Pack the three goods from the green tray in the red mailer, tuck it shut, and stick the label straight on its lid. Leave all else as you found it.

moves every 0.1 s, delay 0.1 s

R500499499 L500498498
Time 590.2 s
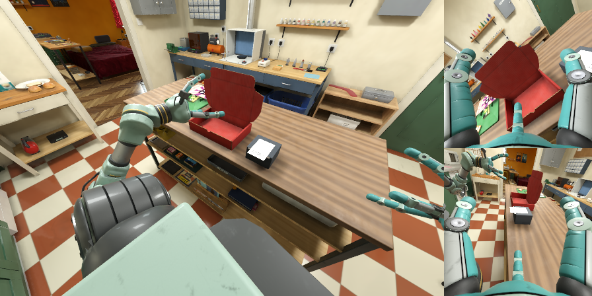C544 R599574298430507572569536563142t500418647i571541647m429541647e614607203 L486561376576507564563517424142t500582647i571459647m429459647e404610308 E546544

B500502500
B500507501
B499515502
L497500501 B499523504
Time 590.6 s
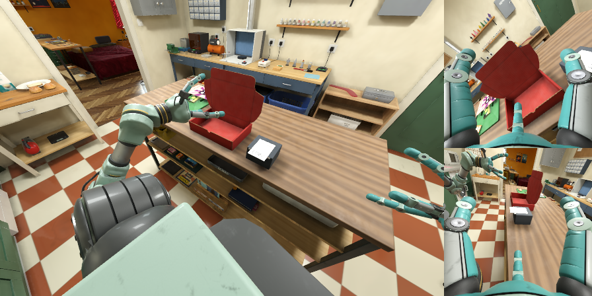C544 R599574298430507572568536563142t500418647i571541647m429541647e613607204 L486561376576507564563517424142t500582647i571459647m429459647e403609309 E546544

R496498501 B498530505
B498537506
B497543507
B497549508
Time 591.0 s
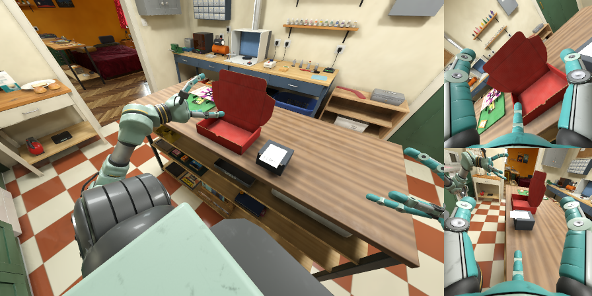C544 R599574298430507572569536563142t500418647i571541647m429541647e615607201 L485561376576507564563517424142t500582647i571459647m429459647e405609307 E546544

B497554509
B497559510
B496563511
B496567511
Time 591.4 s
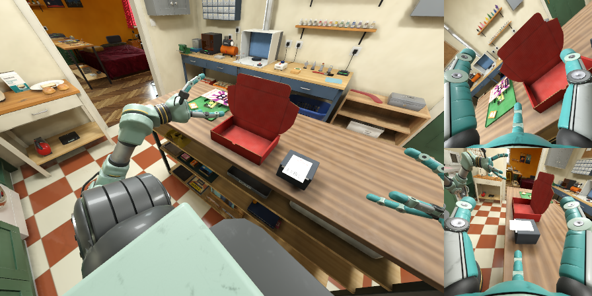C544 R599574298430507572569536563142t500418647i571541647m429541647e616607200 L486561376576507564563517424142t500582647i571459647m429459647e406609307 E546544

B496570511
B496571511
B496572512
B496572512
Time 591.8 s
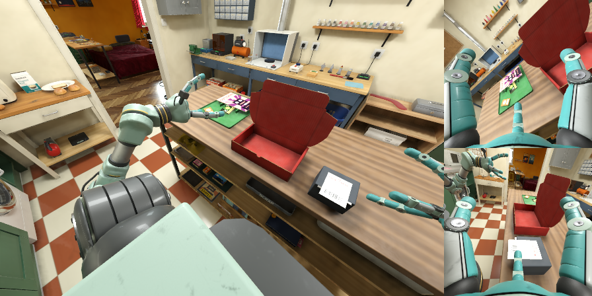C544 R599574298430507572569536563142t500418647i571541647m429541647e616607200 L486561375576507564563517424142t500582647i571459647m429459647e407609306 E546544

B496572512
B496570511
B496567511
B496564511
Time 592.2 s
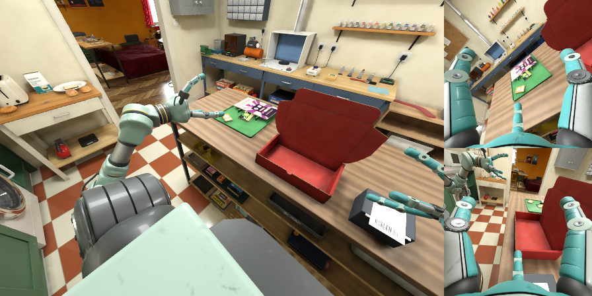C544 R600574298430507572569536563142t500418647i571541647m429541647e617607199 L486561375576507564563516424142t500582647i571459647m429459647e407609306 E546544

B496561510
B497556509
B497551508
B497545508
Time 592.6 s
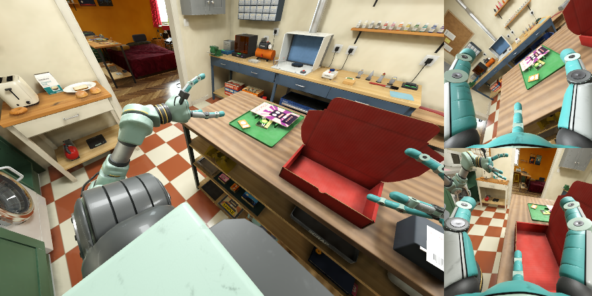C544 R600573298430507572569536563142t500418647i571541647m429541647e616607200 L486561375576507564563516424142t500582647i571459647m429459647e407609306 E546544

B498539506
B499532505
B499525504
B499517503
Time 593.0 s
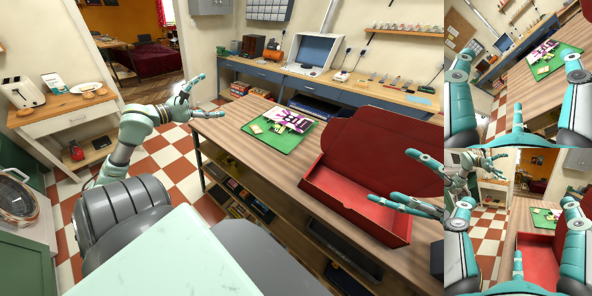C544 R600573297431507572569536563142t500418647i571541647m429541647e616607201 L486561375576507564562516424142t500582647i571459647m429459647e406609307 E546544

B499509502
hold
hold
hold
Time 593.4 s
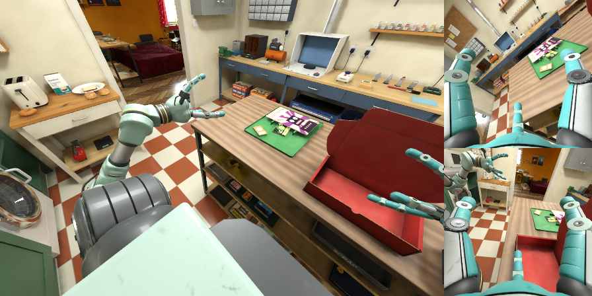C544 R600574297430507572569536563142t500418647i571541647m429541647e614607202 L486561375576507564562517424142t500582647i571459647m429459647e405609308 E546544

hold
hold
hold
hold
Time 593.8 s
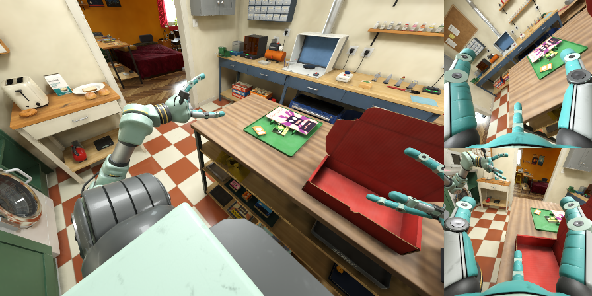C544 R599574298430507572569536563142t500418647i571541647m429541647e614607203 L486561376576507564563516424142t500582647i571459647m429459647e404609308 E546544

hold
E499500
E485500
E458500
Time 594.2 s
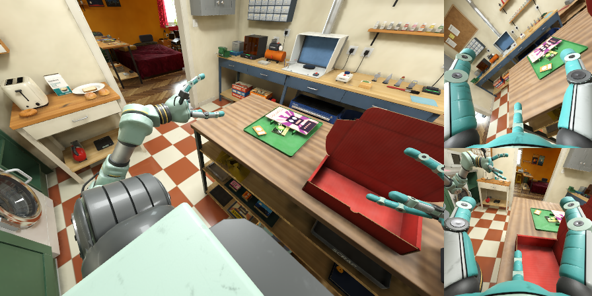C544 R599574298430507571568536563142t500418647i571541647m429541647e614607203 L485561375576507564563517424142t500582647i571459647m429459647e404609308 E546544

E423501
E391501
E368501
E359501
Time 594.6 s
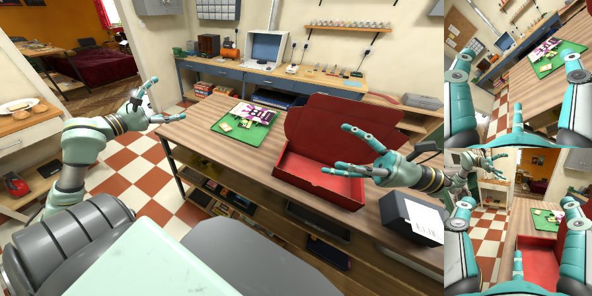C544 R573574325412507546546536581142t500418647i571541647m429541647e616607239 L441561364553507585583517447142t500582647i571459647m429459647e384609274 E528544

E366501
E387501
E421501
hold
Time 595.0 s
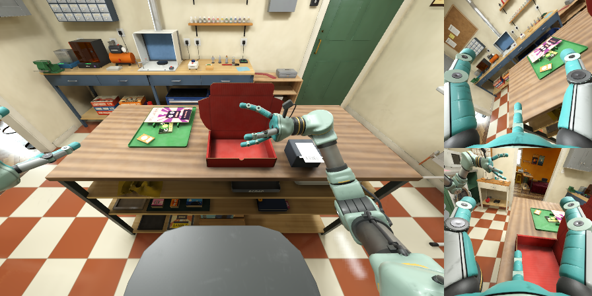C544 R509573350401507491494536593142t500418647i571541647m429541647e592607301 L377561310498507600599517501142t500582647i571459647m429459647e378609204 E495544

hold
hold
hold
hold
hold
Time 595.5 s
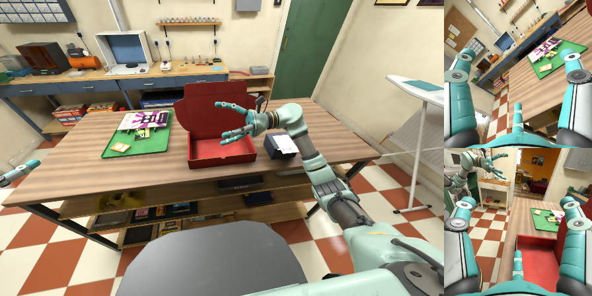C544 R500573350402507484488536592142t500418647i571541647m429541647e587607307 L372561301491507599598517508142t500582647i571459647m429459647e380609196 E491544

hold
R503493497497499504500t500508500i493496500m507496500 L501502505499500505500t500492500i493504500m507504500
R505486494493498508500t500512500i490494500m510494500 L501506512498501510500t500488500i489506500m511506500
R508479491489497512500t500511500i490494500m510494500 L502511520497502516500t500489500i490506500m510506500
R510475490485496515500t500508499i491495499m509495499 L503513526496503521500t500491500i491505500m509505500
R512472489480495518500t500506500i491495500m509495500 L505515531495505526500t500494500i490506500m510506500
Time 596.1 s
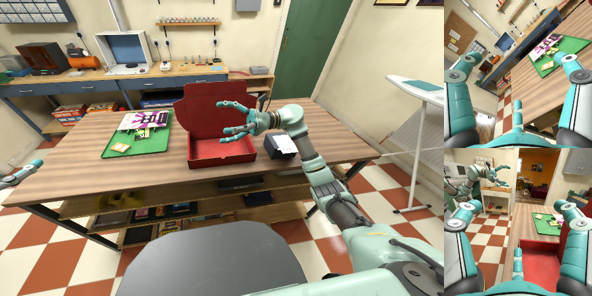C544 R502568348402496481482543588123t500430647i560535647m440535647e585610306 L372564306492508599595529506123t500570647i560465647m440465647e379609199 E491544

R515470488475492520500t500505500i491495500m509495500 L506515536494507531500t500495500i496502500m504502500
R518469488470489522500t500506500i490494500m510494500 L508516540494509537500t500495500i497502500m503502500
R521468489466486523500t500507500i490494500m510494500 L510516544494511541500t500499500e480482527
R524468492462484525500t500508500i490494500m510494500 L512516546494513546500t500495501i486508500m514508500e477475529
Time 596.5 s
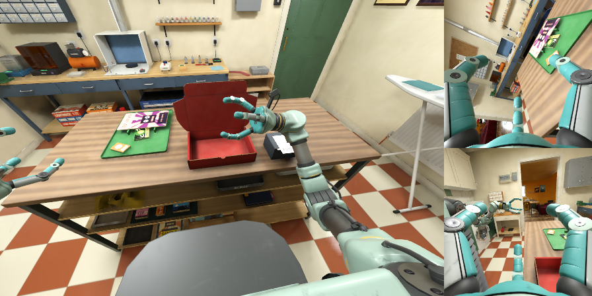C544 R507557344409466478461561568101t500438647i549528647m451528647e578618301 L374570320496513599576564495109t500563647i554469647m446469647e373605207 E491544

R527470494459481525500t500508500i490494500m510494500 L512514547494515549500t500500499i498501500m502501500e474467531
R528473498458478525500t500508500i490494500m510494500 L513512546494516551500t500496500i496502500m504502500
R529475500458475525500t500508500i490494500m510494500 L514511545495516552500t500499499i505497499m495497499
R529479504459474525500t500509500i489494500m511494500 L514510542496517552500
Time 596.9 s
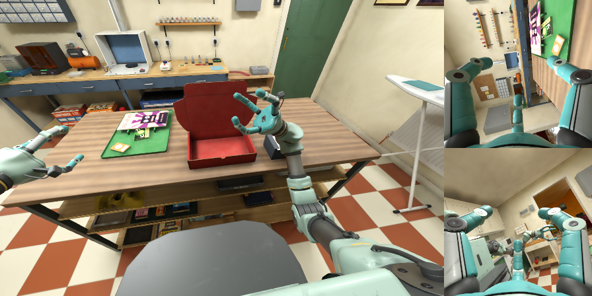C545 R516547343426435483433569528080t500446647i539522647m461522647e570625295 L378576335503519598533593481099t500561647i548472647m452472647e366596215 E491544

R529482506459473525500t500511500i490495500m510495500 L513509540496517552500e485466540
R528485509460472525500t500512500i495497500m505497500 L512508538496517551500e493478544
R527488510461470525500t500512500i496498500m504498500 L512507537496517550500e499490545
R526491513462470525500t500506500 L512507535496517549500e504496546
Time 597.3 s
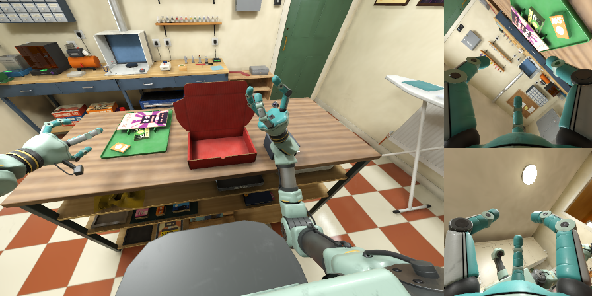C545 R528539346455411506415541466053t500461647i528516647m472516647e560633285 L382580352508529595459588476103t500560646i552470646m448470646e360583232 E491544

R525493515463469524500t500508497i487492495m513492495 L512508534495517549500e507499546
R523496517463469524500t500504500i499500500m501500500 L512509534495518550500e510500547
R522498519463469525500t500508498i492495497m508495497 L511509534494519551500e512499547
R520501520463469525500t500516495i485491492m515491492 L510511534493519551500
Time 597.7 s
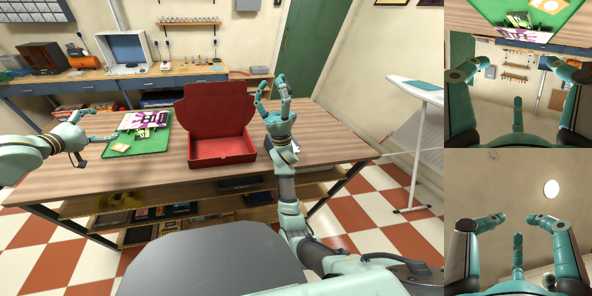C545 R537537353474410535432492428038t500469646i521512645m479512645e562636279 L386584364507540592413547486103t500560646i552470646m448470646e363582248 E491544

R519503520463470525500t500500501i505503501m495503501 L509511533492519551500
R517506521463470525500 L509513533491520550500
R515508522463470526500 L509514533490521550500
R513509523462471526500 L508517533489521549500
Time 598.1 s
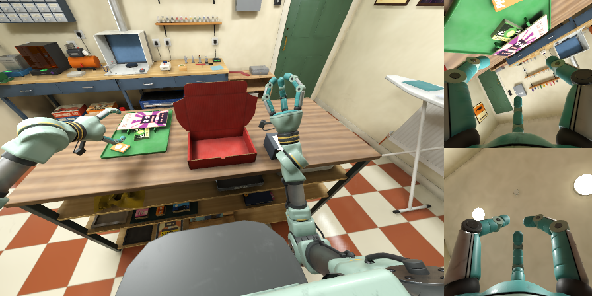C545 R542539360481424561466447423033t500473646i520512645m480512645e568635278 L388589375501550587400493505103t500560646i552470646m448470646e367581260 E491544

R511511523462471526500i502501501m498501501 L508519532488521547500
R509513522461472525500 L507519530487520544500
R508514521460473525500 L508519528486519540500
R507515520458474525500e540468526 L507519525487518535500
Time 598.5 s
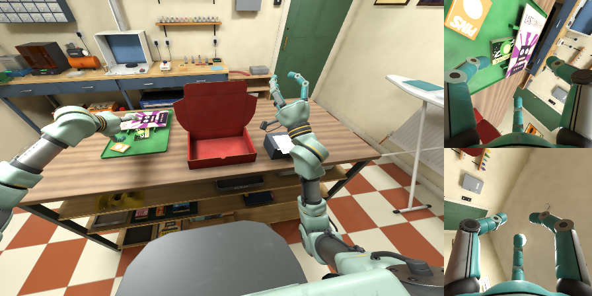C545 R546544370472455585518411459045t500470647i526515647m474515647e580628286 L390597388489561578429440537103t500560646i552470646m448470646e376577278 E491544

R506517520457475524500e546462526 L507518523488516530500
R505518520456476523500 L507517519490514525500
R503519519455477522500 L507515516491512521500
R502519517454479521500 L505512513493509516500
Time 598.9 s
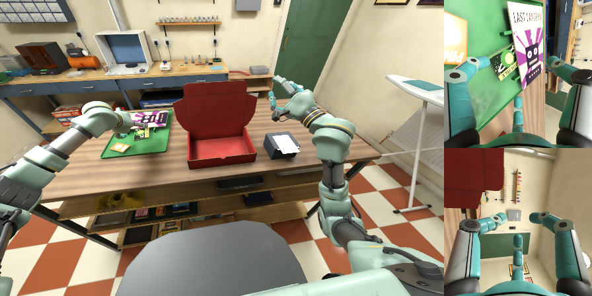C545 R547552378453491588548414517045t500470647i526515647m474515647e596614294 L392604396480567572464427558103t500560646i552470646m448470646e384575287 E491544

R502520516453480520500 L504508509495506511500
R502520514452482518500e529448519 L503505505497503506500
R502520514452483516500e518450522
R501518511454485513500e507453525
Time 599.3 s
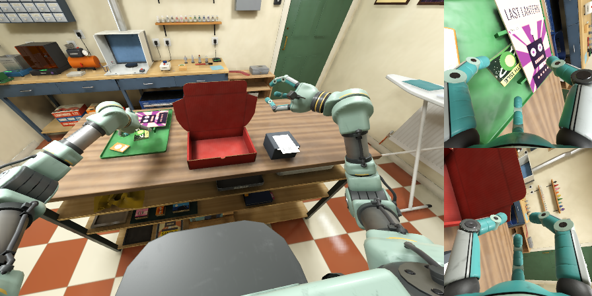C545 R547559383435520573555447564045t500470647i526515647m474515647e606600298 L393608399477568569477427564103t500560646i552470646m448470646e387575291 E491544

R501517510457487511500 L499499498500500500500
R500515508461489508500
R501513507465491506500
R501511505471493504500
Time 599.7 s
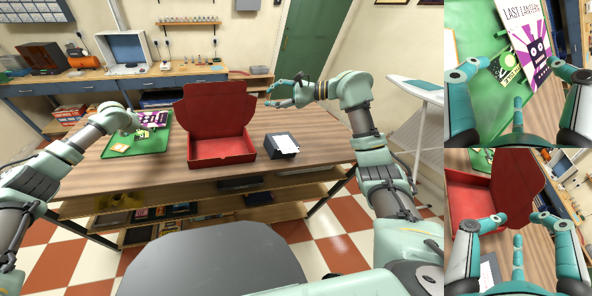C545 R547568387419544539545503589045t500470647i526515647m474515647e607581309 L393608399476568569478427565103t500560646i552470646m448470646e387575291 E491544

R501509504476495503500
R500506502482496502500
R500504501486497501500
hold
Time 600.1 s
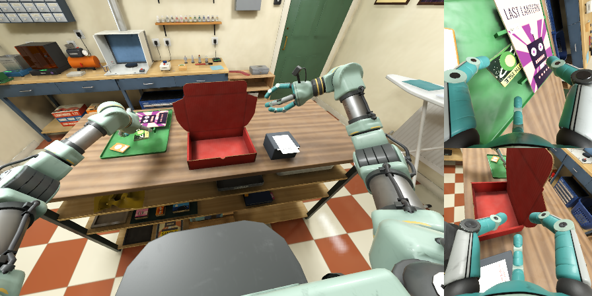C545 R548572388415549522539528588045t500470647i526515647m474515647e604575313 L393608399476568569478427565103t500560646i552470646m448470646e387575291 E491544

hold
R500499499
R500498499500500500500
hold
hold
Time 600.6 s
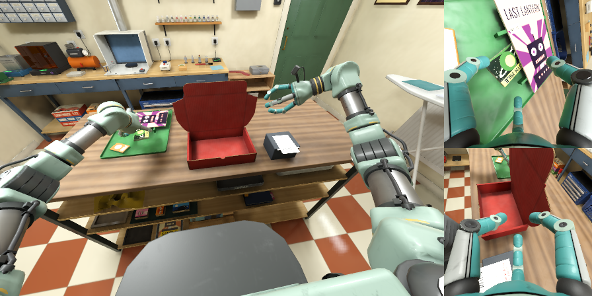C545 R548572389415550517537535586045t500470647i526515647m474515647e603572315 L393608399476568569478427565103t500560646i552470646m448470646e387575291 E491544

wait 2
R499498498 L500497498
R499497497
L500497497
hold
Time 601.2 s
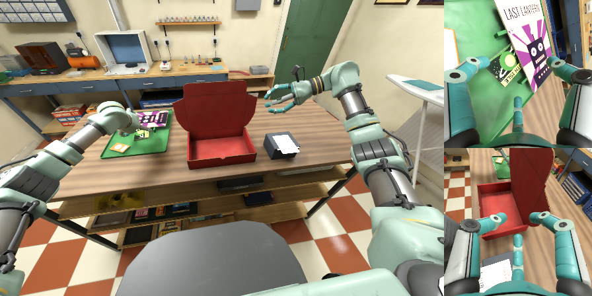C545 R548572389415550517537535586045t500470647i526515647m474515647e603572315 L393608399476568569478427565103t500560646i552470646m448470646e387574291 E491544

hold
hold
L497506504
L493514509
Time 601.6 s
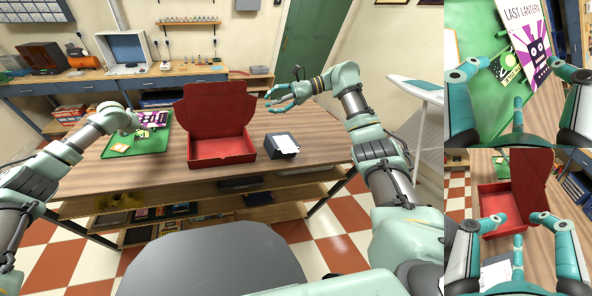C545 R548572388415550517537535586045t500470647i526515647m474515647e603573315 L393608399476568569478427565103t500560646i552470646m448470646e387575291 E491544

L491520512
L491520512
L493517510
L495513507
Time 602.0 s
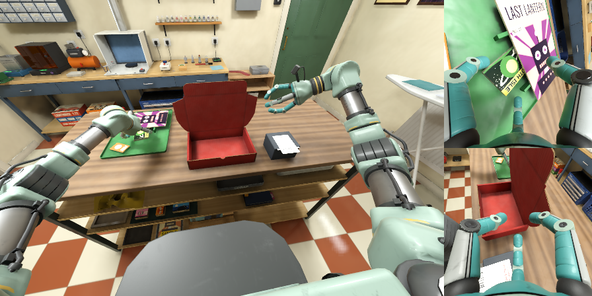C545 R548572388415550517537535586045t500470647i526515647m474515647e603572315 L390616404476568569478427565103t500560646i552470646m448470646e391577293 E491544

L497510505
L497509504t500493500i496503500m504503500
L498506502t500486500i489507500m511507500
L500503500i489507500m511507500
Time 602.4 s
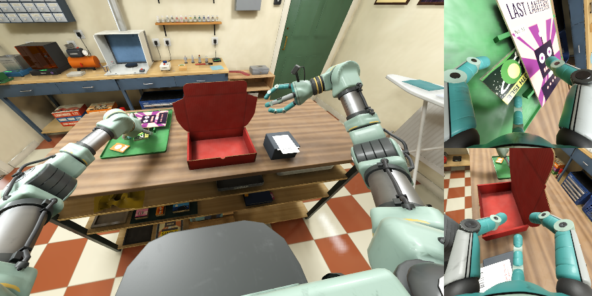C545 R548572388415550517537535586045t500470647i526515647m474515647e603572315 L389619406476568569478427565098t500556646i550471646m450471646e393578295 E491544

L501501498i491505500m509505500
L501501496i499500500m501500500
Lt500501500i497501500m503501500
Lt500497500i492503500m508503500
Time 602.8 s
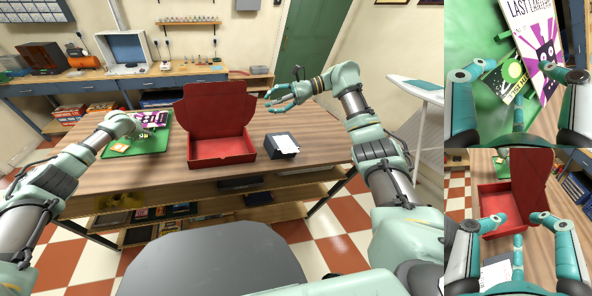C545 R548572388415550517537535586045t500470647i526515647m474515647e603573315 L389620406476568569478427565081t500546646i543477646m456477646e394578294 E491544

Lt500493499i487505499m513505499
Li487505498m513505498
Lt500495499
Lt500504501i496498500m504498500
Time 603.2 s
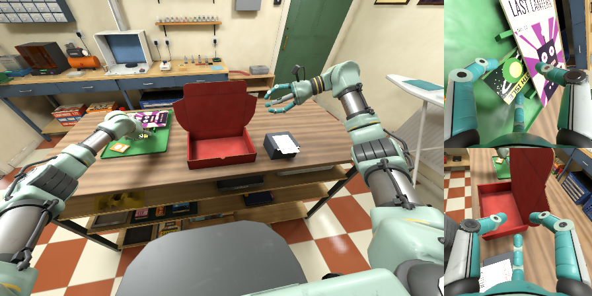C545 R548572388415550517537535586045t500470647i526515647m474515647e603573315 L389620406476568569478427565071t500540645i541481646m459480646e394578294 E491544

L503499494500498500500m504497501
L508500486500496500500i498495501
L513501477500494500500i498495501m502495501
L515501472500493500500i497495501
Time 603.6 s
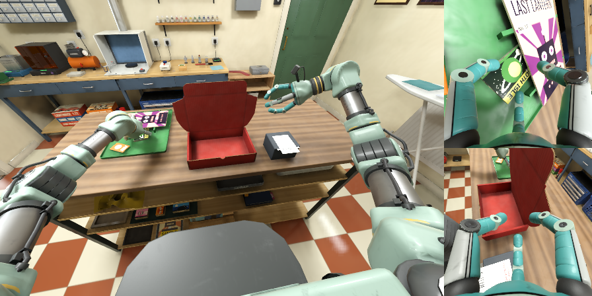C545 R548572388415550517537535586045t500470647i526515647m474515647e603572315 L391620403474568569476427564072t500544647i540480646m461481647e393579294 E491544

L517501470500492500500i497494500m502494500
L519501472500492499500i497494500
L520502475500492499500m502494500
L522502479499493500500i497495500
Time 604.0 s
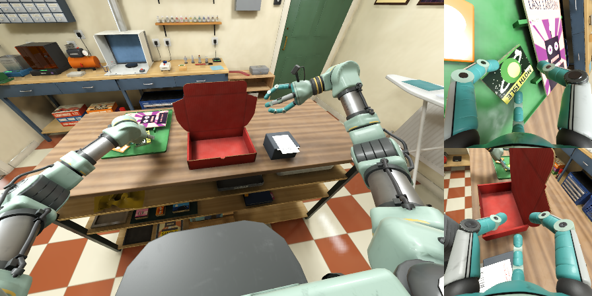C545 R548572389415550517537535586045t500470647i526515647m474515647e603573315 L398619393467568566470426560073t500545647i539479647m461478647e389583289 E491544

L523503481499493500500
L524503483499494500500i496495500
L519502486500495499500t500508500i504490500m494491500
L512502492t500512500i509487500m489488500
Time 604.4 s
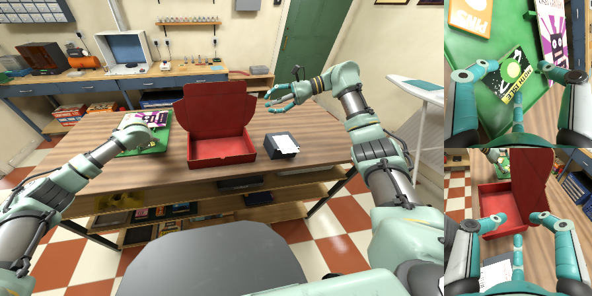C545 R548572389415550517537535586045t500470647i526515647m474515647e603573315 L404619388463568563466426558074t500545647i540478647m461478647e390585290 E491544

L505495496i511486499m487487499
L501484499i509487499m491495499
L495476504499503500500t500489500i504501500m507508500
L488479511499507500500i503504500m508510500
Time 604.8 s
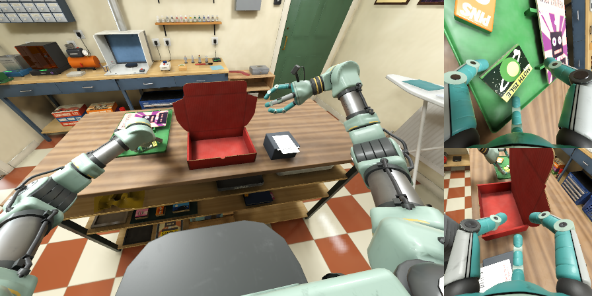C545 R548572389415550517537535586045t500470647i526515647m474515647e603572315 L406617387462568563464427558102t500556647i550465646m450467646e391585290 E491544

L482487517499510500500t500489500m509509500
L478493521499512499500t500489500m510507500
L477497523499513499500t500489500i501501500m510506500
L476499523499513499500t500488500m510506500
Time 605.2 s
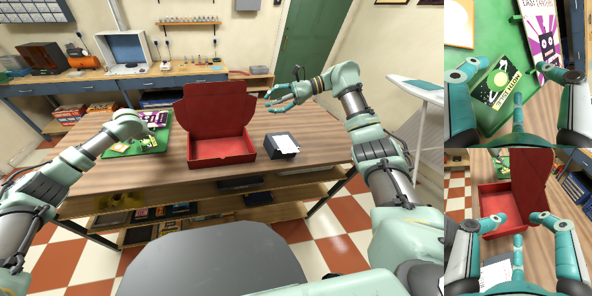C545 R548572388415550517537535586045t500470647i526515647m474515647e603572315 L400613394470569565472428563080t500540647i552469647m462478647e389580291 E491544

L477499523500513499500t500487500m510506500
L478500522500513500500t500488500m510506500
L479501522500512500500t500494500m510506500
L480502521499511500500t500498499i496502500m502501499
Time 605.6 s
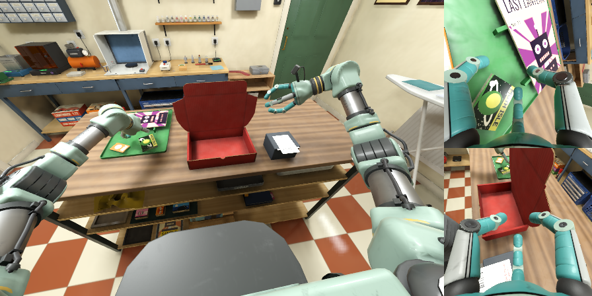C545 R548572388415550517537535586045t500470647i526515647m474515647e603572315 L393613402482570569482429568061t500525647i552470647m473485647e389576292 E491544

L484501516500509500500t500495498i490506500m505503498
L491499508t500499500i494503500m504502500
Li489506500m503501501
Li490506500m502501501
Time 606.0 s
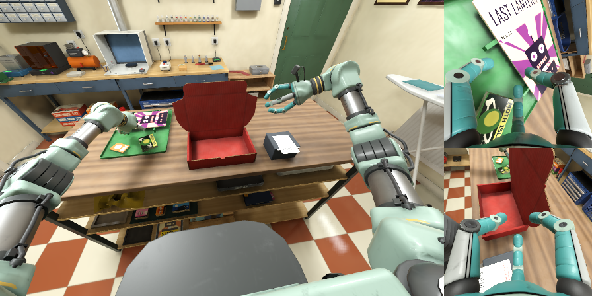C545 R548572388415550517537535586045t500470647i526515647m474515647e603572314 L387614408488570570488429570049t500522646i545474647m479488646e393574295 E491544

L500499497500500500500i490506500
L500499498i490506500
Li490506500
Li489506500
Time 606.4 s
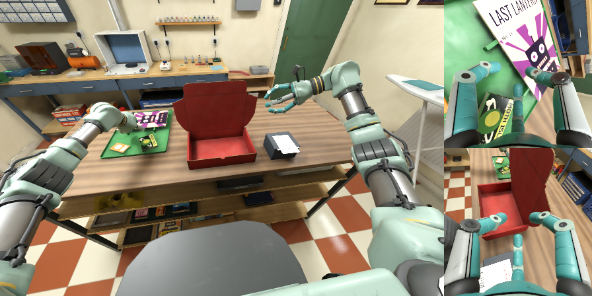C545 R548572388415550517537535586045t500470647i526515647m474515647e603572315 L387614408488571570488429570039t500523647i532482647m480488646e393574296 E491544

Li489506500
L501499498t500498499i499501499m502501499
L500506502502500500500t500495498i497502498m506504498
L499514507505500501500t500501500i496503500m500500501
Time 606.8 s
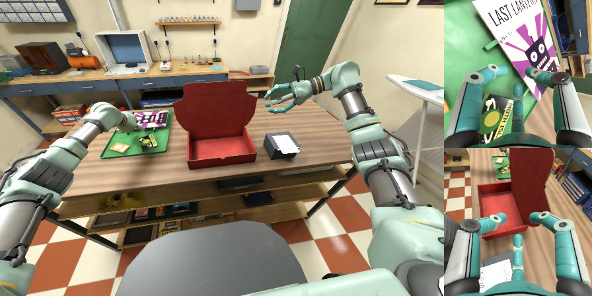C545 R548572388415550517537535586045t500470647i526515647m474515647e603573315 L387614408488570570488429569031t500521646i525486646m482489646e394574296 E491544

L499520510506501501500t500498499i495503499m502501499
L499520510506501501500t500496499i492504498m505503498
L500517506t500501501i498501501m498499501
L500514502503500500500
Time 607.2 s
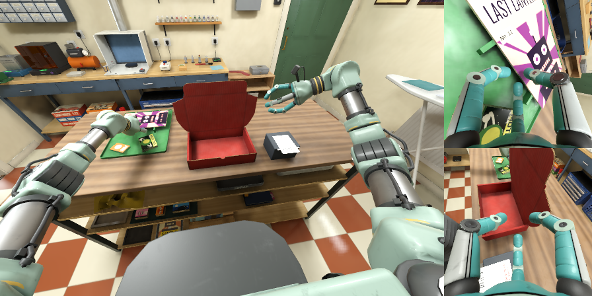C545 R548572388415550517537535586045t500470647i526515647m474515647e603572314 L387622413488565575490424565022t500519645i518490645m485491645e398578297 E491544

L500507499m495497502
L500502498
Lt500501500
Li501499500
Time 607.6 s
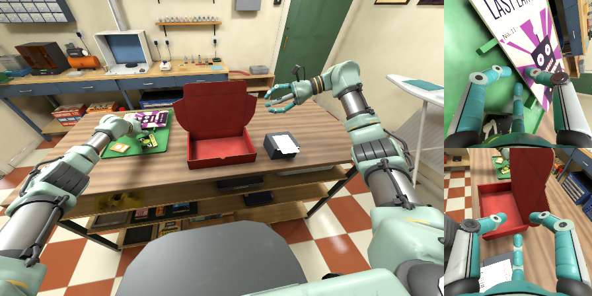C545 R548572388415550517537535586045t500470647i526515647m474515647e603573315 L387624413488564576490423564028t500523647i519490646m481490646e399579298 E491544

Li501498500
hold
L500498498m498498500
L500496500m498497500
L499496503503499501500i501497501
L499497505506500501500
L499498507509500502500i501500500m500500501
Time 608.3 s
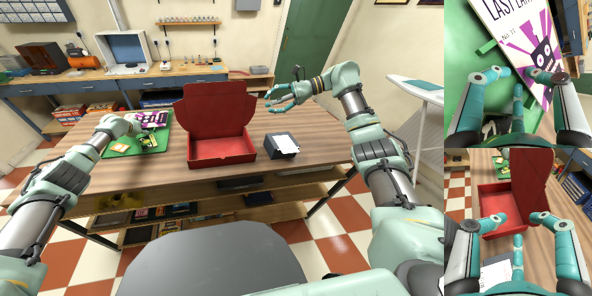C545 R548572388415550517537535586045t500470647i526515647m474515647e603572315 L387623414488563577490422562031t500523647i520488647m480488646e400579298 E491544

L499499507511500502500i500501500
L500499507510500501500m501501500
L500499505509500501500t500496500i497502500m503502500
L500497503t500495500i496503500m505503500
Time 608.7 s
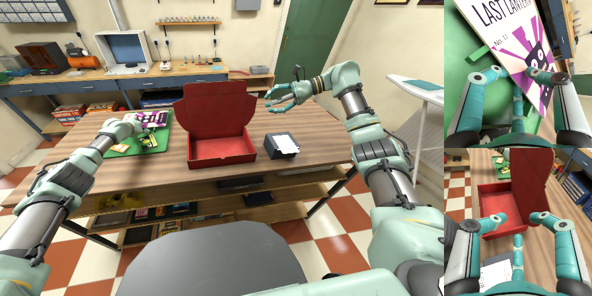C545 R548572388415550517537535586045t500470647i526515647m474515647e603572315 L386623417487555583491416554030t500523647i520488647m480488647e401581298 E491544

L500496500t500495500i495503500
Lt500496500i495503500m505503500
L501496497t500497499i496502498m504503498
Lt500493497i491505495m509506495
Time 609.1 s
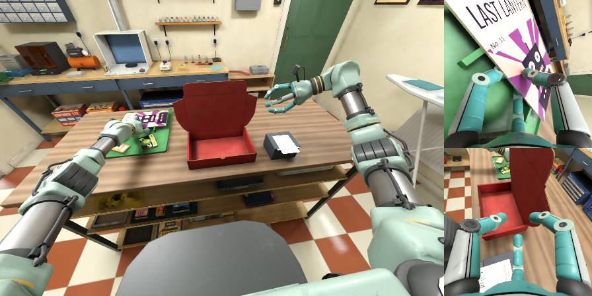C545 R548572388415550517537535586045t500470647i526515647m474515647e603572314 L386623419486551585492414550020t500517647i516491647m484491647e402581299 E491544

Lt500489495i487508492m514508492
Lt500489495i487508493m513508493
Lt500494498i496504498m505504498
Lt500497499i500502500m500502500
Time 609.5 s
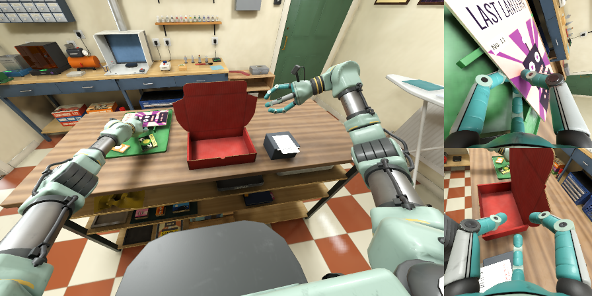C545 R548572388415550517537535586045t500470647i526515647m474515647e603572314 L386622419486550585492414550006t500513645i507494643m493494643e402581299 E491544

hold
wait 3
L501497495
L501497494
hold
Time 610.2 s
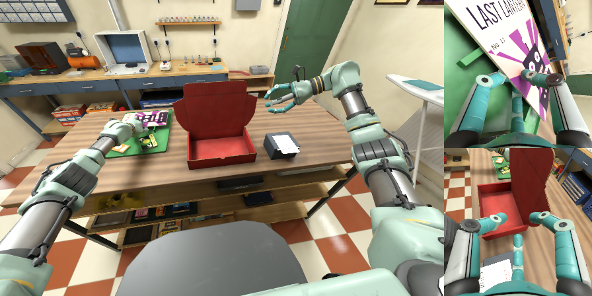C545 R548572388415550517537535586045t500470647i526515647m474515647e603572314 L386622419486550585492414550007t500514646i508493644m492493644e402581299 E491544

hold
hold
L501486497
L501472497
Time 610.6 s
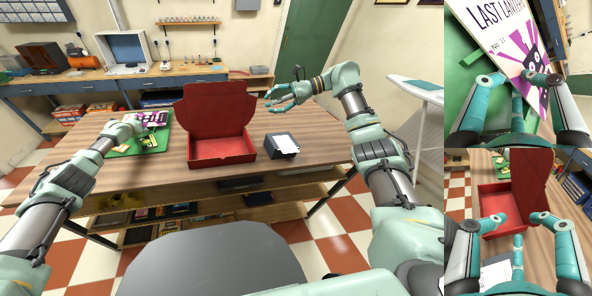C545 R548572388415550517537535586045t500470647i526515647m474515647e603572315 L386622419486550585492414550007t500514646i508493644m492493644e401582298 E491544

L501458495499500500500
L502452493497500499500t500496498m501503499
L502444489493500499500t500495498i498503499m502503498
L503434486491500498500t500495498i497503498m503503498
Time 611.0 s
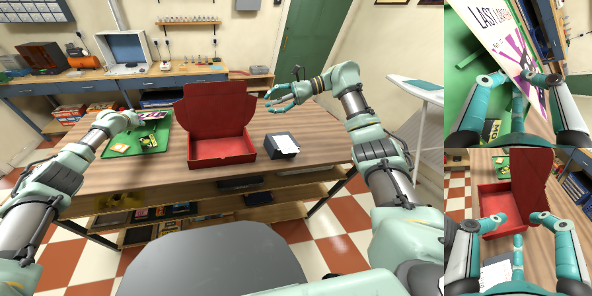C545 R548572388415550517537535586045t500470647i526515647m474515647e603572314 L386609417487552584491415552006t500513645i508494644m493494644e397578297 E491544

L505428481489500498500t500495498i496504498m504504498
L507428474488500498500t500494497i495504497m505504497
L514437462490501498500t500492497i494505497m506505497
L520450450492501499500t500491496i493506496m507506496
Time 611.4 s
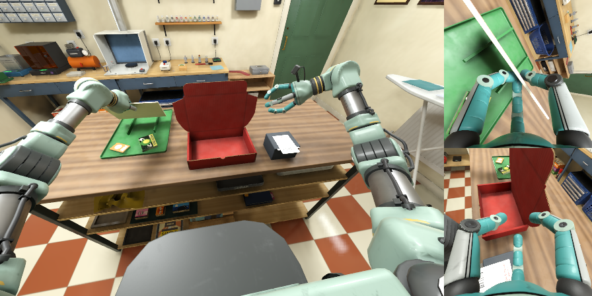C545 R548572388415550517537535586045t500470647i526515647m474515647e603572314 L388585411488563576490423562004t500512645i507494643m494494644e392564296 E491544

L526470439495500499500t500491495i492506495m508506495
L530484433t500489495i491507494m509507494
L533495430t500489494i490507493m510508493
L536499431499500500500
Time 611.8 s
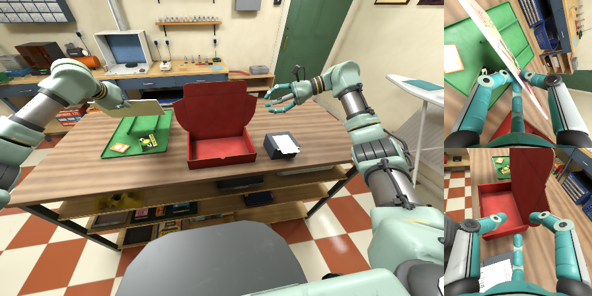C545 R548572388415550517537535586045t500470647i526515647m474515647e603573315 L399574387488567573489426566003t500511645i506494643m494494644e378560284 E491544

L541501435t500489494
L548502440
L557502450i490508494
L564502460
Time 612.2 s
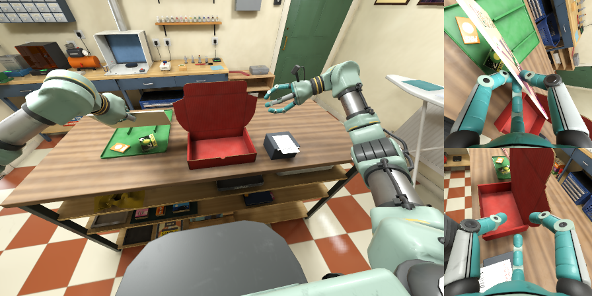C545 R548572389415550517537535586045t500470647i526515647m474515647e603572315 L415575365488568573489426567002t500511645i506494643m494494644e373558279 E491544

L571502474
L575502486
L577502497
L577502504
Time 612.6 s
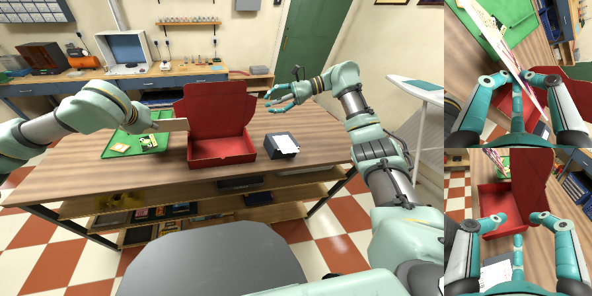C545 R548572389415550517537535586045t500470647i526515647m474515647e603572315 L441576359488568572489427567002t500511645i506495644m494495644e385553292 E491544

L576501508
L575501509
L574501510
L574502509
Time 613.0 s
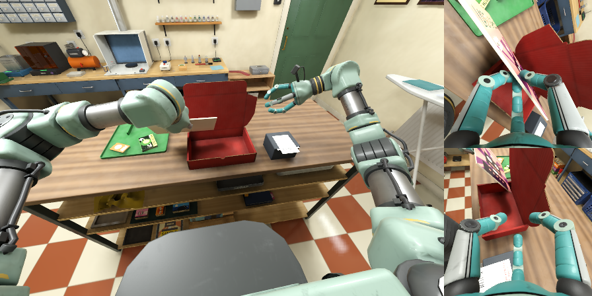C545 R548572388415550517537535586045t500470647i526515647m474515647e603572315 L465577362488568572489427567002t500511645i506495644m494495644e401548304 E491544

L571501509e566500523
L565501508e564505518
L553501506e553507512
L539500504e539503507
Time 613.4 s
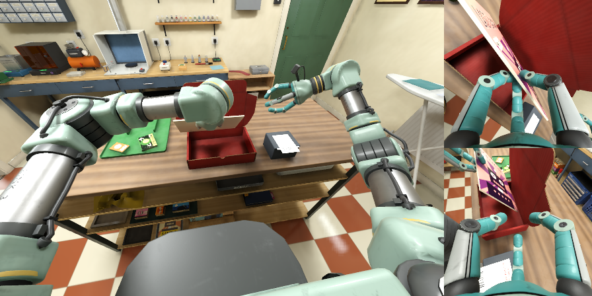C545 R547572388415550517537535586045t500470647i526515647m474515647e602572315 L492578367488569572489427568002t500511645i506495644m494495644e430546314 E491544

L522500501501501499500e521503503
Le509503501
hold
hold
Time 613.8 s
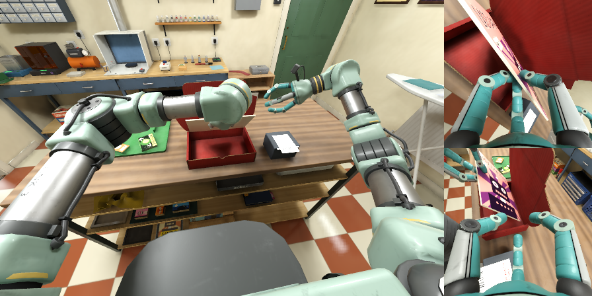C545 R547571388415550517537535586045t500470647i526515647m474515647e602572315 L498578367489568572489427567002t500511645i506495644m494495644e435545314 E491544

hold
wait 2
L499498499
L498498500
hold
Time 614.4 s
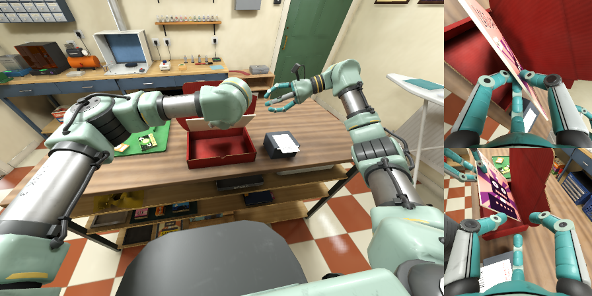C545 R547571388415550517537535586045t500470647i526515647m474515647e602572315 L498577367489568572489427567002t500511645i506495644m494495644e435545314 E491544

L498499500
hold
hold
L499498498
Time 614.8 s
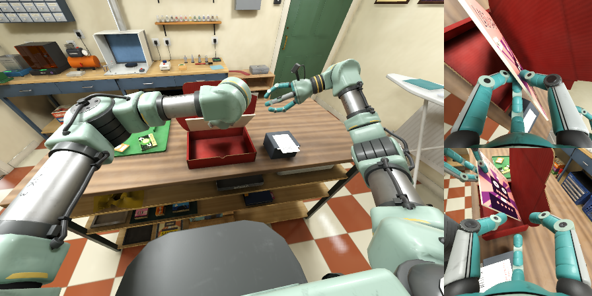C545 R547571388415550517537535586045t500470647i526515647m474515647e602572315 L497578368489568572489427567002t500511645i506495644m494495644e435545314 E491544

L498501499
L495510504501499500500
L493520509
L492527510
L494528508
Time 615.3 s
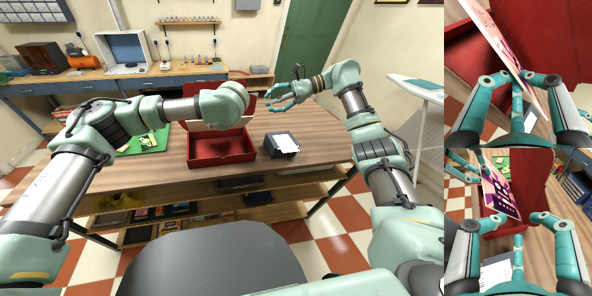C545 R547571388415550517537535586045t500470647i526515647m474515647e602572315 L496582370488568573489427567002t500511645i506495644m494495644e434550315 E491544

L496529505
L498529502500500500500e502528499
L499529500
L500527498499500500500
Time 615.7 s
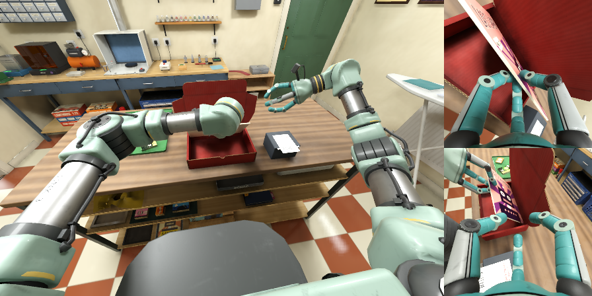C545 R547571388415550517537535586045t500470647i526515647m474515647e602572315 L495592373488568572489427567002t500511645i506495644m494495644e433557314 E491544

L500525492498500500500
L501521487496500499500
L501519483494500499500
L501519483493500499500t500493497i494505496m507505496
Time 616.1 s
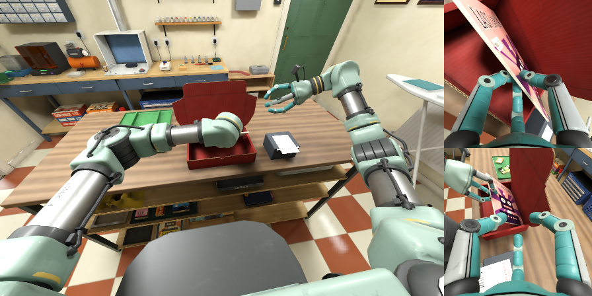C545 R547572388415550517537535586045t500470647i526515647m474515647e602572315 L495603370489570570488429570002t500511645i506495644m494495644e433565314 E491544

L501519485493500499500t500499499i498501499m502501499
L501517487494500499500t500501501i501500500m499500500
L501510492t500503500i502500499m498500499
Lt500504500i503500499m497500499
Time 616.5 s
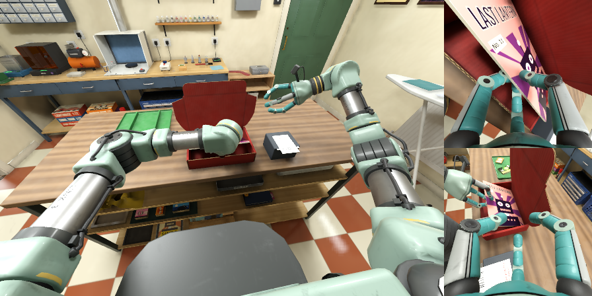C545 R547572388415550517537535586045t500470647i526515647m474515647e602572315 L496611365489576564488435575006t500512646i507493645m493493645e433568313 E491544

Lt500504499i503500499m497500499
L499498498t500503500
Li502500500m498500500
L499497497t500505501i506497501m494497501
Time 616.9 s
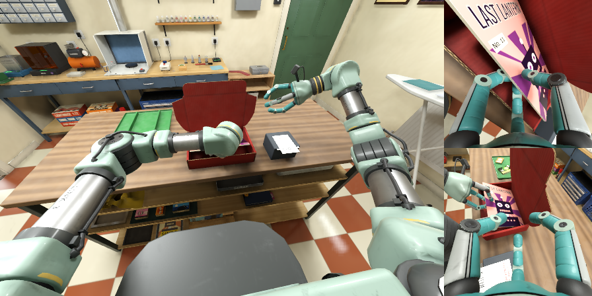C545 R547572388415550517537535586045t500470647i526515647m474515647e602572315 L496611365489576564488435575012t500516645i510492644m490492644e433568313 E491544

L500493493t500505501i508497502m493497502
L501488488t500507501i509496502m491496502
L501483486t500513501i514494502m486493502
L501477485
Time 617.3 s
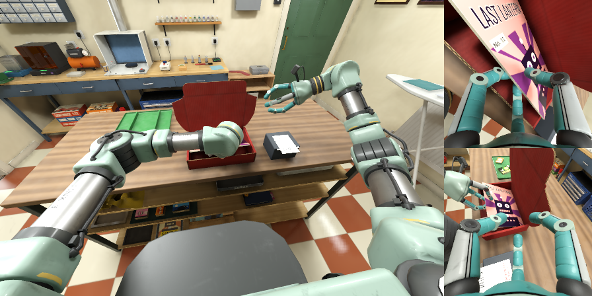C545 R547572388415550517537535586045t500470647i526515647m474515647e602572315 L496610363489576564488435575025t500522646i517489645m484489645e433567313 E491544

L499468486i509496500
L491463489500499500500m496499500
L472470496500497500500t500509500i509495500m491496500e478480498
L451482503500495500500t500517500i515491500m485492500e461494492
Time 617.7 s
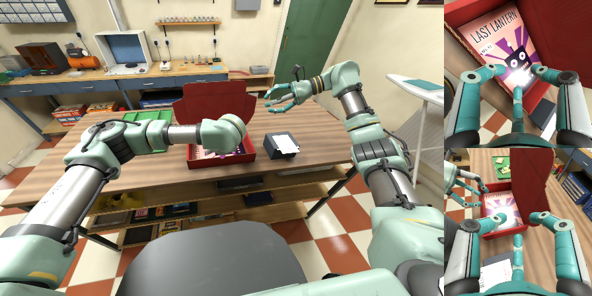C545 R547572388415550517537535586045t500470647i526515647m474515647e602572315 L495598359489576564487435575049t500533647i528484646m472484647e430555314 E491544

L434494509501494500500t500524500i521488501m479488500
L426497512501494500500t500520500i519489500m481489500
L423502512501494501500i512493500
L423502513501493501500
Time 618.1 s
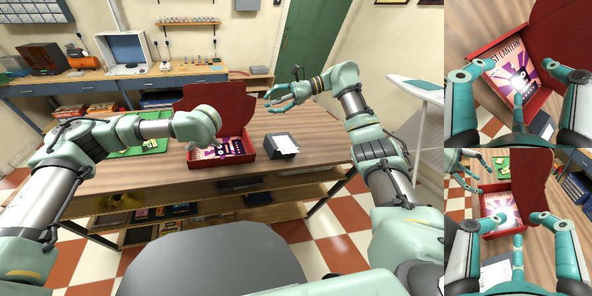C545 R547573388415550517537535586045t500470647i526515647m474515647e603573315 L473597362485576564482435573098t500558647i549471647m451472647e411558308 E491544

L424502515502493501500e451518474
L425504517502492501500
L426508520502492501500
L428510524502491501500
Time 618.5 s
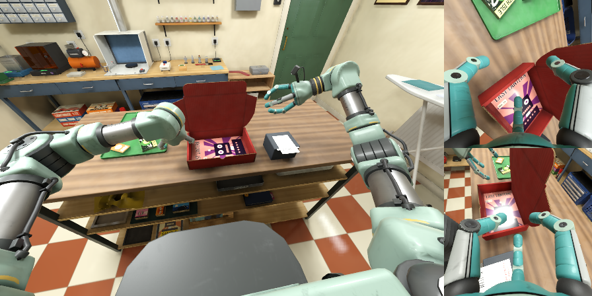C545 R548572388415550517537535586045t500470647i526515647m474515647e603572315 L446598368478574563476433571105t500560647i552470647m448470647e394563299 E491544

L431514528502490501500
L434518531502489501500
L439519532503489501500
L445518530503490501500
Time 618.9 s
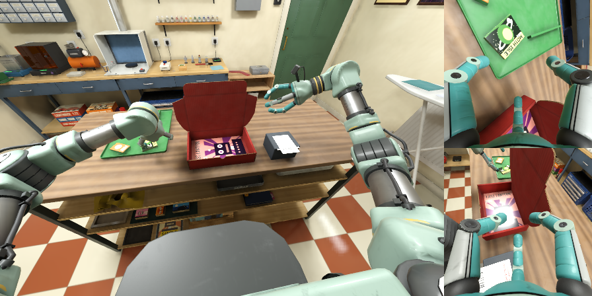C545 R548572389415550517537535586045t500470647i526515647m474515647e603572315 L424602377471573562470432567105t500560647i552470647m447470647e389566294 E491544

L456515524503492501500
L468510517502494500500
L483505509
hold
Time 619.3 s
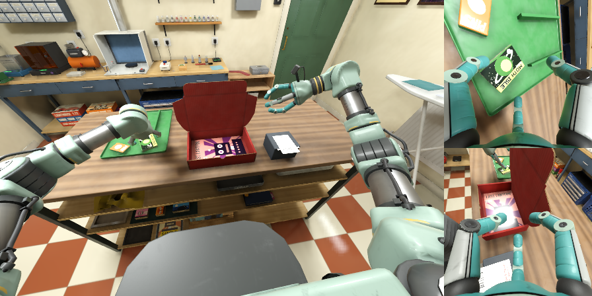C545 R548572388415550517537535586045t500470647i526515647m474515647e603572315 L407608386464571560464430561105t500560647i552470647m447470647e388570292 E491544

L499499499
hold
hold
L497509505500499500500
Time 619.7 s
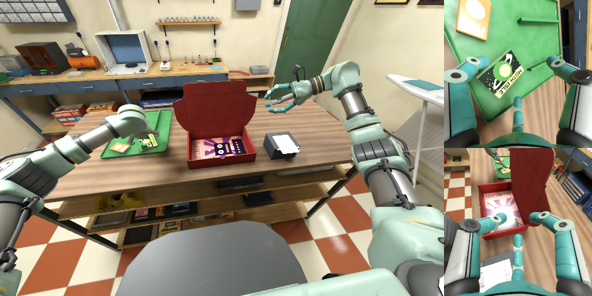C545 R548572388415550517537535586045t500470647i526515647m474515647e603572315 L405609387463571560463430560105t500560647i552470647m447470647e388570293 E491544

L494518511
L493524513500499501500
L494520512
L495516508
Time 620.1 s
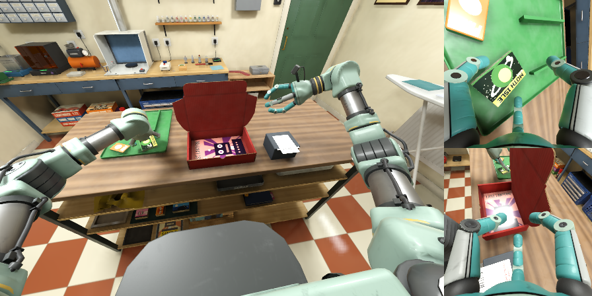C545 R548572388415550517537535586045t500470647i526515647m474515647e603572315 L403615391462571559462430560105t500560647i552470647m447470647e390572294 E491544

L495512506501500500500t500495500i497502500m503502500
L497508502t500487500i490506500m510506500
L498504500
L501502498i490506500m510506500
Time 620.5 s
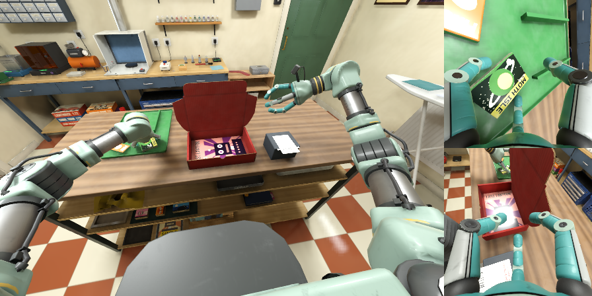C545 R548572388415550517537535586045t500470647i526515647m474515647e603572315 L401620394462571560463429560087t500550647i545474647m454474647e392575295 E491544

L501502497i496502500m504502500
Lt500498500i500499500m500499500
Lt500499499i497501499m503500499
Lt500496499i492503499m508503499
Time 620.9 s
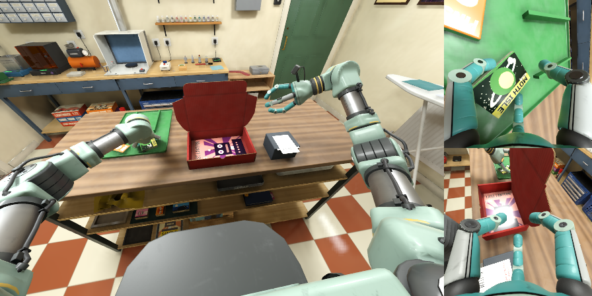C545 R548572388415550517537535586045t500470647i526515647m474515647e603572315 L402621393462570560463429560082t500546647i544476647m456476647e392575295 E491544

Lt500493498i487506498m513506498
Lt500493499i487506498m513506498
hold
L500495498m512504499
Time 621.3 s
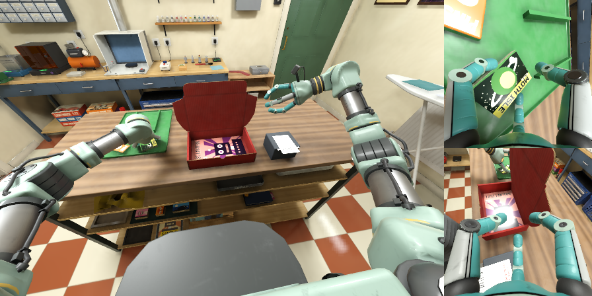C545 R548572388415550517537535586045t500470647i526515647m474515647e603572315 L402621393462571560463429560074t500540645i542479646m457479646e392576294 E491544

L501484496t500505501i495498500m505499500
L504473493i495498501m506498501
L511466487500502500500i494498501m507498501
L521466479500505500500i492499500m508499500
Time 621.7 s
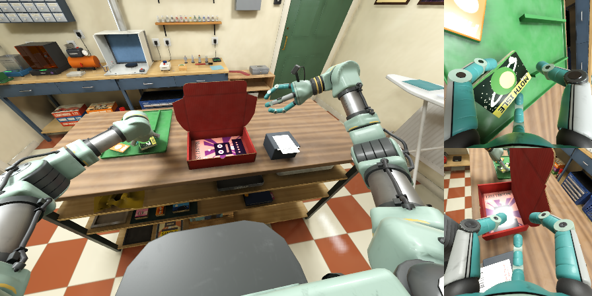C545 R548572388415550517537535586045t500470647i526515647m474515647e603572315 L403616392462570560463429560078t500543646i543477647m457477647e391574294 E491544

L534469469500509500500m509500500
L543471462500511499500i490501499m509501499
L551473459500513499500i490502499m510502499
L555475460500513499500i489502499m511503499
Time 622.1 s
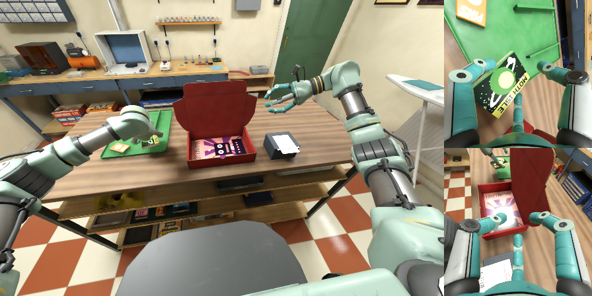C545 R548572388415550517537535586045t500470647i526515647m474515647e603572315 L417604380470570565470429564079t500544646i543476647m457476647e386569291 E491544

L561478466499513500500i488503499m512503499
L566481473499511500500m512503498
L571486484499509500500i487504498m513504498
L572490492500508500500i486504498m514504498
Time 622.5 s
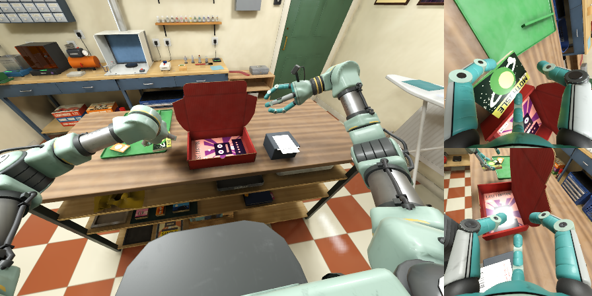C545 R548572389415550517537535586045t500470647i526515647m474515647e603572315 L437598371479571568479429567079t500544646i543476647m458476647e389566294 E491544

L573494501500506500500i485504498
L572496506500505500500i484504498m515503498
L573498509500504500500
L572498509500504499500i483504497m516504497
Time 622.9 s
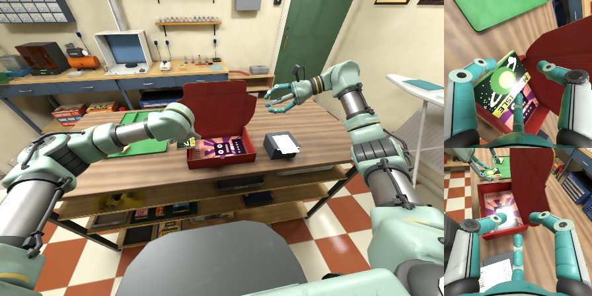C545 R548572388415550517537535586045t500470647i526515647m474515647e603572315 L466596372484571569485429569078t500544646i543477647m458477647e410563308 E491544

L572498509500503499500i482504497m517504497
L571499509500503499500m518504497
L569500509500503500500i481504497
L563505508500504500500m519503497
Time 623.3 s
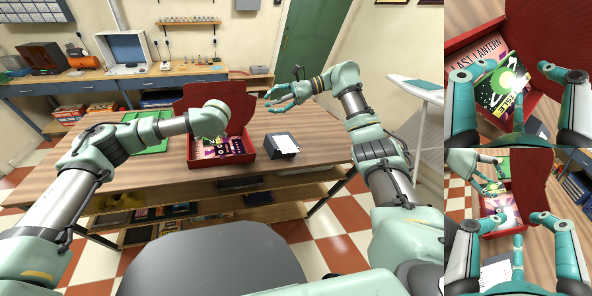C545 R548572388415550517537535586045t500470647i526515647m474515647e603572315 L492596376487571569487430570077t500544646i542477647m458478647e433562314 E491544

L548515507i480504496
L532527505i479504496m520503496
L515536504501501499500m521503496
L505538503i478504496m522503496
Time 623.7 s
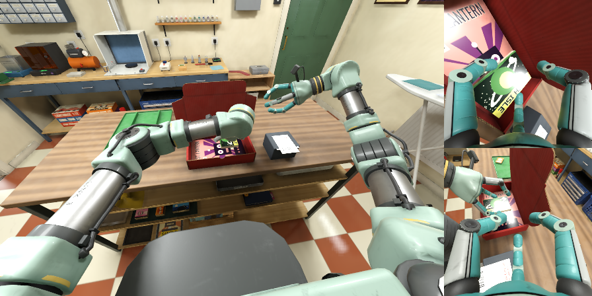C545 R547572388415550517537535586045t500470647i526515647m474515647e602572315 L506605379488571569489430570077t500544646i542478647m458478647e447567314 E491544

L500535502
L499528500i477504496m523503496
L499521500m524503495
L499515499t500507500i482501497m519500497
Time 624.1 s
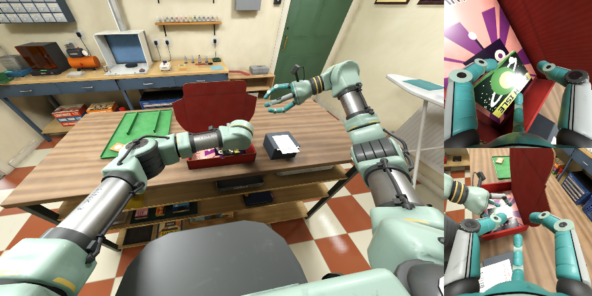C545 R547572388415550517537535586045t500470647i526515647m474515647e602572315 L507615380489571570489429570077t500544646i542477647m458477647e447572313 E491544

Lt500515500i489496499m511495499
Li491494499m510494499
Lt500508500i492494499m508495499
L499497499i493497500m506497500
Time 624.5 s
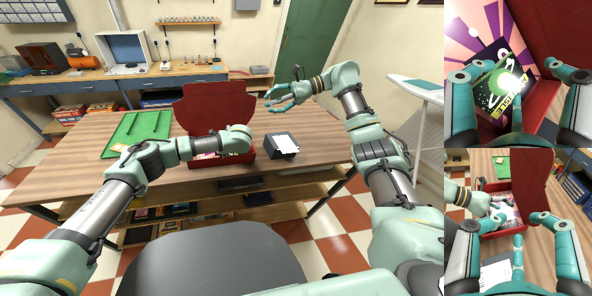C545 R547572388415550517537535586045t500470647i526515647m474515647e602572315 L507619380489571570489429570092t500558646i543471646m457470646e447575313 E491544

Li495498500m505498500
Li496498500m504498500
Li497499500m504499500
Li498499500m501501500
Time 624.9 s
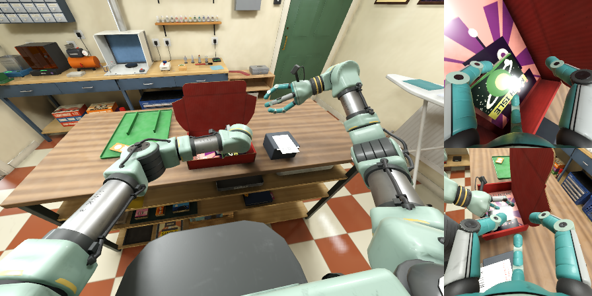C545 R547572388415550517537535586045t500470647i526515647m474515647e602572315 L507618380489571570489429570095t500559646i543468647m457467647e447575313 E491544

Li498499500m500502500
L499498498i499499500m499502500
L499490497i502502500m499500500
L499479496i504503500m498500500
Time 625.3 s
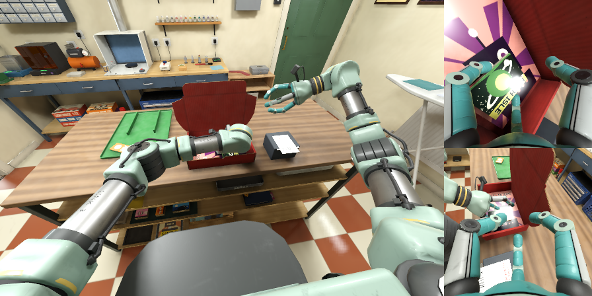C545 R547572388415550517537535586045t500470647i526515647m474515647e602572315 L507618380489571570489429570096t500559646i543467647m455469647e448575313 E491544

L500465494i505503500m496502500
L500455493t500496500i500504500m500505500
L490450491500498500500t500488500i492508500m507508500
L476450490500495500500t500487500i491507500m509507500
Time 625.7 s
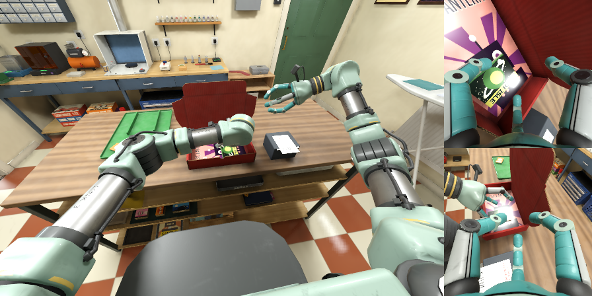C545 R547572388415550517537535586045t500470647i526515647m474515647e602572315 L506604378489571570488429570091t500554647i545473647m455473647e446567314 E491544

L457463489500491500500t500490500i491506500m509506500
L441480490500488500500t500496500i496503500m504503500
L429495490500485501500t500496500i497502500m503502500
L425501490500484501500i496502499m504502499
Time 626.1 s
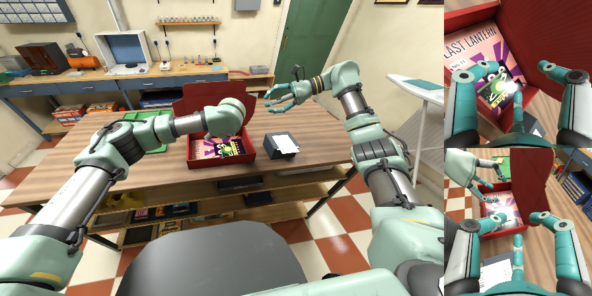C545 R547572388415550517537535586045t500470647i526515647m474515647e602572315 L488595375480571568479429567071t500545647i537478647m462478647e432560314 E491544

L425502490499484501500t500499500i499501500m501501500
L426501490499485500500t500498500i497502500m503502500e451500487
L427501490500484500500t500499500i501500500m499500500
L426502491500484500500
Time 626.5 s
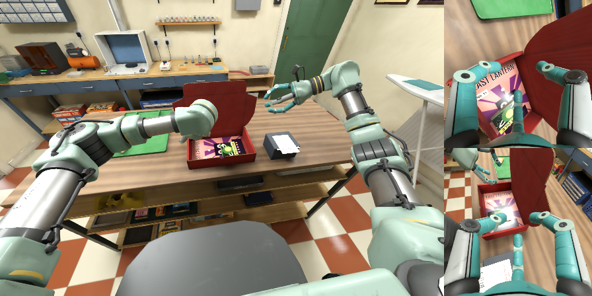C545 R548572388415550517537535586045t500470647i526515647m474515647e603573315 L461596372467571563467429563066t500542647i535480647m465480647e415559310 E491544

L426504494500483500500m499499500
L425505497500482500500
L427508500500481500500
L427510503500481500500
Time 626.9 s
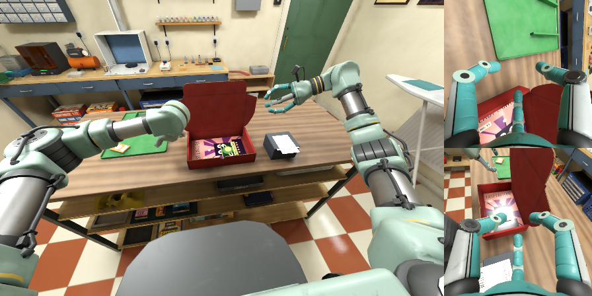C545 R548572388415550517537535586045t500470647i526515647m474515647e603573315 L438598370456571556456429555067t500542647i536479646m464479646e403559305 E491544

L428512507500480501500e479512486
L428514509500479501500e485513489
L428515511500479500500e491513493
L428514511500479500500e494512494
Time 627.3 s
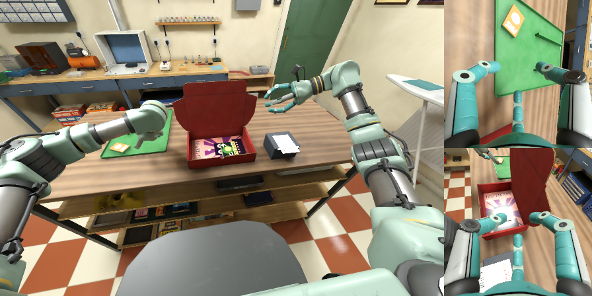C545 R548572388415550517537535586045t500470647i526515647m474515647e603572315 L409603373442571541442429541067t500542647i536479646m464479646e393562298 E491544

L430514511500480500500e499510498
L435513509500481501500
L445511508500484501500
L457508506500487500500
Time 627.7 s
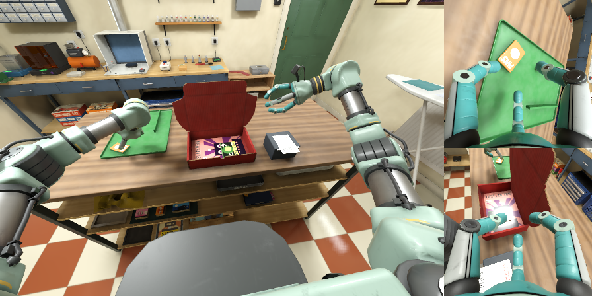C545 R548572388415550517537535586045t500470647i526515647m474515647e603572315 L387608376435571527435429528067t500542647i536479646m464479646e393564297 E491544

L474504503501492500500
L488501501
L497499499
hold
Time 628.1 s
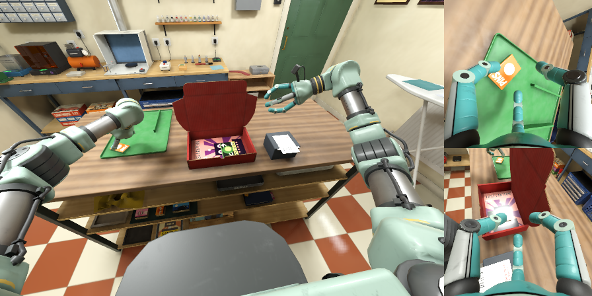C545 R548572388415550517537535586045t500470647i526515647m474515647e603572315 L378610378432571521433429521067t500542647i536479646m464479646e394565298 E491544

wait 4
L501499498
hold
hold
hold
L493509501t500502500i502499500m498499500
L487518504t500503500i503498500m497498500
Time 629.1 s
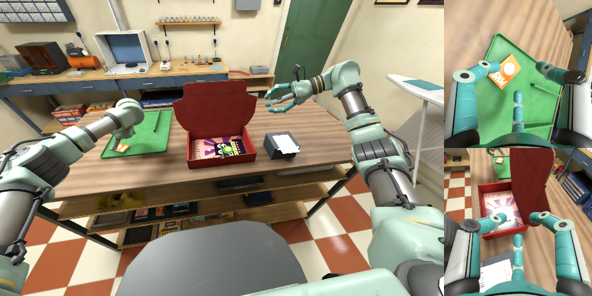C545 R548572388415550517537535586045t500470647i526515647m474515647e603572315 L378610378432571521433429521068t500542647i536479646m464479646e394566298 E491544

L484524505
L486521504m498499500
L489517503
L491512501t500496500i496502500m504502500
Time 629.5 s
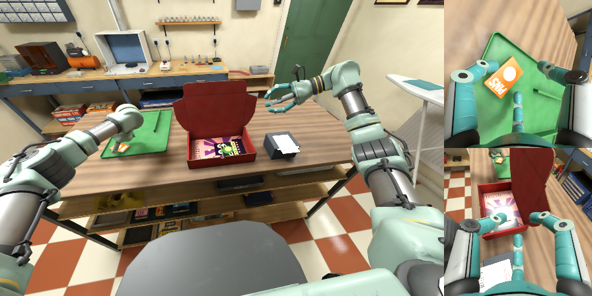C545 R548572388415550517537535586045t500470647i526515647m474515647e603572315 L374617380432571521433429521073t500545647i539478646m461478646e396569299 E491544

L495508499t500488500i490506500m510506500
L498504497t500488500i490506500m510506500
L500502496t500496500i497502500m503502500
L501501496t500498499i495502499m505503499
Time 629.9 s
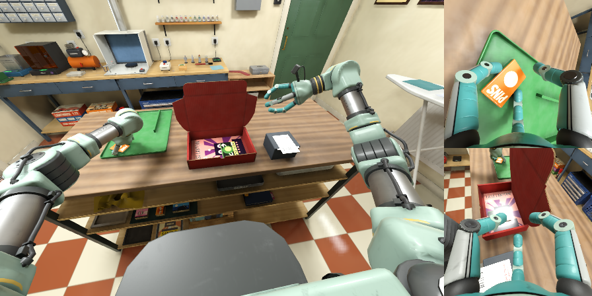C545 R548572388415550517537535586045t500470647i526515647m474515647e603572315 L371621380432571521433429521055t500534647i532482647m468482647e396570299 E491544

Lt500496498i491504497m509504497
Lt500493498i489505497m512506497
hold
L500498498
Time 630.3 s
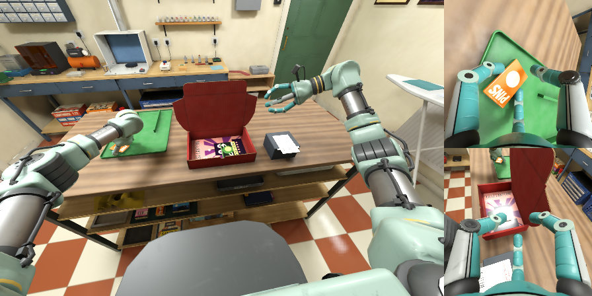C545 R548572388415550517537535586045t500470647i526515647m474515647e603572315 L372622380432571521433429521049t500529645i531485646m469485646e396571299 E491544

Lm510502497
hold
L500495498
L503484497
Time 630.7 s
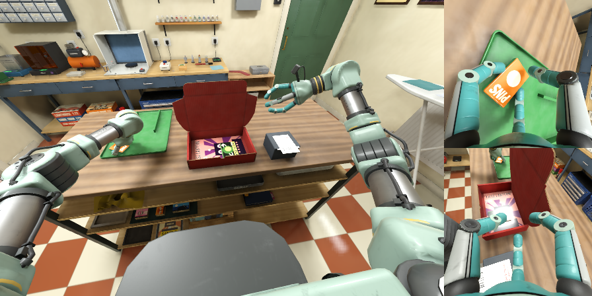C545 R548572388415550517537535586045t500470647i526515647m474515647e603572315 L372622380432571521433429521048t500528645i531486646m470486646e396571298 E491544

L508472496500501500500
L519466492500506500500
L532469489500511500500
L549474485500517500500e485490490
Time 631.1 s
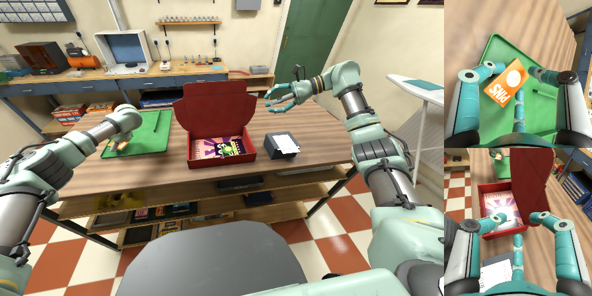C545 R548572388415550517537535586045t500470647i526515647m474515647e603572314 L374615379433571523433429523048t500528645i531486646m470486646e394568298 E491544

L562478482500522499500
L570480480499526500500
L571481479499527500500
L572481480500527500500
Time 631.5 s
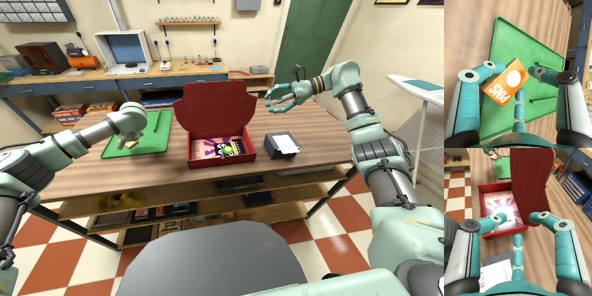C545 R548572388415550517537535586045t500470647i526515647m474515647e603572315 L398606374442571541443429541048t500528645i531486646m470486646e388564294 E491544

L572482481500526499500
L574484484500526499500
L575486488499525500500
L575488493499523500500
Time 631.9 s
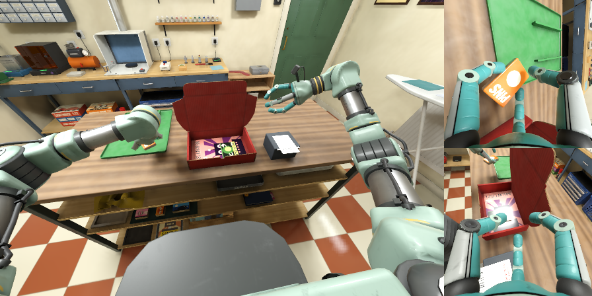C545 R548572388415550517537535586045t500470647i526515647m474515647e603572315 L424600368459571558458429557048t500528645i531486646m470486646e391562296 E491544

L575491497500521500500
L575494501500520499500
L575496505500518499500
L574497508500517499500
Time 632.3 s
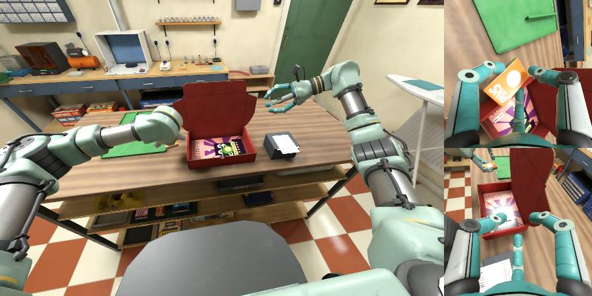C545 R548572389415550517537535586045t500470647i526515647m474515647e603572315 L452597368475571566475429566048t500528645i531486646m470486646e403561304 E491544

L569501509500515500500
L556512508500513500500
L540524506500509500500
L521536504
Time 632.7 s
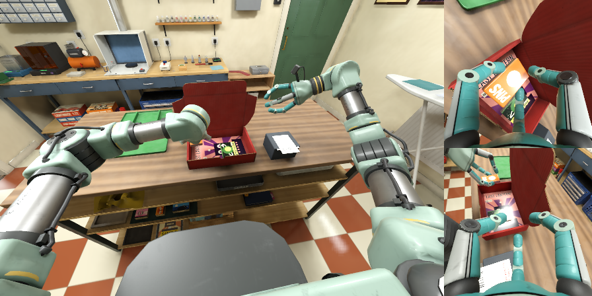C545 R548572388415550517537535586045t500470647i526515647m474515647e602572315 L475600372487571569487430570048t500528645i531486646m470486646e417565310 E491544

L509540503501502499500
L501538502
L499532501
L499523501
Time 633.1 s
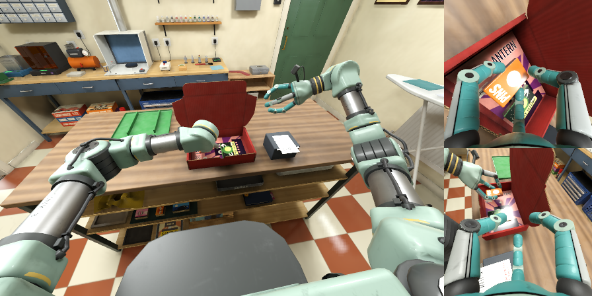C545 R547572388415550517537535586045t500470647i526515647m474515647e603572315 L479614374489571570489430570048t500528645i531486646m470486646e419574309 E491544

L499517500m509501498
Lt500504501i495500499m504499499
L499501499t500512502i503495501m497494501
Lt500516502i507492501m492492501
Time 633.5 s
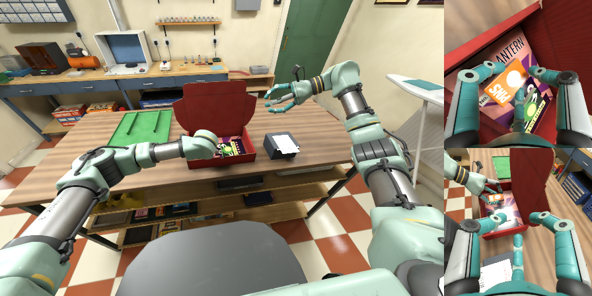C545 R548572388415550517537535586045t500470647i526515647m474515647e603572315 L479620374489571570489429570048t500528645i531485646m469486646e420577308 E491544

Lt500513501i508492501m492492501
hold
Li503498500m497498500
hold
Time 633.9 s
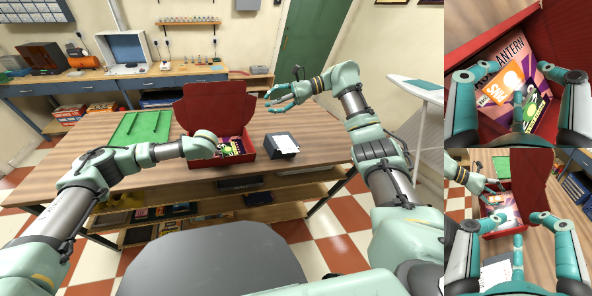C545 R548572388415550517537535586045t500470647i526515647m474515647e603572315 L479619374489571570489429570072t500544647i538477647m462478647e420577308 E491544

hold
hold
L499498498
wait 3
L499487497
L499474496
L500458494e499480505
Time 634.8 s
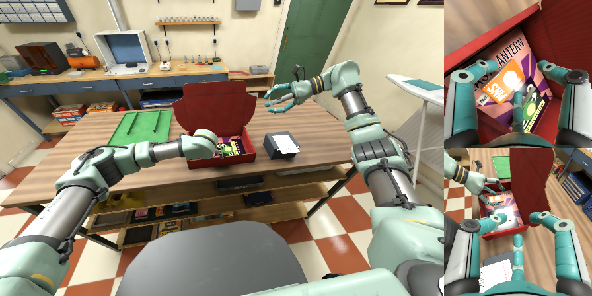C545 R548572388415550517537535586045t500470647i526515647m474515647e603572315 L479617374489571570489429570074t500545647i539477647m461477647e419577308 E491544

L500450492t500496500i496503500m504502500
L496445486t500488500i490506500m510506500
L491445480t500488500i490506500m510506500
L487456475t500488500i489506500m511506500
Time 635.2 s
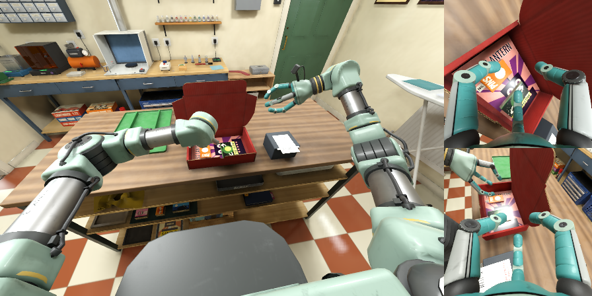C545 R547572388415550517537535586045t500470647i526515647m474515647e602572315 L478598370489571570489429570057t500535647i532481647m468482647e417564310 E491544

L485470475t500492500i492505500m508505500
L489485482t500496499i494503498m505503498
L493494491t500497500i497502500m503502500
Li498502499m502501499
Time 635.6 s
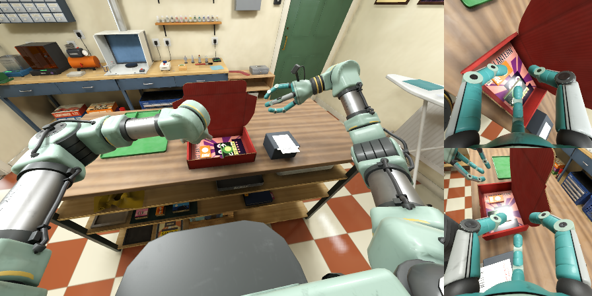C545 R548572389415550517537535586045t500470647i526515647m474515647e603572315 L474590364489571570489429570040t500528646i524486646m476486646e412557309 E491544

Lt500495499i494503499m506503499
Lt500499500i499500500m501500500
L500498498t500497499i496502499m504502499
R499493498e496495503 L499494498t500500501i500500501m499500500e501498500
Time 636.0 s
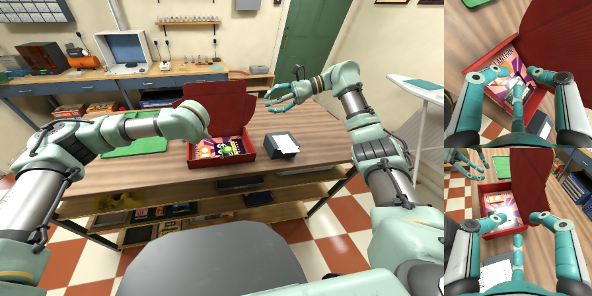C545 R548572388415550517537535586045t500470647i526515647m474515647e603572315 L474590363489571570489429570034t500525646i521487646m479487646e412557309 E491544

R499485498e496487503 L499485498t500497499i496503499m504503499e501490500
R499475498e496478503 L499476499t500500501i500501500m500500501e501481500
R499469498e496472503 L499469498t500501500i502499500m499499501e501475500
R499468498e496471503 L499469498i503498501e501473500
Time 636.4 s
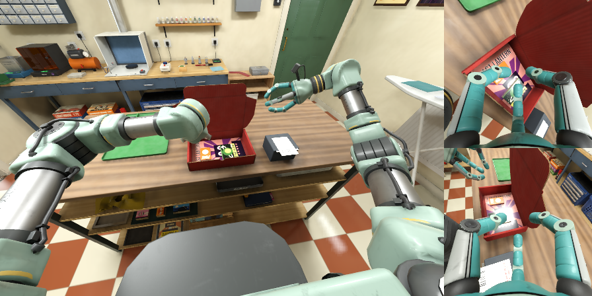C545 R548571388415550517537535586045t500470647i526515647m474515647e602572315 L474589363489571570489429570031t500524646i520489646m480488646e412556309 E491544

R499471498e496472503 L500471498t500501500e501475500
R499476498e497475502 L499476499e501479500
R499483499e497481501 L499483499e501486500
L499491499
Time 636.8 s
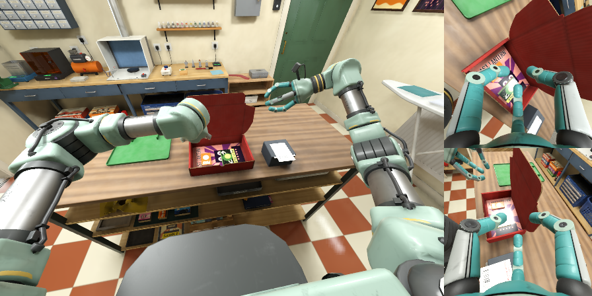C545 R548571388415550517537535586045t500470647i526515647m474515647e602572315 L474590364489571570489429570034t500525646i522487646m479487646e412556309 E491544

hold
hold
hold
hold
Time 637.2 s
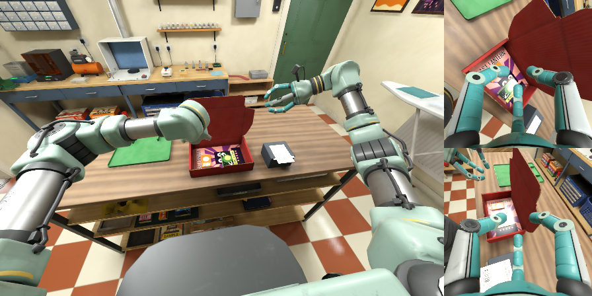C545 R548572389415550517537535586045t500470647i526515647m474515647e602573315 L474590363489571570489429570034t500525646i522487646m479487646e412557309 E491544

hold
B500497500
R499498498 B501488500
B502477499
B502473499
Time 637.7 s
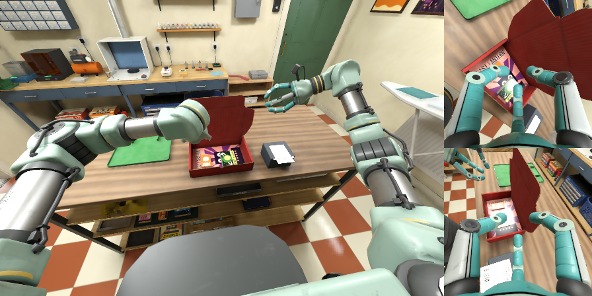C545 R548571389415550517537534586045t500470647i526515647m474515647e606572316 L475590364490571570488429570034t500525646i522487646m479487646e416557310 E491544

B501480499
hold
hold
hold
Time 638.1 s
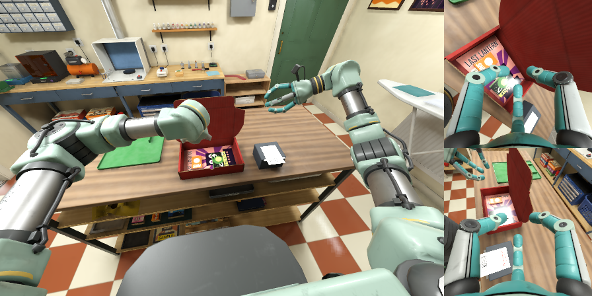C545 R547572388414549517537535586045t500470647i526515647m474515647e599572314 L473590363489571570489429570034t500525646i522487646m479487646e408557308 E491544

hold
hold
hold
hold
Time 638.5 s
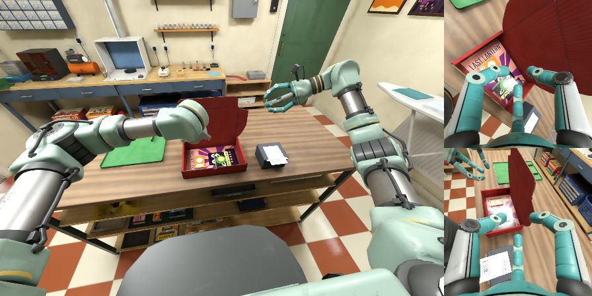C545 R548571389415550517537535586045t500470647i526515647m474515647e604572315 L475590364490571570489429570034t500525646i522487646m479487646e414557309 E491544

hold
hold
hold
hold
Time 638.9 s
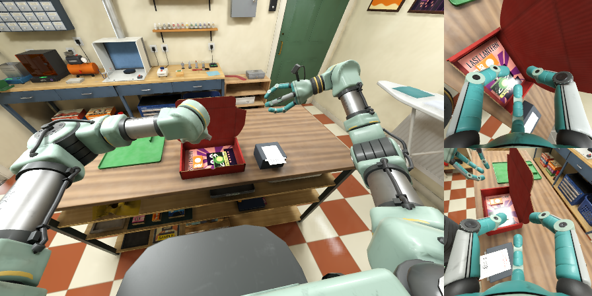C545 R547572388415550517537535586045t500470647i526515647m474515647e602572315 L474590363489571570489429570034t500525646i522487646m479487646e412557309 E491544

hold
L498499499500498496500t500505500i504498500m495498500
L495499499500495491500
L491498500500491485500i504498500
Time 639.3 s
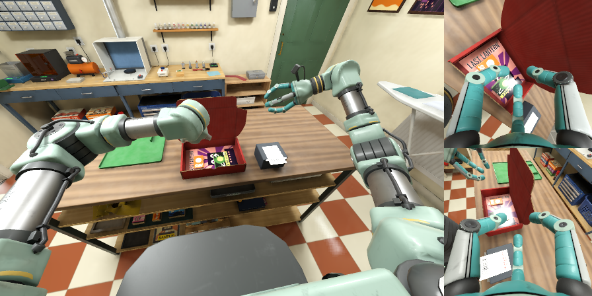C545 R548572388415550517537535586045t500470647i526515647m474515647e602572315 L474590364490571570486430570038t500527646i523487646m477487646e411557308 E491544

L488498500500488481500
L485496501500484476500
L482496503501480473500
L479493505502476469500
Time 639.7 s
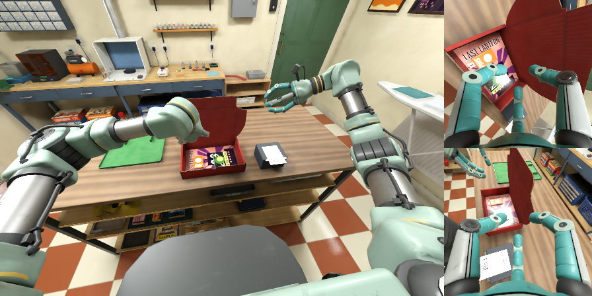C545 R548571388415550517537535586045t500470647i526515647m474515647e602572315 L471590364496573569464435567044t500530646i526485647m474485646e406560306 E491544

L477491507502472466500
L474488508503467462500
L472486510503464459500e481516486
L470485511502462456500e483517486
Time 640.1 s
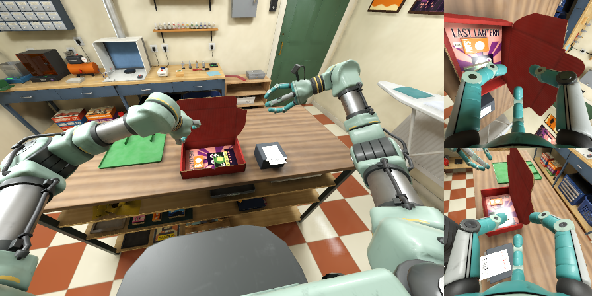C545 R548571388415550517537535586045t500470647i526515647m474515647e602572315 L462587367503571571417463541044t500530646i526485647m474485646e397565300 E491544

L469484511501461454500e486517487
L469483511499460453500e487513488
L470484511497461453500e488509489
L471485512495463453500
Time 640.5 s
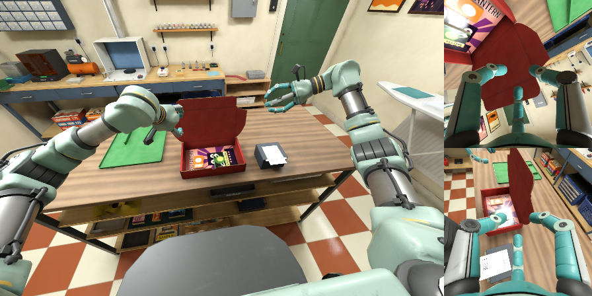C545 R548571388415550517537535586045t500470647i526515647m474515647e603572315 L453582371506568573400509500044t500530646i526485647m474485646e392569296 E491544

L472486511492464452500
L474487511489466451500
L476489510486467451500
L478491510483469451500
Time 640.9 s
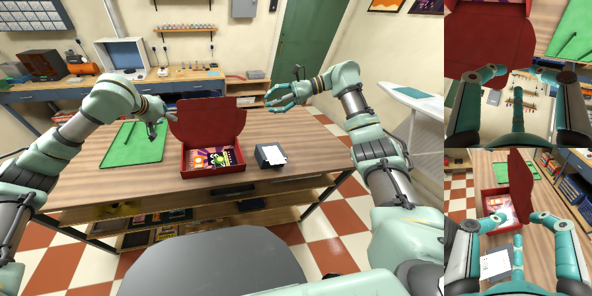C545 R548572388415550517537535586045t500470647i526515647m474515647e603573315 L442577376516569571439563452044t500530646i526485647m474485646e387570292 E491544

L480492510480470451500
L482493511478472451500
L484494510476474451500
L487496509474476453500
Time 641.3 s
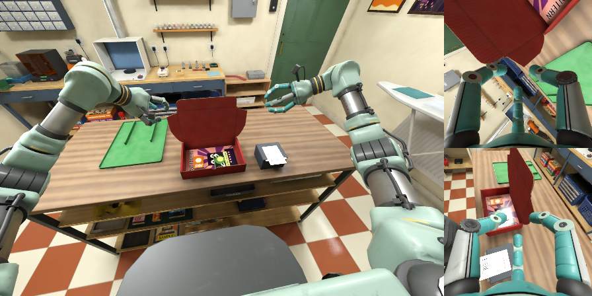C545 R548572388415550517537535586045t500470647i526515647m474515647e603573315 L436575380534570562503565424044t500530646i526485647m474485646e386569291 E491544

R498498499 L489497509473479455500
R493498504500501499500 L492497508473481459500
R486498511499501498500 L494497507474484463500
R480499517499501498500 L496498505476486468500
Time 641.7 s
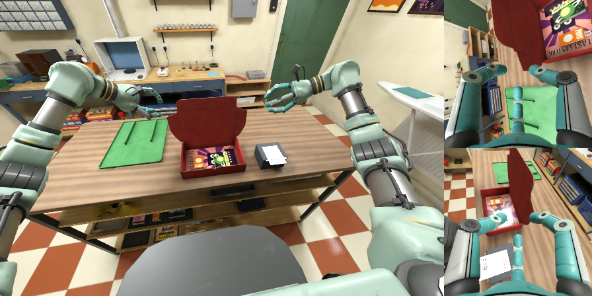C545 R547572389415550517537535586045t500470647i526515647m474515647e602572315 L433574383555565552547528416044t500530646i526485647m474485646e386569291 E491544

R476501519499501498500 L497499504478489472500
R476502520 L498499503482491477500
R477503519500500500500 L498498502485493481500
R480503517501499502500 L499498501488495486500
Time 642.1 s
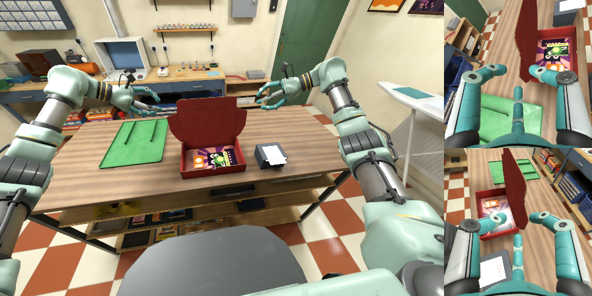C545 R539572397416552517539535585045t500470647i526515647m474515647e592568322 L433574385571555544562481424044t500530646i526485647m474485646e389568293 E491544

R483503513 L499499500491496489500
R489501507 L500499499495498494500
R495499502501500501500
L501498498
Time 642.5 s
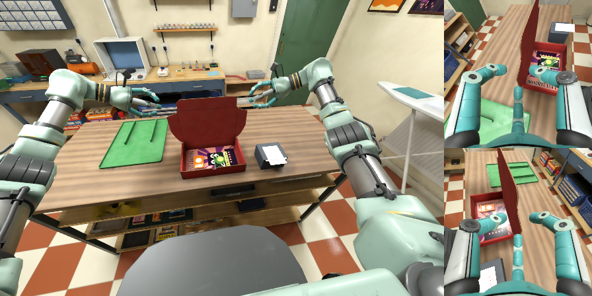C545 R533574401415551516537535586045t500470647i526515647m474515647e586567325 L432574386576550542562466429044t500530646i526485647m474485646e390568294 E491544

hold
hold
hold
hold
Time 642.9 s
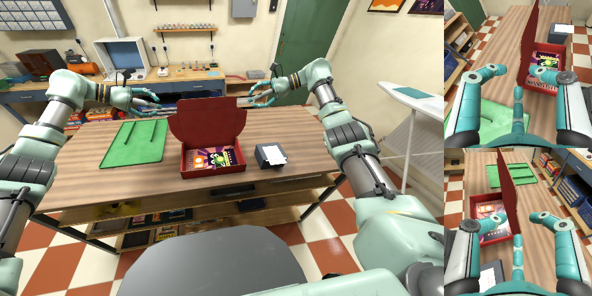C545 R533574402415550517537535586045t500470647i526515647m474515647e586567325 L432574386576550542562465429044t500530646i526485647m474485646e390568294 E491544

hold
R501498497 L501498498
hold
hold
R500499498
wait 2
R486501498 L513501502
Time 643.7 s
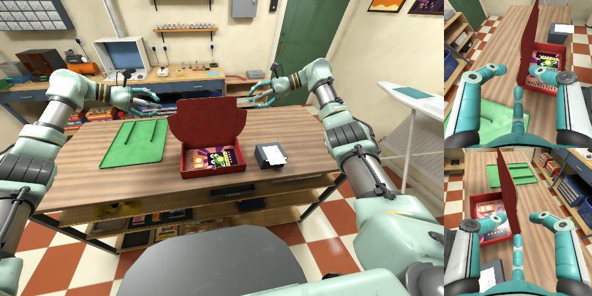C545 R534574402415550517537535586045t500470647i526515647m474515647e586567325 L433574386576550542562465429044t500530646i526485647m474485646e390568294 E491544

R473503497 L527504505
R461506496 L540506508
R460506495 L542506509
R460505494 L542504507
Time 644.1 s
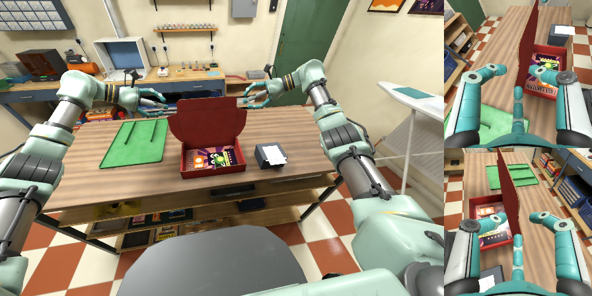C545 R526575402415550517537535586045t500470647i526515647m474515647e584569325 L440575388576550542562465429044t500530646i526485647m474485646e393569296 E491544

R463503493501499500500 L539503505
R472502493505498499500 L530502502503501501500
R481501493509495498500 L523502500507503503500
R491500495515493497500 L512501499513506506500
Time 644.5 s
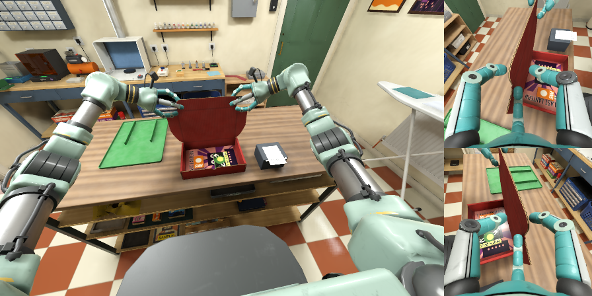C545 R513577400415550516536534587045t500470647i526515647m474515647e579573326 L454577391576550542562466429044t500530646i526485647m474485646e399571300 E491544

R495500495520490497500 L507501497518509509500
R498502493527489496500 L503502494523511512500
R500505491531489495500 L502504491528511514500e499522493
R501506489535490495500 L502505489531510515500e498528490
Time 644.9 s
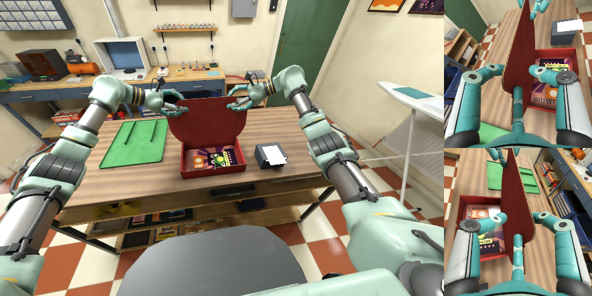C545 R510578399415549519528511595045t500470647i526516647m474515647e578577325 L457578390575549544557487419044t500530646i526485647m474485646e400574299 E491544

R500507488536491495500 L503507489533510515500
R500509489537492495500i499496499m501503500 L503509490533508516500i499503500m501497501
R499511491537494494500i498494499e498540482 L503511492534506517500
R498514492537497494500i497492499m501505500e494544479 L503514492534503517500i498507499
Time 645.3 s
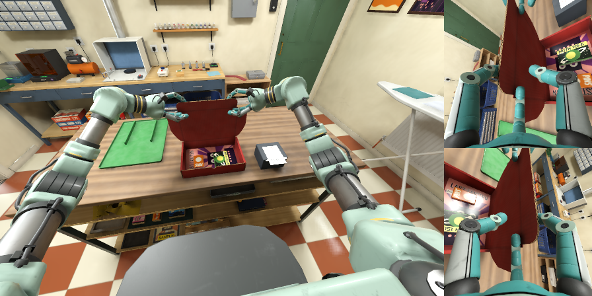C545 R511580396416544530517468593047t500470647i527521647m473510646e582588320 L458580388572544554545529416047t500530646i528480647m472490646e397585295 E491544

R497517492537499495500m500507501 L504516493535501517500i497508499m501494501
R497520493536502495500i496490498m500508501 L504520494533498516500i497509499m501493501
R496522494533504496500i496490498m500508501 L505522495531496514500i496510498m501492500
R496522497529505496500i496489498m500508501 L504522497527495513500i497510498m501492500
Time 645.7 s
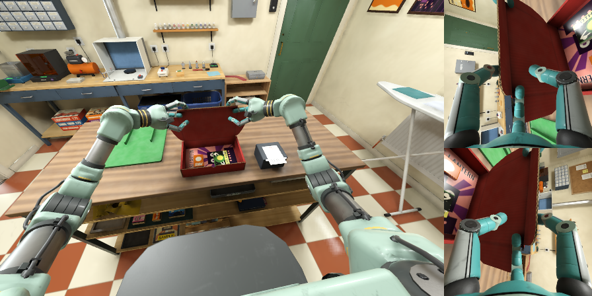C545 R511585394418532547513430570046t500470647i527521647m474512646e581604311 L458585386564532570534569437046t500530646i527480647m474488647e397599287 E491544

R497521498524504496500i497489498m499506500 L503521499522496512500i497510498m499494500
R497518500518503495500i499489499 L502519500516497510500i498510499
R497516500513502495500i500489499 L502516501511498508500i499509499
R498510501 L502510500506498505500i499508499
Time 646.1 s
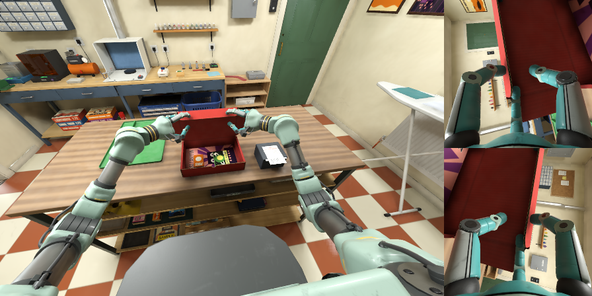C544 R510591394422518559512411543045t500470647i525516646m476520646e576617302 L459591386556519580525589462044t500530646i526485646m476481646e402611280 E491544

Rt500496500i502495499m494502500 L501505500502499502500t500505500i503504499m495498500
R500499500496500501500t500494500i504499499m494501500e497497504 L501498500497500498500t500506500i504501499m493500500
R500494499490499502500i505500499m493501500e500491509 L500494499492501495500i505499500m494502500
R500488499484498504500i504500500m494498501 L500488499486502492500i504499500m497502500
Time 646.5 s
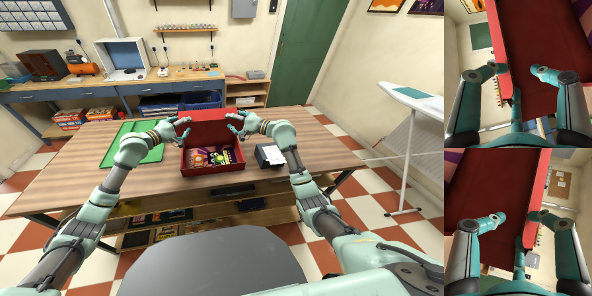C545 R510593394423517561510408538050t500467647i529512646m472521646e575619300 L459593386555517582522592467051t500534646i529488646m472479647e403613278 E491544

R500484499479497505500i503501500m498497500 L500484498482503489500i503499500
R500481498474497507500 L500480499477503486500i502499500
R500479499470498508500i501501501m502499500 L500479499474503483500i501498500
R500480500466500509500i500501501 L499480500470500481500
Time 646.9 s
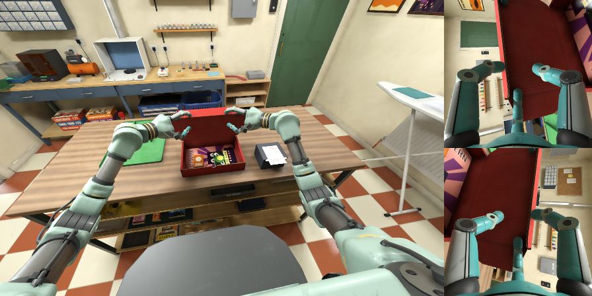C545 R510589393420525554514420559057t500464647i533514646m467519647e578612306 L460589385560525576532580449056t500536646i533486646m469481647e400606282 E491544

R500482501463502509500i499502501 L499482501468498480500i499497501
R500484502464503509500i498503500 L499485501468497481500i498498501
R502486502467503508500t500505500i495501500m504498500 L498486501471497482500t500496500i496499500m503502500
R508489502473503507500i494499500m504497500e501476514 L492490499476497486500i495501500m504503500
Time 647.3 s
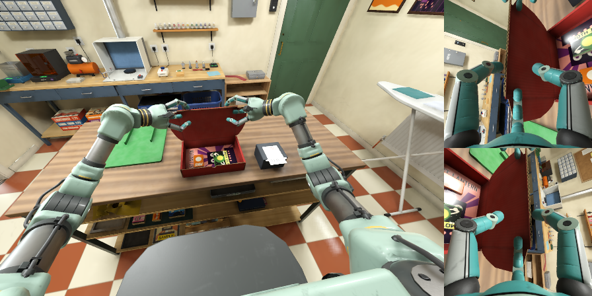C545 R510584393417537541522454586057t500464647i533516647m469518647e582599314 L459584386567537565548545425057t500536646i533483647m469481647e397595289 E491544

R517492502480503505500t500509500i491496500m508495500 L483491497482498489500t500492500i492504500m507505500
R533495502488502503500t500505500i495498500m504497500 L467495493490499494500t500498500i496502499m503502499
R547497504t500505500i495498500m505497500 L453497490t500489497i486508495m514508495e482495488
R556501508497500499500t500501499i498499499m502499499 L444501491497500500500t500496500i496502500m504502500e482495487
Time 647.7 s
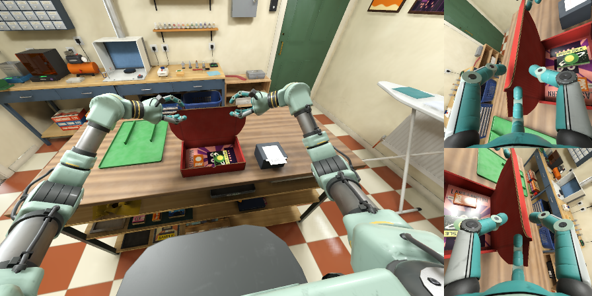C545 R517581394415542533528482594041t500473647i525514647m475514647e588591316 L452581384571542557555517418043t500530646i525485646m474485646e392587289 E491544

R553505514495499497500t500508497i490494496m510494496 L445506496494500501500i498501501
R540511521491499495500t500502500i497498500m502499500 L455513508490501502500t500499500i498501500m502501500
R525516528488498493500t500507498i491495497m509495497 L468517519486501503500t500487495i483510492m517510492
R512518528487498492500t500515493i482489490m518489490 L479518523485502503500t500496499i494503498m506503498
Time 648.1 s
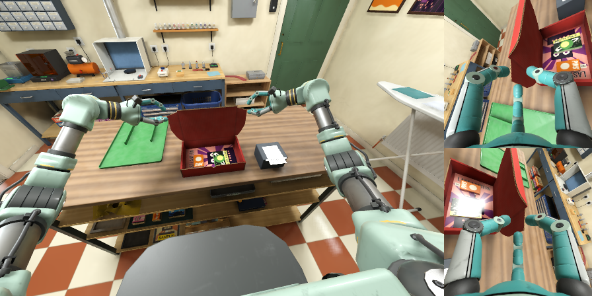C545 R535584401417547529526489596029t500477645i519511645m481511645e589581320 L434584385571547553555511417030t500524645i520488645m480489645e389582290 E491544

R508516524488499493500t500498501i502501501m498501501 L485515520487501503500t500489496i487507494m513507494
R505511514492500494500 L490511512491501503500t500507504i510494505m490494505
L495504505495500502500t500507503
R501500498499500498500
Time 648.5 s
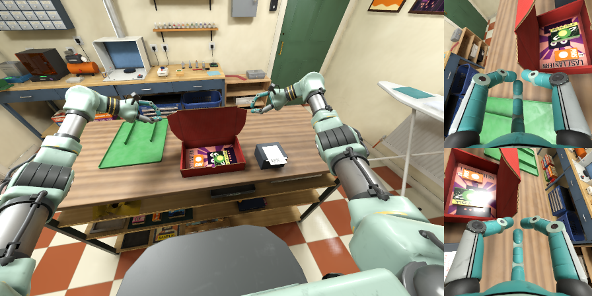C545 R538590408420557520524500597025t500478646i517510645m483510645e580568326 L429590391570556544553500415016t500518645i513492643m487492643e396574297 E491544

hold
hold
hold
R492502498500501501500 L507502502501500500500
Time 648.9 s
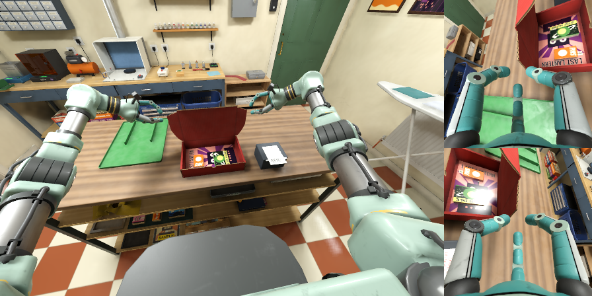C545 R538590409421557520524500597031t500476646i520511646m480512646e579567327 L428590392570557543553499415032t500524646i521488646m480488646e396573298 E491544

R484504498 L515504504
R478506496500501501500 L522505505
R477504495 L524503504
R477503494 L523503502
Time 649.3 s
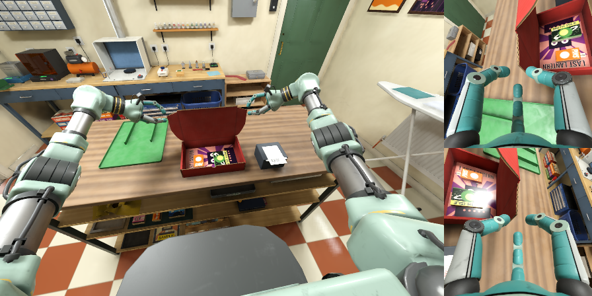C545 R534592409420557520525500597031t500476646i520511646m480512646e578570327 L432592393570557543553500415032t500524646i521488646m479488646e398574299 E491544

R479501494t500504500i497499500m503499500 L521502501t500496500i497502500m503502500
R486500494i497498500m503498500 L514501498t500495500i496503500m504502500
R494499494t500508500i493496500m507496500 L507500496t500492500i493505500m507504500
R499499494t500502500i499499500m501499500 L502499494t500498500i499501500m501501500
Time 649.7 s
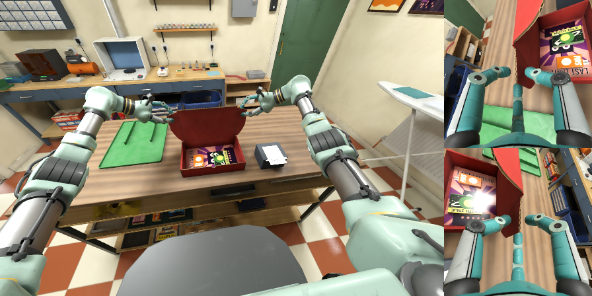C545 R526593407420557520525500597026t500479646i518510646m482511646e577575326 L440593394570557544553500415025t500520646i518489647m482489646e401577299 E491544

R501498494t500505498i494497497m506497497 Lt500495498i494504497m506504497
Rt500509496i489494494m511494494 L500498496t500491496i489506494m512507494
Rt500513495i484491492m516491492 Lt500487494i484509491m516510491
Rt500510496i488493494
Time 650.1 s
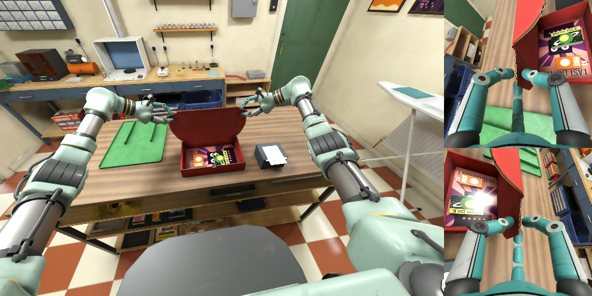C545 R526593406420557520525500597013t500485645i512507644m487508644e578576325 L440593393570557544553500415012t500515645i512493644m488492644e400577299 E491544

R500499497500501500500 Li493504496m508507495
R500499495500505501500t500508496i493496497m507493496 L500498495501496499500t500492496i494503497
R500499491501510502500t500509496 L502498491502491498500
R499499486501515503500 L504499487502485497500i494504497
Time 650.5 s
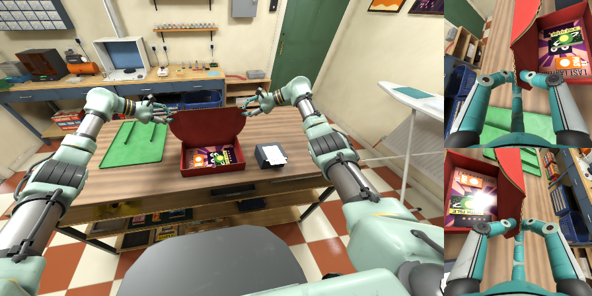C545 R526593406421556523528500596002t500489644i506504642m494506643e581580323 L440593393569556545555500416002t500512644i506497641m494494642e398580296 E491544

R498500482502519504500i492495496 L506500483503480497500i493504497
R496501478503523505500 L509500481504477496500
R493502476504525506500t500509496i492494495m507491495e521540469 L513501479506475495500
R490502475505525507500m508491494e514540469 L516502479507475494500t500492497i493504496m507508495
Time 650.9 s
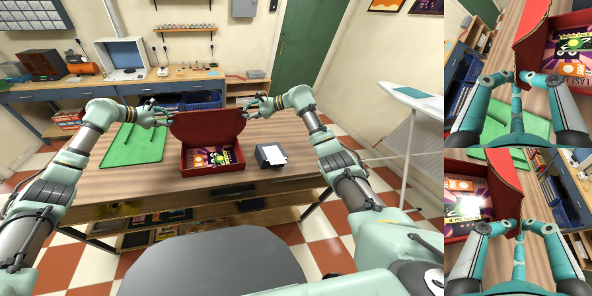C545 R526594401426552543550499586002t500490644i506504643m494508643e592593313 L442594388557552563574501432002t500511643i506496642m494493643e389589286 E491544

R487503475505525508500e504540471 L520503479508475494500m507509495
R485505474506525508500e495542473 L522504480509475494500t500494498i492506495
R484506474507525508500i492492494m509491494e483545474 L523506480509475495500m508509495
R484508475509524507500 L523508481510476495500i492508495
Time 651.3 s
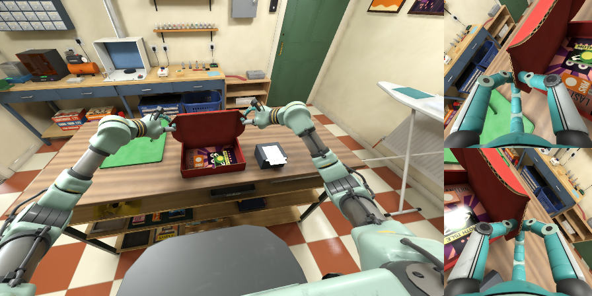C545 R524595395438544565572499570001t500491644i505505643m494507643e594603305 L446595383540544580589501455001t500508643i505494643m494492643e389598280 E491544

R485510475509521507500 L521509481510478496500t500494497i492507495m509508494
R488513475509517506500 L518512480511483496500t500493497
R491516474509511506500 L515516478510488497500t500492496m510508494
R495520473509506505500 L511520477510494498500
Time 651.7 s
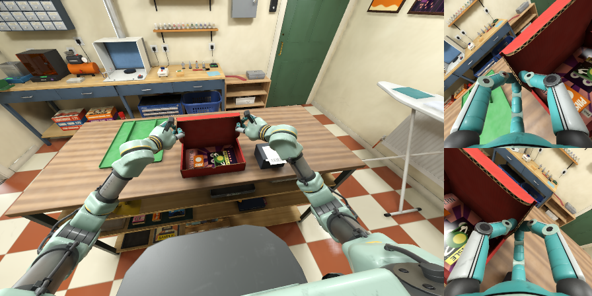C545 R521598386456530585589500546002t500490645i505507643m494506643e582623291 L452598375517529594598501482002t500509644i505493643m494493643e405619272 E491544

R497523473509502505500 L509523476510498498500i492510494
R499526475509500505500 L507526477510500498500m510509493
R499528477509499504500 L506528478510501498500t500492496
R500530479508499504500t500509495 L505530480509501499500
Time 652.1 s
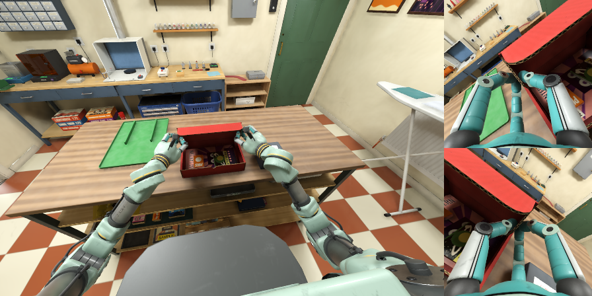C545 R521605378459517589591500542003t500490645i505507643m493506644e582633275 L454605368513516598599500486003t500509644i505492643m494493644e409629259 E491544

R500532481507498503500 L504531482508501499500t500494497i493508496m508507495
R502532485506497503500 L502531485507502499500t500498499i498503499m503502499e504513466
R504529488506496503500 L499529488506504499500t500501500i500499500m499500500e500507471
R503520493504496502500 L498521493504504500500t500502500i501499500m498499500e497503482
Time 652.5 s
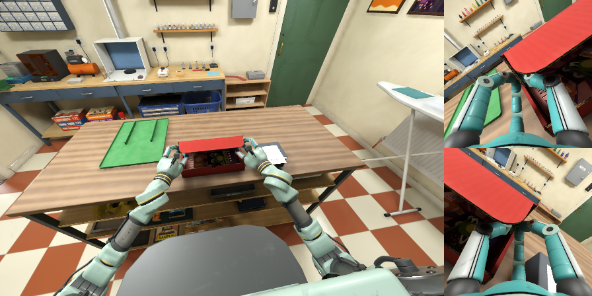C544 R522613372457508590590500543003t500490645i505507643m494506644e582636265 L454614362514507599599500486003t500509645i506492644m494493644e411634248 E491544

L499511497t500504500i502498500m497499500e499501492
Lt500505500i503498500m496499500
R498502499 Lt500509501i508497501m490498501
Lt500508502i510498502m487497502
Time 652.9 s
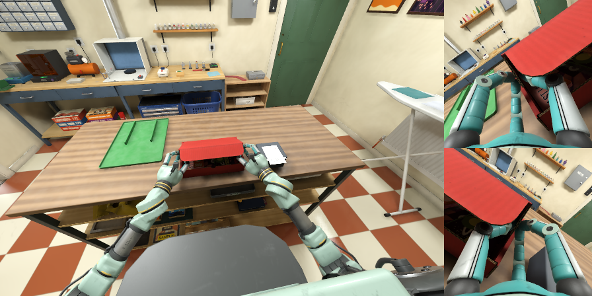C544 R523618370454503589589500546002t500490645i506506643m494506643e585636260 L454619360518503598598500482011t500514645i509490644m491490644e410635243 E491544

Lt500506501i509499502m487498502
Ri491492494 Lt500504501m489499502
L499499500i503500501m497500501
Lm501501500
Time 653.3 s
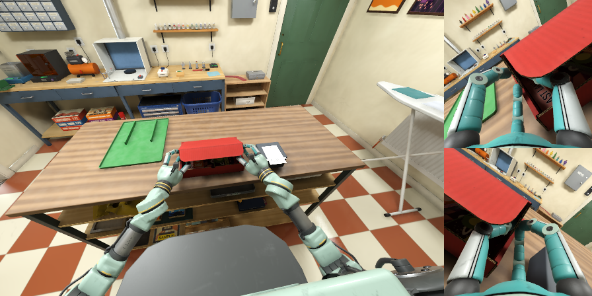C544 R523618370454503589589500546002t500490645i506506643m494506643e585636260 L454619360518504598598500482029t500521646i517489646m478488646e410635243 E491544

Lm503501500
Li501500500m503501500
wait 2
L502498487498501501500
L503498476495501501500t500504500i504498500m498499499
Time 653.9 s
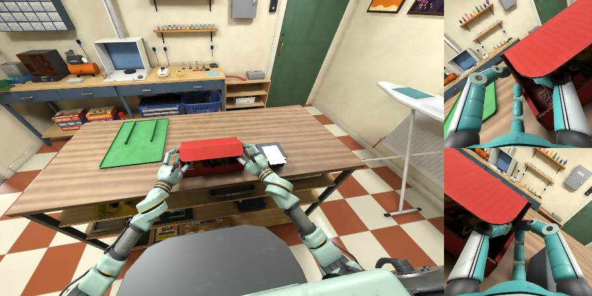C544 R523618370454503589589500546002t500490645i506506643m494506643e585636260 L454619360518504598598500482030t500523647i519488647m480488647e409635243 E491544

L498497469492502502500t500512500i511494500m489494499
L488495472489503502500e464482495
L472493480484504504500m492496500e443465506
L459490487479506505500e428446516
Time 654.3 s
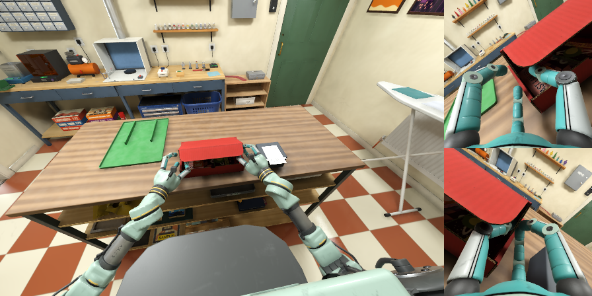C544 R523618370454503589589500546002t500490645i506506643m494506643e585636261 L453619352520512597598500480047t500532647i527484647m473484646e403633239 E491544

L457485493476510507500e422427526
L463478496475515508500e427414531
L477473499475520509500
R500501500 L490469502477523510500
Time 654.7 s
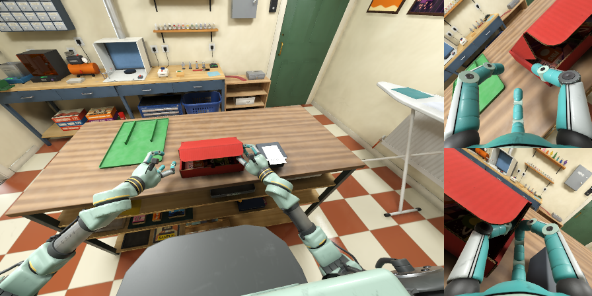C544 R523618370454503589589500546002t500490645i506506643m494506643e586636261 L440615348528539588595502469053t500535647i530482647m470483646e378610247 E491544

L509466504484527513500
L532465507496533519500
L550467509506537522500
L557470510511537522500
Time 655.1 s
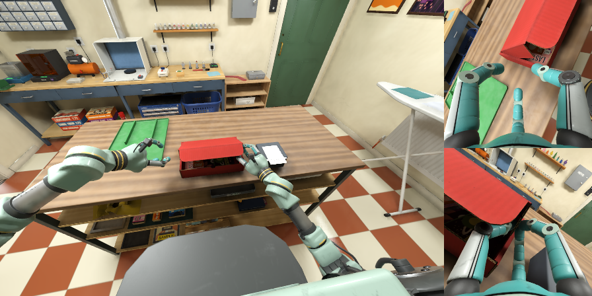C544 R523618370454503589589500546002t500490645i506506643m494506643e586636260 L444603350545562565576511436053t500535647i530482647m470483646e371584266 E491544

L555474510512534521500
Rm509492494 L551478509511530518500
L552485510510526516500
L558493512508521513500
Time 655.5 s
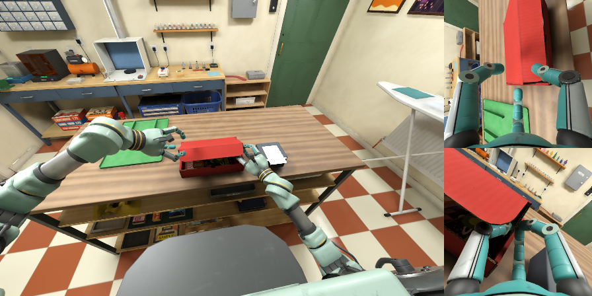C545 R523618370454503589589500546002t500490645i506506643m495506643e585636260 L461595353552566554543534417053t500535647i530482647m470483646e378580279 E491544

L563501514507517511500
L565505515505515509500e554502542
Rt500505498i495496497m505495497 L558507514505512507500e550506533
Rt500501500i499500500m501500500 L547508510504510506500
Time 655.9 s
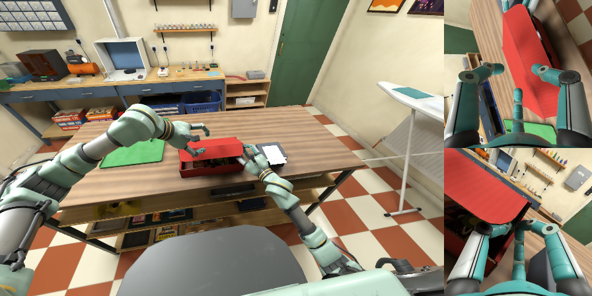C545 R523618370454503589589500546002t500490645i506506643m495506643e585636260 L485595358555570546514547413053t500535647i530482647m470483646e398578298 E491544

Rt500499500i501501500m499501500 L532512506503506504500
Rt500498499i502502500m498502500 L517517502
R501499495499500499500t500500499i500500499m500500499 L506517499
R506497484497499498500t500499500i500501500m499501500 L500512498
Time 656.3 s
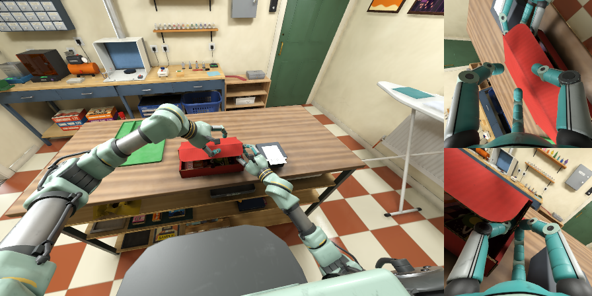C545 R523619370454504589589500546006t500488645i508507644m493507644e585636260 L496600361555571544505550414053t500535647i530482647m470483646e405580302 E491544

R511495475494499497500t500494501i506503501m493503501 L499504498500501500500
R516493474492498495500t500492501i508503502m491503502e533485495
R519491481488497493500t500492500i508503502m491503502e542476509
R523490491484495490500t500496501i506502502 Lm500501501
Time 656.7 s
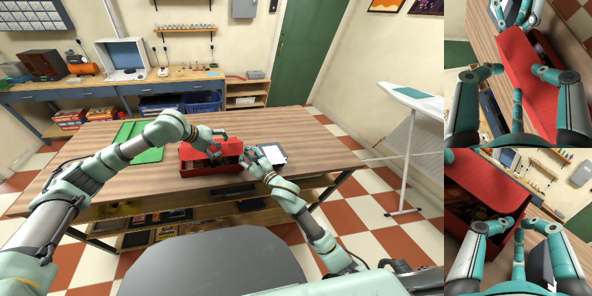C545 R526618364453511588588500547016t500482646i512509644m488509645e592634257 L496603361555571544505550414053t500534646i530482647m470482646e406582301 E491544

R525486500480492488500m497501501 Lt500502501
R526481505477488486500m498500501
R523475508476484485500t500499500i503501501m497501501
R517471510477480485500 Lt500501500
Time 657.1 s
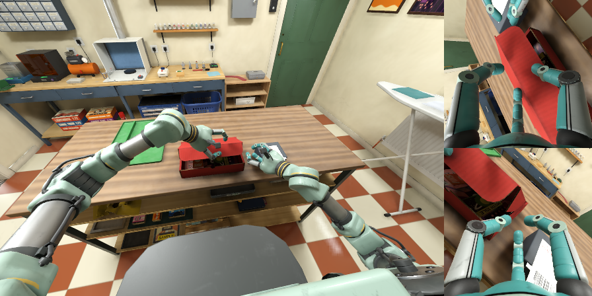C545 R534615362449536578584500555026t500478647i517511646m483511646e611617269 L496603361555571544505550413053t500535647i530482647m470482647e406582301 E491544

R507470518477480487500e510434561
R489473537477484491500e472463572
R471479554477488494500e443478582
R459485562479492496500e428479582 Lm500501499
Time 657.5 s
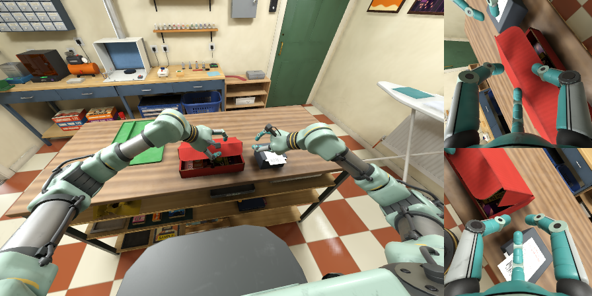C545 R538607369443563552570505571029t500477647i519511647m481511647e618593291 L495603361555571544505550413054t500535647i530482647m470482647e405582301 E491544

R457489561481495496500e425472572
R450498554485497497500
R442507547488498497500 L500499498m499501500
R433519537
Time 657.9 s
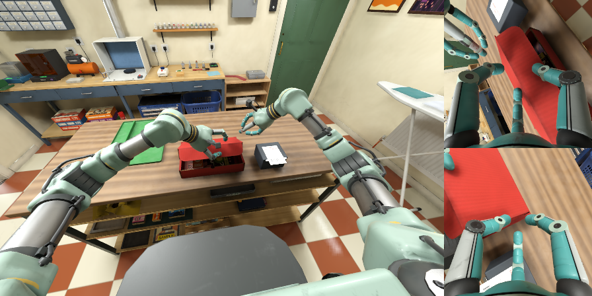C545 R524604389443576530564520574030t500477647i520511647m480511647e593584316 L496603360555571544505550413054t500536647i530482647m470483646e406582300 E491544

R429525529 Lt500499500
R433528521
R442527516501501500500 Lm499502500
R457526510
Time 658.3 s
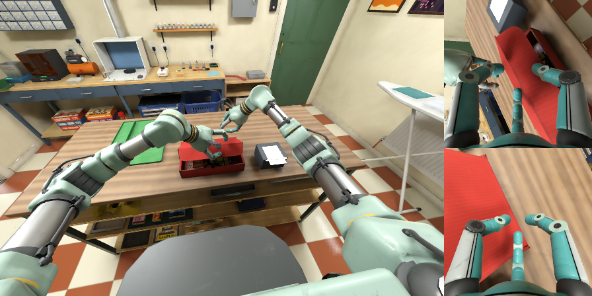C545 R497613402443579523564524574030t500477647i520511647m480511647e561581327 L496603360555571544505550413054t500535647i530482647m470482646e406582300 E491544

R471526504
R483527500
R490526497
R495518496
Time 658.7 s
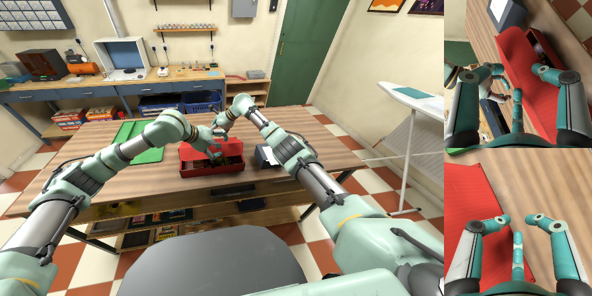C545 R487623404444579524564523573030t500477647i520511647m480511647e552583327 L496603360555571544505550414054t500535647i530482647m470482646e406582300 E491544

R498509496
hold
Rm492500502
Rm490500502
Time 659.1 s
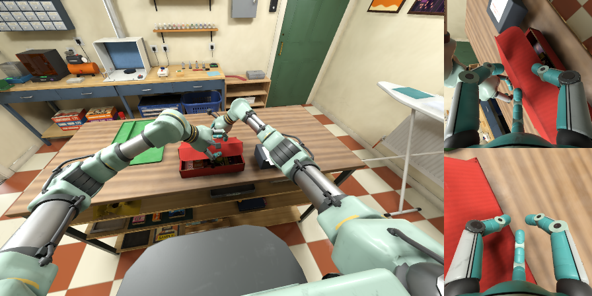C545 R486625404444579525564522573026t500477647i520511647m487512645e551584327 L496603360555571544505550414054t500535647i530482647m470482647e406583301 E491544

Rm489500503 Lm499503500
Rm488500503 L501501501503503502500
Rm487500503 L502504503507508505500
Rm486499503 L502507504508509506500t500499499
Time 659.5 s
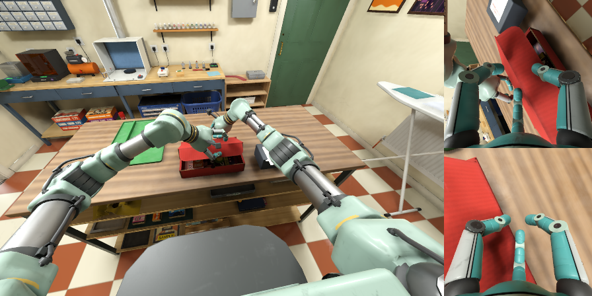C545 R486625404444579525564522573027t500477647i520511647m487512645e551584327 L496603361555571544503551414054t500535647i530482647m469483647e406583301 E491544

Rm485499503 L502509505506508505500
R501504497m484499503 L500509506504505503500m500501500
Rm483499503 L499509507502503502500
Rm482498503 L499510507t500499500
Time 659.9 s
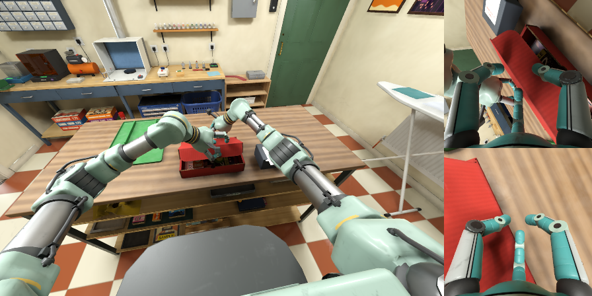C545 R486625405444579525564522574027t500477647i520511647m485512646e551584327 L497606362556571544492557418054t500535646i530482647m469483646e407584301 E491544

Rm482498503 L499511506501501501500t500496499i494504498m506503498
Rm481498503 L499516503502501501500t500492498i489507496m511506496
Rm481498503 L500520498502502501500t500494499i492505498m508504498
Rm480498503 L501524495503503503500t500496499i497501499m504504499
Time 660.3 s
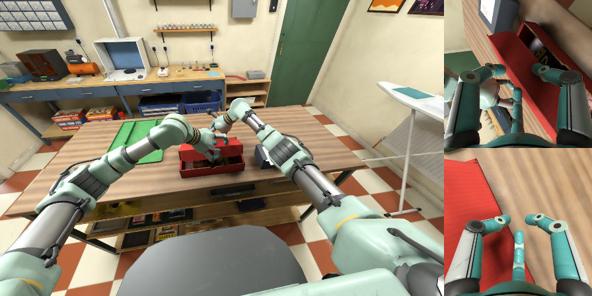C545 R486625405444579525564522574028t500477647i520511647m484512646e551584327 L497610364556571544490558419045t500534646i523487644m475483645e408587300 E491544

Rm480497503 L503526493505506504500i501499501
Rm480497503 L503523495506506504500t500496499m499504501
Rm480497502 L503520495504506504500i502499501m498503501
Rm480497502 L502513496497504502500t500496500i503498501m497502502
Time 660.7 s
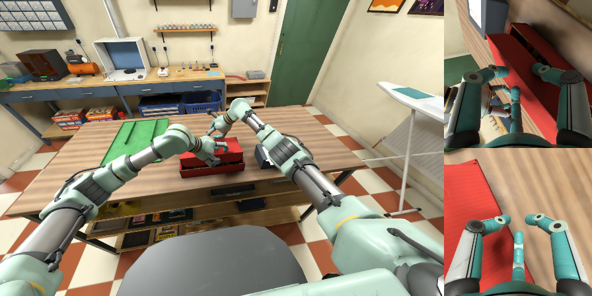C545 R486625405444579525564522574029t500477647i520511647m482512647e551583327 L498617362556570544484561423044t500536646i523487645m479482644e408592298 E491544

L503507496489503500500t500498500i506497501m494500502
Rm480497502 L503502496486501498500t500503500i511494502m487500502
L503500496486500498500t500499500i507496502m490501502
Rm480497502 L504501494490500499500t500506500i510494501m483498502
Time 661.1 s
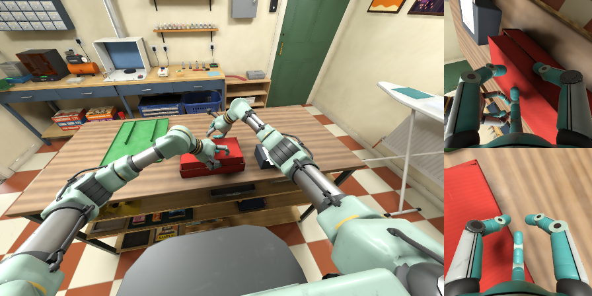C545 R486625405444579525564522574029t500477647i520511647m481512647e551583327 L498620361557574537481555419051t500537647i528484646m476479645e409590299 E491544

L503503493493500499500t500501500i503498500m488499502
L503506493t500508500i507496500m481496501
L502509494498500500500m482497501
Rm482499502 L502512496m482498500
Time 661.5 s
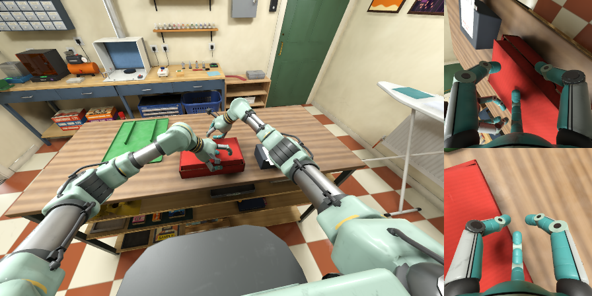C545 R486625405444579525564522574030t500477647i520511647m479510647e551583327 L499621358558576530482548414070t500543647i537479647m465475646e410590300 E491544

L501514497m485500500
Rm483499502 L500514498499500500500m488502500
Rm483500502 L499512499m491503500
L499509499m493504500
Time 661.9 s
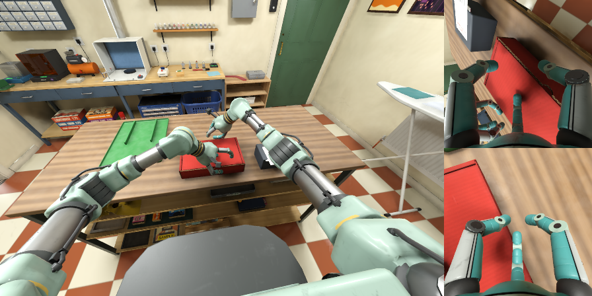C545 R486625405444579525564522574030t500477647i520511647m479510647e551583327 L500625358558576529481547414080t500546647i539477647m456473646e410592299 E491544

hold
Rm484500502 Lm493505501
L500505499m493506501
Lm494507502
R501505496m484501502 L500504499t500497500i498501500m496506501
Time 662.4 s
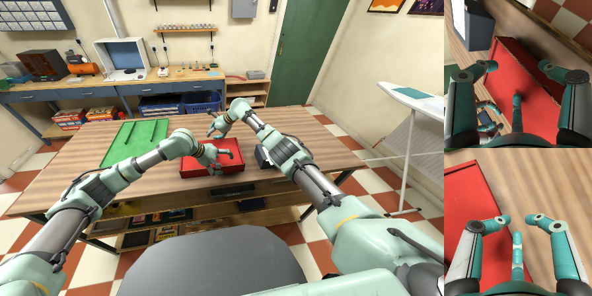C545 R486625405444579525564522574030t500477647i520511647m479510647e551583327 L500626358557576530481548415079t500546647i540477647m458473646e411592299 E491544

R502497497 L500494498t500489500i490506500m507508501
R503486499m485501502 L501482497t500488500i489506500m509508501
R510472498 L500465497t500488499i489506499m509508500
R518460496501500500500t500498500i501501500m492500500 L497453498t500487500i489507500m511506500
R525462485506498498500m508501499 L486459503498498499500t500488500i489507500m511506500e491478505
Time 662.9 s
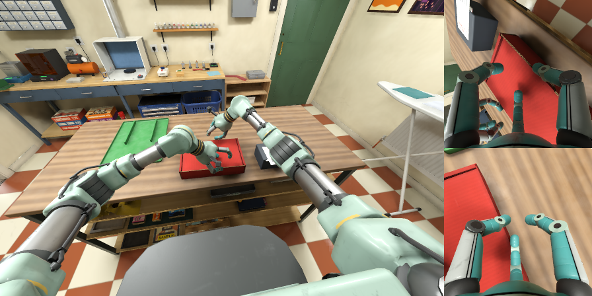C545 R487619404444579524564523573038t500477647i520511647m466511649e555581327 L500619357558576529481547414054t500533647i529483647m466481647e409586300 E491544

R529473474510495494500t500499500m513501498 L475473510497497497500t500488500i489506500m511506500
R531485464514493492500i501500500m513501498 L464486517496495496500t500487500i488506500m511506500
R534489457517491490500 L454494524497494495500t500495500i494503500m512506500
R537492451520489489500 L447498528496493495500t500495500i495503500m511506500
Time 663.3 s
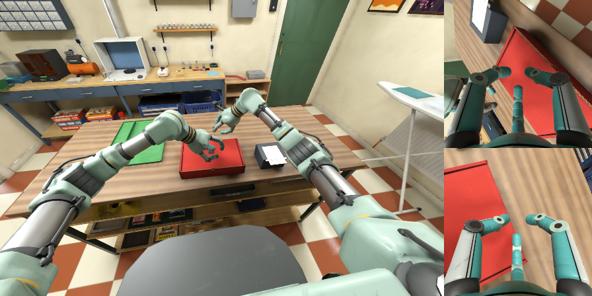C545 R496610398447579530562511578034t500476647i521512647m476512647e568584326 L492610360559576529485545412028t500520647i517490647m477487647e405582300 E491544

R540492446522488487500 L441502530495493494500t500492497i490506495m510505496
R542492443523488487500m501500500 L438502531495493494500t500497499i498502499m503502499
R545493443524487486500 L439503530496493494500m501501500
R547496444524487486500 L444503528496493495500
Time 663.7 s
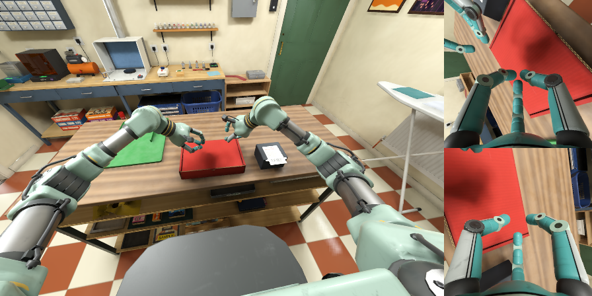C545 R510608380454577545550481584033t500476647i521512647m478512646e591589316 L472610371561573530496540409007t500512645i509495645m489493645e398582296 E491544

R549500447524487486500 L454502523497494496500t500501501
R552505450524488486500 L465501518497495497500
R555512455524488486500 L480500510
R557517459523488486500 L491499504
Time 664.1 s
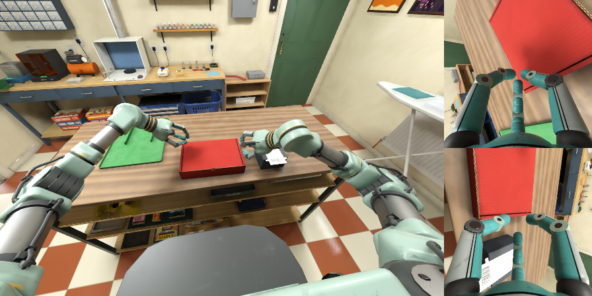C545 R531608360459567562529445579033t500476647i521512647m479512646e619590293 L454612381564571531506536407011t500514646i512494646m488493647e396580296 E491544

R556520465522488487500
R554521469521489487500
R548521474519490489500
R542519477517492490500
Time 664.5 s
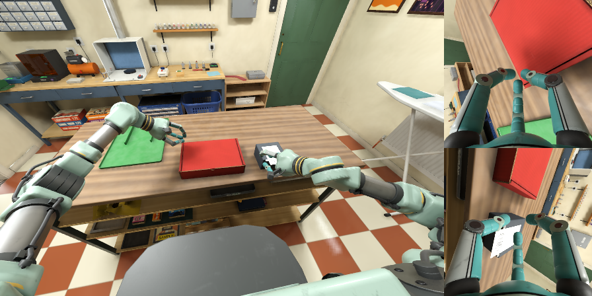C545 R548614350459557572511425565033t500476647i521512647m479512646e633582273 L452612382563571531506535407011t500514647i512494646m488493647e396580296 E491544

R534516480514493492500
R528513483512494493500
R520510487508495495500
R511505492505497497500
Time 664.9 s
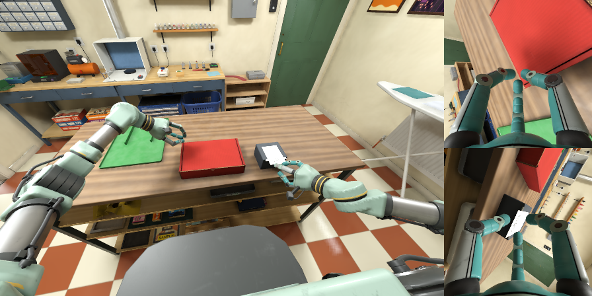C545 R562621343458547578497414550033t500476647i521512647m479512646e641568261 L452612382563571531506535407011t500514647i512494646m488493647e396580296 E491544

hold
hold
R500498498
hold
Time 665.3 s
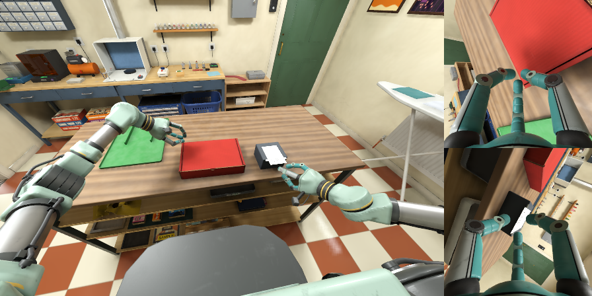C545 R564622342457545579493412547033t500476647i521512647m479512646e642564260 L452612382563571531506535407011t500514647i512494646m488493647e396580296 E491544

hold
R499502509
R498505521
R496505529
R496503528500499500500
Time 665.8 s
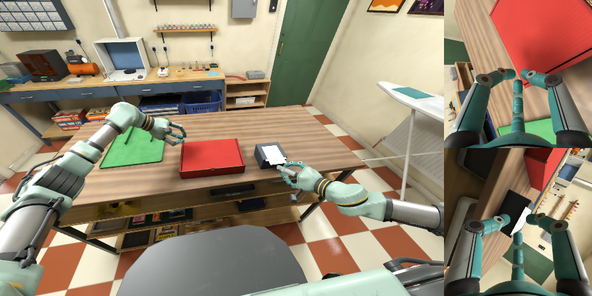C545 R564624348457545579493412547033t500476647i521512647m479512646e640571260 L452612382563571531506535407011t500514647i512494646m488493647e396580296 E491544

R495501525
R496500522t500504500i496498500m504498500
R497498514t500510500i495497500m509495500
R499496506t500505500i495497500m506497500
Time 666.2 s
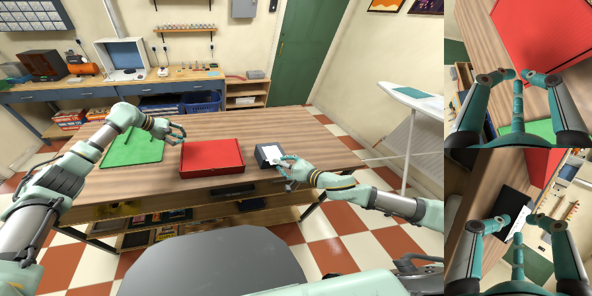C545 R563624356457545578493412547029t500478647i520511647m480511647e638576264 L452612382563571531506535407011t500514647i512494646m488493647e396580296 E491544

Rt500505500i495497500m505497500
R500497498t500501500m501499500
Rt500505498i495497497m505497497
Rt500503500i496498500m503498500
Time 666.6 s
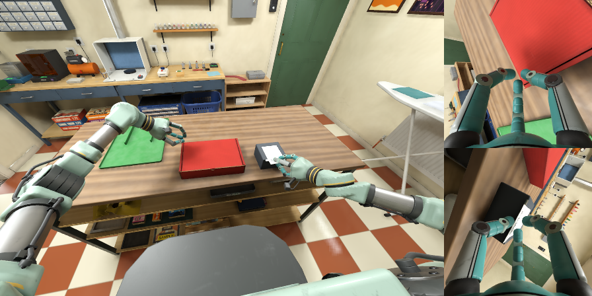C545 R563624357457545578493412547015t500485646i514508647m487507646e638577265 L452612382563571531506535407011t500514647i512494646m488493647e396580296 E491544

Rt500505500i496498500m504498500
hold
Rt500504500i496498500m504498500
Rt500505500i496497500m504498500
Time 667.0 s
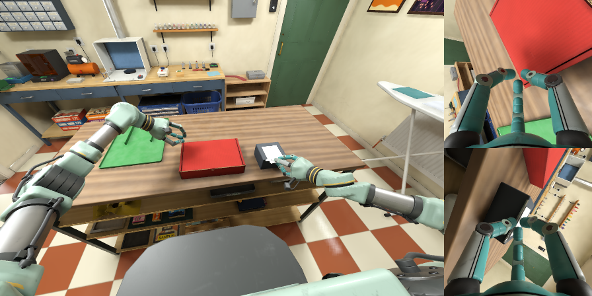C545 R563624357457545578493412547007t500489647i510506647m490506646e638577265 L452612382563571531506535407011t500514647i512494646m488493647e396580296 E491544

Rt500505500i496497500m504497500
Rt500505500i499500500m505496500
Rt500502499i497498499m502497499
Rt500507496i491494495m508494495
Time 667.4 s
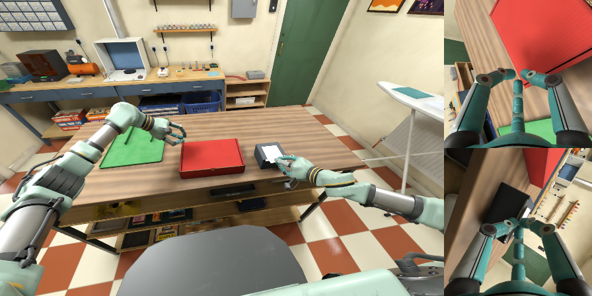C545 R563624357457545578493412547003t500491648i508506648m493506648e638576265 L452612382563571531506536407011t500514647i512494646m488493647e396580296 E491544

Rt500511493i486490490m513490490
Rt500515491i484489488m516489488
Rt500514492
Ri484489489
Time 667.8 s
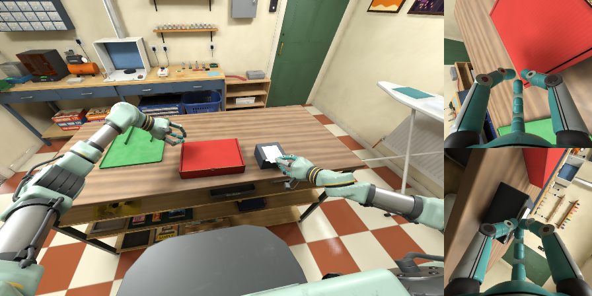C545 R563623357457545578493412546000t500492646i506505646m495505646e638577265 L452612382563571531506535407011t500514647i512494646m488493647e396580296 E491544

hold
Ri484490489
hold
R500498498
R499493499
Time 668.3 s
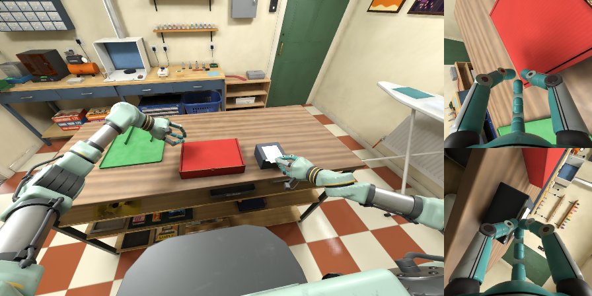C545 R563624357457545578493412546000t500493646i506505646m495505646e638577265 L452612382563571531506535407011t500514647i512494646m488493647e396580296 E491544

R499485501
R499479503
R499475504
R499474505
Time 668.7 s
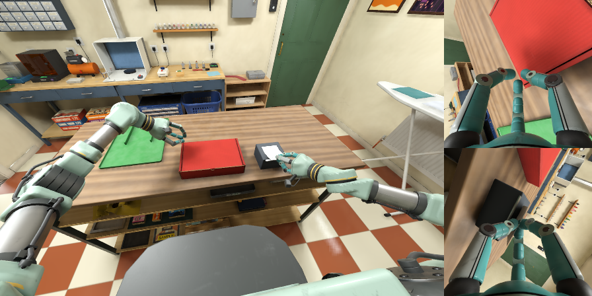C545 R562619358457545578493412547000t500493646i506504646m495505646e638574265 L452612382563571531506535407011t500514647i512494646m488493647e396580296 E491544

R498471505
R497468504
R494465503
R482470502
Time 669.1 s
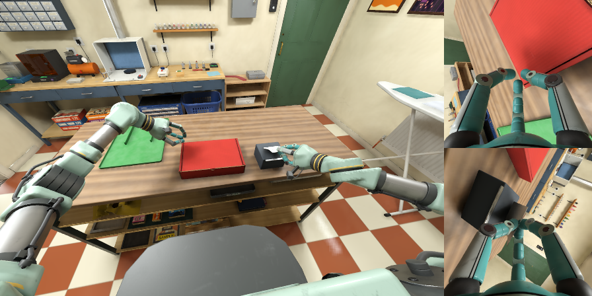C545 R562609360457545578493412547000t500493646i506504646m495505646e639570267 L452612382563571531506535407011t500514647i512494646m488493647e396580296 E491544

R466477503
R448488504500501500500
R436494506
R430498506
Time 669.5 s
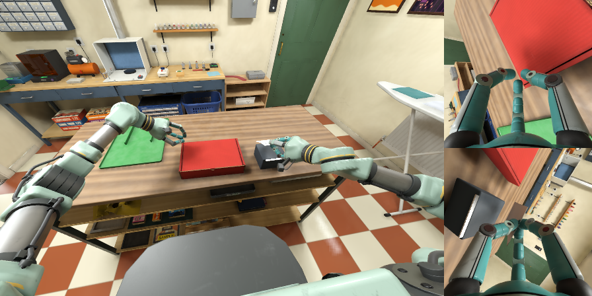C545 R549602362457545578493412547000t500493646i506504646m495505646e635575274 L452612382563571531506535407011t500514647i512494646m488493647e396580296 E491544

R428499506501501500500
R428501506e434545552
R429503506
R429506506
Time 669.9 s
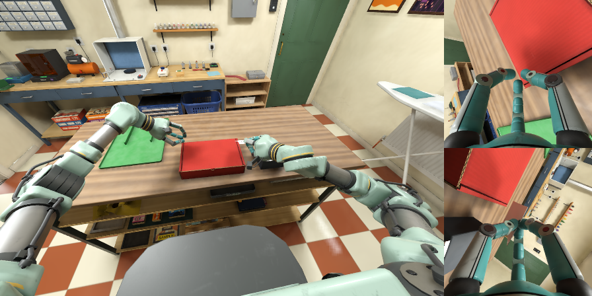C545 R521603364458545579494412547000t500493646i506504646m495505646e609598297 L452612382563571531506535407011t500514647i512494646m488493647e396580296 E491544

R430509505500501500500
R434509505
R440509504e437518519
R452507503e450511514
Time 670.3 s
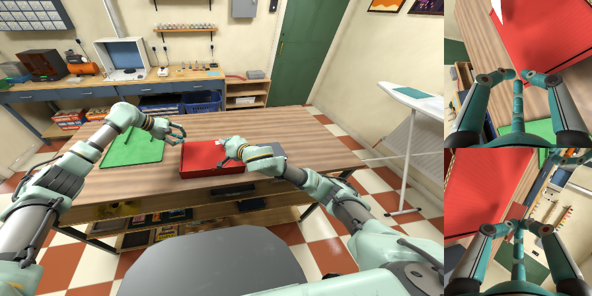C545 R497606367459545579494412547000t500493646i506504646m495505646e584608306 L452612382563571531506535407011t500514647i512494646m488493647e397580296 E491544

R464505502e463507509
R480503501e478504505
R492501500500500500500e490501502
R499499499e498499501
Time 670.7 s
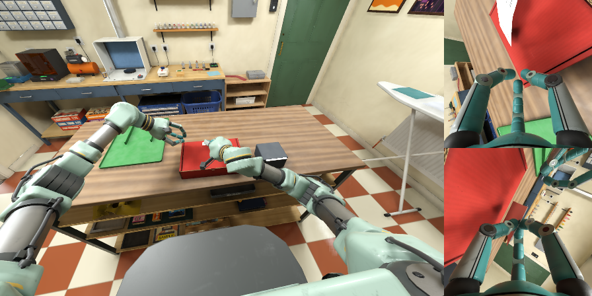C545 R488608368459545579494412547000t500493646i506504646m495505646e575610309 L453611382563571531506535407011t500514647i512494646m488493647e397580296 E491544

Re500498501
hold
R501500499 L503500499
R502507497 L512502500
R502515495500501500500 L524506500
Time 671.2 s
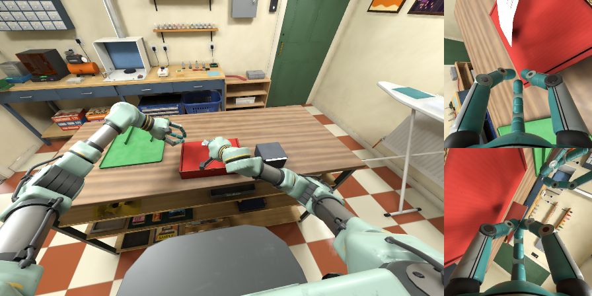C545 R487608368459545579494412547000t500493646i506504646m495505646e575610309 L453612382563571531506536407011t500514647i512494646m488493647e397580296 E491544

R503519493 L536509501
R502518494 L543511501
R502518494497500500500 L546512502500501500500
R501518494494500500500 L546513502
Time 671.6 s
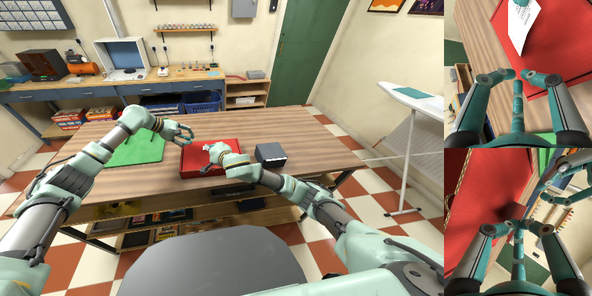C545 R488615366460545580494412547000t500493646i506504646m495505646e576614305 L465615383563571531506535407011t500514646i512494646m488493647e404583299 E491544

R501517494490500499500 L544513502
R500514495488500499500e498494506 L540513501
R500511497487500498500 L531514499
R500508498489500499500 L521516499
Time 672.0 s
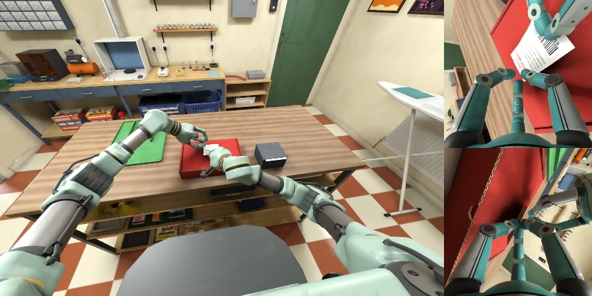C545 R488622364460555574494418557000t500493646i506504646m495505646e575614305 L480621384564571530505535407011t500514646i512494646m488493647e413586303 E491544

R500505498493500499500 L513519498
R500501498 L510519497
L505512497
Rt500510495i488492492m511492492 L502509498
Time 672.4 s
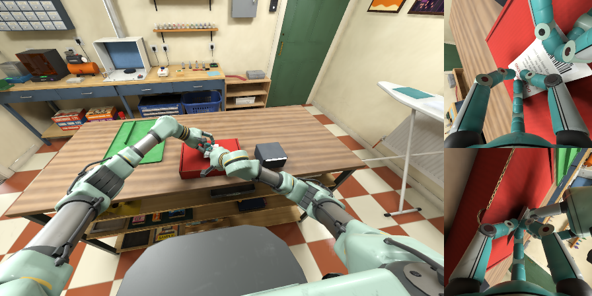C545 R488624364461561569493423564000t500493646i506504646m495505646e575613306 L485626384564570531506536407008t500510645i512494646m490493646e416589303 E491544

R500497499t500503499i496497498m504497498 Lt500505503m497501501
R500496500t500499500i501500500m499500500 Lt500506503m496501501
R500494500t500498500i502501500m498501500 Lt500507504m495501502
R500494499t500497499i503502499m497502499 Lt500509504
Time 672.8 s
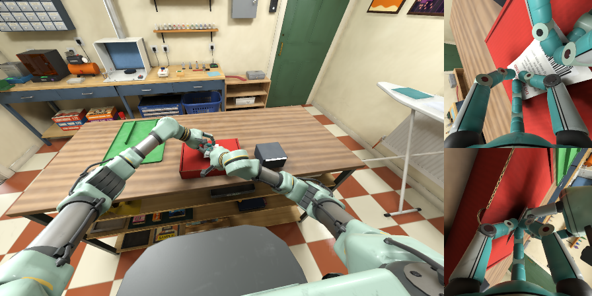C544 R488623364461561569493423564000t500492647i506504647m494505647e575613307 L486627384564570531506536407007t500509644i512494646m491492646e417589303 E491544

R500494498t500496499i503502499m497502499 Lm494502502
R500494497t500491499i508504500m493504500 Lt500510505m493502502
R500495496t500491499m493503501 Lt500511505
R500495494t500493499 L501507498t500511505m492501502
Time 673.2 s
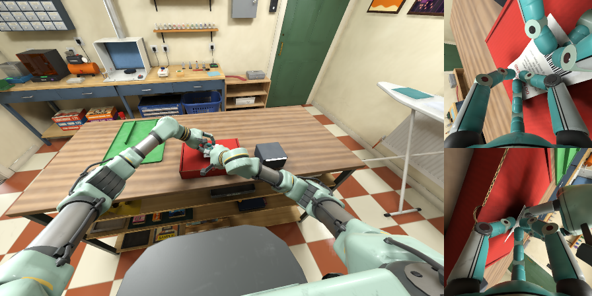C545 R489622365461561569493423564010t500485647i510507646m490507646e575612308 L486626384564570531506536407007t500510644i512494646m491493646e417589303 E491544

R500496492 Lt500512505
Lm491500503
R500498492t500500499m499500500 Lt500512505m491499503
R500498492t500501499 Lm491498503
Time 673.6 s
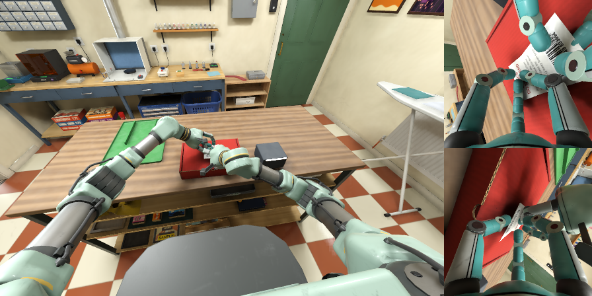C545 R489621364461561569493423563023t500478647i515509646m485509647e574612307 L486626384564570531506536407009t500512645i512494646m490495645e416589303 E491544

R500498492t500502499 Lt500512506
R500498491 Lm491497504
R500498491t500503499 Lt500512506
R500498491 Lt500512505
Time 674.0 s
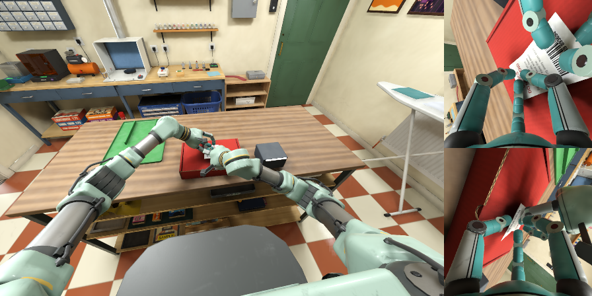C545 R489621363461561570493423563022t500479647i516509646m484509647e575613307 L486626384564570531506536407011t500513647i512494646m488494646e417589303 E491544

R500498491t500503499 Lm492497503
R501498494t500501500 Lt500513504
R501500497
R501500498 Lm492497503
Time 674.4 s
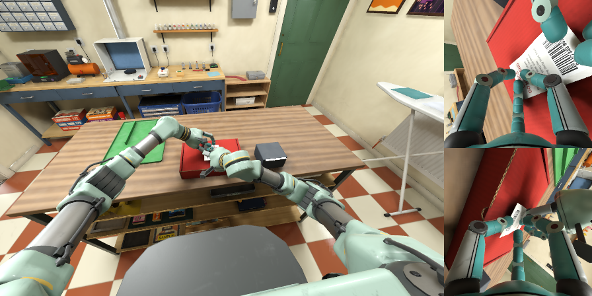C544 R489621361461561569493423563020t500482646i516509646m484509647e575613307 L486626385564570531506536407011t500513647i512494646m488494646e417589304 E491544

R501500497
R501499497
hold
Lt500513504
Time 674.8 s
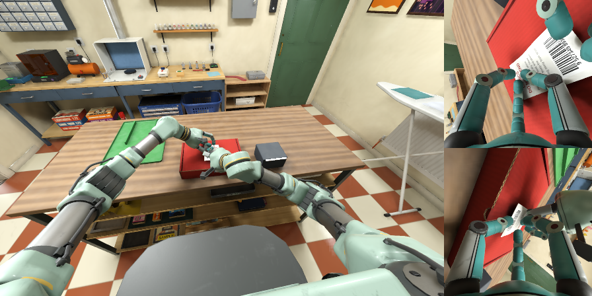C544 R489621360461561569493423564021t500482646i516509646m484509647e575613307 L486626385564570531506536407011t500513646i512494646m488494646e417589304 E491544

hold
Lm492496503
Lm492496504
hold
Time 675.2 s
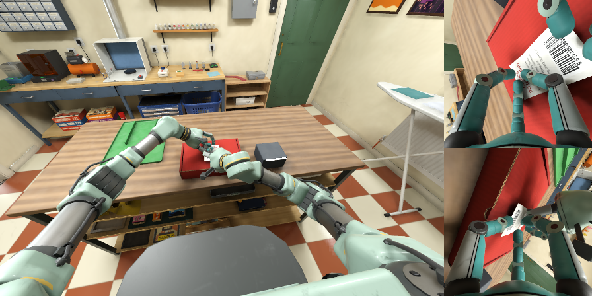C544 R489621360461561569493423564021t500482646i516509646m484509647e575614306 L486626385564570531506536407012t500514646i512494646m488493647e417589304 E491544

hold
hold
R500500501 Lt500512505m492498503
hold
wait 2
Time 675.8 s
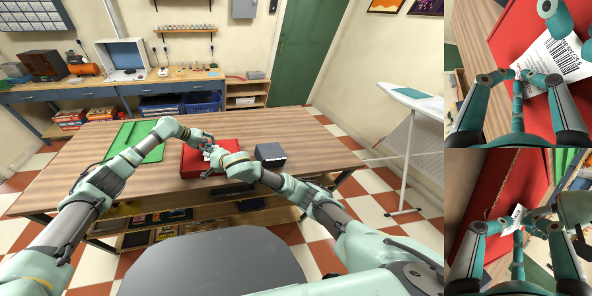C544 R489621360461561569493423564021t500482646i516509646m484509647e575614307 L486626385564570531506536407012t500513646i512494646m488492647e417589304 E491544

R504498492497497499500
R509498485495494499500 L500508498t500516504i504497500m488496502
R519495485495488499500 L500499497t500524503i509494500m481493501
R528493492496484500500t500495500i504502500m496502500 L501489495t500526503m480492501
R538489501498480500500t500488500i511506500m490506500 L503485485t500524503m481493502
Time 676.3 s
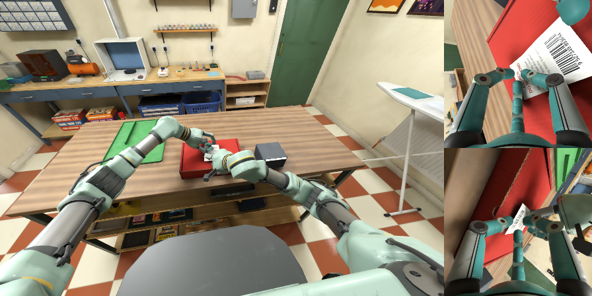C544 R491621356457564563487426566021t500482646i516509646m484509647e580612306 L486626385564570531506536407019t500517646i515491646m485490646e417589303 E491544

R544487506499479500500 L505485474m488496501
R551483514500480500500m493504500 L506489466t500500498i498502499m503501498
R555480522500481500500 L505493465t500476493i483510492m525512490
R558479528501483500500 L503502474t500492498i501500501m506501499
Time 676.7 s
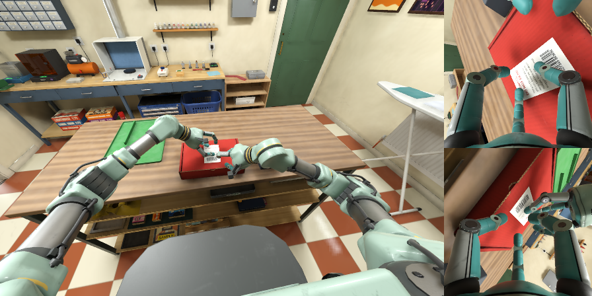C545 R508616358442566548470428562043t500470646i526515646m475515647e606596301 L488621375563571531506535407045t500537648i519489646m470485647e409589299 E491544

R557480531501483500500 L501510485t500495500m503500501
R553481529500485501500 L500517494t500499500i503498501m500499501
R547482526500486501500 L500517497t500484494i484509491m518510491
R538485520500488500500 L500512498t500499500i500500499m502501500
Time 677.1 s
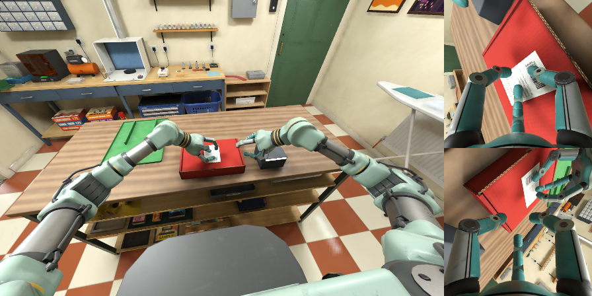C545 R528610369433565536459427555044t500470646i526515646m474515647e617584298 L488625371563571531505535407029t500525646i517490645m480489645e407592297 E491544

R528489514501491500500 Lt500494498i492504496m510506496
R516493507 Lt500510505i512493505m490494505
R506497502500498500500 Lt500511506m491495504
Lt500514506
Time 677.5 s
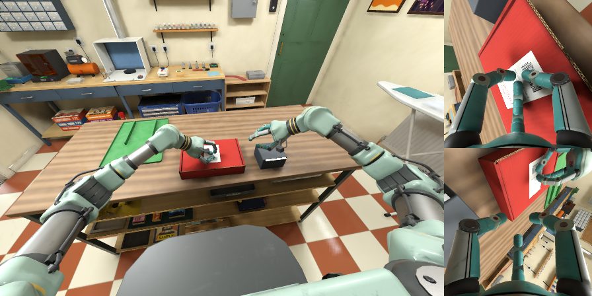C545 R537607374430565530454427550044t500470646i526515646m474515647e618582299 L488627370564571531506535407012t500516642i511493642m488493643e407593297 E491544

Lt500514506m492496503
R499499499 L499504498t500514505i502499501m492497503
L499502498t500515505m492497503
L497493496t500515505m492498503
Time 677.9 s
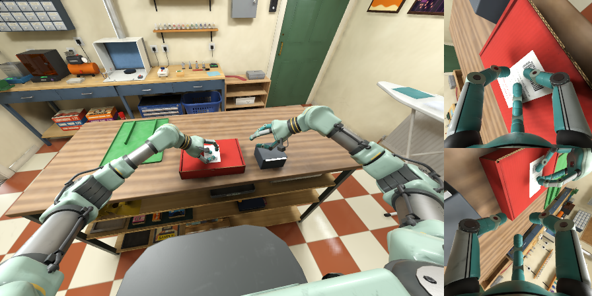C545 R538606374430565529454427550044t500470646i526515646m474515647e618581299 L488626371564570531506536407027t500519645i520488646m482488645e407592297 E491544

L492482495t500519504i503498500m489496502
L480475493t500524502i508495500m484493500
L466470492t500513499m493496499
L449471489t500498498m498498499
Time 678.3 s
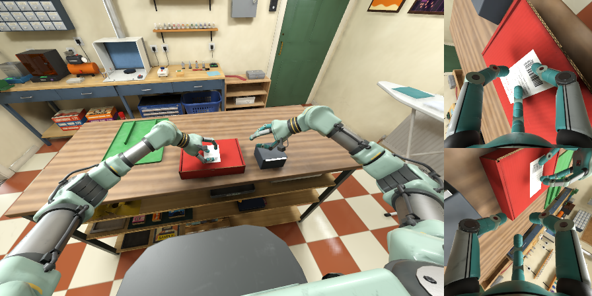C545 R538607374430565529454427550044t500470646i526515646m474515647e617581298 L484620369564571530505535407055t500542649i525485646m469483648e401588296 E491544

L439472488t500491498m502501499
L433473488
L432473489t500496499m502501500
L435474489m501500500
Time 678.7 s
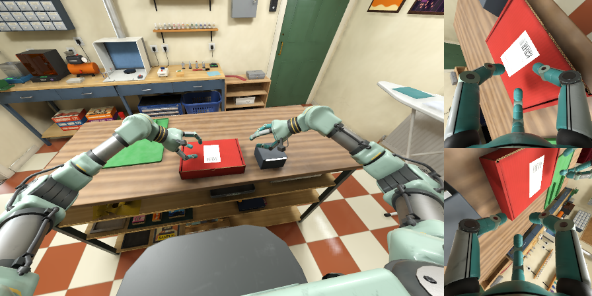C545 R538606374430565529454427550044t500470646i526515646m474515647e618581298 L466612366564571531506536407054t500536647i529483646m470483647e390583290 E491544

L440476489
L452480491t500499500
L463485493
L479491495
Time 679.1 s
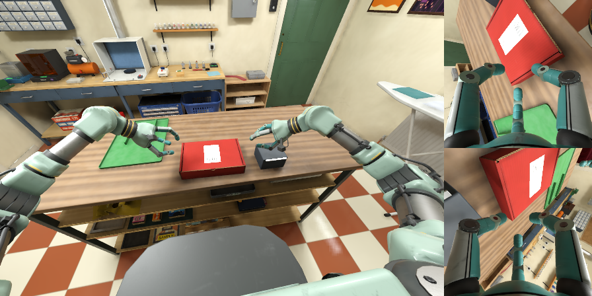C545 R538606374430565529454427550044t500470646i526515646m474515647e618581298 L445603363564571531506536407052t500534647i529483646m470483647e379577281 E491544

hold
hold
R500499499
hold
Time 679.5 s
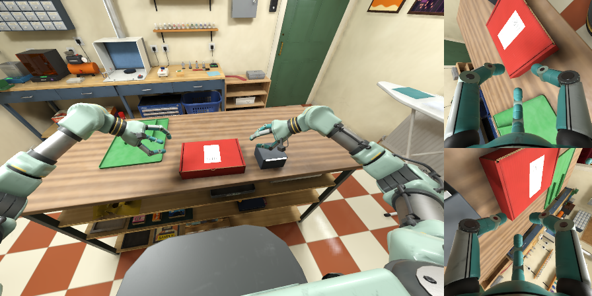C545 R538606374430565529454427550044t500470646i526515646m474515647e618581299 L439601362564571531505535407052t500534647i529483646m470483647e377576279 E491544

L500499499
hold
hold
hold
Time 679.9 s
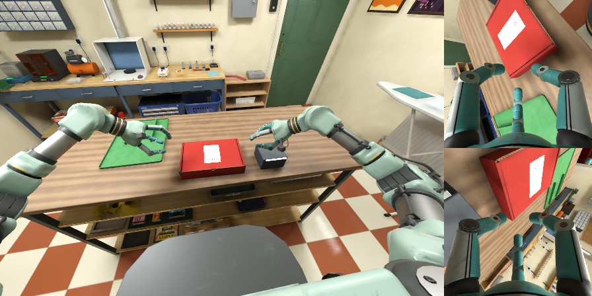C545 R538606374430565529454427550044t500470646i526515646m474515647e618581299 L439602362564571531505535407052t500534647i529483646m470483647e377576279 E491544

hold
hold
hold
hold
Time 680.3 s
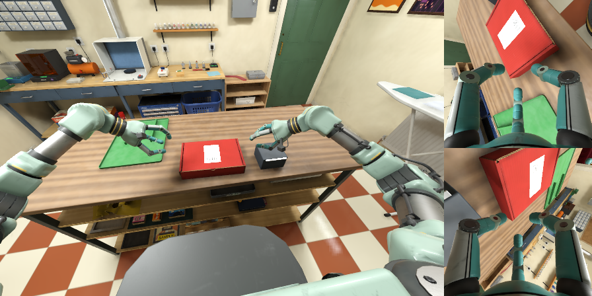C545 R538606374430565529454427550044t500470646i526515646m474515647e618581298 L439602362564571531505535407052t500534647i529483646m470483647e377576279 E491544

done
